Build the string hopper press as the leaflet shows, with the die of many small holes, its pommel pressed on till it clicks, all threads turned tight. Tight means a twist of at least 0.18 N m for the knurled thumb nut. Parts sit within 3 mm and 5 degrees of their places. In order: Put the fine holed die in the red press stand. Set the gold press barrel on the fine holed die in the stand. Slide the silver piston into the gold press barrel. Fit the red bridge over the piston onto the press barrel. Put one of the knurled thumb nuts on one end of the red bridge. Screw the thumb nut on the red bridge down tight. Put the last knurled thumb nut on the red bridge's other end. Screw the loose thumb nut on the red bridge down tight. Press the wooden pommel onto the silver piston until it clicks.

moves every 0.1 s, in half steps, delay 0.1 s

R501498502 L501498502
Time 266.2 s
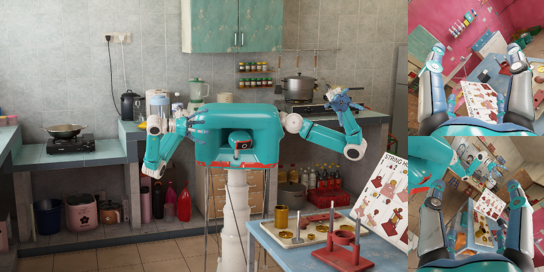C513 R495598724599507515515510402126t500427623i572500623m500572623r428500623e434653758 L637575706489507401401494510126t500573623i573500623m500427623r427500623e674635773

R501492502e491492504 L501492502
R501478502e479474508 L501478502e507476514
R499462503e474454510 L500460504e510456522
R500450504e474442510 L500448504e510444520
R501444502e477438507 L499444503e509440514
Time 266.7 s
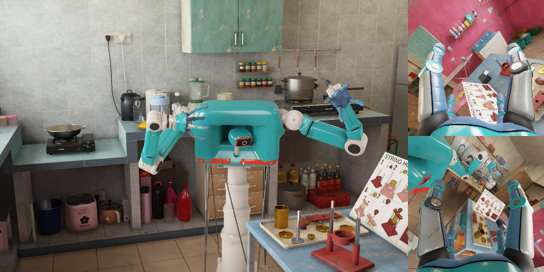C513 R495592724599507515515510402126t500427623i572500623m500572623r428500623e430647759 L637569706490507401401494510126t500573623i573500623m500427623r427500623e675629776

R500446500e482442504 L500448500e507444512
R500452500e485446506 L500452500e504450511
R501458502e486450509 L501458502e504456511
R499468503e488458513 L501468502e500466513
R498484501e491476510 L500482500e502484510
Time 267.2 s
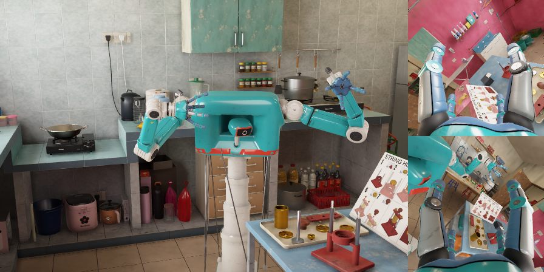C513 R495579724599507515515511402126t500427623i572500623m500572623r428500623e425632760 L637557706489507401401494510126t500573623i573500623m500427623r427500623e677614779

Re495492504 L500494500
hold
hold
hold
hold
B503500496
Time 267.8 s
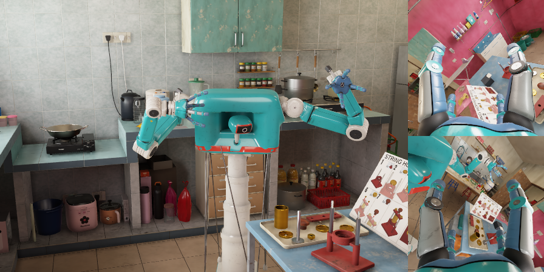C513 R495579724599507515515511402126t500427623i572500623m500572623r428500623e424629762 L637556706489507401401494510126t500573623i573500623m500427623r427500623e677612780

B508500489
B514500478
B520499468
L497498497 B527498459
B533497453
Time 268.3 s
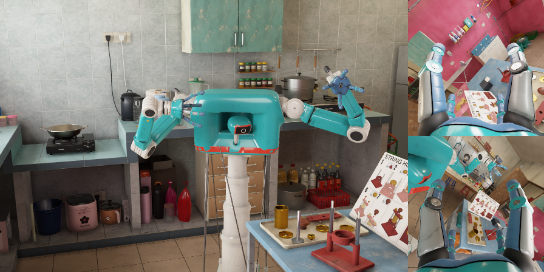C513 R490578721599507510509510401126t500427623i572500623m500572623r428500623e421629762 L631556695484507402401494515126t500573623i573500623m500427623r427500623e674612767

B538496448
R498498501 B542495443
B546494441
L497498499 B550492441
B553491439
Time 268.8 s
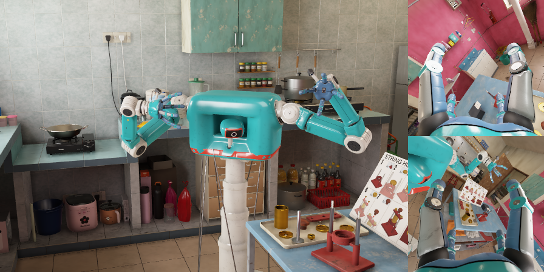C513 R466578713599507487486510401126t500427623i572500623m500572623r428500623e408629769 L597556656462507408408494538126t500573623i573500623m500427623r427500623e656612715

B555490438
B557488438
B559487438
L496498501 B559485437
B558484437
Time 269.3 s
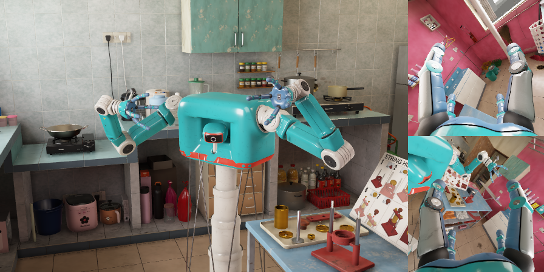C513 R432578708591507459458510410126t500427623i572500623m500572623r428500623e394629778 L541556615437507423422494563126t500573623i573500623m500427623r427500623e615612655

B556482440
B553481445
B550479451
B546478456
B542477462
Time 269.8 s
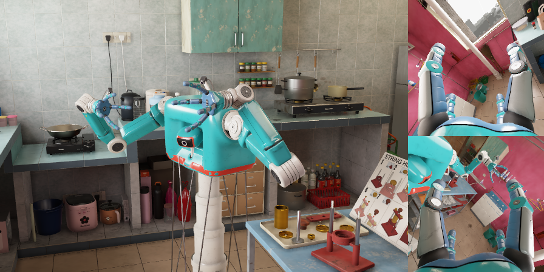C513 R399579712575507434434511426126t500427623i572500623m500572623r428500623e382629790 L477556591417507444444494582126t500573623i573500623m500427623r427500623e559612608

B537475469
L503496503 B531474476
L505496502 B524473484
B518472493
R504496500 L507496502 B512471503
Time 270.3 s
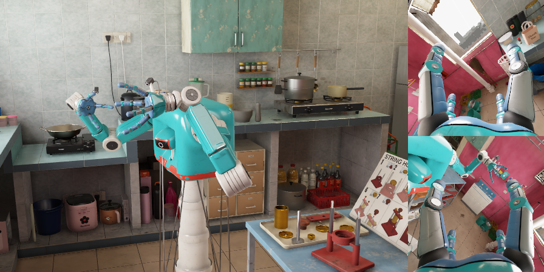C513 R378579719562507421421511439126t500427623i572500623m500572623r428500623e377629799 L432556586408507461460494591126t500573623i573500623m500427623r427500623e517612587

B505470511
hold
hold
hold
hold
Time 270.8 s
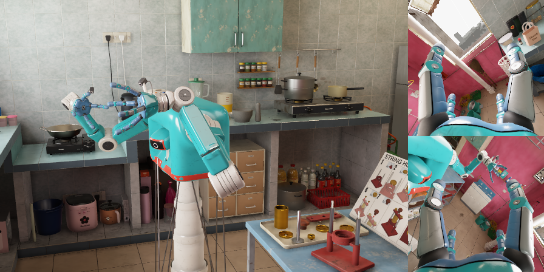C513 R375578716562507422422510439126t500427623i572500623m500572623r428500623e372629796 L430556584409507460460494591126t500573623i573500623m500427623r427500623e514612586

hold
hold
hold
hold
hold
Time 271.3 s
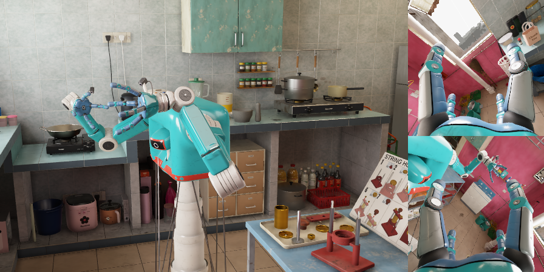C513 R374579717562507422422511439126t500427623i572500623m500572623r428500623e372629797 L429556584409507460460494591126t500573623i573500623m500427623r427500623e513612586

hold
B501500502
B503500506
B503500509
B505500515
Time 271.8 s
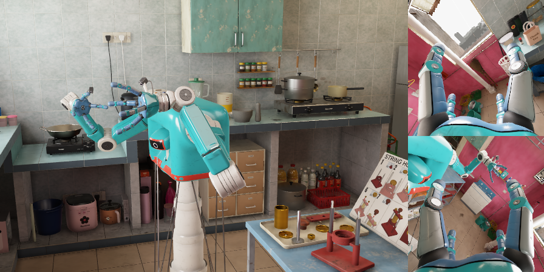C513 R373579715562507422422511438126t500427623i572500623m500572623r428500623e371628796 L429556583409507460459494591126t500573623i573500623m500427623r427500623e513612586

B509500527
R502498499 B513501537
L501500497 B517502543
R499498496 B520503547
B523504551
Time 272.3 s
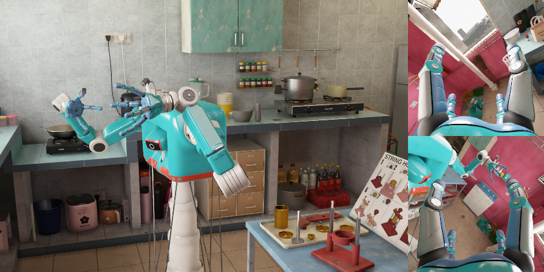C513 R369579706568507427427510433126t500427623i572500623m500572623r428500623e360629785 L435556578412507453452494588126t500573623i573500623m500427623r427500623e518612587

B525505553
B528507553
B531508553
B534510550
B535511548
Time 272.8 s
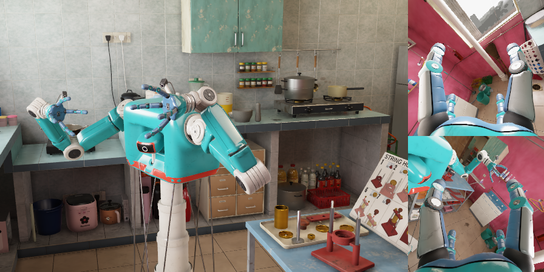C513 R363578677583507445444510418126t500427623i572500623m500572623r428500623e337628752 L457556568425507434434494574126t500573623i573500623m500427623r427500623e536612596

L499498498 B536512551
B538513553
B540515555
B542516559
L502498499 B544517562
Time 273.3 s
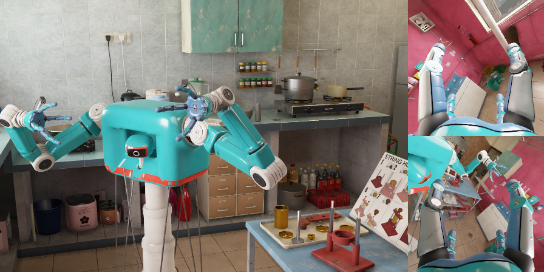C513 R362578641595507468468510406126t500427623i572500623m500572623r428500623e317628707 L481556560445507417416494555126t500573623i573500623m500427623r427500623e550612607

B546519564
B546521565
B546522567
R503498501 B546524568
B546526566
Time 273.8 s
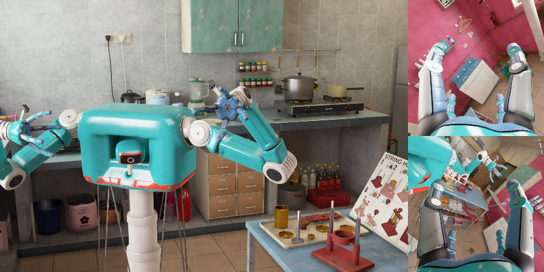C513 R373579599600507499498511401126t500427623i572500623m500572623r428500623e309628648 L510556558473507404404494527126t500573623i573500623m500427623r427500623e561612624

B545528566
B544530566
B544532564
B543534562
B541535561
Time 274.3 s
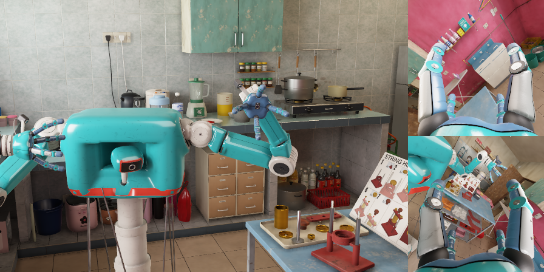C513 R395578561595507529529510405126t500427623i572500623m500572623r428500623e320629588 L538556564504507400400494496126t500573623i573500623m500427623r427500623e567612643

B539537559
B538539554
B536541550
B534542548
L501498502 B532544545
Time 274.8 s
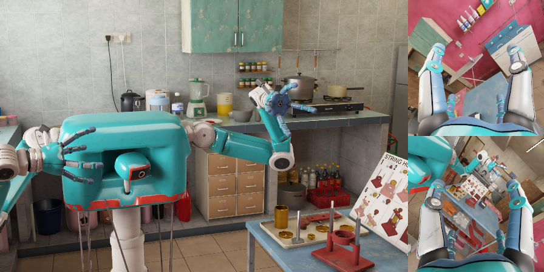C513 R425579533583507555554511417126t500427623i572500623m500572623r428500623e345629538 L562556576532507405406494468126t500573623i573500623m500427623r427500623e567612660

B529546540
B527548535
B527549530
B526551525
B525552521
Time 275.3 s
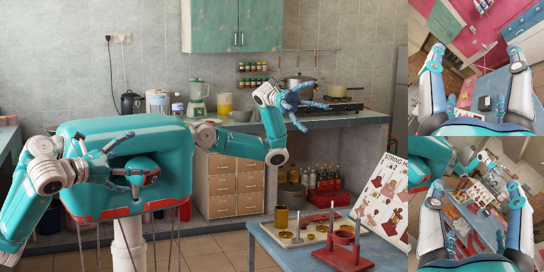C513 R452579519569507572571510431126t500427623i572500623m500572623r428500623e373629506 L576556591552507415415494448126t500573623i573500623m500427623r427500623e562612674

B524552516
L499498498 B523553510
B520554505
B516555499
B512555493
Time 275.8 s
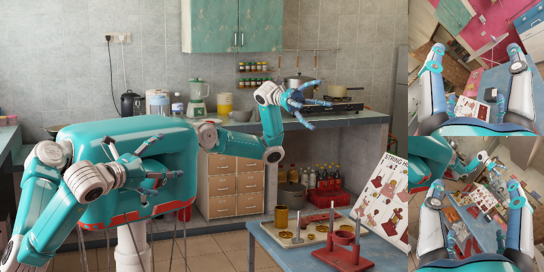C513 R470579513559507580580511440126t500427623i572500623m500572623r428500623e393629490 L583556600562507422422494437126t500573623i573500623m500427623r427500623e559612681

B509556486
R495496504
L498496501
hold
hold
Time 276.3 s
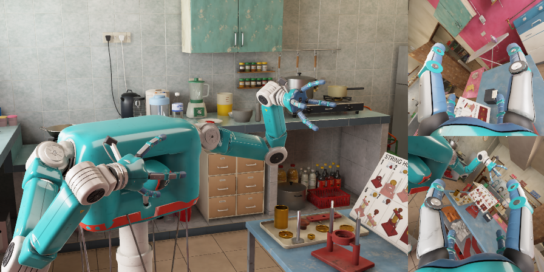C513 R469579510561507579578511438126t500427623i572500623m500572623r428500623e391629489 L585556595560507421421494439126t500573623i573500623m500427623r427500623e562612676

L500498506
hold
hold
hold
hold
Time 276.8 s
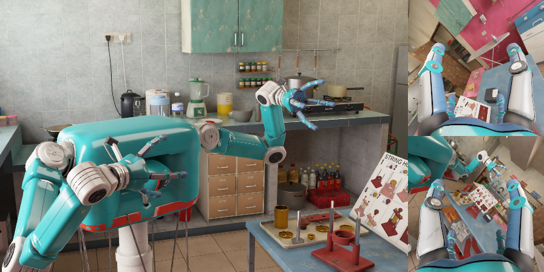C513 R471579511559507580579511440126t500427623i572500623m500572623r428500623e394629488 L584556598562507422422494437126t500573623i573500623m500427623r427500623e560612679

L513526517500498517500t500497500i497500500m500503500r503500500 B500500500
L525558533499496537500t500489500i489500500m500511500r511500500
L534582551498492552500t500488500i488500500m500512500r512500500
R492496501500502500500 L541594547499490560500t500490500i489500500m500511500r511500500
L547600540502486561500t500493500i489500500m500511500r511500500
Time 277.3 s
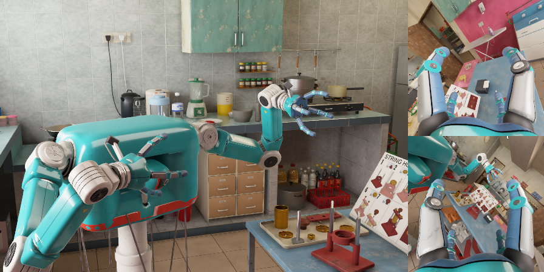C513 R470578512559507581580510441126t500427623i572500623m500572623r428500623e394629488 L588567606562521424428476435113t500563623i563500624m500437624r437500624e556619682

R498498501 L545600551502482561500t500495500i489500500m500511500r511500500
R498496507 L541600564501478559500t500495500i489500500m500511500r511500500
R501496504 L542600561503474559500t500494500i489500500m500511500r511500500
R504498499 L544602554506470555500t500493500i489500500m500511500r511500500
L545602551508468555500t500492500i495500500m500505500r505500500e485512510
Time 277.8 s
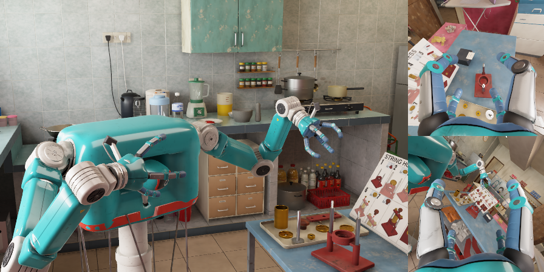C513 R470578511560506580579511440126t500427623i572500623m500572623r428500623e393629488 L601596619552554434464444425087t500553624i547500623m500453624r453500624e549627685

L544600554507466553500t500491500i495500500m500505500r505500500e491508505
L546600553508464550500t500491500e495502504
L545600551512460549500t500498500i491500499m500509499r509500499e498490511
L545600551513458546500t500487497i476500493m500524493r524500493e503474518
L545600551514456544500t500498500i501500500m500499500r499500500
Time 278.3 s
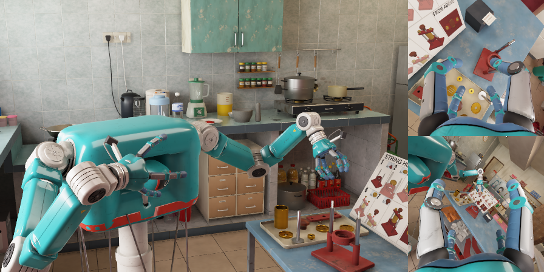C513 R471578511560506580579511440126t500427623i572500623m500572623r428500623e394629488 L613624633537581454518445419066t500541624i538500623m500462623r462500623e547628688

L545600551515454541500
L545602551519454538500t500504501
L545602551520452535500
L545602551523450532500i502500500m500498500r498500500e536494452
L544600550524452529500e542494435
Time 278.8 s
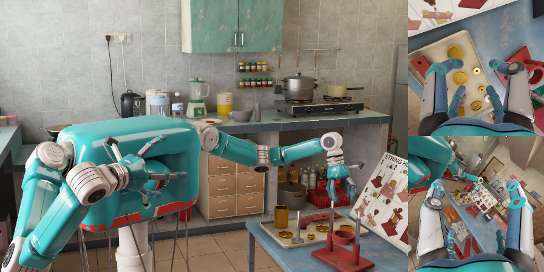C513 R471579511560506580579511440126t500427623i572500623m500572623r428500623e393629488 L625653647516596479568473431064t500539623i538500623m500462623r462500623e552623685

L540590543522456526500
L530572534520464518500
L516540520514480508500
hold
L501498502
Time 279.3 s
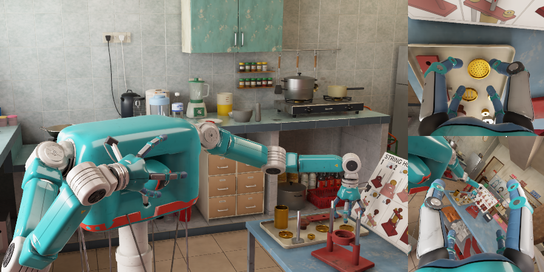C513 R471579511560506580579511440126t500427623i572500623m500572623r428500623e393629488 L633675658500600500590500457065t500539623i539500623m500461623r461500623e562620669

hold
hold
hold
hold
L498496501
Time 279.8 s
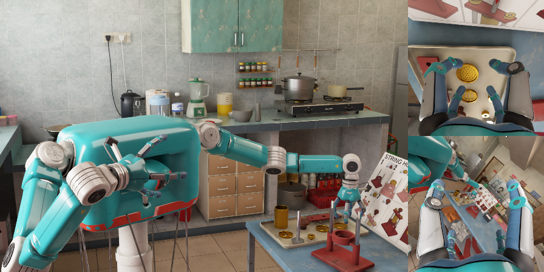C513 R471579511560506580579511440126t500427623i572500623m500572623r428500623e393629488 L633675658500600500590500457065t500539623i539500623m500461623r461500623e562620669

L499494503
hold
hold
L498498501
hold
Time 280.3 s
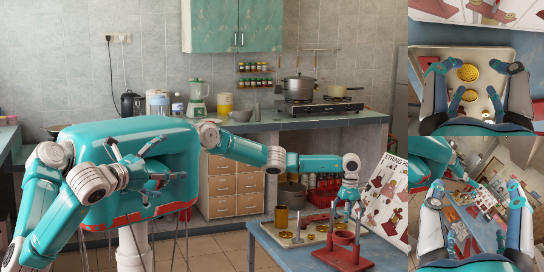C513 R471579511560506580579511440126t500427623i572500623m500572623r428500623e393629488 L633674658500600500590500457065t500539623i539500623m500461623r461500623e562620669

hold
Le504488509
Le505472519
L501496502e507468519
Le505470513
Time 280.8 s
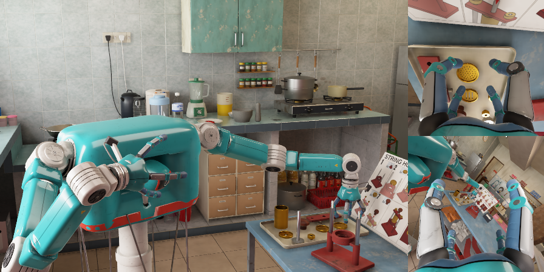C513 R471579511560506580579511440126t500427623i572500623m500572623r428500623e393629488 L633674658500600501590500457065t500539623i539500623m500461623r461500623e562617671

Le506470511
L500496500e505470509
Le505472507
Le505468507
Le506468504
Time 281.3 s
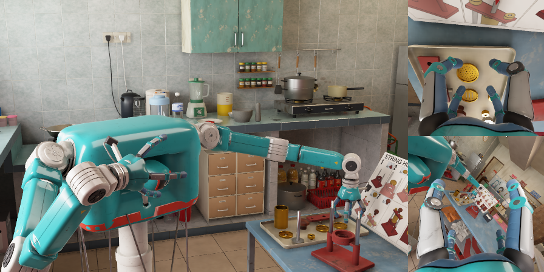C513 R471579511560506580579511440126t500427623i572500623m500572623r428500623e393629488 L633674658500600501590500457065t500539623i539500623m500461623r461500623e563609674

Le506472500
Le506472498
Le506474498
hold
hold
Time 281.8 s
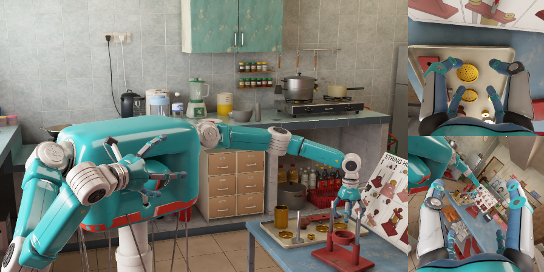C513 R471579511560506580579511440126t500427623i572500623m500572623r428500623e393629488 L633674658500600501590500457065t500539623i539500623m500461623r461500623e565601674

hold
hold
L488496507
L476498515500502500500
L473500519
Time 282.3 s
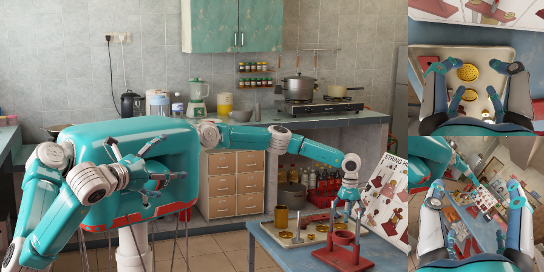C513 R471579511560506580579511440126t500427623i572500623m500572623r428500623e394629488 L632674658500600500590500457065t500539623i539500623m500461623r461500623e565600676

L474504516
L484502508498502501500
hold
L498498501
hold
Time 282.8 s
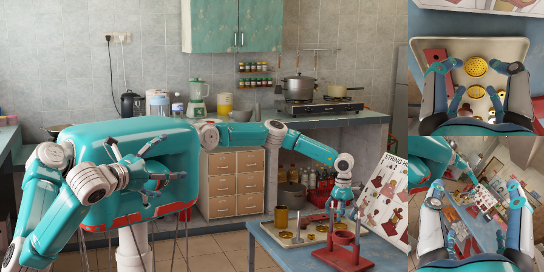C513 R471579511560506580579511440126t500427623i572500623m500572623r428500623e394629488 L627675661500600500590500456065t500539623i539500623m500461623r461500623e562597682

L501500502
L501516502
L501532502t500496500i496500500m500504500r504500500
L500540500t500495500i495500500m500505500r505500500
L498538501t500495500i495500500m500505500r505500500
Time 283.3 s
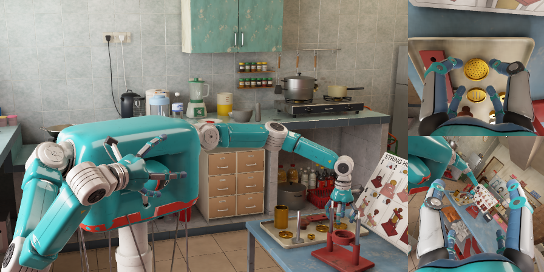C513 R471579511560506580579511440126t500427623i572500623m500572623r428500623e394629488 L627679662499600500590500456063t500538623i539500623m500461623r461500623e562600681

L498522501t500494500i495500500m500505500r505500500
L499506503t500494500i495500500m500505500r505500500
Lt500494500i495500500m500505500r505500500
Lt500499500i495500500m500502500r505500500
Lt500498499i499500499r502500499
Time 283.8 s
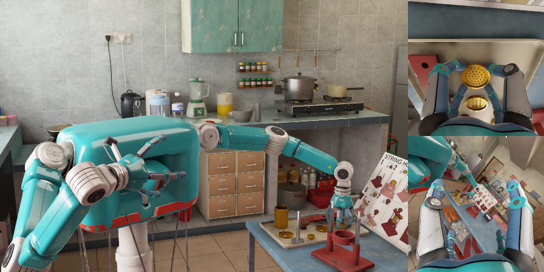C513 R470579511560506580579511440126t500427623i572500623m500572623r428500623e394629488 L627684662500600500590500456050t500531624i532500623m500467623r467500623e563603679

Lt500494498i494500498m500507498r507500498
Lt500492497i491500497m500510497r510500497
Li491500498
Lt500493498
Lm500509498
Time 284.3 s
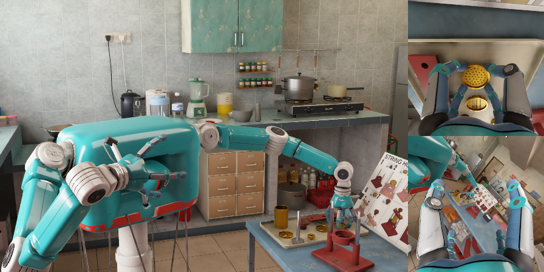C513 R470579511560506580579511440126t500427623i572500623m500572623r428500623e394629488 L627684662499600500590500456049t500530623i531500623m500467623r469500623e563603679

L500502500
L500496500
L500488500t500494498i493500498m500508498r508500498
Lt500494499
hold
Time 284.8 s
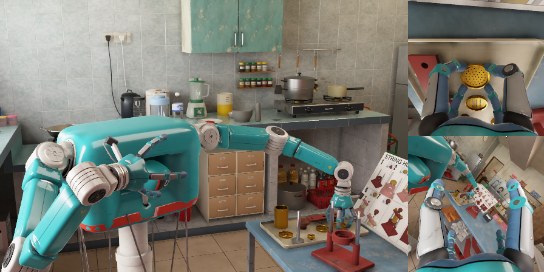C513 R471579511560506580579511440126t500427623i572500623m500572623r428500623e394629488 L627683661499600500590500456049t500530623i531500623m500467623r469500623e562602679

Li493500499r507500499
L499496503
L499490503
L500462500500498500500
L499430498
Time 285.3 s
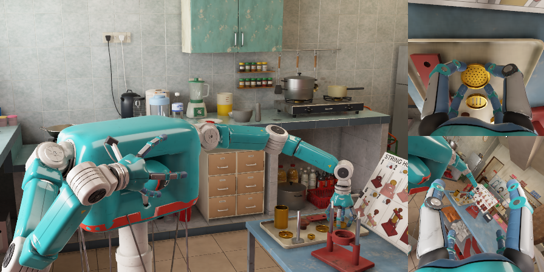C513 R471579511560506580579511440126t500427623i572500623m500572623r428500623e394629488 L627682662500600500590500456049t500530624i531500623m500467623r469500623e562602680

L495402487500496500500
L491392469500496500500
L484402440500496500500
L477422415500496500500
L474434401498496501500
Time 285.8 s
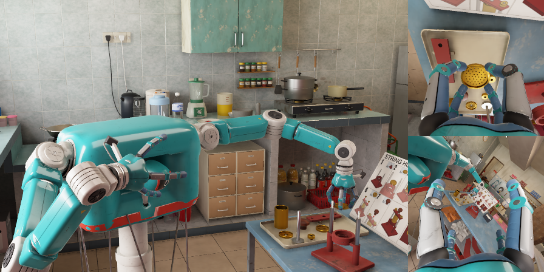C513 R471578511560506580579511440126t500427623i572500623m500572623r428500623e394629488 L626659655500600500591500459049t500530624i531500623m500467623r469500623e562586683

L473436399498496501500
L472438397501496502500
L472438397501496502500
L473438399498496501500m500507499
L473440399498496501500
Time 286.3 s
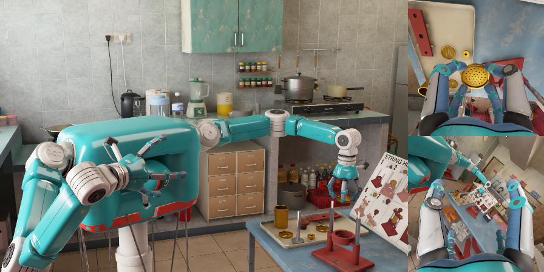C513 R471579511560506580579511440126t500427623i572500623m500572623r428500623e394629488 L619643627499600500593501462049t500530624i531500623m500467623r469500623e565585676

L473440399500496500500
L473444399500496500500
L473474405500496500500
L477514421500496500500
L487564454500496500500
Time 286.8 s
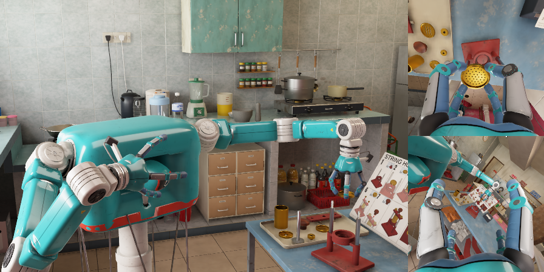C513 R471579511560506580579511440126t500427623i572500623m500572623r428500623e394629488 L612629600500600500594500466049t500530624i531500623m500467623r469500623e571589659

L496598484498496501500
L499602503498496501500
L500580504
L499544503
L498514501
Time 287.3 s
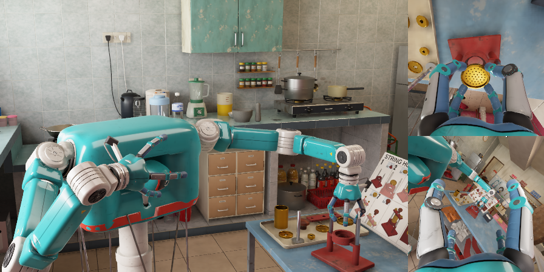C513 R471579511560507580579511440126t500427623i572500623m500572623r428500623e394629488 L611651594499600500595501469049t500530624i531500623m500467623r469500623e572599655

hold
hold
L498510501
L496522501
L496526501
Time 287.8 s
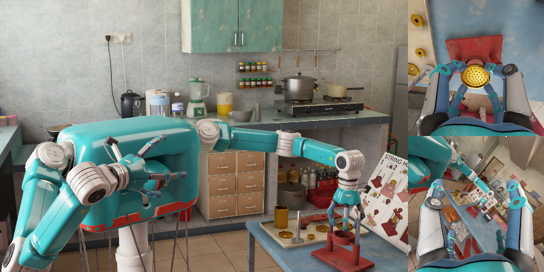C513 R471579511560506580579511440126t500427623i572500623m500572623r428500623e394629488 L610654594500600499595500469049t500530624i531500623m500467623r469500623e571600655

L496520501
L498512501501500497500
L498502501
L498498501500500500500t500495498i493499498r507499498
hold
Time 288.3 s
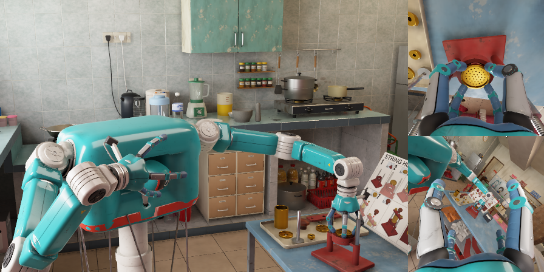C513 R471579511560506580579511440126t500427623i572500623m500572623r428500623e394629488 L610660594500600500595500469049t500530624i531500623m500467623r469500623e571602655

Lt500496499i495499499m500505499r506499499
Lt500499500i498500500m500502500r502500500
Lt500501500i501500500m500499500r499500500
Lt500502500i502500500m500498500r498500500
Lt500503500i504500500m500496500r497500500
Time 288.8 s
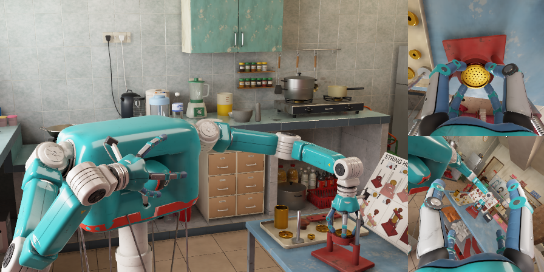C513 R471579511560506580579511440126t500427623i572500623m500572623r428500623e394629488 L610660594500600500595500469051t500531624i532500623m500467623r468500624e571602655

Lt500504500i504500500m500495500r496500500
Li504500500r496500500
Li504500500r496500500
Lm500500499
Li503500500m500502500r499500500
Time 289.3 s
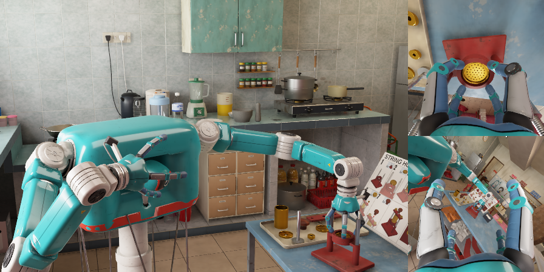C513 R471579511560506580579511440126t500427623i572500623m500572623r428500623e394629488 L610660594500600500595500469060t500535624i536500623m500462623r464500623e571602655

Lt500501500i499500500r501500500
hold
hold
L498460501m500501500r501500500
L497422503
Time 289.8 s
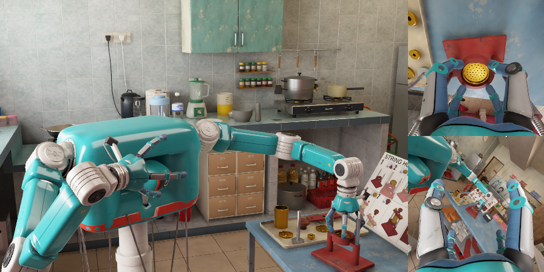C513 R471579511560506580579511440126t500427623i572500623m500572623r428500623e394629488 L610660594500600500595500469060t500536624i536500623m500463623r463500623e571602655

L493392511
L486382525499508498500t500499500
L473388548499532485500
L460410569501556474500
L453444575502560471500
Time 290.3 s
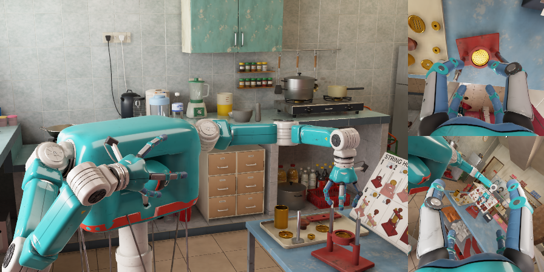C513 R471579511560506580579511440126t500427623i572500623m500572623r428500623e394629488 L607634599505600499591495459058t500536624i536500623m500464623r464500623e570589664

L455474574505552473500
L456494572507550474500
L452510576512554474500e404348547
L445524587514558475500e398358525
L442534596519562482500
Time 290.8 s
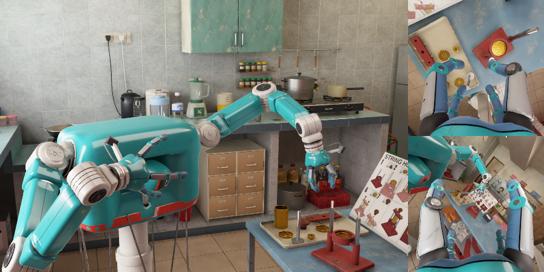C513 R471579511560506580579511440126t500427623i572500623m500572623r428500623e394629488 L595628619529596496555480419058t500535624i536500623m500464623r464500623e551557685

L440542602524566491500t500502500i501500500m500499500r499500500
L440550602529568502500t500504500i503500500m500497500r497500500
L441552599530568512500
L444558596529568521500r497500500
L448566590529568526500
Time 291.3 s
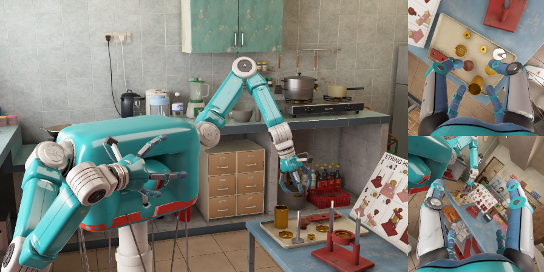C513 R471579511560506580579511440126t500427623i572500623m500572623r428500623e394629488 L579641646531595497497498400063t500539624i538500623m500462623r462500623e532536686

L460570570524562523500i501500500m500499500
L473570547517552517500
L486548525510534509500
hold
L497500503
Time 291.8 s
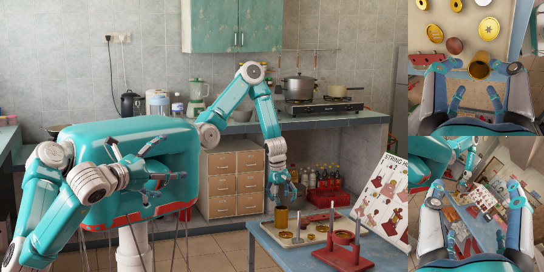C513 R471579511560507580579511440126t500427623i572500623m500572623r428500623e393629488 L569658662515599503449510415065t500539624i539500623m500461623r460500623e538540685

hold
hold
hold
L500496500
L500502500
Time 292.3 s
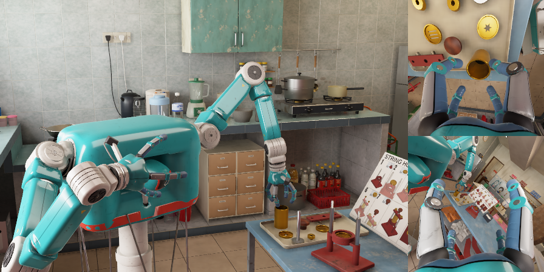C513 R471579511560506580579511440126t500427623i572500623m500572623r428500623e393629488 L569658662515599504448511415065t500539624i539500623m500461623r460500623e539541685

L500518504
L498532507
L500540504498500501500
L501540502t500494500i495500500m500505500r505500500
L498538501
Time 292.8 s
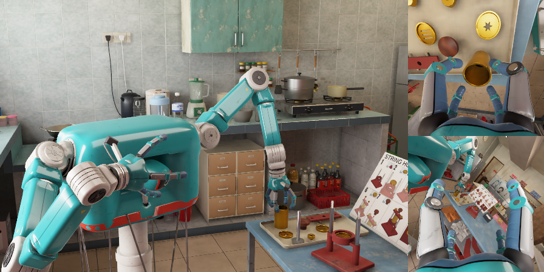C513 R471579511560506580579511440126t500427623i572500623m500572623r428500623e393629488 L569666663514599503448510415065t500539624i539500623m500461623r461500623e543546686

L500528500t500494500i495500500m500505500r505500500
L501514502t500494500i495500500m500505500r506500500
Lt500498500i495500500m500505500r506500500
Lt500499499i495500500m500505500r506500500
Lt500495499i496500499m500504499r504500499
Lt500486496i485500495m500515495r515500495
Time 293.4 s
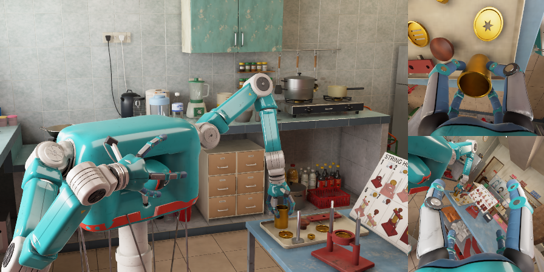C513 R471579511560506580579511440126t500427623i572500623m500572623r428500623e393629488 L569671663514599503448510415052t500533624i533500624m500468624r468500624e546552687

Lt500479492i474500489m500525489r526500489
Lt500477490i470500486m500530486r530500486
hold
L501484497
L507456489500498500500
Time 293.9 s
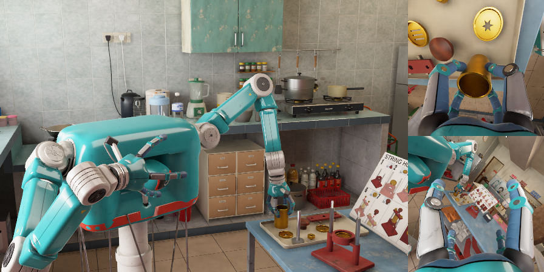C513 R471579511560506580579511440126t500427623i572500623m500572623r428500623e393629488 L569671663514599503448510415048t500530623i531500623m500469623r470500623e546552687

L514426474
L525408452502496499500
L538404437
L545412426500496500500
L547418420e505514509
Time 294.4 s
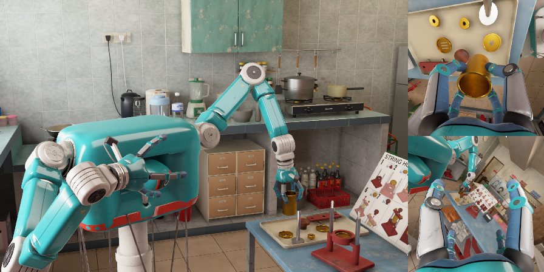C513 R471579511560506580579511440126t500427623i572500623m500572623r428500623e393629488 L576651652514599504450511414048t500530623i531500623m500469623r470500623e540542685

L548422418497496499500
L549424415497496499500
L549426415500496500500
L549426415500496500500
L547424416
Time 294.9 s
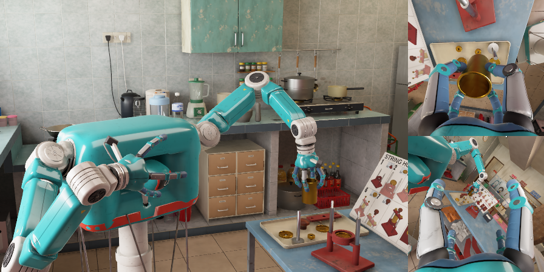C513 R471579511560506580579511440126t500427623i572500623m500572623r428500623e393629488 L590631629514599505453511412048t500530623i531500623m500469623r470500623e547550686

L546424419500496500500
L546426419e580618427
L547434414502496499500e567582400
L548448405501496497500e553540384
L542482414499496498500e535516399
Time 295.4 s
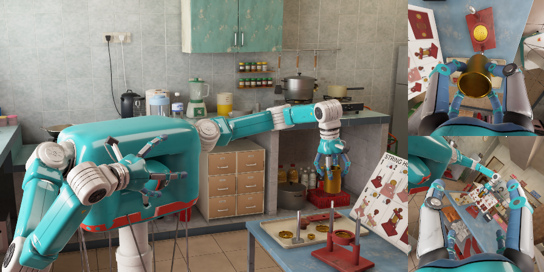C513 R471579511560507580579511440126t500427623i572500623m500572623r428500623e394629488 L603613606514599505456511411048t500530623i531500623m500469623r470500623e567578671

L531542441499496498500e517518442
L517590470
L507614491501498497500
L500612500502496499500
L496596501
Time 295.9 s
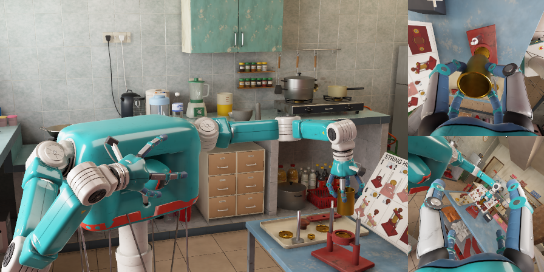C513 R471579511560507580579511440126t500427623i572500623m500572623r428500623e393628488 L609632594514599506459512410048t500530623i531500623m500469623r470500623e572586656

L499568503499498498500
L497532503
hold
hold
hold
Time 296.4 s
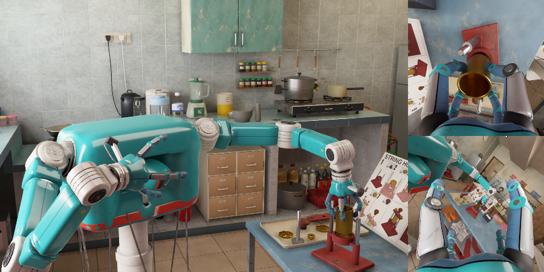C513 R471579511560506580579511440126t500427623i572500623m500572623r428500623e393628488 L609645594515599506460512409048t500530623i531500623m500469623r470500623e572592657

hold
L500504500499500503500
L502512499498498505500
L503516501
L501512502498500501500
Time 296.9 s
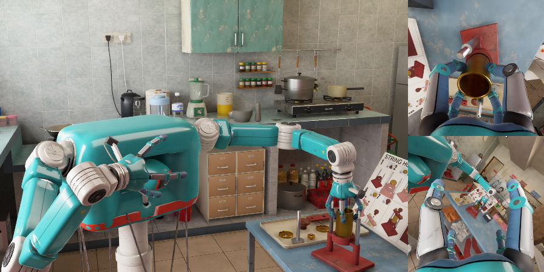C513 R471579511560506580579511440126t500427623i572500623m500572623r428500623e393628488 L610647594512599506461510409048t500530623i531500623m500469623r470500623e572593657

L498506501
hold
hold
L498498501t500483494i478500492m500523491r523500491
Lt500494498i492500498m500508498r508500498
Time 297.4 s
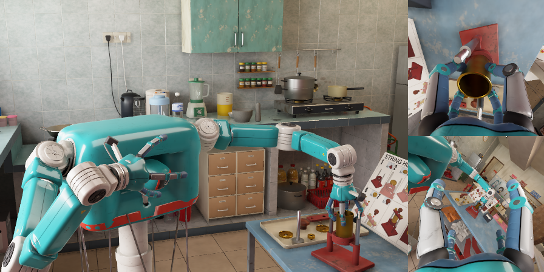C513 R471579511560506580579511440126t500427623i572500623m500572623r428500623e393628488 L610649594512599505460509409048t500530623i531500622m500469623r470500623e572594657

Lt500501500i501500500m500499500r499500500
Lt500502500i502500500m500498500r498500500
Lt500503500i503500500m500497500r497500500
Lt500504500i503500500m500497500r497500500
Lt500506500i505500500m500495500r494500500
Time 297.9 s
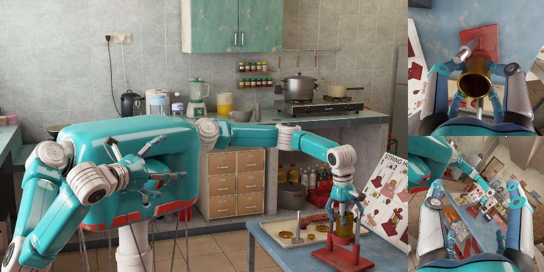C513 R471579511560506580579511440126t500427623i572500623m500572623r428500623e393628488 L610649594512599505460510409054t500534623i534500623m500466623r466500623e572594657

hold
Lr497500500
hold
hold
hold
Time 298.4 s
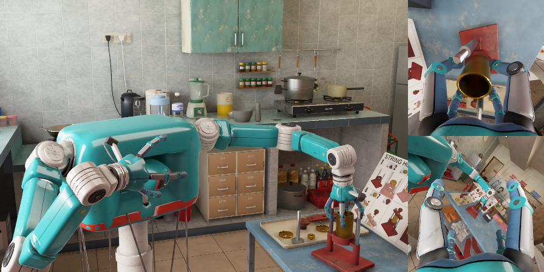C513 R471579511560506580579511440126t500427623i572500623m500572623r428500623e393628488 L610649594512599505460510409064t500539623i538500623m500462623r462500623e572594657

L499462503t500491500i492500500m500508500r508500500
L497426503t500488500i488500500m500512500r512500500
L489398511500504500500t500488500i488500500m500512500r512500500
L477396524499508498500t500496500i488500500m500512500r512500500
L453434552498520494500t500498500i496500500m500504500r504500500
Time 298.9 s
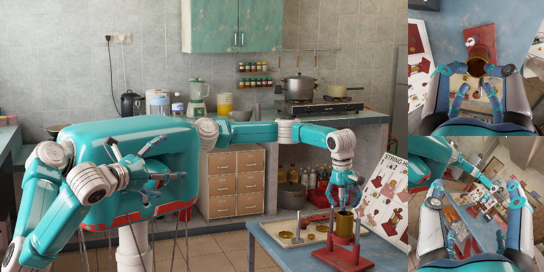C513 R471579511560506580579511440126t500427623i572500623m500572623r428500623e393628488 L608633595513599505459510410041t500527623i527500623m500472623r473500623e572588658

L430486580498534490500t500492498i492500497m500508497r509500497
L420526590500540487500t500496500i497500500m500503500r504500500
L421550585500540487500t500496500i497500500m500504500r504500500
L423564580502540489500t500497501i498500501m500502501
L428568576502538489500t500494498i493500497m500507497r508500497
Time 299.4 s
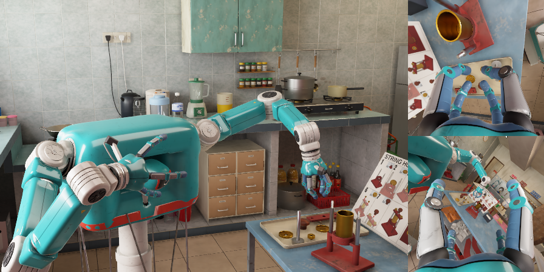C513 R471578511560506580579511440126t500427623i572500623m500572623r428500623e393628488 L590636615524597498434515427028t500521623i520500622m500480623r481500623e559568682

L442566560501534491500t500487493i482500491m500518491r519500490e455442517
L459558543502526493500t500497499i497500499m500503499r504500499
L478534521500514496500t500494498i493500497m500508497r507500497
L493510509t500507504i509500505m500491505r489500505
L499500503500502500500t500506503
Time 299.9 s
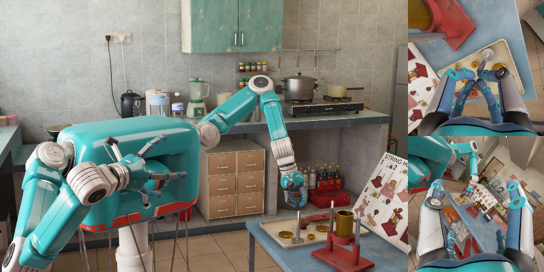C513 R471579511560506580579511440126t500427623i572500623m500572623r428500623e394629488 L579650627529595493420521444008t500512620i510500618m500490619r491500619e549554686

L500498500i508500504
hold
Lr498500501
hold
L500506500
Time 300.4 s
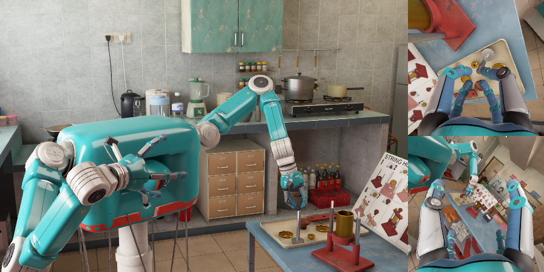C513 R471579511560506580579511440126t500427623i572500623m500572623r428500623e394629488 L579650627529595493420521444023t500519623i518500623m500482623r482500623e549554686

L500520500
L500532500t500495500i496500500m500504500r505500500
L500534500
L498526501t500495500i495500500m500504500r505500500
L499512503t500495500i495500500m500505500r505500500
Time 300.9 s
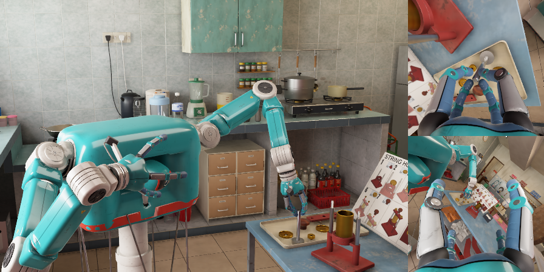C513 R471579511560506580579511440126t500427623i572500623m500572623r428500623e394629488 L579657627529595493420520444016t500515623i515500623m500485623r485500623e552559686

Lt500495500i495500500r505500500
Lt500498500i495500500m500505500r505500500
Lt500501500i499500500m500501500r506500500
L500498500t500496498i494500497m500505497r506500497
Lt500490495i487500492m500512493r512500492
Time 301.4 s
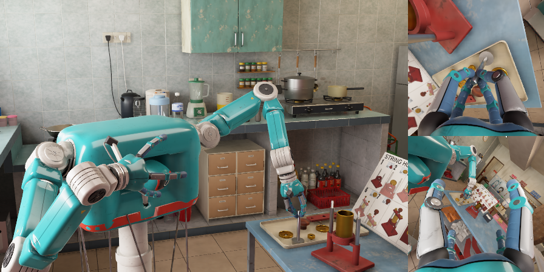C513 R471579511560506580579511440126t500427623i572500623m500572623r428500623e394629488 L579658627529595493420521444011t500512624i512500624m500488624r489500625e553561686

Lt500485491i480500487m500519488r518500487
Lt500486492i480500488r519500488
L498478501502502499500r518500489
L498448501502504499500i481500488
L501416497500506500500
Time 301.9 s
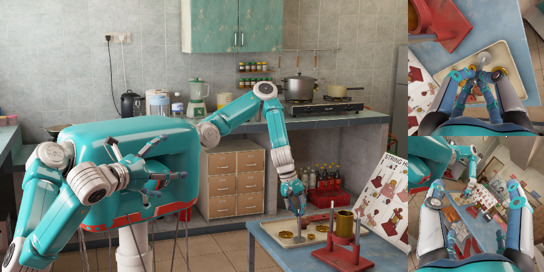C513 R471579511560506580579511440126t500427623i572500623m500572623r428500623e394629488 L579655627529595494419521445007t500510623i511500623m500490622r491500623e553560686

L502392495500506500500
L505380492500506500500
L510378486500508500500
L519382476498508501500
L529386468498508501500
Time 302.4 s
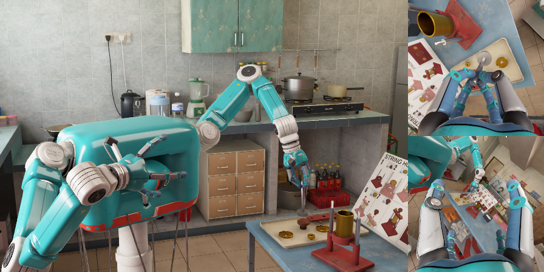C513 R471579511560506580579511440126t500427623i572500623m500572623r428500623e394629488 L581627624529595492416521450007t500510623i511500623m500490622r491500623e540544687

L538396458500508500500
L548408446500508500500e567560485
L557426440500506500500e598604472
L561448441500504500500e610630450
L559468441500504500500
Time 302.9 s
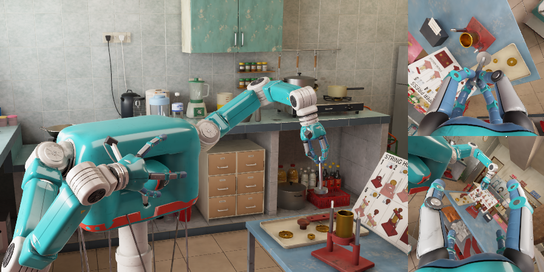C513 R471579511560506580579511440126t500427623i572500623m500572623r428500623e393629488 L593603610528595489413521456006t500510623i511500623m500490622r491500623e551555685

L559496435501506497500
L556530434501506497500
L540554453501506497500
L520562480499506498500
L506542498
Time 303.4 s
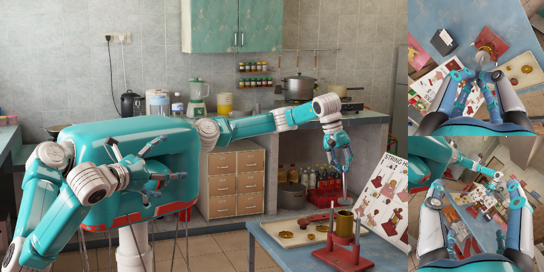C513 R471579511560506580579511440126t500427623i572500623m500572623r428500623e393629488 L607609595527595489410521461006t500510623i510500623m500490622r490500623e569580667

hold
hold
L498496501
Lm501517490r518501489
L497504503
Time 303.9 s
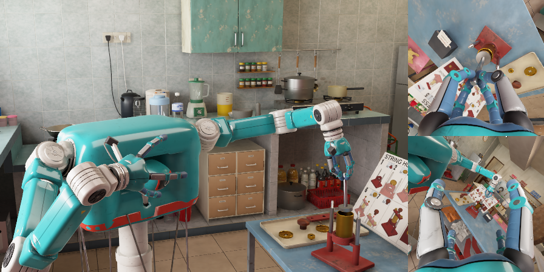C513 R471579511560506580579511440126t500427623i572500623m500572623r428500623e393629488 L608613595528595488410521462006t500510623i510500623m500490622r490500623e569581667

L496512501
L498516501
L498514501
L498506501500500500500i481501488m501517489r518501488
Li481501488m501517489r518501488
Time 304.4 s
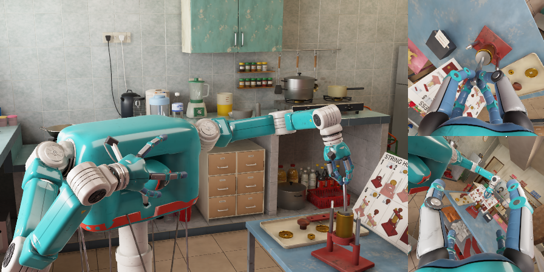C513 R471579511560506580579511440126t500427623i572500623m500572623r428500623e393629488 L608617595528595488410521462006t500510623i510500623m500490622r490500623e568582668

Li481501488m501517490r518501488
Li481501488m501517490r518501488
L499498503i481501488m501517490r518501488
L502520499i481501488m501517490r518501488
L506544498i481501488m502517490r518501489
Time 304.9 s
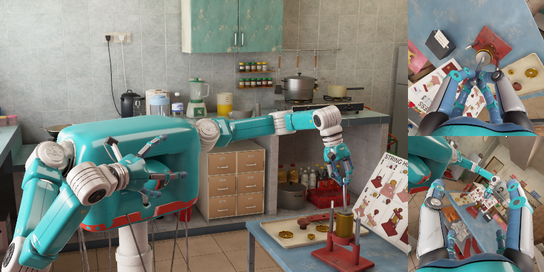C513 R471579511560506580579511440126t500427623i572500623m500572623r428500623e393629488 L608618595528595488410521462006t500510623i511500623m500490622r491500623e568583668

L507562495i481501488m502517490r518501489
L507566497i481501488m502517490r518501489
L504560499i481501488m502517490r518501489
L500548500i481501488m502517490r518501489
L498524501i481501488m502517490r518501489
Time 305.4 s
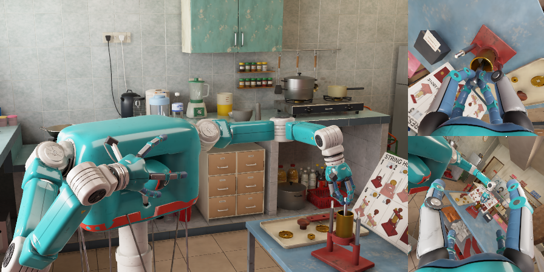C513 R471579511560506580579511440126t500427623i572500623m500572623r428500623e393629488 L609635594527595488410521462007t500510623i511500623m500490622r491500623e569589668

L498504501i481501488m502517490r518501489
Li481501488m502517490r518501489
Li481501488m502517490r518501489
L501498502t500489494i484501491m502514492r515501491
Lt500496498i494500497m501506497r506500497
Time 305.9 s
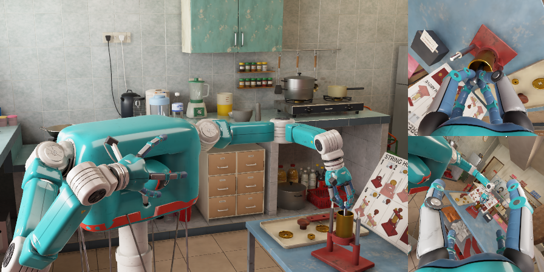C513 R471579511560506580579511440126t500427623i572500623m500572623r428500623e393629488 L609637594527595488410521462007t500510623i511500623m500489622r491500623e569590668

Lt500501500i501500500m500499500r499500500
Lt500502500i502500500m500498500r498500500
L498498501t500503500i503500500m500497500r497500500
Lt500504500i503500500m500496500r496500500
Lt500505500i504500500m500495500r494500500
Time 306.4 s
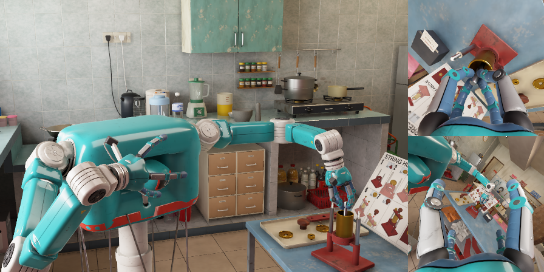C513 R471579511560506580579511440126t500427623i572500623m500572623r428500623e393629488 L609637594528595488410521462013t500513623i514500623m500486623r488500623e569590668

Lm500497500
hold
Lt500501500
Li501500500m500499500
hold
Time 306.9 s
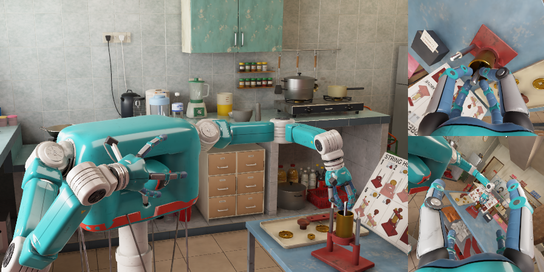C513 R471579511560506580579511440126t500427623i572500623m500572623r428500623e393629488 L609637594528595488410521462021t500517623i517500623m500483623r482500623e569590668

hold
L498460507495478498500t500508500i508500500m500492500r493500500
L499428520490454495500t500516500i516500500m500484500r484500500
L499424554482440485500t500523500i523500500m500477500r477500500
L498450586477432479500r481500500
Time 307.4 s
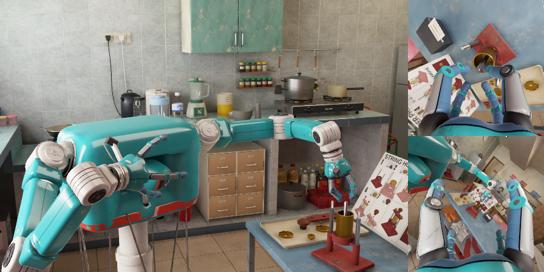C513 R471579511560506580579511440126t500427623i572500623m500572623r428500623e393629488 L610628597533594489421521442042t500529623i527500623m500473623r473500623e568587670

L498488603474432476500
L500524603469436475500m500495500
L499552601467438480500i502500500e428364512
L498566603462436491500
L501572606458432503500
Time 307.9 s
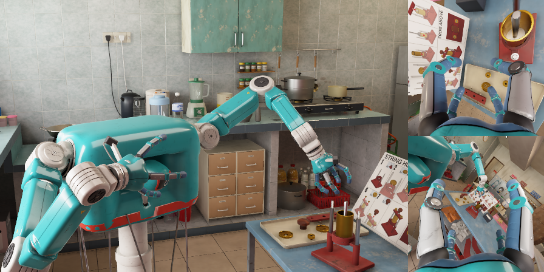C513 R470579511560506580579511440126t500427623i572500623m500572623r428500623e394629488 L610632624556582494474511404070t500542623i542500623m500458623r458500623e551555684

L502574608460432513500
L504574601464434524500
L504570595468436535500
L506566590474438540500
L506562583479440542500
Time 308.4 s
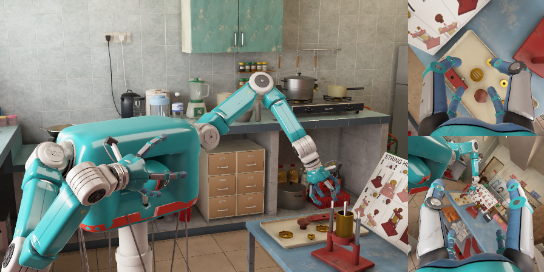C513 R471579511560506580579511440126t500427623i572500623m500572623r428500623e394629488 L610652651541591497536481409071t500542623i542500623m500458623r458500623e548551684

L504560580485440544500
L504562580487438545500
L503560576491440540500
L501556570497444531500
L499538549499460520500
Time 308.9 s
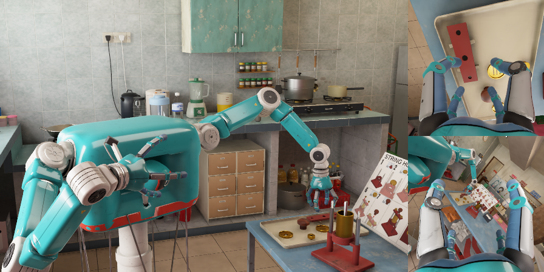C513 R471579511560506580579511440126t500427623i572500623m500572623r428500623e394629488 L610670673505600499583495445071t500542623i542500623m500458623r458500623e554566687

L498516524501482508500
hold
hold
hold
L500498500500500500500
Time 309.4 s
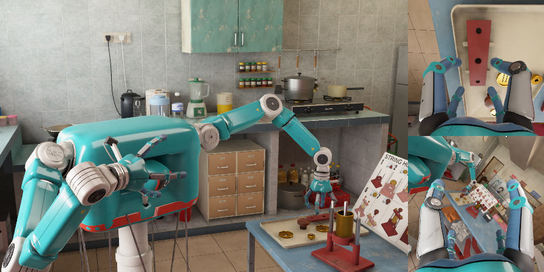C513 R471579511560506580579511440126t500427623i572500623m500572623r428500623e394629488 L610673677499600500590501456071t500542623i542500623m500458623r458500623e556572687

L502502499
L503516497
L503532497499500498500t500495500i495500500m500505500r505500500
L501540497
L501536502t500495500i495500500m500505500r505500500
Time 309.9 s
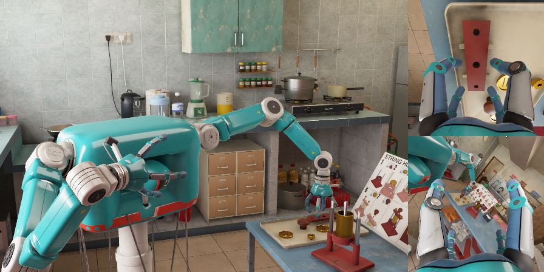C513 R471579511560506580579511440126t500427623i572500623m500572623r428500623e394629488 L611678676499600500590500456066t500540623i540500623m500460623r460500623e557576687

L500520500t500495500i495500500m500505500r505500500
Lt500495500i495500500m500505500r505500500
Lt500501500i498500500m500505500r505500500
Lt500496499i494500499m500506499r505500499
Lt500490498i486500496m500513497r512500497
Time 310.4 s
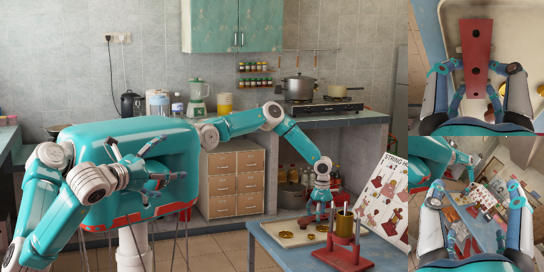C513 R471579511560506580579511440126t500427623i572500623m500572623r428500623e394629488 L611682676499600500590500456059t500537623i536500624m500464623r464500623e558580687

Lt500484496i479500493m500520494r520500494
L499492496500502500500i479500493m500520493
L498474477500512500500r519500494
L497450452500524500500
L496428431500534500500
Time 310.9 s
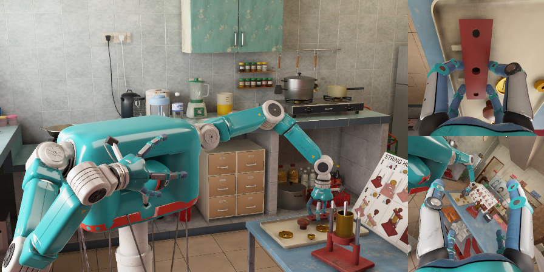C513 R471579511560507580579511440126t500427623i572500623m500572623r428500623e394629488 L611679673499600500587501451054t500534623i534500623m500466623r466500623e558579687

L495416419499540498500
L494414415499544498500
L493414413500544500500
L495414412500544500500
L495416412500544500500
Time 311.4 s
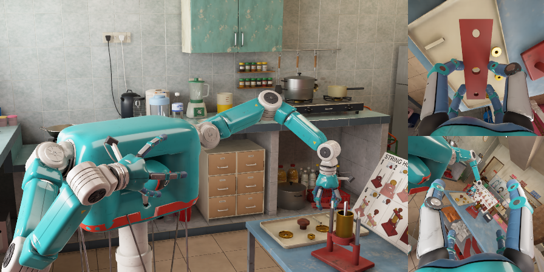C513 R471579511560506580579511440126t500427623i572500623m500572623r428500623e394629488 L610658651500600500562500422054t500534623i534500623m500466623r466500623e557569685

L493416413500542500500
L493418413500542500500
L493418413500542500500
L494420410501544502500e529528463
L493424408498544501500e535530451
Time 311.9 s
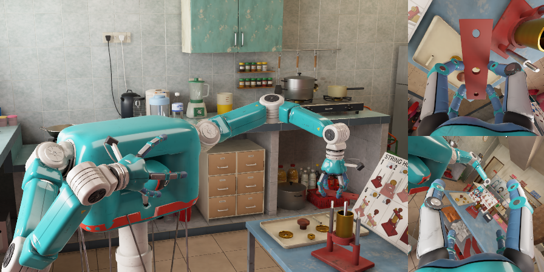C513 R471579511560506580579511440126t500427623i572500623m500572623r428500623e394629488 L609637627500600500526501403054t500534623i534500623m500466623r466500623e560571681

L494430404498542501500e535528440
L492444400500542500500e536534426
L492466400500542500500
L494510427500536500500
L496538461500528500500
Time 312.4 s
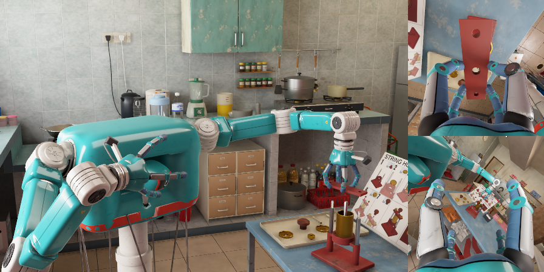C513 R471579511560506580579511440126t500427623i572500623m500572623r428500623e394629488 L607624601499600500487500401054t500534623i534500623m500466623r466500623e570580664

L498530488
L497508499497504499500
hold
hold
L502506499497500499500
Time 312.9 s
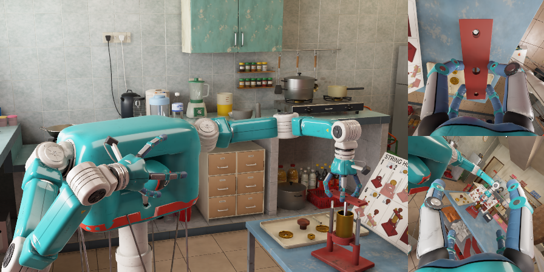C513 R471579511560506580579511440126t500427623i572500623m500572623r428500623e394629488 L607630598499600500477500403054t500534623i534500623m500466623r466500623e571584660

L502516499496500500500t500486495i481501494m500518494r519501494
L500520500
L498518501497500499500
L497520503
L497516503
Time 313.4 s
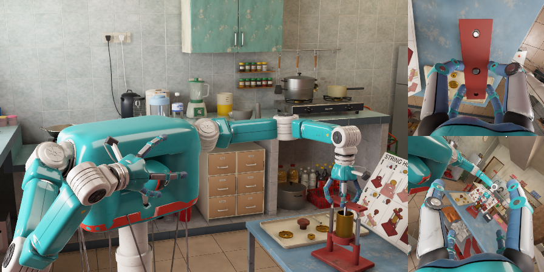C513 R471579511560506580579511440126t500427623i572500623m500572623r428500623e394629488 L608635597499600498477498403054t500534623i534500623m500466623r466500623e571585661

L499508503
L498500501i481501494r519501494
Li481501494r519501494
Li481501494r519501494
L498496501i481501494r519501494
L498510501i481501494r519501494
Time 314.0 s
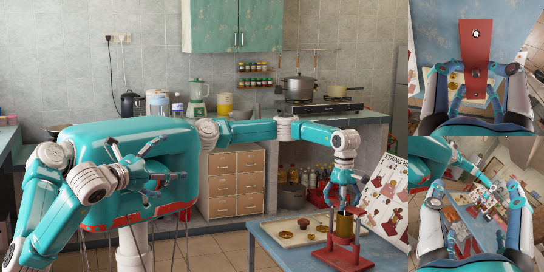C513 R471579511560506580579511440126t500427623i572500623m500572623r428500623e394629488 L608638597500600498477498403054t500534623i534500623m500466623r466500623e571586661

L499522503i481501494r519501494
L499516503i481501494r519501494
Li481501494r519501494
Li481501494r519501494
Li481502494r519502494
L498498501t500490497i485501496m500514496r515501496
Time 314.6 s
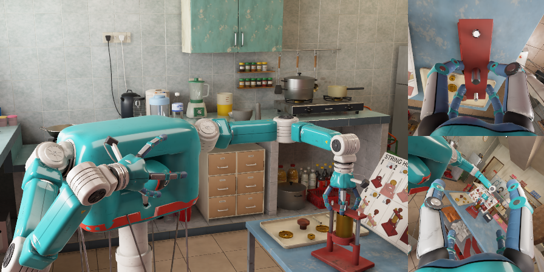C513 R471579511560506580579511440126t500427623i572500623m500572623r428500623e394629488 L608641598500600498477498403054t500534623i534500623m500466623r466500623e571587661

Lt500497499i495500499m500505499r505500499
Lt500501500i501500500m500499500r499500500
Lt500502500i502500500m500498500r498500500
Lt500503500i503500500m500497500r497500500
Lt500503500i504500500m500497500r497500500
Lt500504500i506500500m500496500r496500500
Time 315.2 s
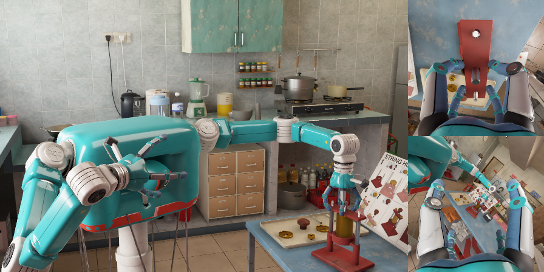C513 R471579511560506580579511440126t500427623i572500623m500572623r428500623e394629488 L607641597500600498477498403061t500538623i536500623m500463623r463500623e571587661

hold
Lt500501500i503500500r498500500
Li501500500
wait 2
L500466504t500492500i492500500m500508500r508500500
L500432511500496500500t500488500i488500500m500512500r512500500
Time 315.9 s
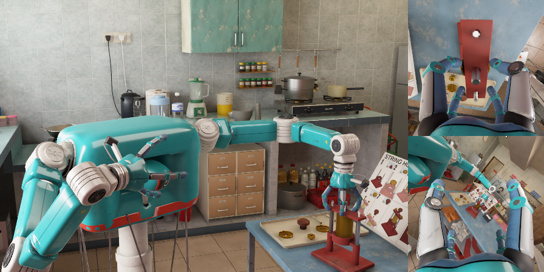C513 R471579511560506580579511440126t500427623i572500623m500572623r428500623e394629488 L607641597500600498477498403067t500540623i541500623m500460623r460500623e571588661

L503420535499480496500i489500500
L507436564499462492500t500496499i494500499m500506499r506500499
L511490586495446487500t500498500i498500500m500502500r503500500
L513546591492438484500t500497499i496500499m500505499r505500499
L512578588491434486500t500491498i489500497m500512497r512500497
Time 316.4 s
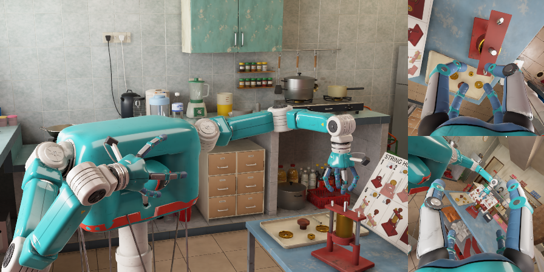C513 R471579511560506580579511440126t500427623i572500623m500572623r428500623e394629488 L609629609506600497502497400045t500529623i530500622m500471623r471500623e566577672

L511588581491434493500t500498500i497500500m500503500r503500500
L512594577492434501500t500503501i502500501m500496501r496500501
L513596574495432508500i505500502
L511600569497432516500
L510602560499434520500
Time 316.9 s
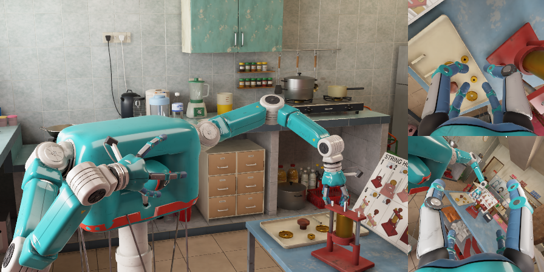C513 R471579511560506580579511440126t500427623i572500623m500572623r428500623e394629488 L612653631512599497560490421041t500528623i527500622m500473623r473500623e560573682

L508592544500442517500
L504576526502456510500
L500542513501476504500
L500512504501492502500
hold
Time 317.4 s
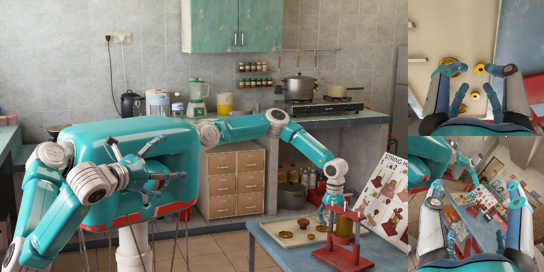C513 R471579511560506580579511440126t500427623i572500623m500572623r428500623e394629488 L614675641500600500590500456043t500528623i528500623m500472623r472500623e563586680

hold
hold
hold
L500496500
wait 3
L500512500
L499528498t500496500i496500500m500503500r504500500
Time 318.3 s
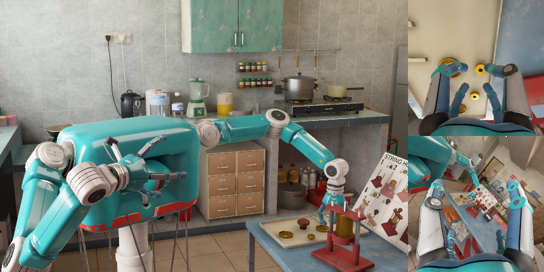C513 R471579511560506580579511440126t500427623i572500623m500572623r428500623e394629488 L614675641500600500590500456043t500528623i528500623m500471623r472500623e563586680

L500536500i495500500m500504500
L500532500t500496500m500504500r505500500
L498518501t500496500i496500500m500504500r505500500
Li497500500m500504500r499500500
Lt500496499i493500498m500506498r506500498
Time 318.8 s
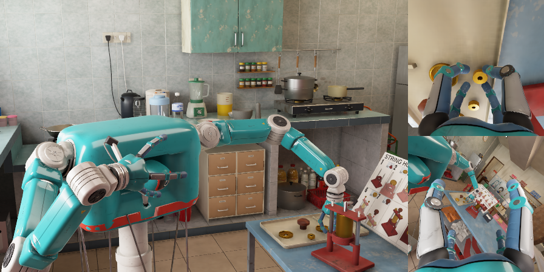C513 R471579511560506580579511440126t500427623i572500623m500572623r428500623e394629488 L614682641499600500590500456035t500524623i523500623m500476623r476500623e564592678

Lt500492497i488500495m500511496r512500495
L498496505t500494498i491500497m500508497r510500497
L496494508i495500498
L497496510t500500499i499500500m500501500r502500500
L497500510t500505501i505500501m500495502r496500501
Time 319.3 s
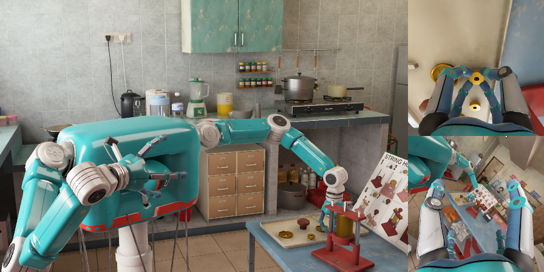C513 R471579511560506580579511440126t500427623i572500623m500572623r428500623e394629488 L614682641499600500590500456023t500519622i517500621m500482621r481500622e564591679

Lt500508501i509500502m500491502r493500501
Li510500501r492500501
Li507500501m500494501
Lt500496500i496500500m500504500r504500500
L502498493t500496500i495500500m500505500r505500500
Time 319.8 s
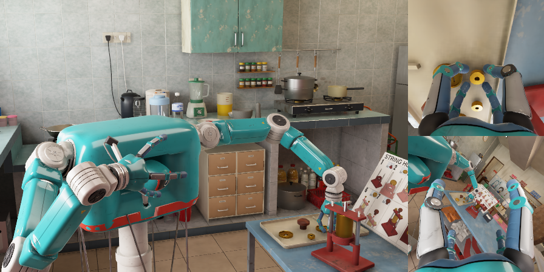C513 R471579511560506580579511440126t500427623i572500623m500572623r428500623e394629488 L613683643500600500590500456039t500527623i526500623m500474623r474500623e564591679

L503498486t500496500i495500500
L504498488t500496500i495500500m500505500r505500500
Lt500496500i495500500m500505500r505500500
Lt500496500i495500500m500505500r505500500
Lt500496500i495500500m500505500r505500500
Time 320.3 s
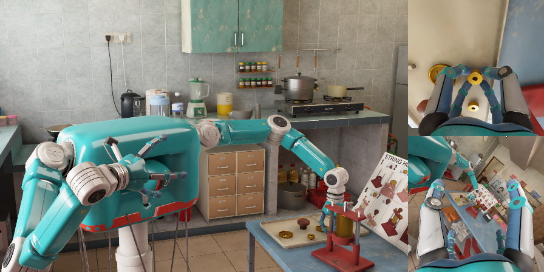C513 R471579511560506580579511440126t500427623i572500623m500572623r428500623e394629488 L614683640499600500590500456026t500520623i520500623m500481623r480500623e564592678

Lt500499500i499500499m500501499r501500499
Lt500496498i491500496m500509496r508500496
Lt500491495i484500492m500516492r515500492
Lt500487493i479500489m500520489r520500490
L498490501500498500500i480500489r519500490
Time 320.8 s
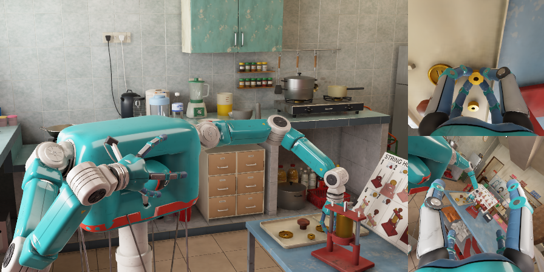C513 R471579511560506580579511440126t500427623i572500623m500572623r428500623e394629488 L614683640499600500590500456021t500518622i517500623m500483623r483500623e564592678

L497462499500482500500
L500428494500462500500
L500400483500446500500
L500384470500436500500
L501382457500432500500
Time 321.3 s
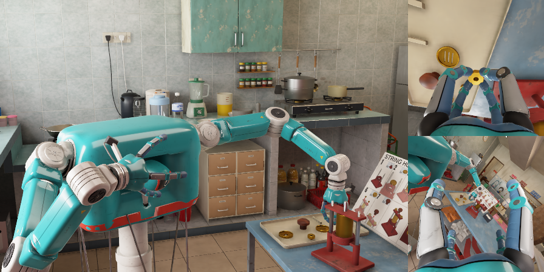C513 R471579511560506580579511440126t500427623i572500623m500572623r428500623e394629488 L614667638500600500599500485020t500517622i517500623m500483623r483500622e563584680

L500388442500430500500
L501398429500430500500
L501404418500430500500
L503412411499430503500e528510443
L505420404499430503500e530508427
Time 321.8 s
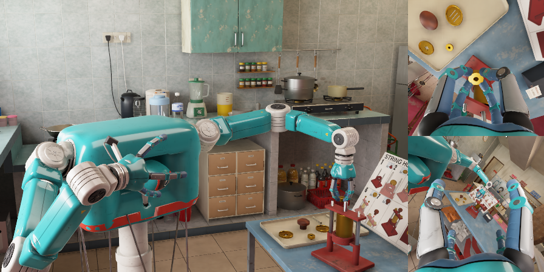C513 R471579511560506580579511440126t500427623i572500623m500572623r428500623e394629488 L615639619500600500588500548020t500517622i517500623m500483623r483500622e565579675

L504428398500430500500e529512417
L503438394500430500500
L503462388500430500500
L502490392500432500500
L502528425500440500500
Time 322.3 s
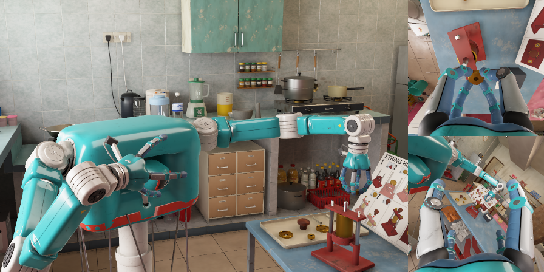C513 R471579511560506580579511440126t500427623i572500623m500572623r428500623e393629488 L617624591500600500542500591020t500517622i517500623m500483623r483500622e573582651

L500554461500452500500
L500542489500472500500
hold
L498498501
hold
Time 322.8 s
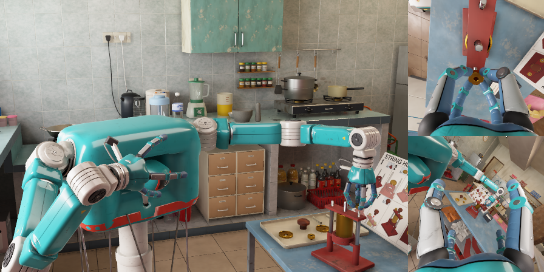C513 R471579511560506580579511440126t500427623i572500623m500572623r428500623e393629488 L617632583500600500514500599020t500517622i517500623m500483623r483500622e574587640

hold
hold
L497496503
hold
hold
hold
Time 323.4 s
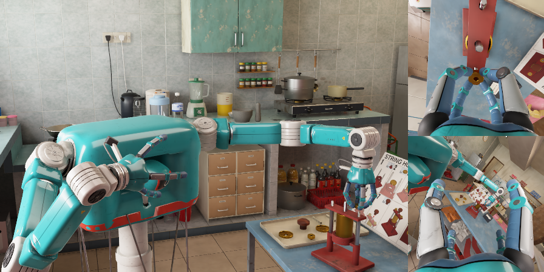C513 R471579511560506580579511440126t500427623i572500623m500572623r428500623e394629488 L617632583500600500514500599020t500517622i517500623m500483623r483500622e574587641

L500508500
L502518499
L502522499
L500522500
L500522500
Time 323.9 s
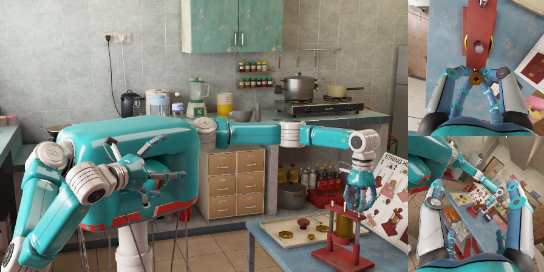C513 R470578511560506580579511440126t500427623i572500623m500572623r428500623e394629488 L617635583500600500514500599020t500517622i517500623m500484622r483500622e574588640

hold
hold
hold
L500510500
L499502498
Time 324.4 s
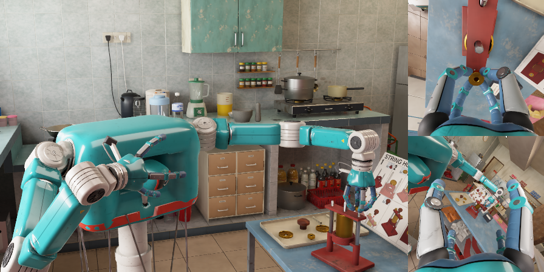C513 R470578511560506580579511440126t500427623i572500623m500572623r428500623e393629488 L617635583500600499514501599020t500518622i517500623m500484621r484500622e574588641

L501494497
L500486500
L499482503
hold
L498496501
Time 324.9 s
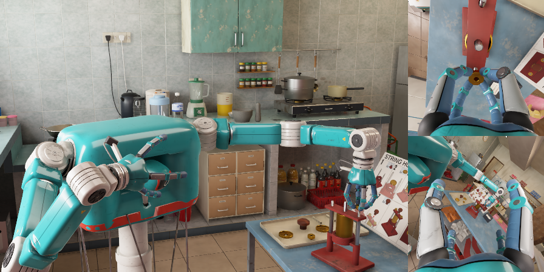C513 R471578511560506580579511440126t500427623i572500623m500572623r428500623e394629488 L617633583500600500514500599020t500518622i517500623m500484622r483500622e574587640

hold
hold
hold
L501504502
L503508501
L501506502
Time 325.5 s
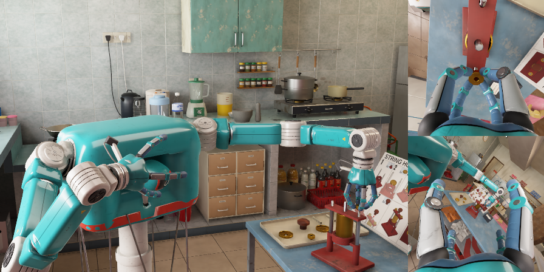C513 R471579511560506580579511440126t500427623i572500623m500572623r428500623e394629488 L617633582500600500514500599020t500518622i517500623m500484622r483500622e574587640

L497502503
hold
L496500501
hold
L497498499
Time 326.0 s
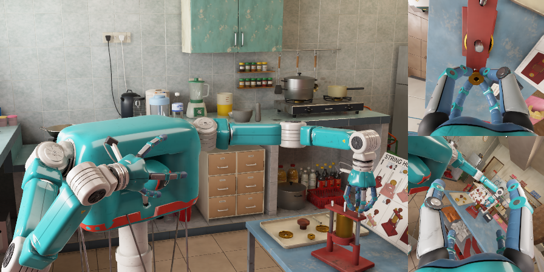C513 R471579511560506580579511440126t500427623i572500623m500572623r428500623e394629488 L617635582500600500514500599020t500518622i517500623m500484622r483500622e574588640

L499498498
L502498499
hold
L501498504
L501508502
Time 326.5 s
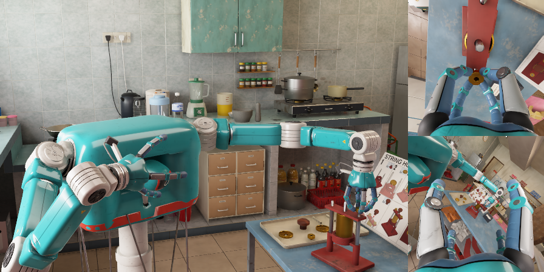C513 R471579511560506580579511440126t500427623i572500623m500572623r428500623e394629488 L617635582499600500514500599020t500518622i517500623m500484622r483500622e574588640

L499516503
L499512503
L499502503
Lt500489495i481499490m500520489r519499490
hold
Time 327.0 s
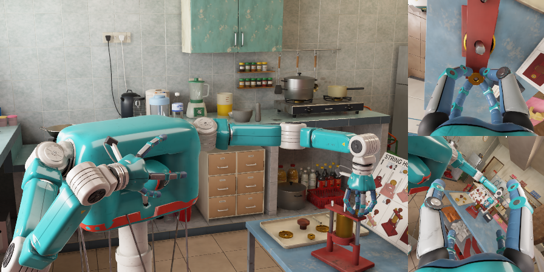C513 R471579511560506580579511440126t500427623i572500623m500572623r428500623e394629488 L617638582500600500514500599020t500517622i517500623m500484622r483500622e574589640

L499500503500506500500
L499500503500544500500
L499500503500586500500
L501500502500608500500
L501500502498612501500
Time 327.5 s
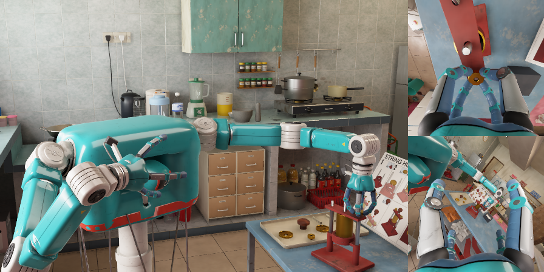C513 R471579511560506580579511440126t500427623i572500623m500572623r428500623e394629488 L617638582500600501553500585020t500517622i517500623m500484622r483500622e574589640

L501500502498612501500
L501500502497612499500
L501500502499612498500i481499490r519499489
L501500502500612500500i481499490r519499489
L501500502500612500500i481499490r519499489
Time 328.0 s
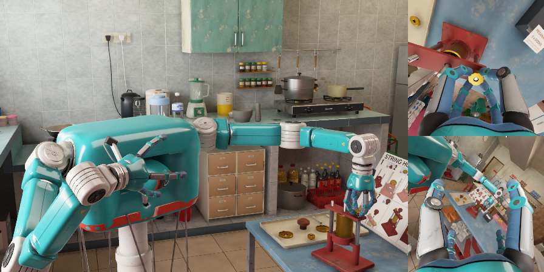C513 R470579511560506580579511440126t500427623i572500623m500572623r428500623e394629488 L617638582500600500600500499020t500517622i517500623m500484622r483500622e574588640

L501500502498612501500i481499490r519499489
L501500502498612501500i481498490m499520489r519498490
L501500502498612501500i481498490m499520488r519498489
L500500500500612500500i482498490m499520488r519498489
L500500500500612500500i482498490m499520488r519498489
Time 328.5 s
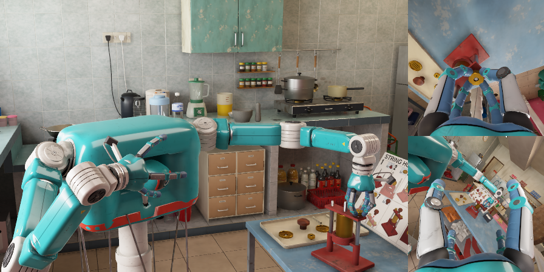C513 R470579511560506580579511440126t500427623i572500623m500572623r428500623e394629488 L617638582499600500551500414020t500517622i517500623m500484622r483500622e574588640

L500498500500612500500i482498490r519498489
L500498500498612501500i482498490r519498489
L500500500498612501500i482498490m499520488r519498489
L500500500500612500500i482498490m499520488r519498489
L500498500500612500500i482498491m499520489r519498490
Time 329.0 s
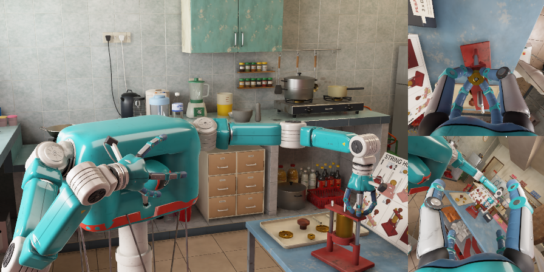C513 R471579511560506580579511440126t500427623i572500623m500572623r428500623e394629488 L617638582499600500453500412020t500518622i517500622m500484622r483500622e574588640

L500498500500612500500i482498491m499520489r519498489
L498500501500610500500i482498491m499520488r519498489
L498500501500610500500i482498491m499520488r519498489
L498498501500612500500i482498490m499520488r519498489
L498500501500612500500t500492497i486498494m499516492r515498493
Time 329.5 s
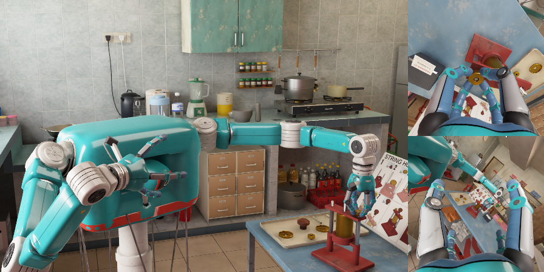C513 R471579511560506580579511440126t500427623i572500623m500572623r428500623e394629488 L617638582500600501400500494020t500518622i517500623m500484622r483500622e574587640

L498500501500612500500t500497499i495499498m500506498r505499498
L498498501500604500500t500501500i501500500m500499500r499500500
L499500503500566500500t500502500i502500500m500498500r498500500
Lt500503500i503500500m500497500r497500500
hold
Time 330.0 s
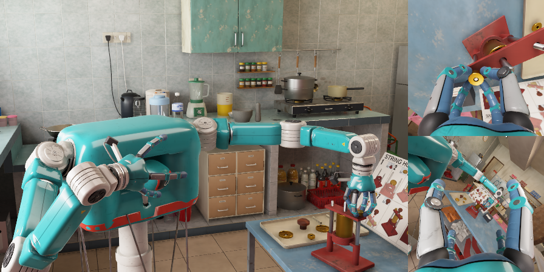C513 R471579511560506580579511440126t500427623i572500623m500572623r428500623e394629488 L617638582500600501427500568025t500520623i519500623m500481623r481500623e574587640

hold
L498496501500456500500t500501500i502500500m500498500r498500500
L500496500500410500500t500501500i502500500m500498500r498500500
L500496500500392500500t500502500i502500500m500498500r498500500
L498496501500392500500m500498500
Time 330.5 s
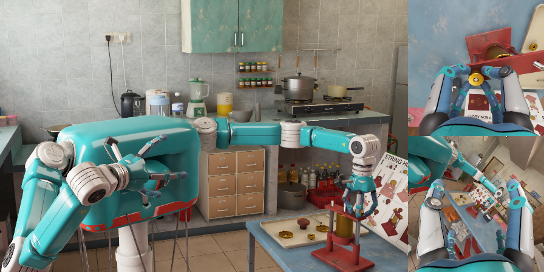C513 R471579511560506580579511440126t500427623i572500623m500572623r428500623e394629488 L617638582500600501405499533030t500522623i522500623m500479623r478500623e574587640

L499496503500392500500
L499498503500392500500
L499498503500392500500
L498498501500390500500
L498498501500390500500
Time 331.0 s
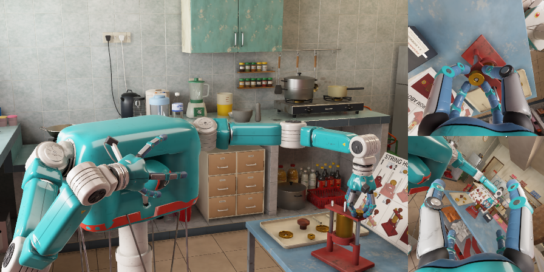C513 R471579511560506580579511440126t500427623i572500623m500572623r428500623e394629488 L617638582499600500421500438033t500523623i523500623m500477623r477500623e574588640

L498498501500392500500
L499496503500392500500
L499496503502392499500
L499496503502392499500
L498498501500392500500
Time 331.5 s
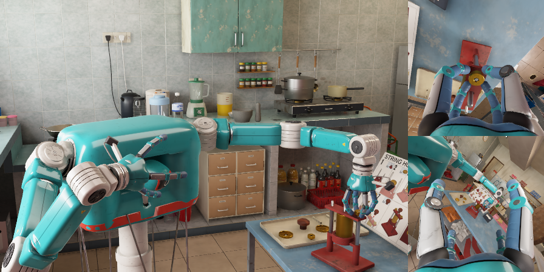C513 R471579511560506580579511440126t500427623i572500623m500572623r428500623e394629488 L617638582499600501510501401033t500523623i523500623m500477623r477500623e574588640

L500498500500390500500
L500496500500390500500
L498496501500392500500
L499496503500392500500
L499498503500392500500
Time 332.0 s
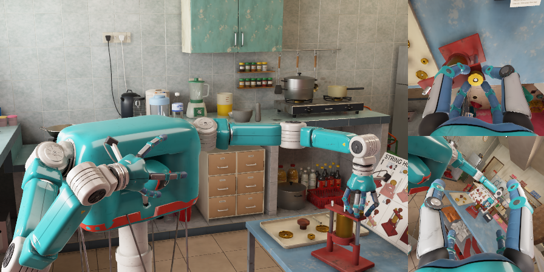C513 R471579511560506580579511440126t500427623i572500623m500572623r428500623e394629488 L617638582499600500589501455033t500523623i523500623m500477623r477500623e574588640

L499498503502392499500
L498496501502390499500
L498496501500390500500
L498496501500392500500
L499498503500392500500
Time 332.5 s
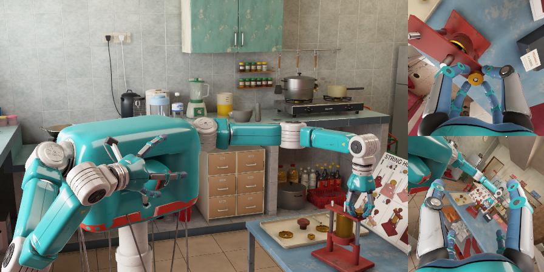C513 R471579511560506580579511440126t500427623i572500623m500572623r428500623e394629488 L617638582500600500585500552033t500523623i523500623m500477623r477500623e574588641

L500498500500392500500
L500498500500392500500t500497500i496500500m500503500r503500500
L498496501500390500500t500496500i495500500m500504500r504500500
L499496503500398500500m500504500r504500500
L499496503500436500500t500496500i495500500m500504500r504500500
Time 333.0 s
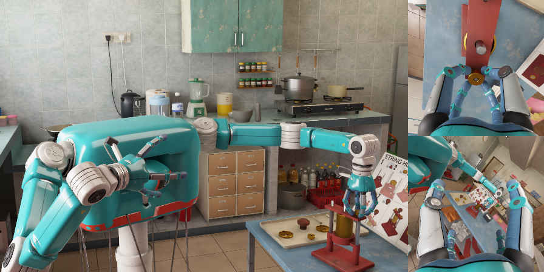C513 R471579511560506580579511440126t500427623i572500623m500572623r428500623e394629488 L617638582500600500502500600027t500520623i520500623m500479623r480500623e574589640

L499498503500476500500t500496500i499500500m500504500r504500500
Lt500496500m500505500r504500500
Lt500498499i494500498m500504498r504500498
L498498501500508500500t500494497i486500494m500511495r511500495
L498498501500546500500t500491495i482500491m500515492r515500492
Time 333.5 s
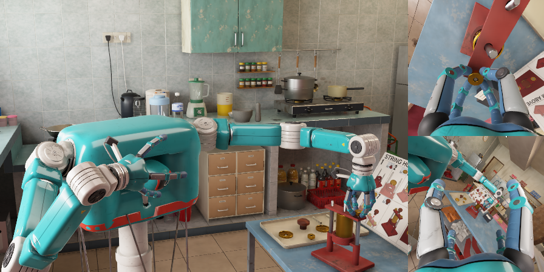C513 R471579511560506580579511440126t500427623i572500623m500572623r428500623e394629488 L617638582500600500484500599023t500518623i518500623m500482623r482500623e574589640

L500498500500586500500i485500493m500514494r513500494
L501498502498604501500t500492496
L498496501498608501500m500513494
L498496501500608500500m500513493r513500493
L498496501500608500500
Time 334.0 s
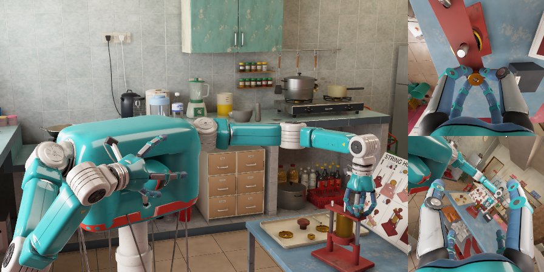C513 R471579511560506580579511440126t500427623i572500623m500572623r428500623e394629488 L617638582500600500561500579021t500517622i517500623m500483623r483500623e574589640

L499496503500610500500
L499496503499610498500
L499496503497608499500
L499496503498608501500
L501496502500608500500
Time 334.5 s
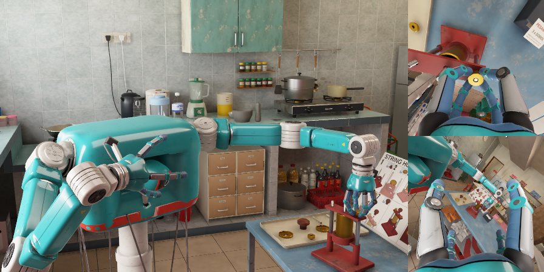C513 R471579511560506580579511440126t500427623i572500623m500572623r428500623e394629488 L617638582499600500600501491021t500517622i517500623m500483623r483500622e574588641

L501496502500610500500
L499496503500610500500
L499496503497608499500t500491496i484500492m500515493r515500493
L499496503497608499500t500492496i486500493m500513494r513500494
L501496502500610500500i485500493m500514493r514500493
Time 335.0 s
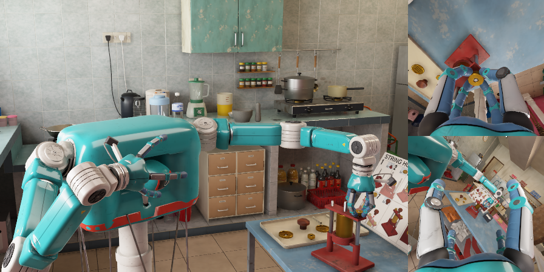C513 R471579511560506580579511440126t500427623i572500623m500572623r428500623e394629488 L617638582499600500546500411021t500517622i517500623m500483623r483500623e574588640

L501496502500610500500t500491496m500515493r515500493
L501496502498608501500t500489495i483500491m500517491r517500491
L501496502498608501500t500488494i481500490m500518490r519500490
L501496502500608500500
L499496503499608498500
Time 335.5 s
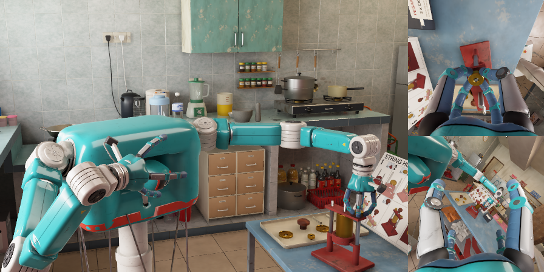C513 R471579511560506580579511440126t500427623i572500623m500572623r428500623e394629488 L617638582499600500450500414020t500517622i517500623m500483622r483500623e574588640

L499496503497610499500
L501496502498610501500
L500496500500608500500
L500496500500608500500
L500496500500610500500t500491495i485500493m500514493r514500493
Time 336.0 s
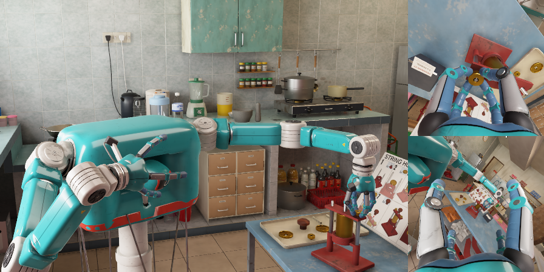C513 R471579511560506580579511440126t500427623i572500623m500572623r428500623e394629488 L617638582499600501400499496020t500517622i517500623m500483622r483500622e574588640

L500496500500610500500t500497499i495500498m500505498r505500498
L498496501499602498500t500501500i501500500m500499500r499500500
L498496501497564499500t500502500i502500500m500498500r498500500
L500496500498524501500t500503500i503500500m500497500r497500500
L501498502t500503500m500497500r497500500
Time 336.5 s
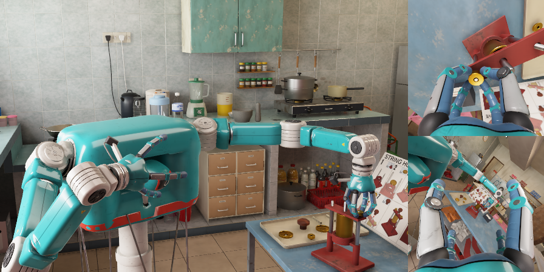C513 R471579511560506580579511440126t500427623i572500623m500572623r428500623e394629488 L617638582500600500427500568025t500520623i519500623m500481623r481500623e574587641

Li502500500
Li503500500r498500500
Lt500501500m500498500r498500500
L498496501502476499500t500501500
L498496501502432499500
L498498501500402500500
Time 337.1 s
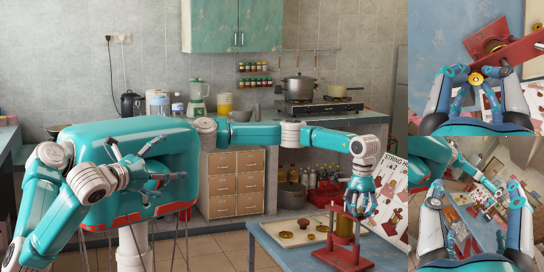C513 R471579511560506580579511440126t500427623i572500623m500572623r428500623e394629488 L617638582500600501423499564031t500522623i523500623m500478623r477500623e574587640

L498498501500392500500
L499496503500392500500
L498496501500392500500
L499498503500390500500
L499498503500390500500
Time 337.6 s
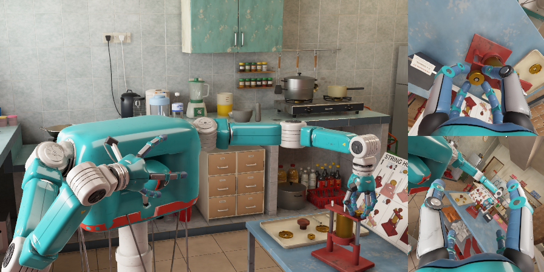C513 R471579511560506580579511440126t500427623i572500623m500572623r428500623e394629488 L617638582499600501404500473032t500523623i523500623m500477623r477500623e574587640

L499496503500390500500
L498496501500392500500
L498498501502392499500
L498498501502390499500
L499498503500390500500
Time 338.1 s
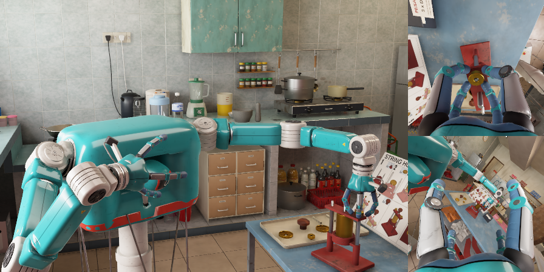C513 R471579511560506580579511440126t500427623i572500623m500572623r428500623e394629488 L617638582499600500471500404032t500523623i523500623m500477623r477500623e574588640

L499496503500390500500
L499496503500390500500
L498496501500392500500
L498498501500392500500
L500498500500390500500
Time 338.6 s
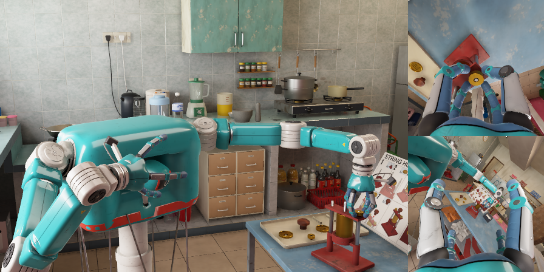C513 R471579511560506580579511440126t500427623i572500623m500572623r428500623e394629488 L617638582499600500566501425032t500523623i523500623m500477623r477500623e574588640

L501496502500390500500
L498496501502392499500
L498496501502392499500
L498498501500390500500
L499498503500390500500
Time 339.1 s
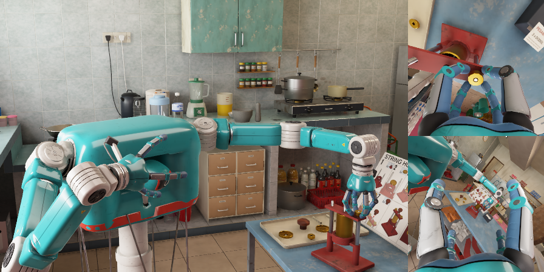C513 R471579511560506580579511440126t500427623i572500623m500572623r428500623e394629488 L617638582500600500599500516032t500523623i523500623m500477623r477500623e574588640

L499498503500390500500
L498496501500392500500
L498496501500392500500
L499498503501390502500t500496500i494500499m500504500r505500500
L499498503501390502500
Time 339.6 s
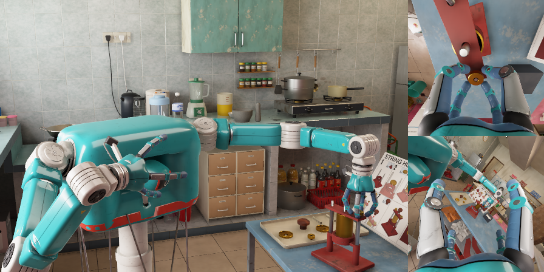C513 R471579511560506580579511440126t500427623i572500623m500572623r428500623e394629488 L617638582500600500539500592032t500523623i523500623m500477623r477500623e574588641

L500498500500414500500t500496500i495500500m500504500
L500496500500458500500t500496500i496500500m500504500r505500500
Li501500500m500504500r505500500
Lt500499500i498500500m500501500r501500500
Lt500495497i490500496m500507496r508500496
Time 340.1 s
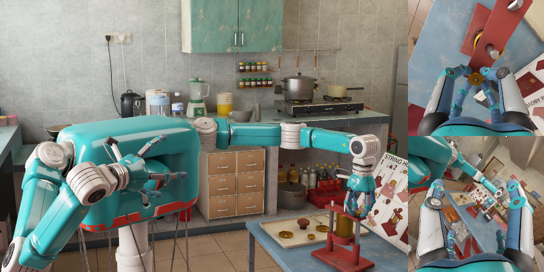C513 R471579511560506580579511440126t500427623i572500623m500572623r428500623e394629488 L617638582499600500481500598023t500518624i520500624m500481623r482500624e574589640

L498498501500524500500t500491495i484500493m500513494r513500493
L498498501499566498500t500490495i484500492m500513493r514500493
L499496503499598498500
L499496503500608500500i486500493m500512494
L499496503500610500500
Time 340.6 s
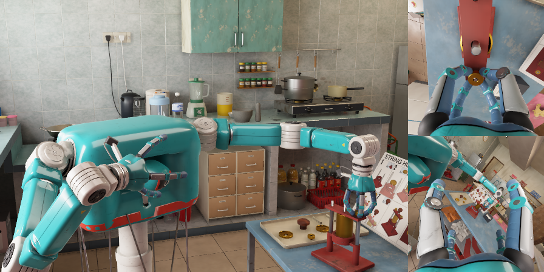C513 R471579511560506580579511440126t500427623i572500623m500572623r428500623e394629488 L617638582500600500532500595021t500517623i518500623m500483622r483500623e574589640

L499496503498610501500
L499496503498610501500
L499496503500608500500
L499496503499608498500
L499496503499610498500
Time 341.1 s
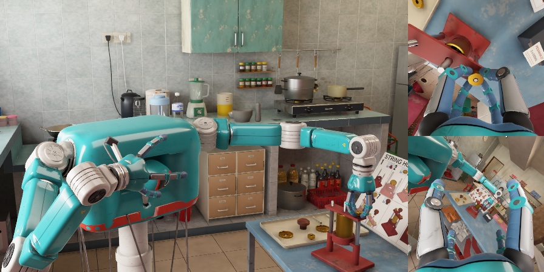C513 R471579511560506580579511440126t500427623i572500623m500572623r428500623e394629488 L617639582499600500597501523021t500517623i518500623m500483622r483500623e574588640

L499496503500610500500
L501496502500610500500i485500493m500513494r514500493
L501496502498610501500t500490495i483500491m500515492r516500491
L501496502498610501500t500491496i485500493m500513494r514500493
L501496502498608501500t500490495i483500491m500515492r516500491
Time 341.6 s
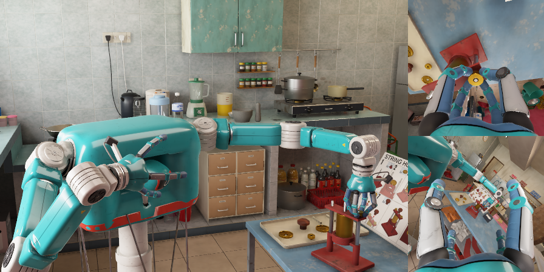C513 R471579511560506580579511440126t500427623i572500623m500572623r428500623e394629488 L617639582499600500571501430021t500517622i517500623m500483622r483500623e574588640

L501496502497608499500t500488494i482500490m500517491r518500490
L501496502497610499500i481500490m500518491r519500489
L501496502499610498500
L501496502500610500500
L500496500500610500500
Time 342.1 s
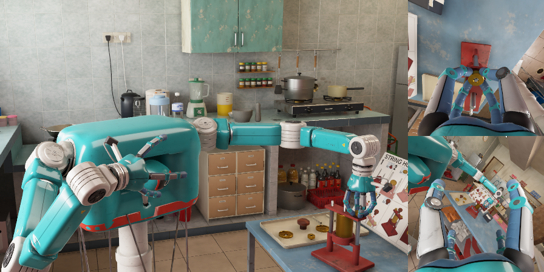C513 R471579511560506580579511440126t500427623i572500623m500572623r428500623e394629488 L617639582499600501478500402020t500517622i517500623m500483622r483500623e574588640

L500496500498608501500
L500496500498608501500
L500496500498610501500
L500496500499610498500
L500496500497610499500
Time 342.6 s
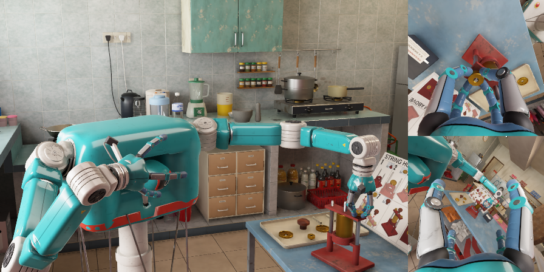C513 R471579511560506580579511440126t500427623i572500623m500572623r428500623e394629488 L617639582499600501406499466020t500517623i517500623m500483622r483500623e574588640

L500496500498610501500
L500496500500610500500t500494497i490500496m500509496r510500496
L498496501500610500500t500499500i499500500m500501500r500500501
L498496501500584500500t500501500i501500500m500499500r498500500
L498496501500542500500t500503500i502500500m500498500r497500500
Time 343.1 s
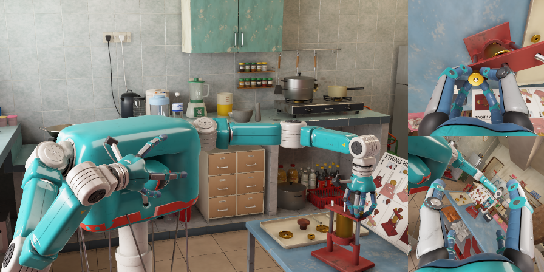C513 R471579511560506580579511440126t500427623i572500623m500572623r428500623e394629488 L617639582500600501420499561023t500518623i519500623m500482623r482500624e574587640

Lt500504499i503500499m500497499r497500499
hold
Lt500501500i503500500r497500500
L499498503500474500500t500501500m500498500
L499498503500430500500t500501501m500498501
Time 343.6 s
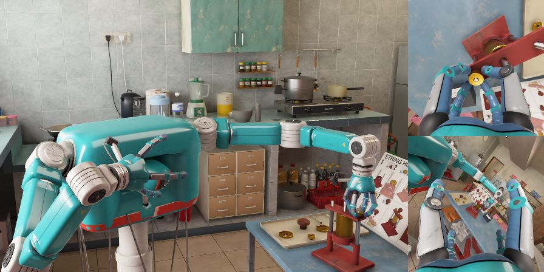C513 R471579511560506580579511440126t500427623i572500623m500572623r428500623e394629488 L617639582500600501426499567029t500522622i522500623m500479622r478500623e574587640

L501496502500400500500m500498501
L500496500500390500500i501500500r499500500
L498498501500388500500
L498498501500388500500
L499496503500388500500
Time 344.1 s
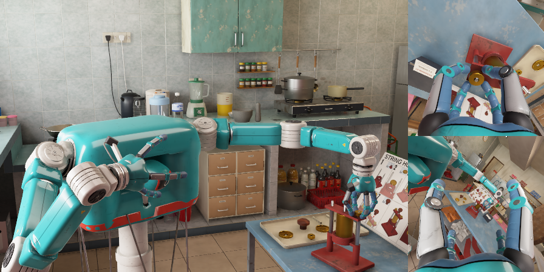C513 R471579511560506580579511440126t500427623i572500623m500572623r428500623e394629488 L617639582499600501402499480032t500523623i523500623m500477623r477500623e574587640

L499496503500388500500
L499498503502386499500
L498498501502386499500
L498498501500388500500
L498496501500388500500
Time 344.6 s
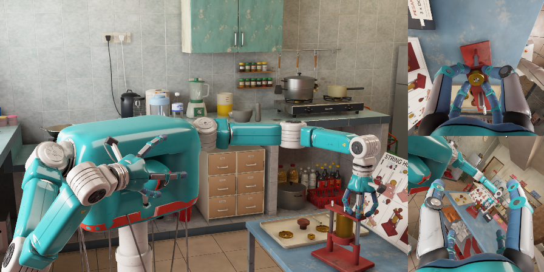C513 R471579511560506580579511440126t500427623i572500623m500572623r428500623e394629488 L617639582499600501468500405032t500523623i523500623m500477623r477500623e574588640

L499496503500388500500t500495500i495500500m500504500r505500500
L499496503500388500500
L499498503500412500500t500495500i495500500m500505500r505500500
L498498501500456500500t500499500i495500500m500505500
Lt500497499i497500499m500503499r504500499
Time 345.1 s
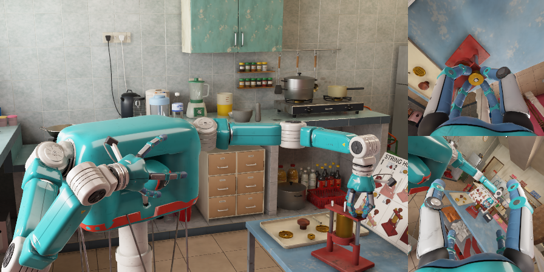C513 R471579511560506580579511440126t500427623i572500623m500572623r428500623e394629488 L617639582499600500554500416025t500519624i519500623m500480623r480500623e574588641

Lt500492496i490500495m500510495r511500495
Lt500487493i483500491m500516491r518500491
Lt500486493i481500490m500518490r519500490
hold
hold
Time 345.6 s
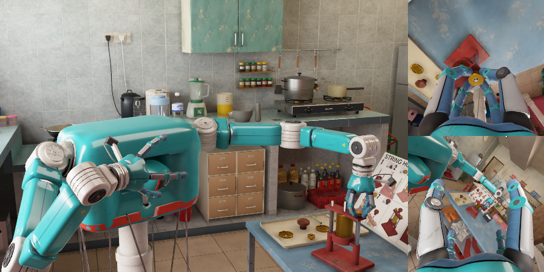C513 R471579511560506580579511440126t500427623i572500623m500572623r428500623e394629488 L617639582499600500555500417021t500517623i517500623m500482622r483500623e574588641

hold
L500494500500546500500
L500494500500592500500
L498494501499610498500
L498494501499612498500
L498496501500614500500
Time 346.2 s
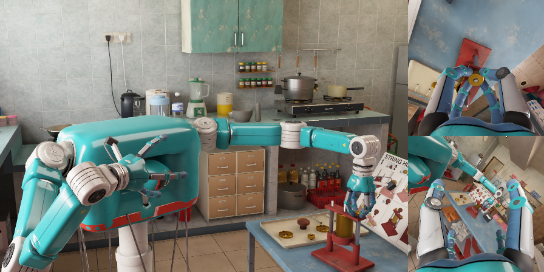C513 R471579511560506580579511440126t500427623i572500623m500572623r428500623e394629488 L617639582499600500506500400021t500517623i517500622m500482622r483500623e574588640

L498494501500614500500
L500494500498612501500
L500494500498612501500
L498494501498612501500
L498494501500614500500
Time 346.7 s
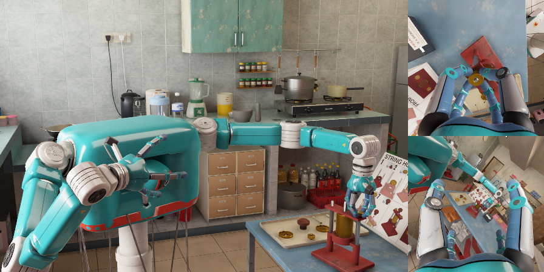C513 R471579511560506580579511440126t500427623i572500623m500572623r428500623e394629488 L617639582499600501417500445021t500517623i517500622m500482622r482500623e574588640

L500496500499614498500
L500494500497612499500t500490495i487500493m500513493r514500493
L498494501498612501500t500497499i495500498m500505498r505500498
L500496500500606500500t500501500i501500500m500499500r499500500
L500496500500566500500t500502500i502500500m500498500r498500500
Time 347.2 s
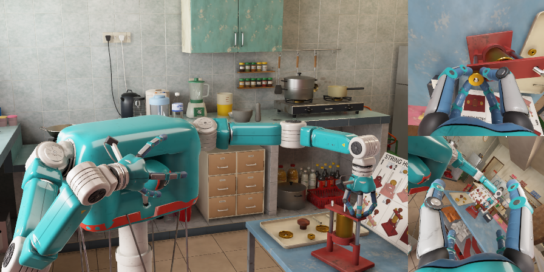C513 R471579511560506580579511440126t500427623i572500623m500572623r428500623e394629488 L617639582499600500410499544022t500518623i518500623m500482622r482500623e574587640

L498496501500524500500t500503500i503500500m500497500r497500500
Lm500497500
Li502500500r498500500
Li502500500
Lt500501500m500499500
Li502500500m500499500r499500500
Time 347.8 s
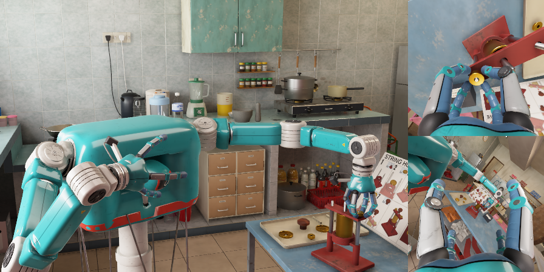C513 R471579511560506580579511440126t500427623i572500623m500572623r428500623e394629488 L617639582500600501427499568031t500522623i522500623m500478623r477500623e574587640

L499498503t500501500
Lt500501500
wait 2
L499498503500460500500
L499498503500418500500
L501496502500402500500
L500496500500402500500
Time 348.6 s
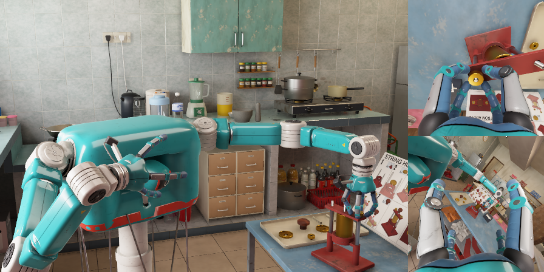C513 R471579511560506580579511440126t500427623i572500623m500572623r428500623e394629488 L617639582499600501407499536032t500523623i523500623m500477623r477500623e574587640

L498498501500400500500
L498498501500400500500
L499496503500400500500
L499496503502402499500
L499498503502402499500
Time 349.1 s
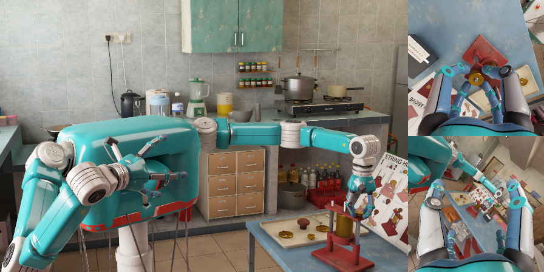C513 R471579511560506580579511440126t500427623i572500623m500572623r428500623e394629488 L617639582499600500415499448032t500523623i523500623m500477623r477500623e574588640

L498498501500400500500
L498498501500400500500
L498496501500400500500
L498496501500400500500
L499498503500400500500t500495500i496500500m500503500r504500500
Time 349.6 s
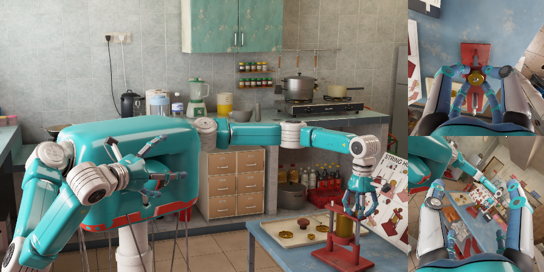C513 R471579511560506580579511440126t500427623i572500623m500572623r428500623e394629488 L617639582499600500490500400032t500523623i523500623m500477623r477500623e574588640

L499498503500402500500m500504500r505500500
L499496503502408499500t500495500i496500500r505500500
L500496500502442499500t500495500i495500500m500504500r505500500
L500498500500478500500t500499500m500504501r503500500
L499498503t500496498i496500498m500504498r505500497
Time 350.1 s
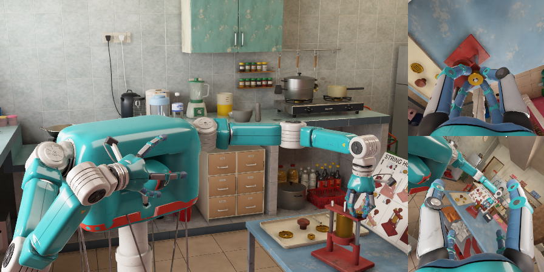C513 R471579511560506580579511440126t500427623i572500623m500572623r428500623e394629488 L617639582499600500558501418024t500518624i519500623m500480623r481500624e574588640

Lt500492495i489500494m500512494r513500493
L499498503500508500500t500489494i486500493m500514492r515500492
L499496503500542500500t500490495i487500494m500513494
L499496503500580500500r514500494
L499496503500600500500
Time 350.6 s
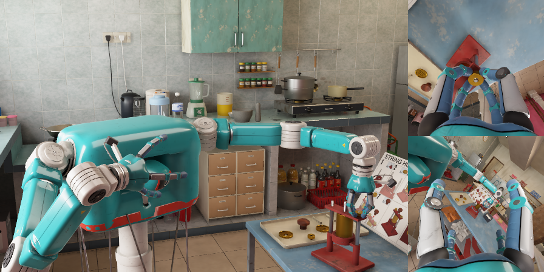C513 R471579511560506580579511440126t500427623i572500623m500572623r428500623e394629488 L617639582499600500540501408021t500517623i518500622m500482622r483500623e574588640

L499496503498602501500
L501496502498602501500
L501496502497604499500
L499496503499604498500i487500494m500513494r515500493
L501496502500604500500t500489495i485500493m500515493r516500492
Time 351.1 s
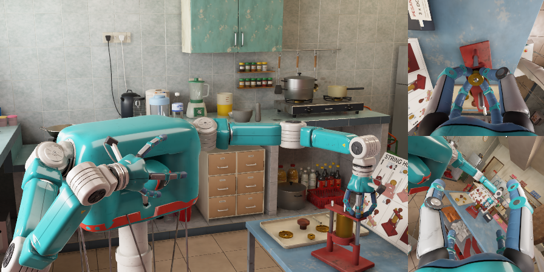C513 R471579511560506580579511440126t500427623i572500623m500572623r428500623e394629488 L617639582499600500449500414021t500517623i518500622m500482622r483500623e574588640

L500496500500604500500t500490496i487500494m500513494r514500493
L500496500498604501500t500489495i485500493m500515493r516500492
L501496502498604501500t500487493i484500491m500517491r518500490
L498496501499598498500i483500491r519500490
L498496501499562498500
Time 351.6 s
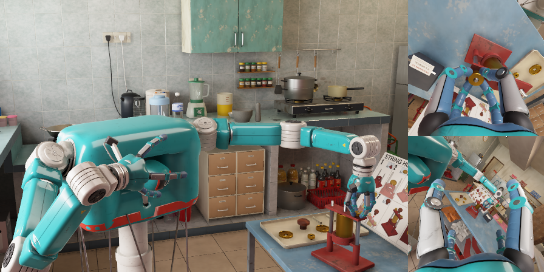C513 R471579511560506580579511440126t500427623i572500623m500572623r428500623e394629488 L617639582499600501400499492020t500517623i517500622m500483622r483500623e574588640

hold
hold
L500496500500502500500
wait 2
Lt500490495i487500494m500513493r514500493
Lt500497499i496500498m500505498r505500498
Lt500501500i501500500m500499500r499500500
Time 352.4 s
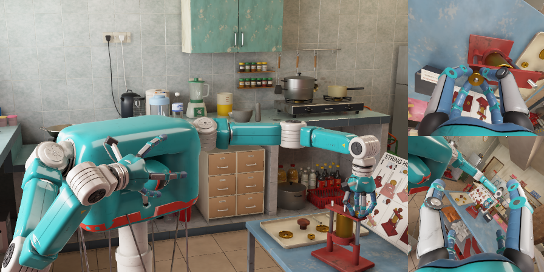C513 R471579511560506580579511440126t500427623i572500623m500572623r428500623e394629488 L617639582500600501400500509021t500517623i517500622m500483622r483500623e574588640

Lt500502500i502500500m500498500r498500500
Lt500503500i503500500m500497500r497500500
Li503500500m500497500
Li502500500m500498500
Lt500502500r498500500
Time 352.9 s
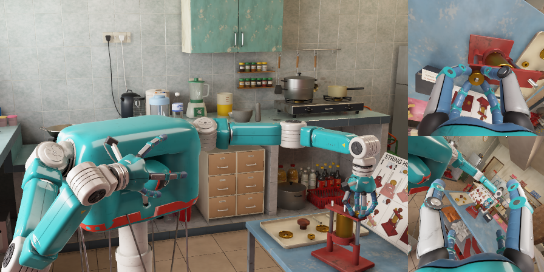C513 R471579511560506580579511440126t500427623i572500623m500572623r428500623e394629488 L617639582500600501401500510028t500521623i520500622m500480622r479500623e574587640

Li501500501m500498501
Li502500501
Lr499500500
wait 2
L496464508494480489500
L492432514489460476500
L484426536482452464500
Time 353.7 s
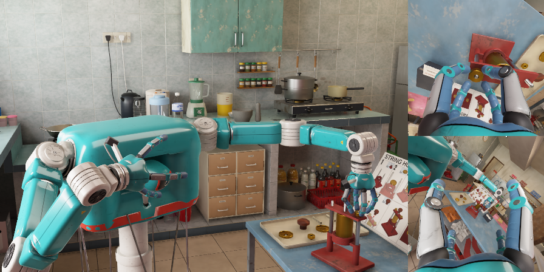C513 R471579511560506580579511440126t500427623i572500623m500572623r428500623e394629488 L617634583505600498400505500032t500523623i523500623m500477623r477500623e574586642

L473442553476450460500
L465464573470446460500
L456486589465442464500
L447506603466438483500
L445520608468436506500
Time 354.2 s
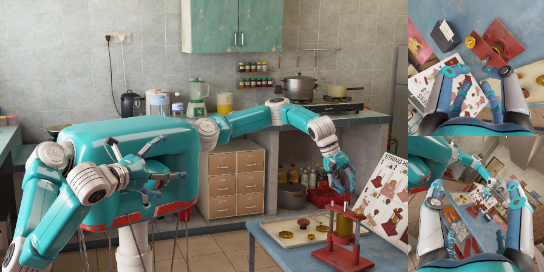C513 R471579511560506580579511440126t500427623i572500623m500572623r428500623e394629488 L609625600542590487420530449032t500523623i523500623m500477623r477500623e565573673

L451530604478436527500
L459534595490438547500
L467540583499440554500
L471552575506442555500
L475574563506452545500
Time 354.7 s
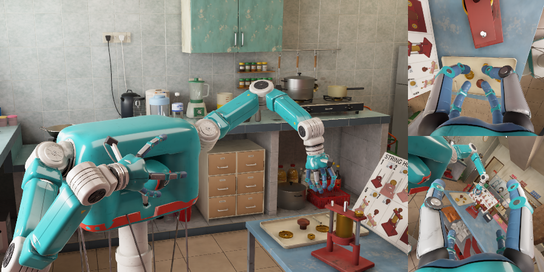C513 R471579511560506580579511440126t500427623i572500623m500572623r428500623e394629488 L597635626517598495458503409032t500523623i523500623m500477623r477500623e551558687

L480596548506464528500t500501500i501500500m500498500r499500500
L488616530505478513500t500503500i503500500m500497500r497500500
L496624512m500497500
L499616503
L500596500
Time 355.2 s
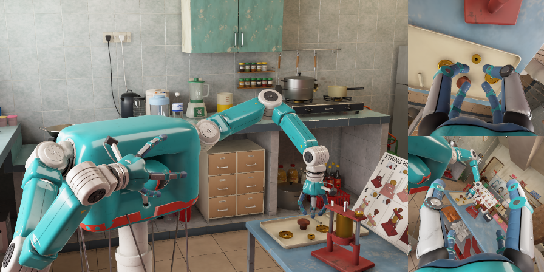C513 R471579511560506580579511440126t500427623i572500623m500572623r428500623e393629488 L593664635499600501481501402037t500525623i525500623m500475623r475500623e557568684

L498560501
L498522501
hold
hold
hold
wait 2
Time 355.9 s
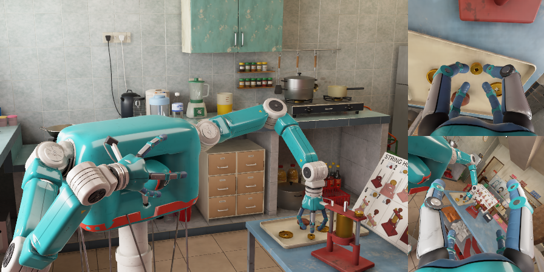C513 R471579511560506580579511440126t500427623i572500623m500572623r428500623e394629488 L593675635499600501480501402038t500526623i526500623m500474623r474500623e561576682

L500498500
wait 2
L499512503498500501500
L499526503t500495500i495500500m500505500r504500500
L499534503r505500500
L499532503t500494500i495500500m500506500r505500500
L499520503t500494500i494500500m500506500r505500500
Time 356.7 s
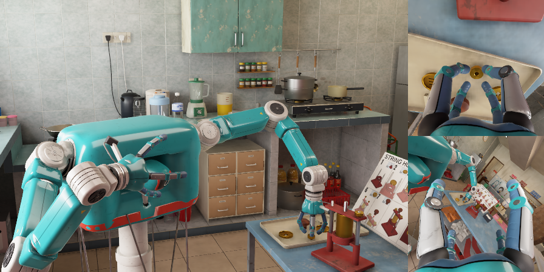C513 R471579511560506580579511440126t500427623i572500623m500572623r428500623e394629488 L593680635499600500480500402032t500522623i523500623m500477623r477500623e562579681

Lt500499500i494500500m500506500r505500500
Li494500500m500501500r506500500
Lt500496498i496500498m500505497r504500498
Lt500490496i488500494m500513494r512500494
Lt500486494i481500490m500520490r519500490
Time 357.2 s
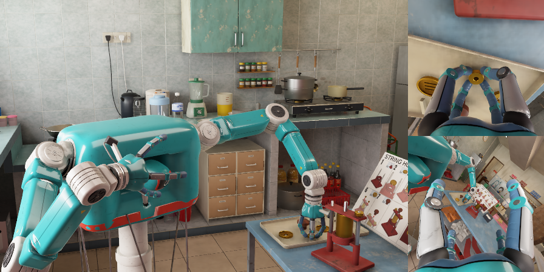C513 R471579511560506580579511440126t500427623i572500623m500572623r428500623e394629488 L593682635499600500480500402025t500519623i518500624m500480624r480500624e562581681

Lt500486493i480500489m500521489r520500489
hold
L500492500500494500500
L500472500500472500500
L499448498500448500500
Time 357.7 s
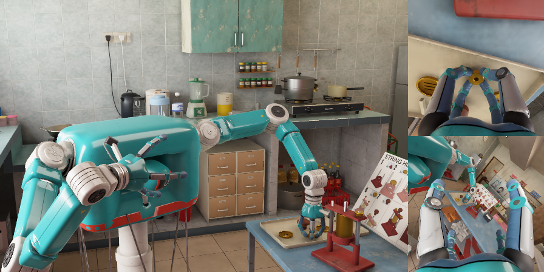C513 R471579511560506580579511440126t500427623i572500623m500572623r428500623e394629488 L593682635499600500482500402021t500517623i517500623m500482623r482500623e562581681

L499434496500432500500
L500430494500428500500
L503430490500426500500
L502430489500424500500
L503430486500424500500
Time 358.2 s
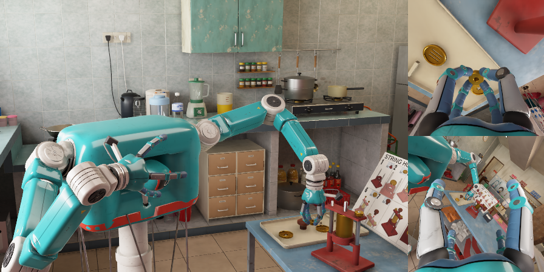C513 R471579511560506580579511440126t500427623i572500623m500572623r428500623e394629488 L593666634499600500540500408021t500517623i517500623m500482623r482500623e559572683

L504432483500426500500
L507434478500426500500
L505436474500426500500
L508438471500424500500
L509440467500424500500
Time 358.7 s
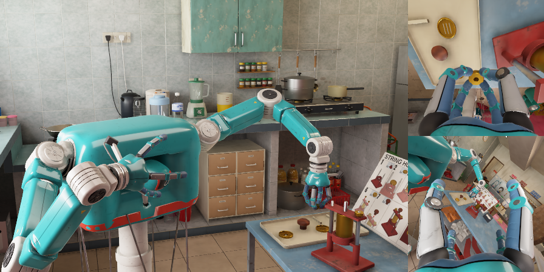C513 R471579511560506580579511440126t500427623i572500623m500572623r428500623e394629488 L595649628500600500589500455021t500517623i517500623m500482623r482500623e557567684

L511442462500426500500
L512446459500426500500
L514448456500424500500t500486493i481499489r518499490
L513452455500424500500e523514466
L515456449500424500500
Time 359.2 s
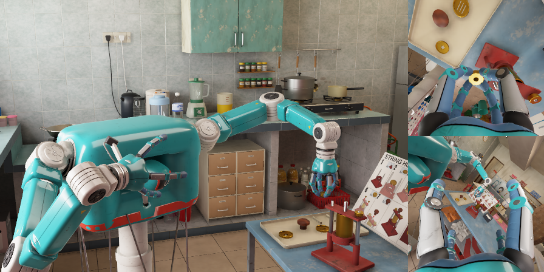C513 R471579511560506580579511440126t500427623i572500623m500572623r428500623e394629488 L598634618500600500597500523021t500517623i517500623m500482623r482500623e561570679

L514466448500426500500
L512498457500430500500
L510524471500436500500i482499490r518499491
L504522488500460500500
hold
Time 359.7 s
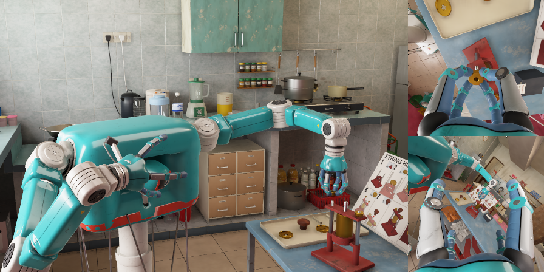C513 R471579511560506580579511440126t500427623i572500623m500572623r428500623e393629488 L602631606500600501563500578021t500517623i517500623m500482623r482500623e567575669

L498498501
hold
Li482499490r518499491
L499504503i482499490r518499491
L500512504500498500500i482499490r518499491
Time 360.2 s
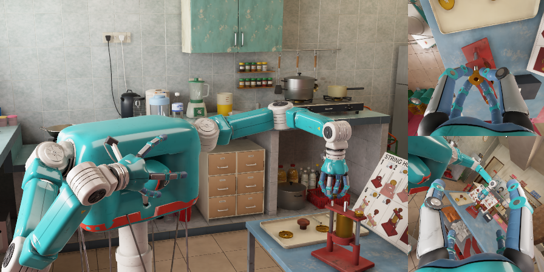C513 R471579511560506580579511440126t500427623i572500623m500572623r428500623e394629488 L602632605500600500558500582021t500517623i517500623m500482623r482500623e567576669

L500516504i482499490r518499491
L499516503i482499490r518499491
L498516501i482498490r518498491
L498514501i482498490r518498491
Li482498490r518498491
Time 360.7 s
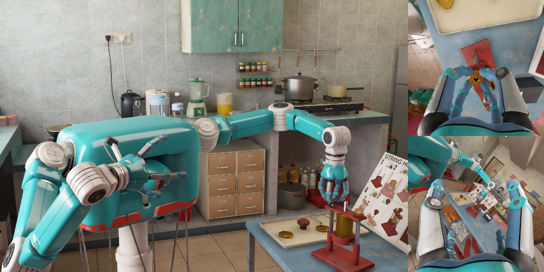C513 R471579511560506580579511440126t500427623i572500623m500572623r428500623e394629488 L602637606500600501557500582021t500517623i517500623m500482623r482500623e567577669

L500500500i482498490r518498491
Li482498490r518498491
Li482498490r518498491
L500500500500508500500i482498490r518498491
L500500500500544500500i482498490r517498491
L500500500500582500500i482498490r517498491
L500500500500600500500i482498490r517498491
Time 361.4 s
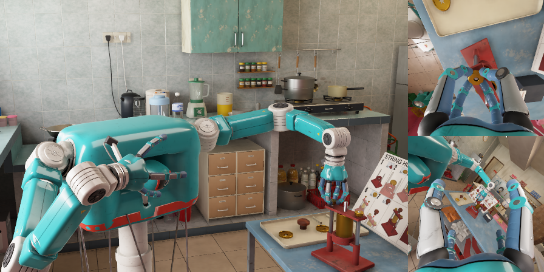C513 R470579511560506580579511440126t500427623i572500623m500572623r428500623e394629488 L602638606500600501567500574021t500517623i517500623m500482623r482500623e567577669

L500500500500604500500i482498490r517498491
L498500501500606500500i482498490r517498491
L498500501500606500500t500485492i482498490r517498491
L498500501501606502500i482498490r517498491
L498500501501606502500i482498490r517498491
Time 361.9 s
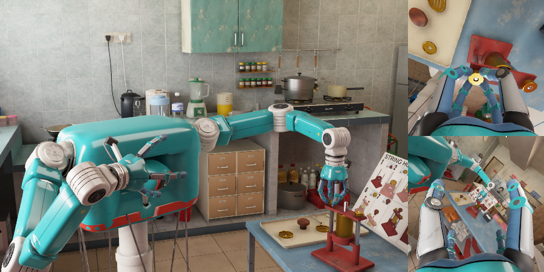C513 R471579511560506580579511440126t500427623i572500623m500572623r428500623e394629488 L602638606500600500599500489021t500517623i517500623m500482623r482500623e567578669

L498500501501606502500i482498490r517498491
L498500501500606500500i482498491r517498492e500498500
L498500501500606500500i482498491r517498492
L498500501500606500500i482498491r517498492
L498500501501604502500i482498490r517498491
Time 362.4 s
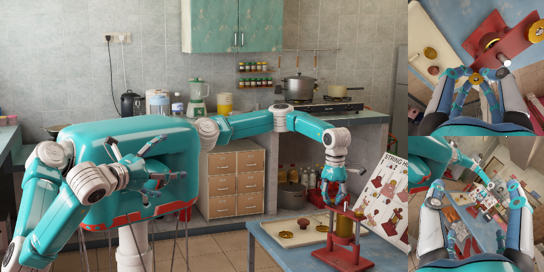C513 R471578511560506580579511440126t500427623i572500623m500572623r428500623e393628488 L603638606500600501548501412021t500517623i517500623m500482623r482500623e568578669

L498500501501604502500i482498490r517498491
L499500503501606502500i482498490r517497492
L499500503500606500500i482497491r517497492
L499500503500604500500i482497491r517497492
L499500503500604500500i482497491r517497492
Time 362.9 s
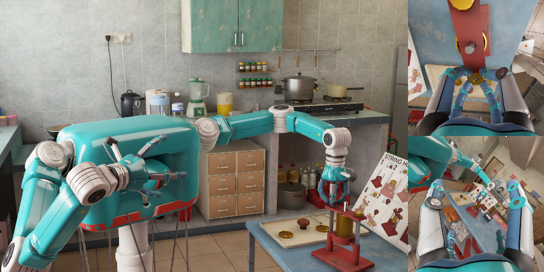C513 R471579511560506580579511440126t500427623i572500623m500572623r428500623e393628488 L602638606500600501455501411021t500517623i517500623m500482623r482500623e568579669

L499500503501604502500i482497491r517497492
L499500503501604502500i482497491r517497492
L499500503500604500500i482497491m500521489r517497492e498494501
L499500503500606500500i482497491r517497492
L499498503500606500500i482497491r517497492
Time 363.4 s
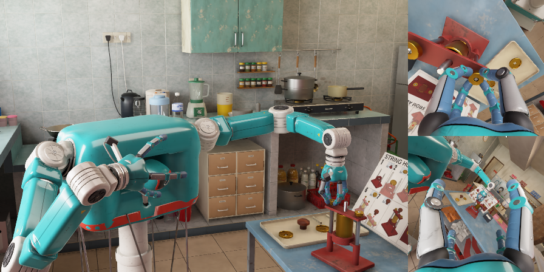C513 R471579511560506580579511440126t500427623i572500623m500572623r428500623e394629488 L602638606500600500401500486021t500517623i517500623m500482623r482500623e568579669

L501500502501604502500t500489494i486498493m500516492r513498494
L501500502500604500500t500496498i495499498m500506498r505499498
L499500503500596500500t500501500i501500500m500499500r499500500
L499500503500562500500t500502500i502500500m500498500r498500500
Lt500503500i503500500m500497500r497500500
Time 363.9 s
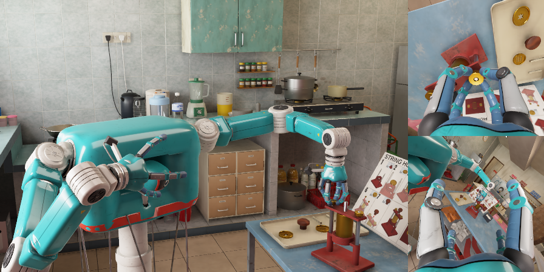C513 R470578511560506580579511440126t500427623i572500623m500572623r428500623e394629488 L602638606500600500431500572023t500518623i518500623m500481623r481500623e568579669

Lt500503500i503500500m500497500r497500500
hold
L500496500500492500500i502500500
L500496500500456500500t500501500i502500500
L500496500500418500500t500501500m500499500
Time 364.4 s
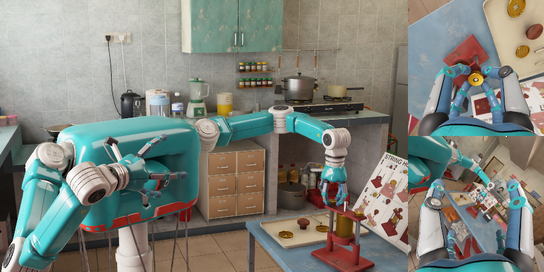C513 R471579511560506580579511440126t500427623i572500623m500572623r428500623e394629488 L602638606500600501437499577031t500522623i522500623m500477623r477500623e568579669

L499498503500398500500t500501500
L499498503500394500500t500501500
L499498503500392500500
L498496501499392498500
L498496501499394498500
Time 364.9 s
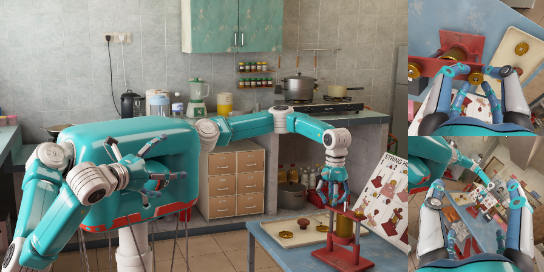C513 R471579511560506580579511440126t500427623i572500623m500572623r428500623e394629488 L602638606499600501400499500033t500523623i523500623m500477623r477500623e568579669

L500498500500394500500
L501498502500394500500
L499498503500394500500e501494497
L498496501500394500500
L498496501500392500500
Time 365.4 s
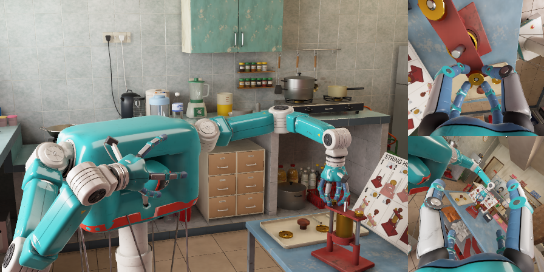C513 R471578511560506580579511440126t500427623i572500623m500572623r428500623e394629488 L602638606499600501444500417033t500523623i523500623m500477623r477500623e568579669

L498498501500392500500
L501498502499394498500
L499498503499394498500
L499498503500394500500
L498498501500394500500
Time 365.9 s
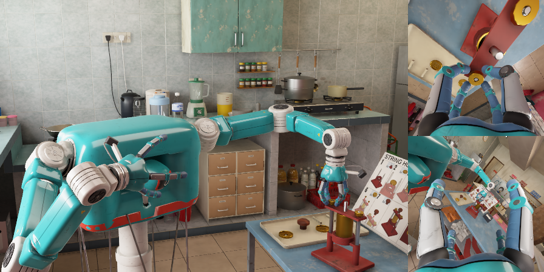C513 R471579511560506580579511440126t500427623i572500623m500572623r428500623e393629488 L602638606500600500539500408033t500523623i523500623m500477623r477500623e568578669

L498498501500392500500
L498496501500392500500
L498496501500394500500t500496500i495500500m500505500r504500500
L500498500500394500500m500506500r505500500e499492498
L500498500500400500500t500496500i495500500m500506500r505500500
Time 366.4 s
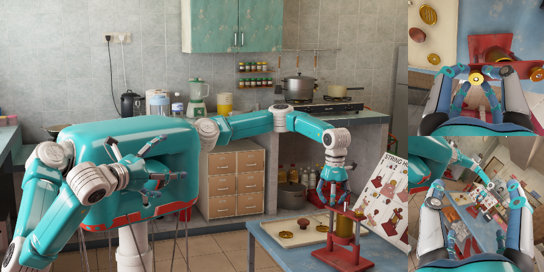C513 R471579511560506580579511440126t500427623i572500623m500572623r428500623e393629488 L602638606500600500598500482031t500522623i523500623m500477623r478500623e568578669

L501496502500436500500t500496500i494500500m500506500r505500500
Lt500496501i499500500m500502500r505500500
Lt500498499i496500498m500505498r504500498
Lt500494496i488500494m500513493r511500494
Lt500491495i484500492m500517491r515500492
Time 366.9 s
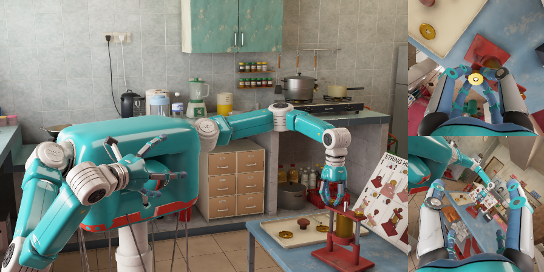C513 R471579511560506580579511440126t500427623i572500623m500572623r428500623e394629488 L602638606500600500596500529023t500518624i519500624m500482624r482500624e567577669

hold
L499496503500524500500i486500493m500515493
L499496503500564500500
L498496501500594500500
L498496501500606500500
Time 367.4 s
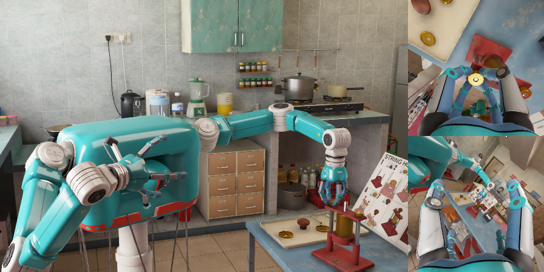C513 R471579511560506580579511440126t500427623i572500623m500572623r428500623e394629488 L602638606499600500600501508021t500517623i517500623m500483623r483500623e567577669

L499496503500608500500
L499496503500606500500
L498496501500606500500
L498496501500608500500
L501496502498608501500
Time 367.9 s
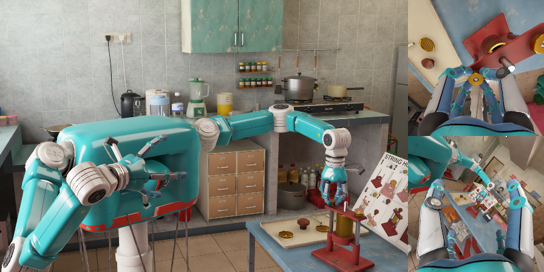C513 R471579511560506580579511440126t500427623i572500623m500572623r428500623e394629488 L602638606499600501562501422021t500517623i517500623m500483623r483500623e568578669

L500496500498606501500
L498496501500606500500
L498496501500606500500
L498496501500608500500
L498496501500608500500e500498500
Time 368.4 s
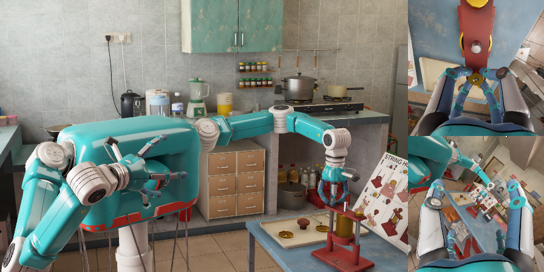C513 R471579511560506580579511440126t500427623i572500623m500572623r428500623e394629488 L602638606499600501469501405021t500517623i517500623m500483623r483500623e568579669

L498496501500606500500
L498496501500606500500
L498496501500608500500
L498496501501608502500
L498496501501606502500
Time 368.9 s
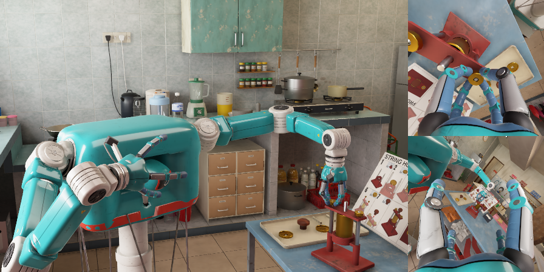C513 R471579511560506580579511440126t500427623i572500623m500572623r428500623e393629488 L602638606500600501403500474021t500517623i517500623m500483623r483500623e568579669

L498496501500606500500
L498496501500608500500t500496498i493500497m500508497r507500497
L498496501500608500500t500499500i500500501m500501500r501500500
L498496501500582500500t500502500i501500500m500499500r499500500
L498496501500540500500t500503500i503500500m500497500r497500500
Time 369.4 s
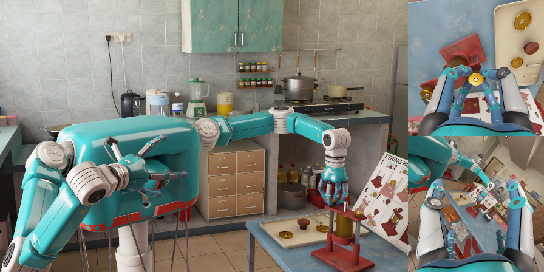C513 R471579511560506580579511440126t500427623i572500623m500572623r428500623e393629488 L602638606500600501425500566022t500518623i518500623m500482624r482500623e568580669

Lt500504499i504500499m500496499r497500499
L499498503500502500500t500503500r497500500
Li503500500m500496500r497500500
hold
L500498500500476500500t500501500m500499500e499492498
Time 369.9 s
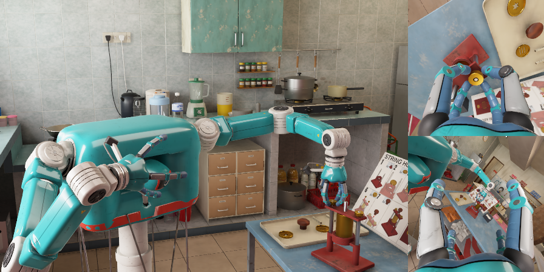C513 R471579511560506580579511440126t500427623i572500623m500572623r428500623e393629488 L602638606500600501439500579031t500522623i522500623m500478623r478500623e568580669

L500496500500434500500
L500496500500404500500
L499498503500394500500
L499498503500394500500
L499498503500394500500
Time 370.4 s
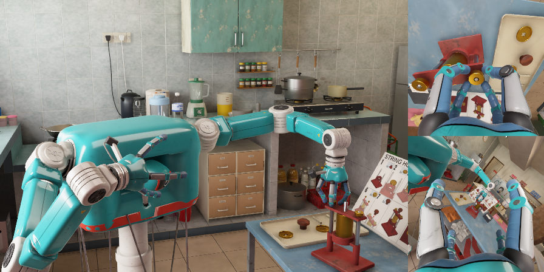C513 R471579511560506580579511440126t500427623i572500623m500572623r428500623e394629488 L602638606500600501404499529033t500523623i523500623m500477623r477500623e568579669

L498498501499392498500
L498498501499392498500
L499496503500394500500
L501496502500394500500
L500498500499392498500
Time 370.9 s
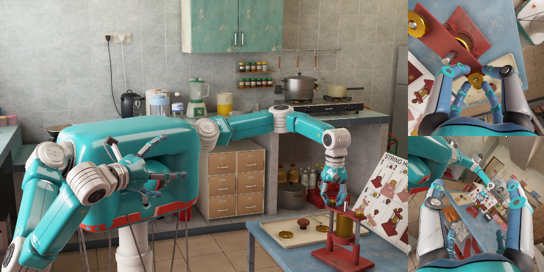C513 R471579511560506580579511440126t500427623i572500623m500572623r428500623e394629488 L602638606499600501423500436033t500523623i523500623m500477623r477500623e568579669

L498498501499392498500
L499498503500394500500
L499498503500394500500
L498498501500394500500
L498496501499394498500
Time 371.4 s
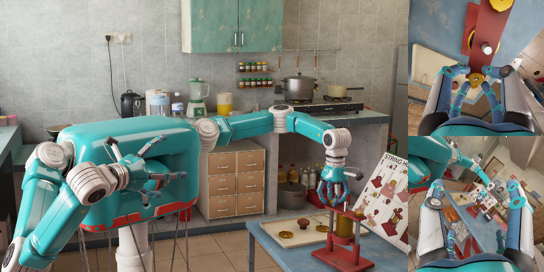C513 R471579511560506580579511440126t500427623i572500623m500572623r428500623e394629488 L602638606499600501511501401033t500523623i523500623m500477623r477500623e568579669

L498496501499392498500e498488501
L500496500500392500500
L500496500500394500500
L499498503500394500500
L499498503500394500500t500496500i495500500m500505500r505500500
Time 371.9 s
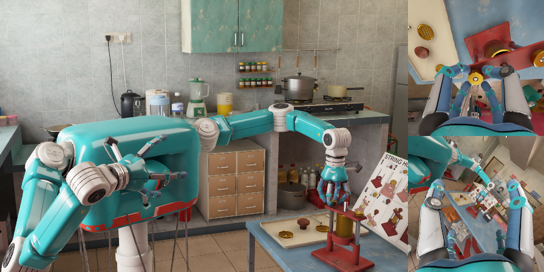C513 R471579511560506580579511440126t500427623i572500623m500572623r428500623e394629488 L602638606499600500589501454033t500523623i523500623m500477623r477500623e568578669

L499498503500392500500
L498498501500416500500t500496500i495500500m500505500r505500500
L500498500500458500500t500496501i495500500m500505500r505500500
Lt500498499i496500498m500504498r504500498
Lt500493496i488500494m500512494r512500494
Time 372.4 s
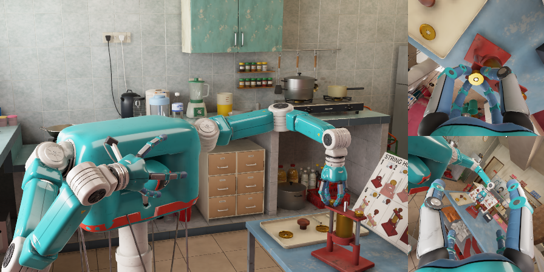C513 R471579511560506580579511440126t500427623i572500623m500572623r428500623e394629488 L602638606499600500596501530025t500519623i519500624m500481624r481500624e567577669

Lt500489494i481500490m500518490r518500490
Lt500488493i480500489m500519489r519500489
L499496503499508498500t500489494m500519490r519500490
L499496503499544498500
L498496501500584500500t500489495m500518491
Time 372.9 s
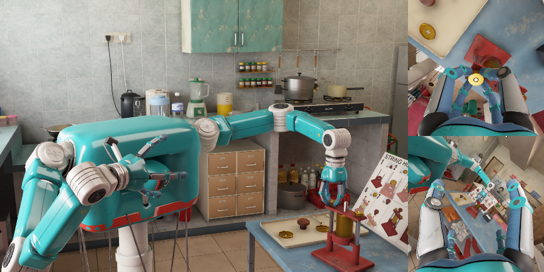C513 R471579511560506580579511440126t500427623i572500623m500572623r428500623e394629488 L602638606500600500596500528021t500518622i517500622m500483622r483500622e567577669

L500496500500602500500
L501494502500606500500
L498494501500608500500
L498496501500608500500
L498496501500606500500
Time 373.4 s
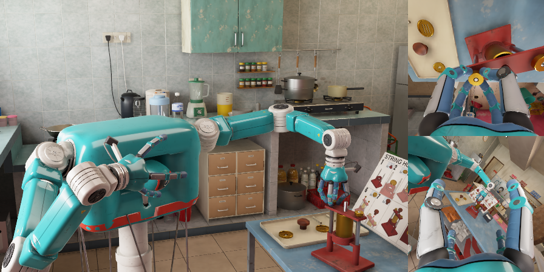C513 R471579511560506580579511440126t500427623i572500623m500572623r428500623e394629488 L602638606500600501582501443021t500518622i517500622m500483622r483500622e568578669

L498496501500606500500
L500496500500608500500
L498496501500608500500
L498496501500606500500
L498496501501606502500e499492498
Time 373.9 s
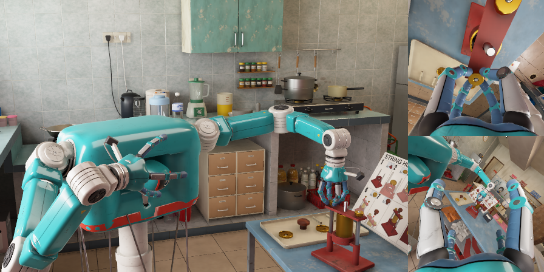C513 R471579511560506580579511440126t500427623i572500623m500572623r428500623e394629488 L602639606500600501498501400021t500518622i517500622m500483622r483500622e568579669

L498496501501608502500
L498494501498608501500
L498496501498608501500
L498496501500606500500
L498496501500606500500
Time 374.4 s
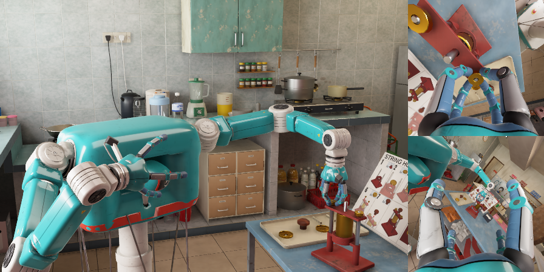C513 R471579511560506580579511440126t500427623i572500623m500572623r428500623e394629488 L602639606500600500415500447021t500518622i517500622m500483622r483500622e568578669

L498496501500608500500
L498494501500608500500
L498496501500606500500t500492496i486500493m500514493r514500493
L498496501500606500500t500497499i495500498m500505498r505500498
L498494501500600500500t500501500i501500500m500499500r499500500
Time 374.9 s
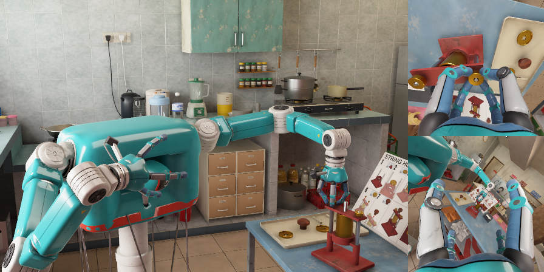C513 R471579511560506580579511440126t500427623i572500623m500572623r428500623e394629488 L602639606500600501409500541021t500518622i517500622m500483622r483500622e568579669

L499496503500564500500t500502500i502500500m500498500r498500500
L499496503500524500500t500503500i503500500m500497500r497500500
hold
Lt500501500
L500498500500492500500t500501500i502500500m500498500r498500500
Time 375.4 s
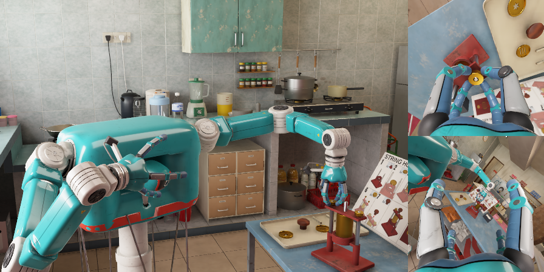C513 R471579511560506580579511440126t500427623i572500623m500572623r428500623e394629488 L602638606500600500439500579028t500521622i520500623m500480623r479500623e568579669

L500498500500456500500i502500500m500498500
L498498501500416500500t500502500m500498500
L499498503500396500500r499500500
L499498503500392500500i501500500
L499498503500392500500
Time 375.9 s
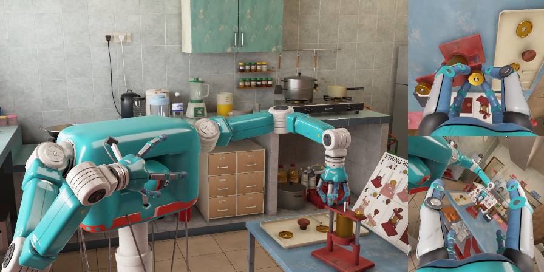C513 R471579511560506580579511440126t500427623i572500623m500572623r428500623e394629488 L602638606500600501408500538032t500523622i523500623m500477623r477500623e568580669

L498496501500392500500
L498496501500392500500
L500498500500394500500
L501498502500394500500e499490498
L499498503500392500500
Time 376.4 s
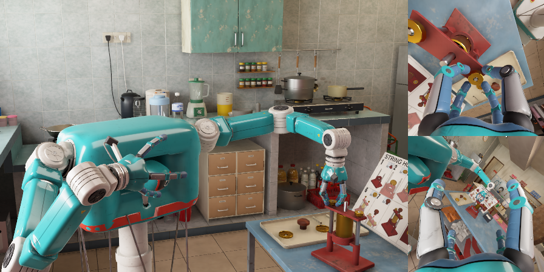C513 R471579511560506580579511440126t500427623i572500623m500572623r428500623e394629488 L602638606499600501418500443033t500523622i523500623m500477623r477500623e568580669

L498496501499392498500
L499498503502392499500
L499498503500392500500
L498498501499392498500
L498496501499392498500
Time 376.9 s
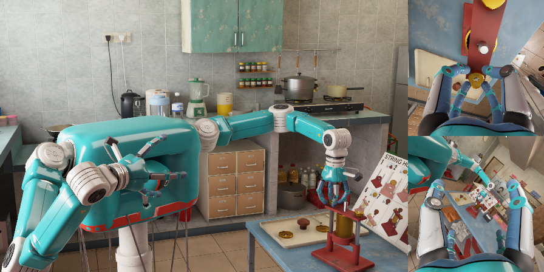C513 R471579511560506580579511440126t500427623i572500623m500572623r428500623e394629488 L602638606499600501503501400033t500523622i523500623m500477623r477500623e568578669

L498496501500392500500
L500496500500394500500
L500498500500394500500
L499498503500392500500
L499498503500392500500t500497500i497500500m500504500r504500500
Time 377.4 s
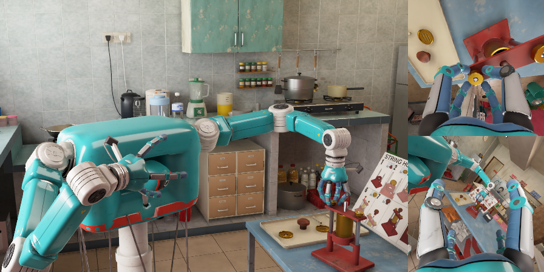C513 R471579511560506580579511440126t500427623i572500623m500572623r428500623e394629488 L602638606500600500585501448033t500523622i523500623m500477623r477500623e568578669

L499496503500392500500i496500500
L500498500500400500500t500497500i496500500m500504500r505500500
L500498500500436500500t500497501i496500500m500505500r505500500
Lt500497501i496500500m500500501r499500500
Li501500500m500499500r499500500
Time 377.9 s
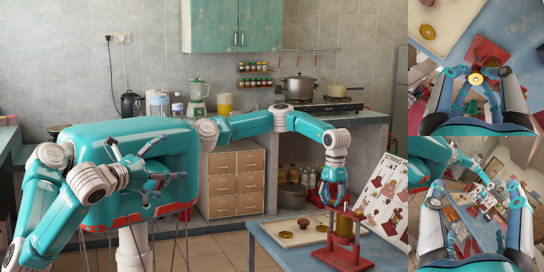C513 R471579511560506580579511440126t500427623i572500623m500572623r428500623e394629488 L602638606499600500595500531026t500520623i520500623m500480623r481500623e568578669

Lt500496497i493500496m500508496r509500496
L498498501500508500500t500493496i488500494m500514493r513500494
L498496501500544500500t500495497i490500496m500512495r511500496
L498496501500584500500t500494497i489500495m500512495r511500495
L499496503500604500500t500492496i487500494m500514494r513500494
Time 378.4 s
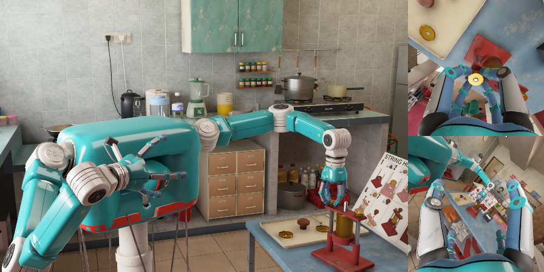C513 R471579511560506580579511440126t500427623i572500623m500572623r428500623e394629488 L602639606499600500598501520023t500518622i518500622m500482623r482500623e568578669

L499496503500606500500
L499496503500608500500i487500494m500514493r514500494e500496500
L499496503500608500500t500492496
L499496503500608500500t500491496i486500494m500516493r515500493
L499496503500608500500i484500493m500517492r517500492
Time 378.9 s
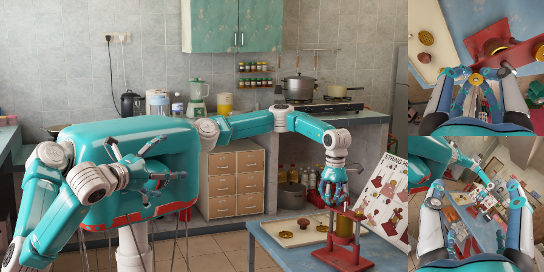C513 R471578511560506580579511440126t500427623i572500623m500572623r428500623e393628488 L602639606499600501571501430022t500518622i518500622m500482623r482500623e568578669

L498496501498608501500t500489495i483500492m500518491r518500491
L498496501498608501500t500488494i482500491m500519490r519500490
L501496502500608500500
L500496500500608500500
L498496501500608500500
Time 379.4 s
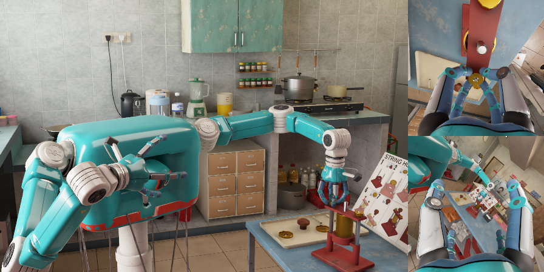C513 R471579511560506580579511440126t500427623i572500623m500572623r428500623e393629488 L602639606499600501480501402021t500518622i518500622m500483623r483500623e568579669

L498496501500608500500
L498496501500608500500
L498496501500608500500e498492501
L498496501501608502500
L498496501501606502500
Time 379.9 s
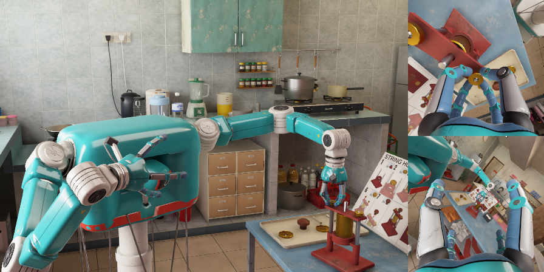C513 R471579511560507580579511440126t500427623i572500623m500572623r428500623e394629488 L602639606500600501407501464021t500518622i518500622m500483623r483500623e568579669

L498496501498606501500
L498496501498608501500t500491496i486500494m501514493r514500493
L498496501500608500500t500497499i495500498m500505498r505500498
L498496501502600499500t500501500i501500500m500499500r499500500
L498496501500564500500t500502500i502500500m500498500r498500500
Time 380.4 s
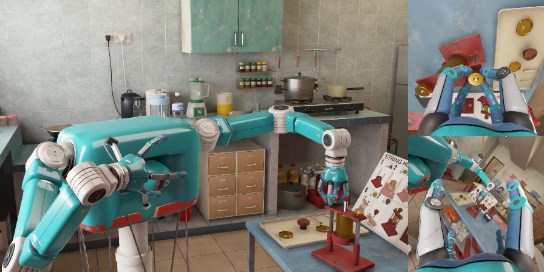C513 R471579511560506580579511440126t500427623i572500623m500572623r428500623e394629488 L602639606500600500419500558022t500518622i518500623m500482623r482500623e568579669

L498496501500524500500t500503500i503500500m500497500r497500500
L501496502500504500500
hold
Li501500500m500498500r498500500
L498498501500492500500t500501500i502500500
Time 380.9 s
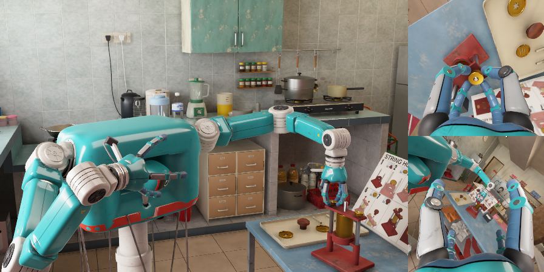C513 R471579511560506580579511440126t500427623i572500623m500572623r428500623e394629488 L602638606500600501438500579029t500522623i521500623m500479623r479500623e568579669

L498498501500456500500
L498498501500416500500t500501500m500499500r499500500
L499498503500396500500
L499498503500392500500
L499498503500392500500
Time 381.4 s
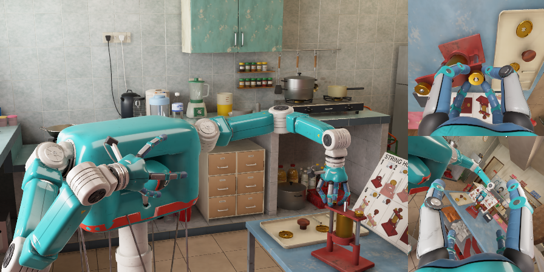C513 R471579511560506580579511440126t500427623i572500623m500572623r428500623e394629488 L602639606500600501408500538032t500523623i523500623m500477623r477500623e568580669

L498496501500392500500
L500496500500392500500
L500498500499390498500
L499498503499390498500
L499498503500392500500
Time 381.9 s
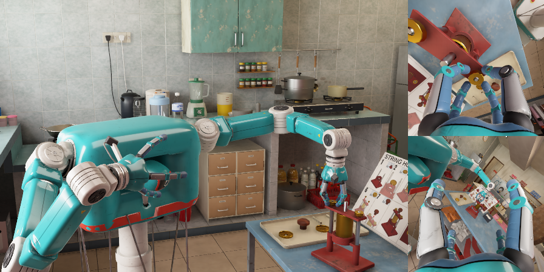C513 R471579511560506580579511440126t500427623i572500623m500572623r428500623e394629488 L602638606500600501418500442032t500523623i523500623m500477623r477500623e568580669

L498496501500392500500e499490498
L498496501500392500500
L498496501500392500500
L499498503500392500500
L501498502499392498500
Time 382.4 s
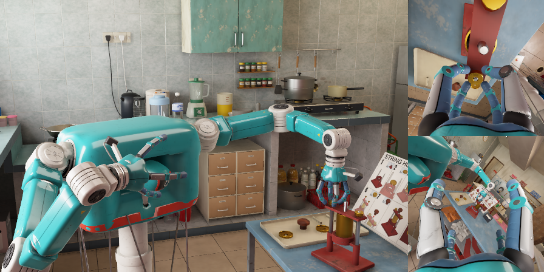C513 R471579511560506580579511440126t500427623i572500623m500572623r428500623e394629488 L602638606499600501505501400032t500523623i523500623m500477623r477500623e568578669

L501498502499392498500
L498498501500392500500
L498498501500390500500
L498496501500390500500
L498496501500392500500t500497500i496500500m500504500r504500500
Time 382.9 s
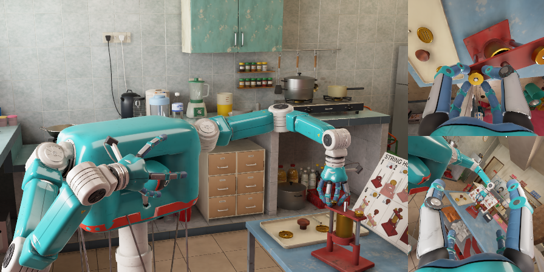C513 R471579511560506580579511440126t500427623i572500623m500572623r428500623e394629488 L602639606500600500587500450032t500523623i523500623m500477623r477500623e568578669

L499496503500392500500t500496500m500505500r505500500
L501498502500400500500t500496500i495500500m500505500r505500500
L500498500500436500500t500496500i495500500m500505500r505500500
Lt500496500i495500500m500506500r501500500
L498498501500496500500t500499499i497500498m500504498r504500498
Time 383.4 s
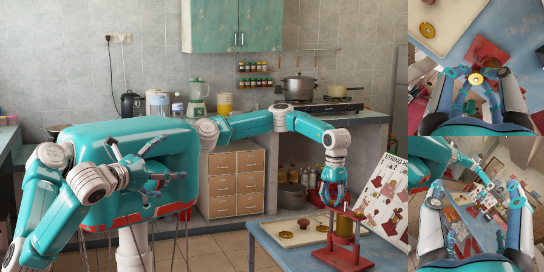C513 R471579511560506580579511440126t500427623i572500623m500572623r428500623e394629488 L602638606500600500594500534024t500519623i519500623m500481624r481500624e567578669

Lt500494497i489500495m500511494r511500495
Lt500489494i483500491m500517490r518500491
L499496503500508500500
L499496503500542500500t500489495
L499496503500578500500m500516492
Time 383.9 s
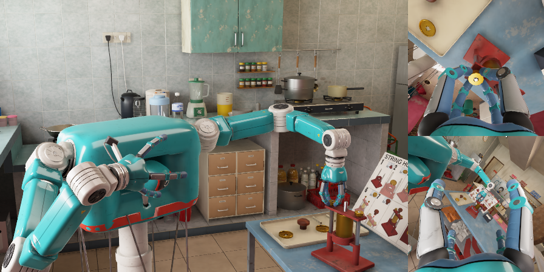C513 R471579511560506580579511440126t500427623i572500623m500572623r428500623e394629488 L602639606500600500594500534021t500518622i517500623m500483623r483500623e568578669

L499496503500598500500i483500491m500517491r517500491
L498496501500602500500
L498496501500602500500m500518491r518500491
L499496503500602500500t500488494i482500490e500496500
L501496502500602500500m500518490r518500490
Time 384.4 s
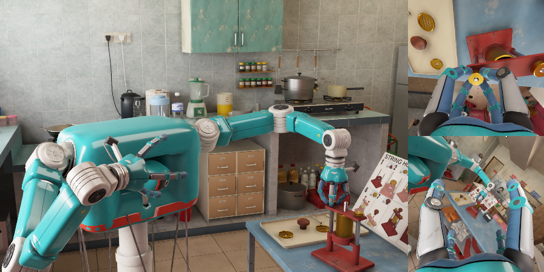C513 R471579511560506580579511440126t500427623i572500623m500572623r428500623e394629488 L602639606499600501588501452021t500517622i517500623m500483623r483500623e568579669

L500496500500600500500
L498496501500600500500
L498496501500602500500
L498496501500602500500
L498496501500602500500
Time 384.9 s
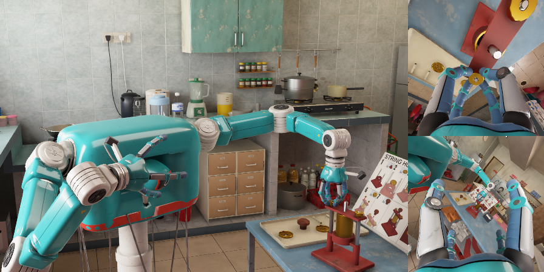C513 R471579511560506580579511440126t500427623i572500623m500572623r428500623e393629488 L602639606500600501514501401021t500517622i517500622m500483623r483500623e568579669

L498496501500602500500
L498496501501602502500
L498496501501602502500
L498496501498602501500
L498496501498602501500
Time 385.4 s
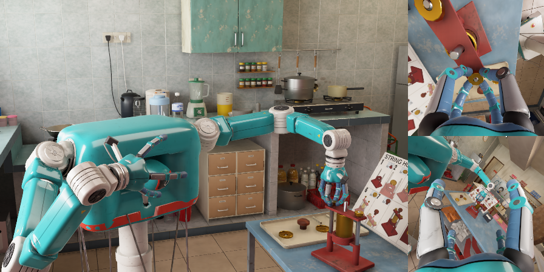C513 R471579511560506580579511440126t500427623i572500623m500572623r428500623e393629488 L602639606499600501429500430020t500517622i517500622m500483623r483500623e568580669

L498496501500602500500e499492498
L498496501500604500500
L498496501500598500500
L498496501500562500500
hold
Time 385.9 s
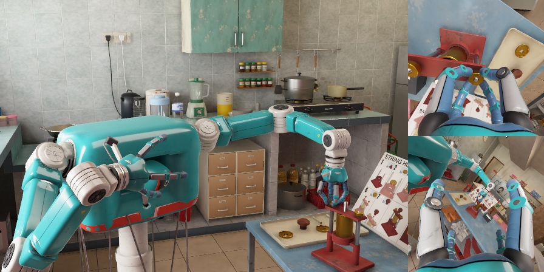C513 R471579511560506580579511440126t500427623i572500623m500572623r428500623e394629488 L602639606500600501401500514020t500517622i517500622m500483623r483500623e568579669

hold
L498496501500502500500
Lt500491495i486501493m500514493r514501493
Lt500497499i495500498m500505498r505500498
Lt500501500i501500500m500499500r499500500
Lt500502500i502500500m500498500r498500500
Lt500503500i503500500m500497500r497500500
Lt500503500
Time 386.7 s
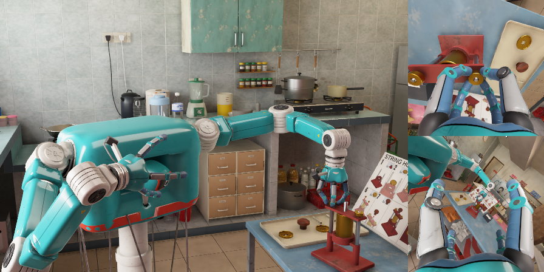C513 R471579511560506580579511440126t500427623i572500623m500572623r428500623e394629488 L602639606500600501403500524025t500519623i519500623m500480623r480500623e568579669

Lt500501500i502500500
Lt500501500i502500500m500498500r498500500
Lt500501500i502500500m500498500
hold
Lt500501500r499500500
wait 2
L497468510497478493500
L494444519496454484500
L486454544491440476500
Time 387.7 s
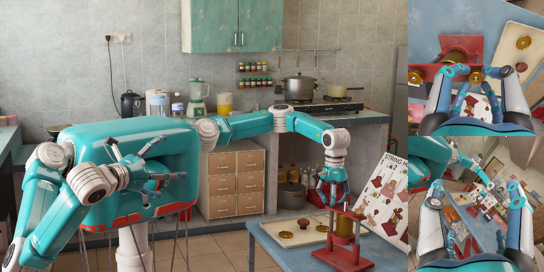C513 R471579511560506580579511440126t500427623i572500623m500572623r428500623e394629488 L602637606502600500402502518032t500523623i523500623m500477623r477500623e567577670

L480486567487436471500t500505500i505500500m500495500r495500500
L478518579484434470500t500513500i513500500m500487500r487500500
L479538576481434471500
L481552574477432479500t500508500m500491500
L482560571474430488500i504500500
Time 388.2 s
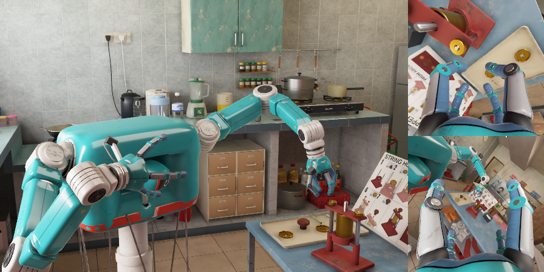C513 R471578511560506580579511440126t500427623i572500623m500572623r428500623e394629488 L598636622528596497412525460051t500533623i532500623m500468623r468500623e553561686

L484564570475430501500
L484564570477430513500
L486562570481430524500
L489560566486432531500
L488558564491434533500
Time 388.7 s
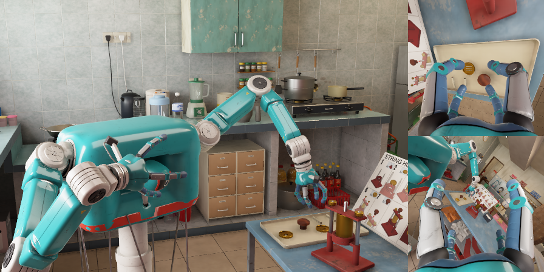C513 R471579511560506580579511440126t500427623i572500623m500572623r428500623e394629488 L594653641526596497455510411058t500536623i535500623m500464623r464500623e547555689

L489558562494434534500
L487554556498438529500
L489546549499448520500
L492526531500468511500
L497508510
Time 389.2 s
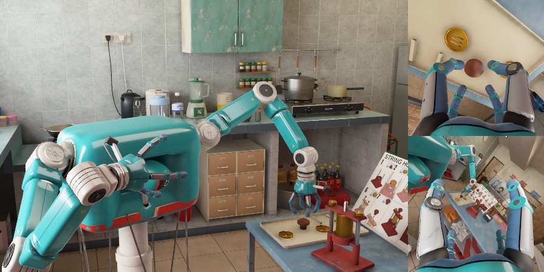C513 R471579511560506580579511440126t500427623i572500623m500572623r428500623e394629488 L590668657500600500511500401058t500536623i536500623m500464623r464500623e551561688

hold
hold
L501514502
L503532501499502498500t500497500i496500500m500504500r504500500
L501540502t500496500m500505500r505500500
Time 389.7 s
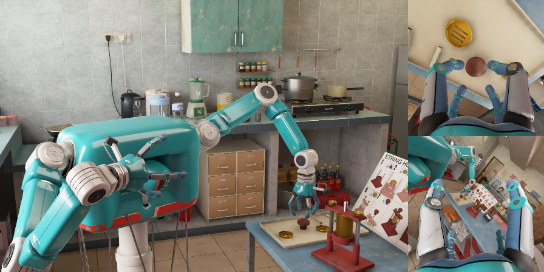C513 R470579511560506580579511440126t500427623i572500623m500572623r428500623e394629488 L590671658499600499516500401058t500536623i536500623m500464623r464500623e552562688

L500536500t500496500i496500500m500505500r505500500
L500520500t500496500i496500500m500505500r505500500
L500506500t500496500i496500500m500505500r505500500
Lt500496500i496500500m500505500r505500500
L498498501t500496500i499500500m500505500r502500500
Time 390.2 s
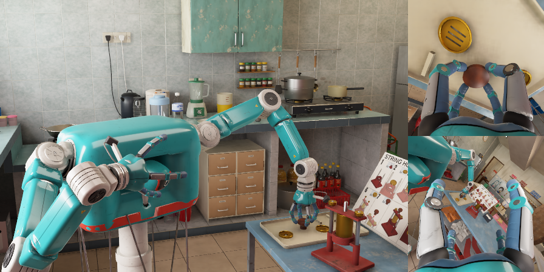C513 R471579511560506580579511440126t500427623i572500623m500572623r428500623e394629488 L590678658499600499515499401046t500530623i530500623m500471623r471500623e555568687

Lt500491497i486500496m500515495r514500495
Lt500481492i472500487m500529486r528500486
Lt500473485i462500477m500538475r538500476
Lt500474486m500537476
L499492498i464500478m500536477r536500478
L505468485
L511438466
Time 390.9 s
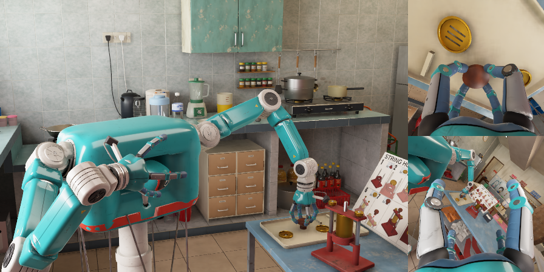C513 R471579511560506580579511440126t500427623i572500623m500572623r428500623e394629488 L590678658499600499515499401040t500527622i528500622m500473623r474500622e555568687

L516416445500502500500
L519404431
L522402421500502500500
L524404421500502500500
L523406419500504500500
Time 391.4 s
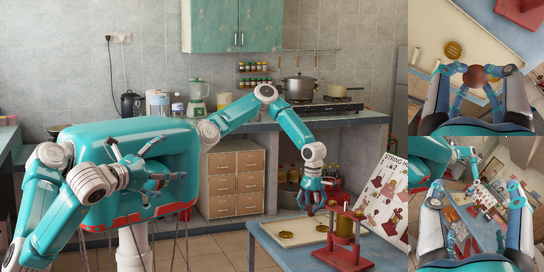C513 R471579511560506580579511440126t500427623i572500623m500572623r428500623e394629488 L595657643500600499514499401040t500527622i527500622m500473623r474500622e553563687

L525406418
L525406418501502502500
L524408416501502502500e540530453
L525412414
L526416411500502500500
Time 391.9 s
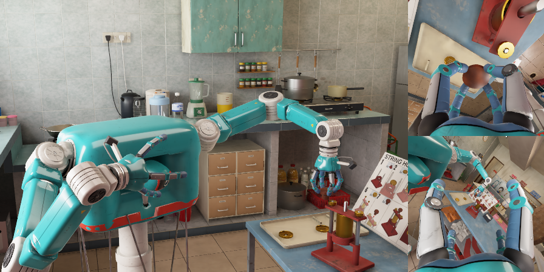C513 R471578511560506580579511440126t500427623i572500623m500572623r428500623e394629488 L602632620499600500511500401040t500527622i527500622m500473623r474500622e561569679

L529430406500504500500
L528448404
L521496426502502499500
L511536455502502499500
L504536483
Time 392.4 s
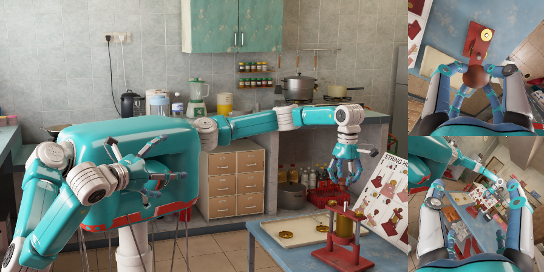C513 R471579511560506580579511440126t500427623i572500623m500572623r428500623e393629488 L609618596499600501509501400040t500527622i527500622m500473623r474500622e571576657

hold
hold
hold
L500506500
L500516500
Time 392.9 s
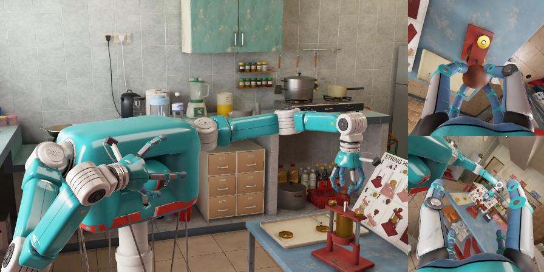C513 R471579511560506580579511440126t500427623i572500623m500572623r428500623e394629488 L610623594499600501508501400040t500527622i527500622m500473623r474500622e572579655

L498518501
L499516503
L499514503
L498512501
L498506501
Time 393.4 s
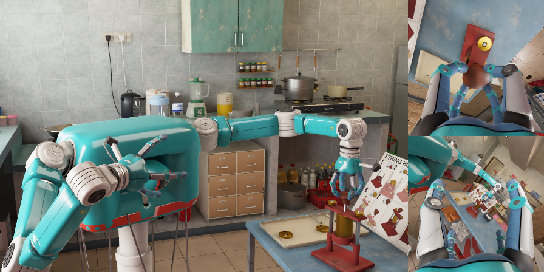C513 R471579511560506580579511440126t500427623i572500623m500572623r428500623e394629488 L610628594499600501508501400040t500527622i527500622m500473623r474500622e572580655

hold
hold
hold
L499506503
L499514503
L500522500
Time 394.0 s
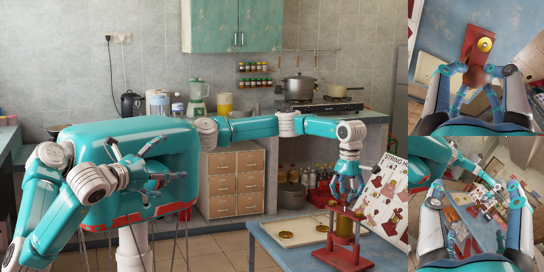C513 R471579511560506580579511440126t500427623i572500623m500572623r428500623e394629488 L610630594499600501508501400040t500527622i527500622m500473623r474500622e572581655

L501528502
L501528502
L500524500
L500510500
L500494500
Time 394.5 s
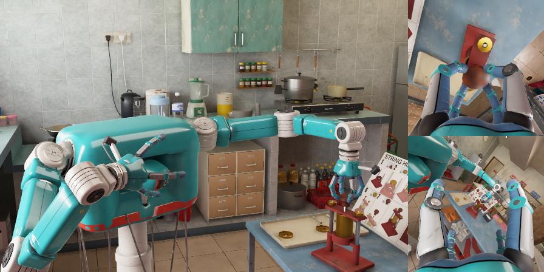C513 R470578511560506580579511440126t500427623i572500623m500572623r428500623e394629488 L610630594500600500508500400040t500527622i527500622m500473622r474500622e572581655

L500476500
L500460500
L498450501
L498454501
L499472503
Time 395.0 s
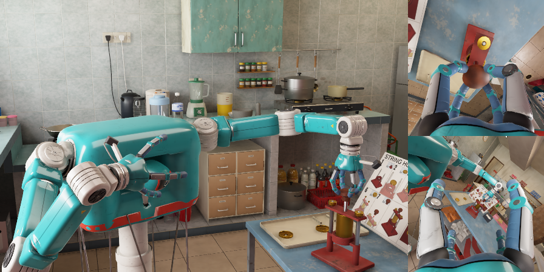C513 R471579511560506580579511440126t500427623i572500623m500572623r428500623e394629488 L610624594499600501508501400040t500527622i527500622m500473622r474500622e572579655

L499486503
hold
hold
L498514501
L498532501
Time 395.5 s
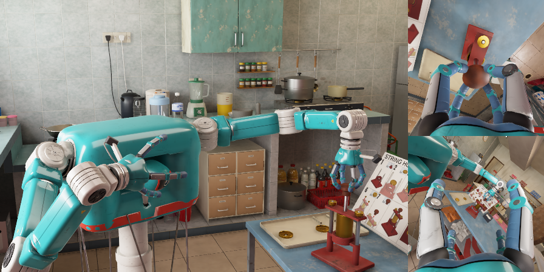C513 R471579511560506580579511440126t500427623i572500623m500572623r428500623e394629488 L610621594499600501508501400040t500527622i527500622m500473622r474500622e572578654

L499540503
L499536503498498501500
L498520501
hold
hold
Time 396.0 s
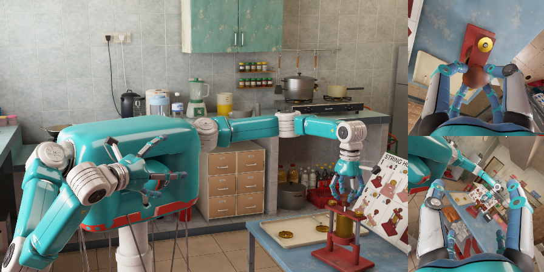C513 R471579511560506580579511440126t500427623i572500623m500572623r428500623e394629488 L610630594499600500509500400040t500527622i527500622m500473622r474500622e572581655

hold
L500500500t500487495i480500492m500520492r520500492
Lt500501500i499500500m500501500r501500500
Lt500501500i501500500m500499500r499500500
Lt500502500i502500500m500498500r498500500
Lt500502500i502500500m500498500r498500500
L499498503t500502500
Lt500501500
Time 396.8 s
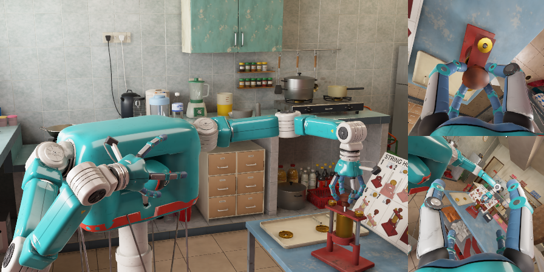C513 R471579511560506580579511440126t500427623i572500623m500572623r428500623e394629488 L610630594499600500509500400047t500530622i530500622m500470623r470500623e572581655

hold
Lt500499500
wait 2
L494472502496502489500t500508500i508500500m500491500r491500500
L487446505489502476500t500515501i515500501m500485500r484500500
L464426513484500463500t500514501m500486500
L442422522481500456500i509500500
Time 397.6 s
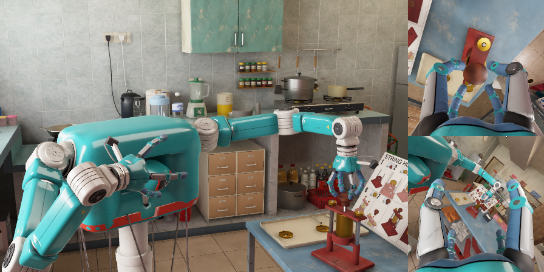C513 R471579511560506580579511440126t500427623i572500623m500572623r428500623e394629488 L609625594507600496508496400061t500538623i537500623m500463623r463500623e571578660

L423428527478502453500t500504500
L412442529478502453500i502500500m500498500
L420460526483502461500
L439474519488504473500
L467486510493502486500
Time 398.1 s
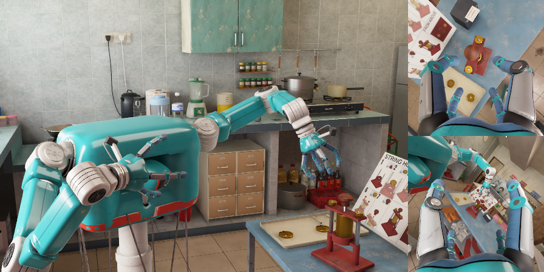C513 R470578511560506580579511440126t500427623i572500623m500572623r428500623e394629488 L591608600547586479501476403079t500547623i546500623m500454623r454500623e556562683

L489494504
hold
hold
hold
hold
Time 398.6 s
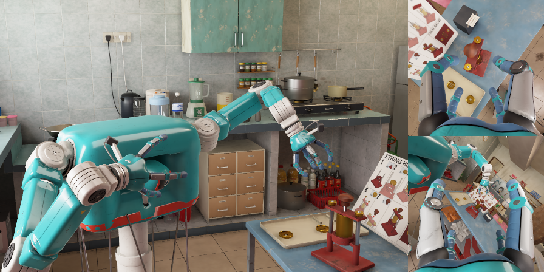C513 R471579511560506580579511440126t500427623i572500623m500572623r428500623e394629488 L587607601552582476499473404079t500547623i546500623m500454623r454500623e552559686

hold
hold
hold
hold
hold
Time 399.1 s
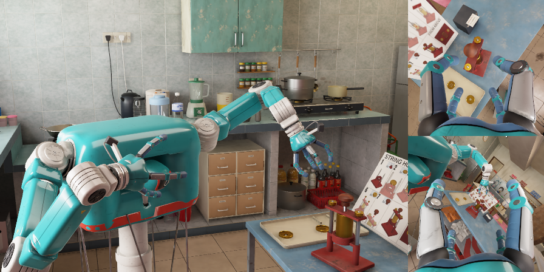C513 R471579511560506580579511440126t500427623i572500623m500572623r428500623e394629488 L587607601552582476499473404079t500547623i546500623m500454623r454500623e552559686

hold
hold
hold
hold
hold
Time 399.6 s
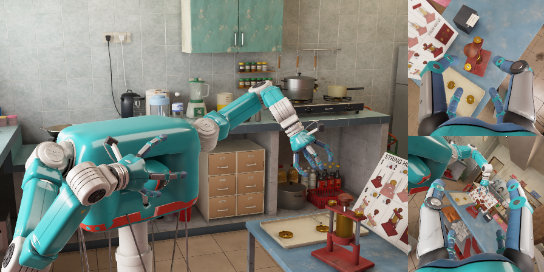C513 R471579511560506580579511440126t500427623i572500623m500572623r428500623e394629488 L587607601552582476499473404079t500547623i546500623m500454623r454500623e552559686

done
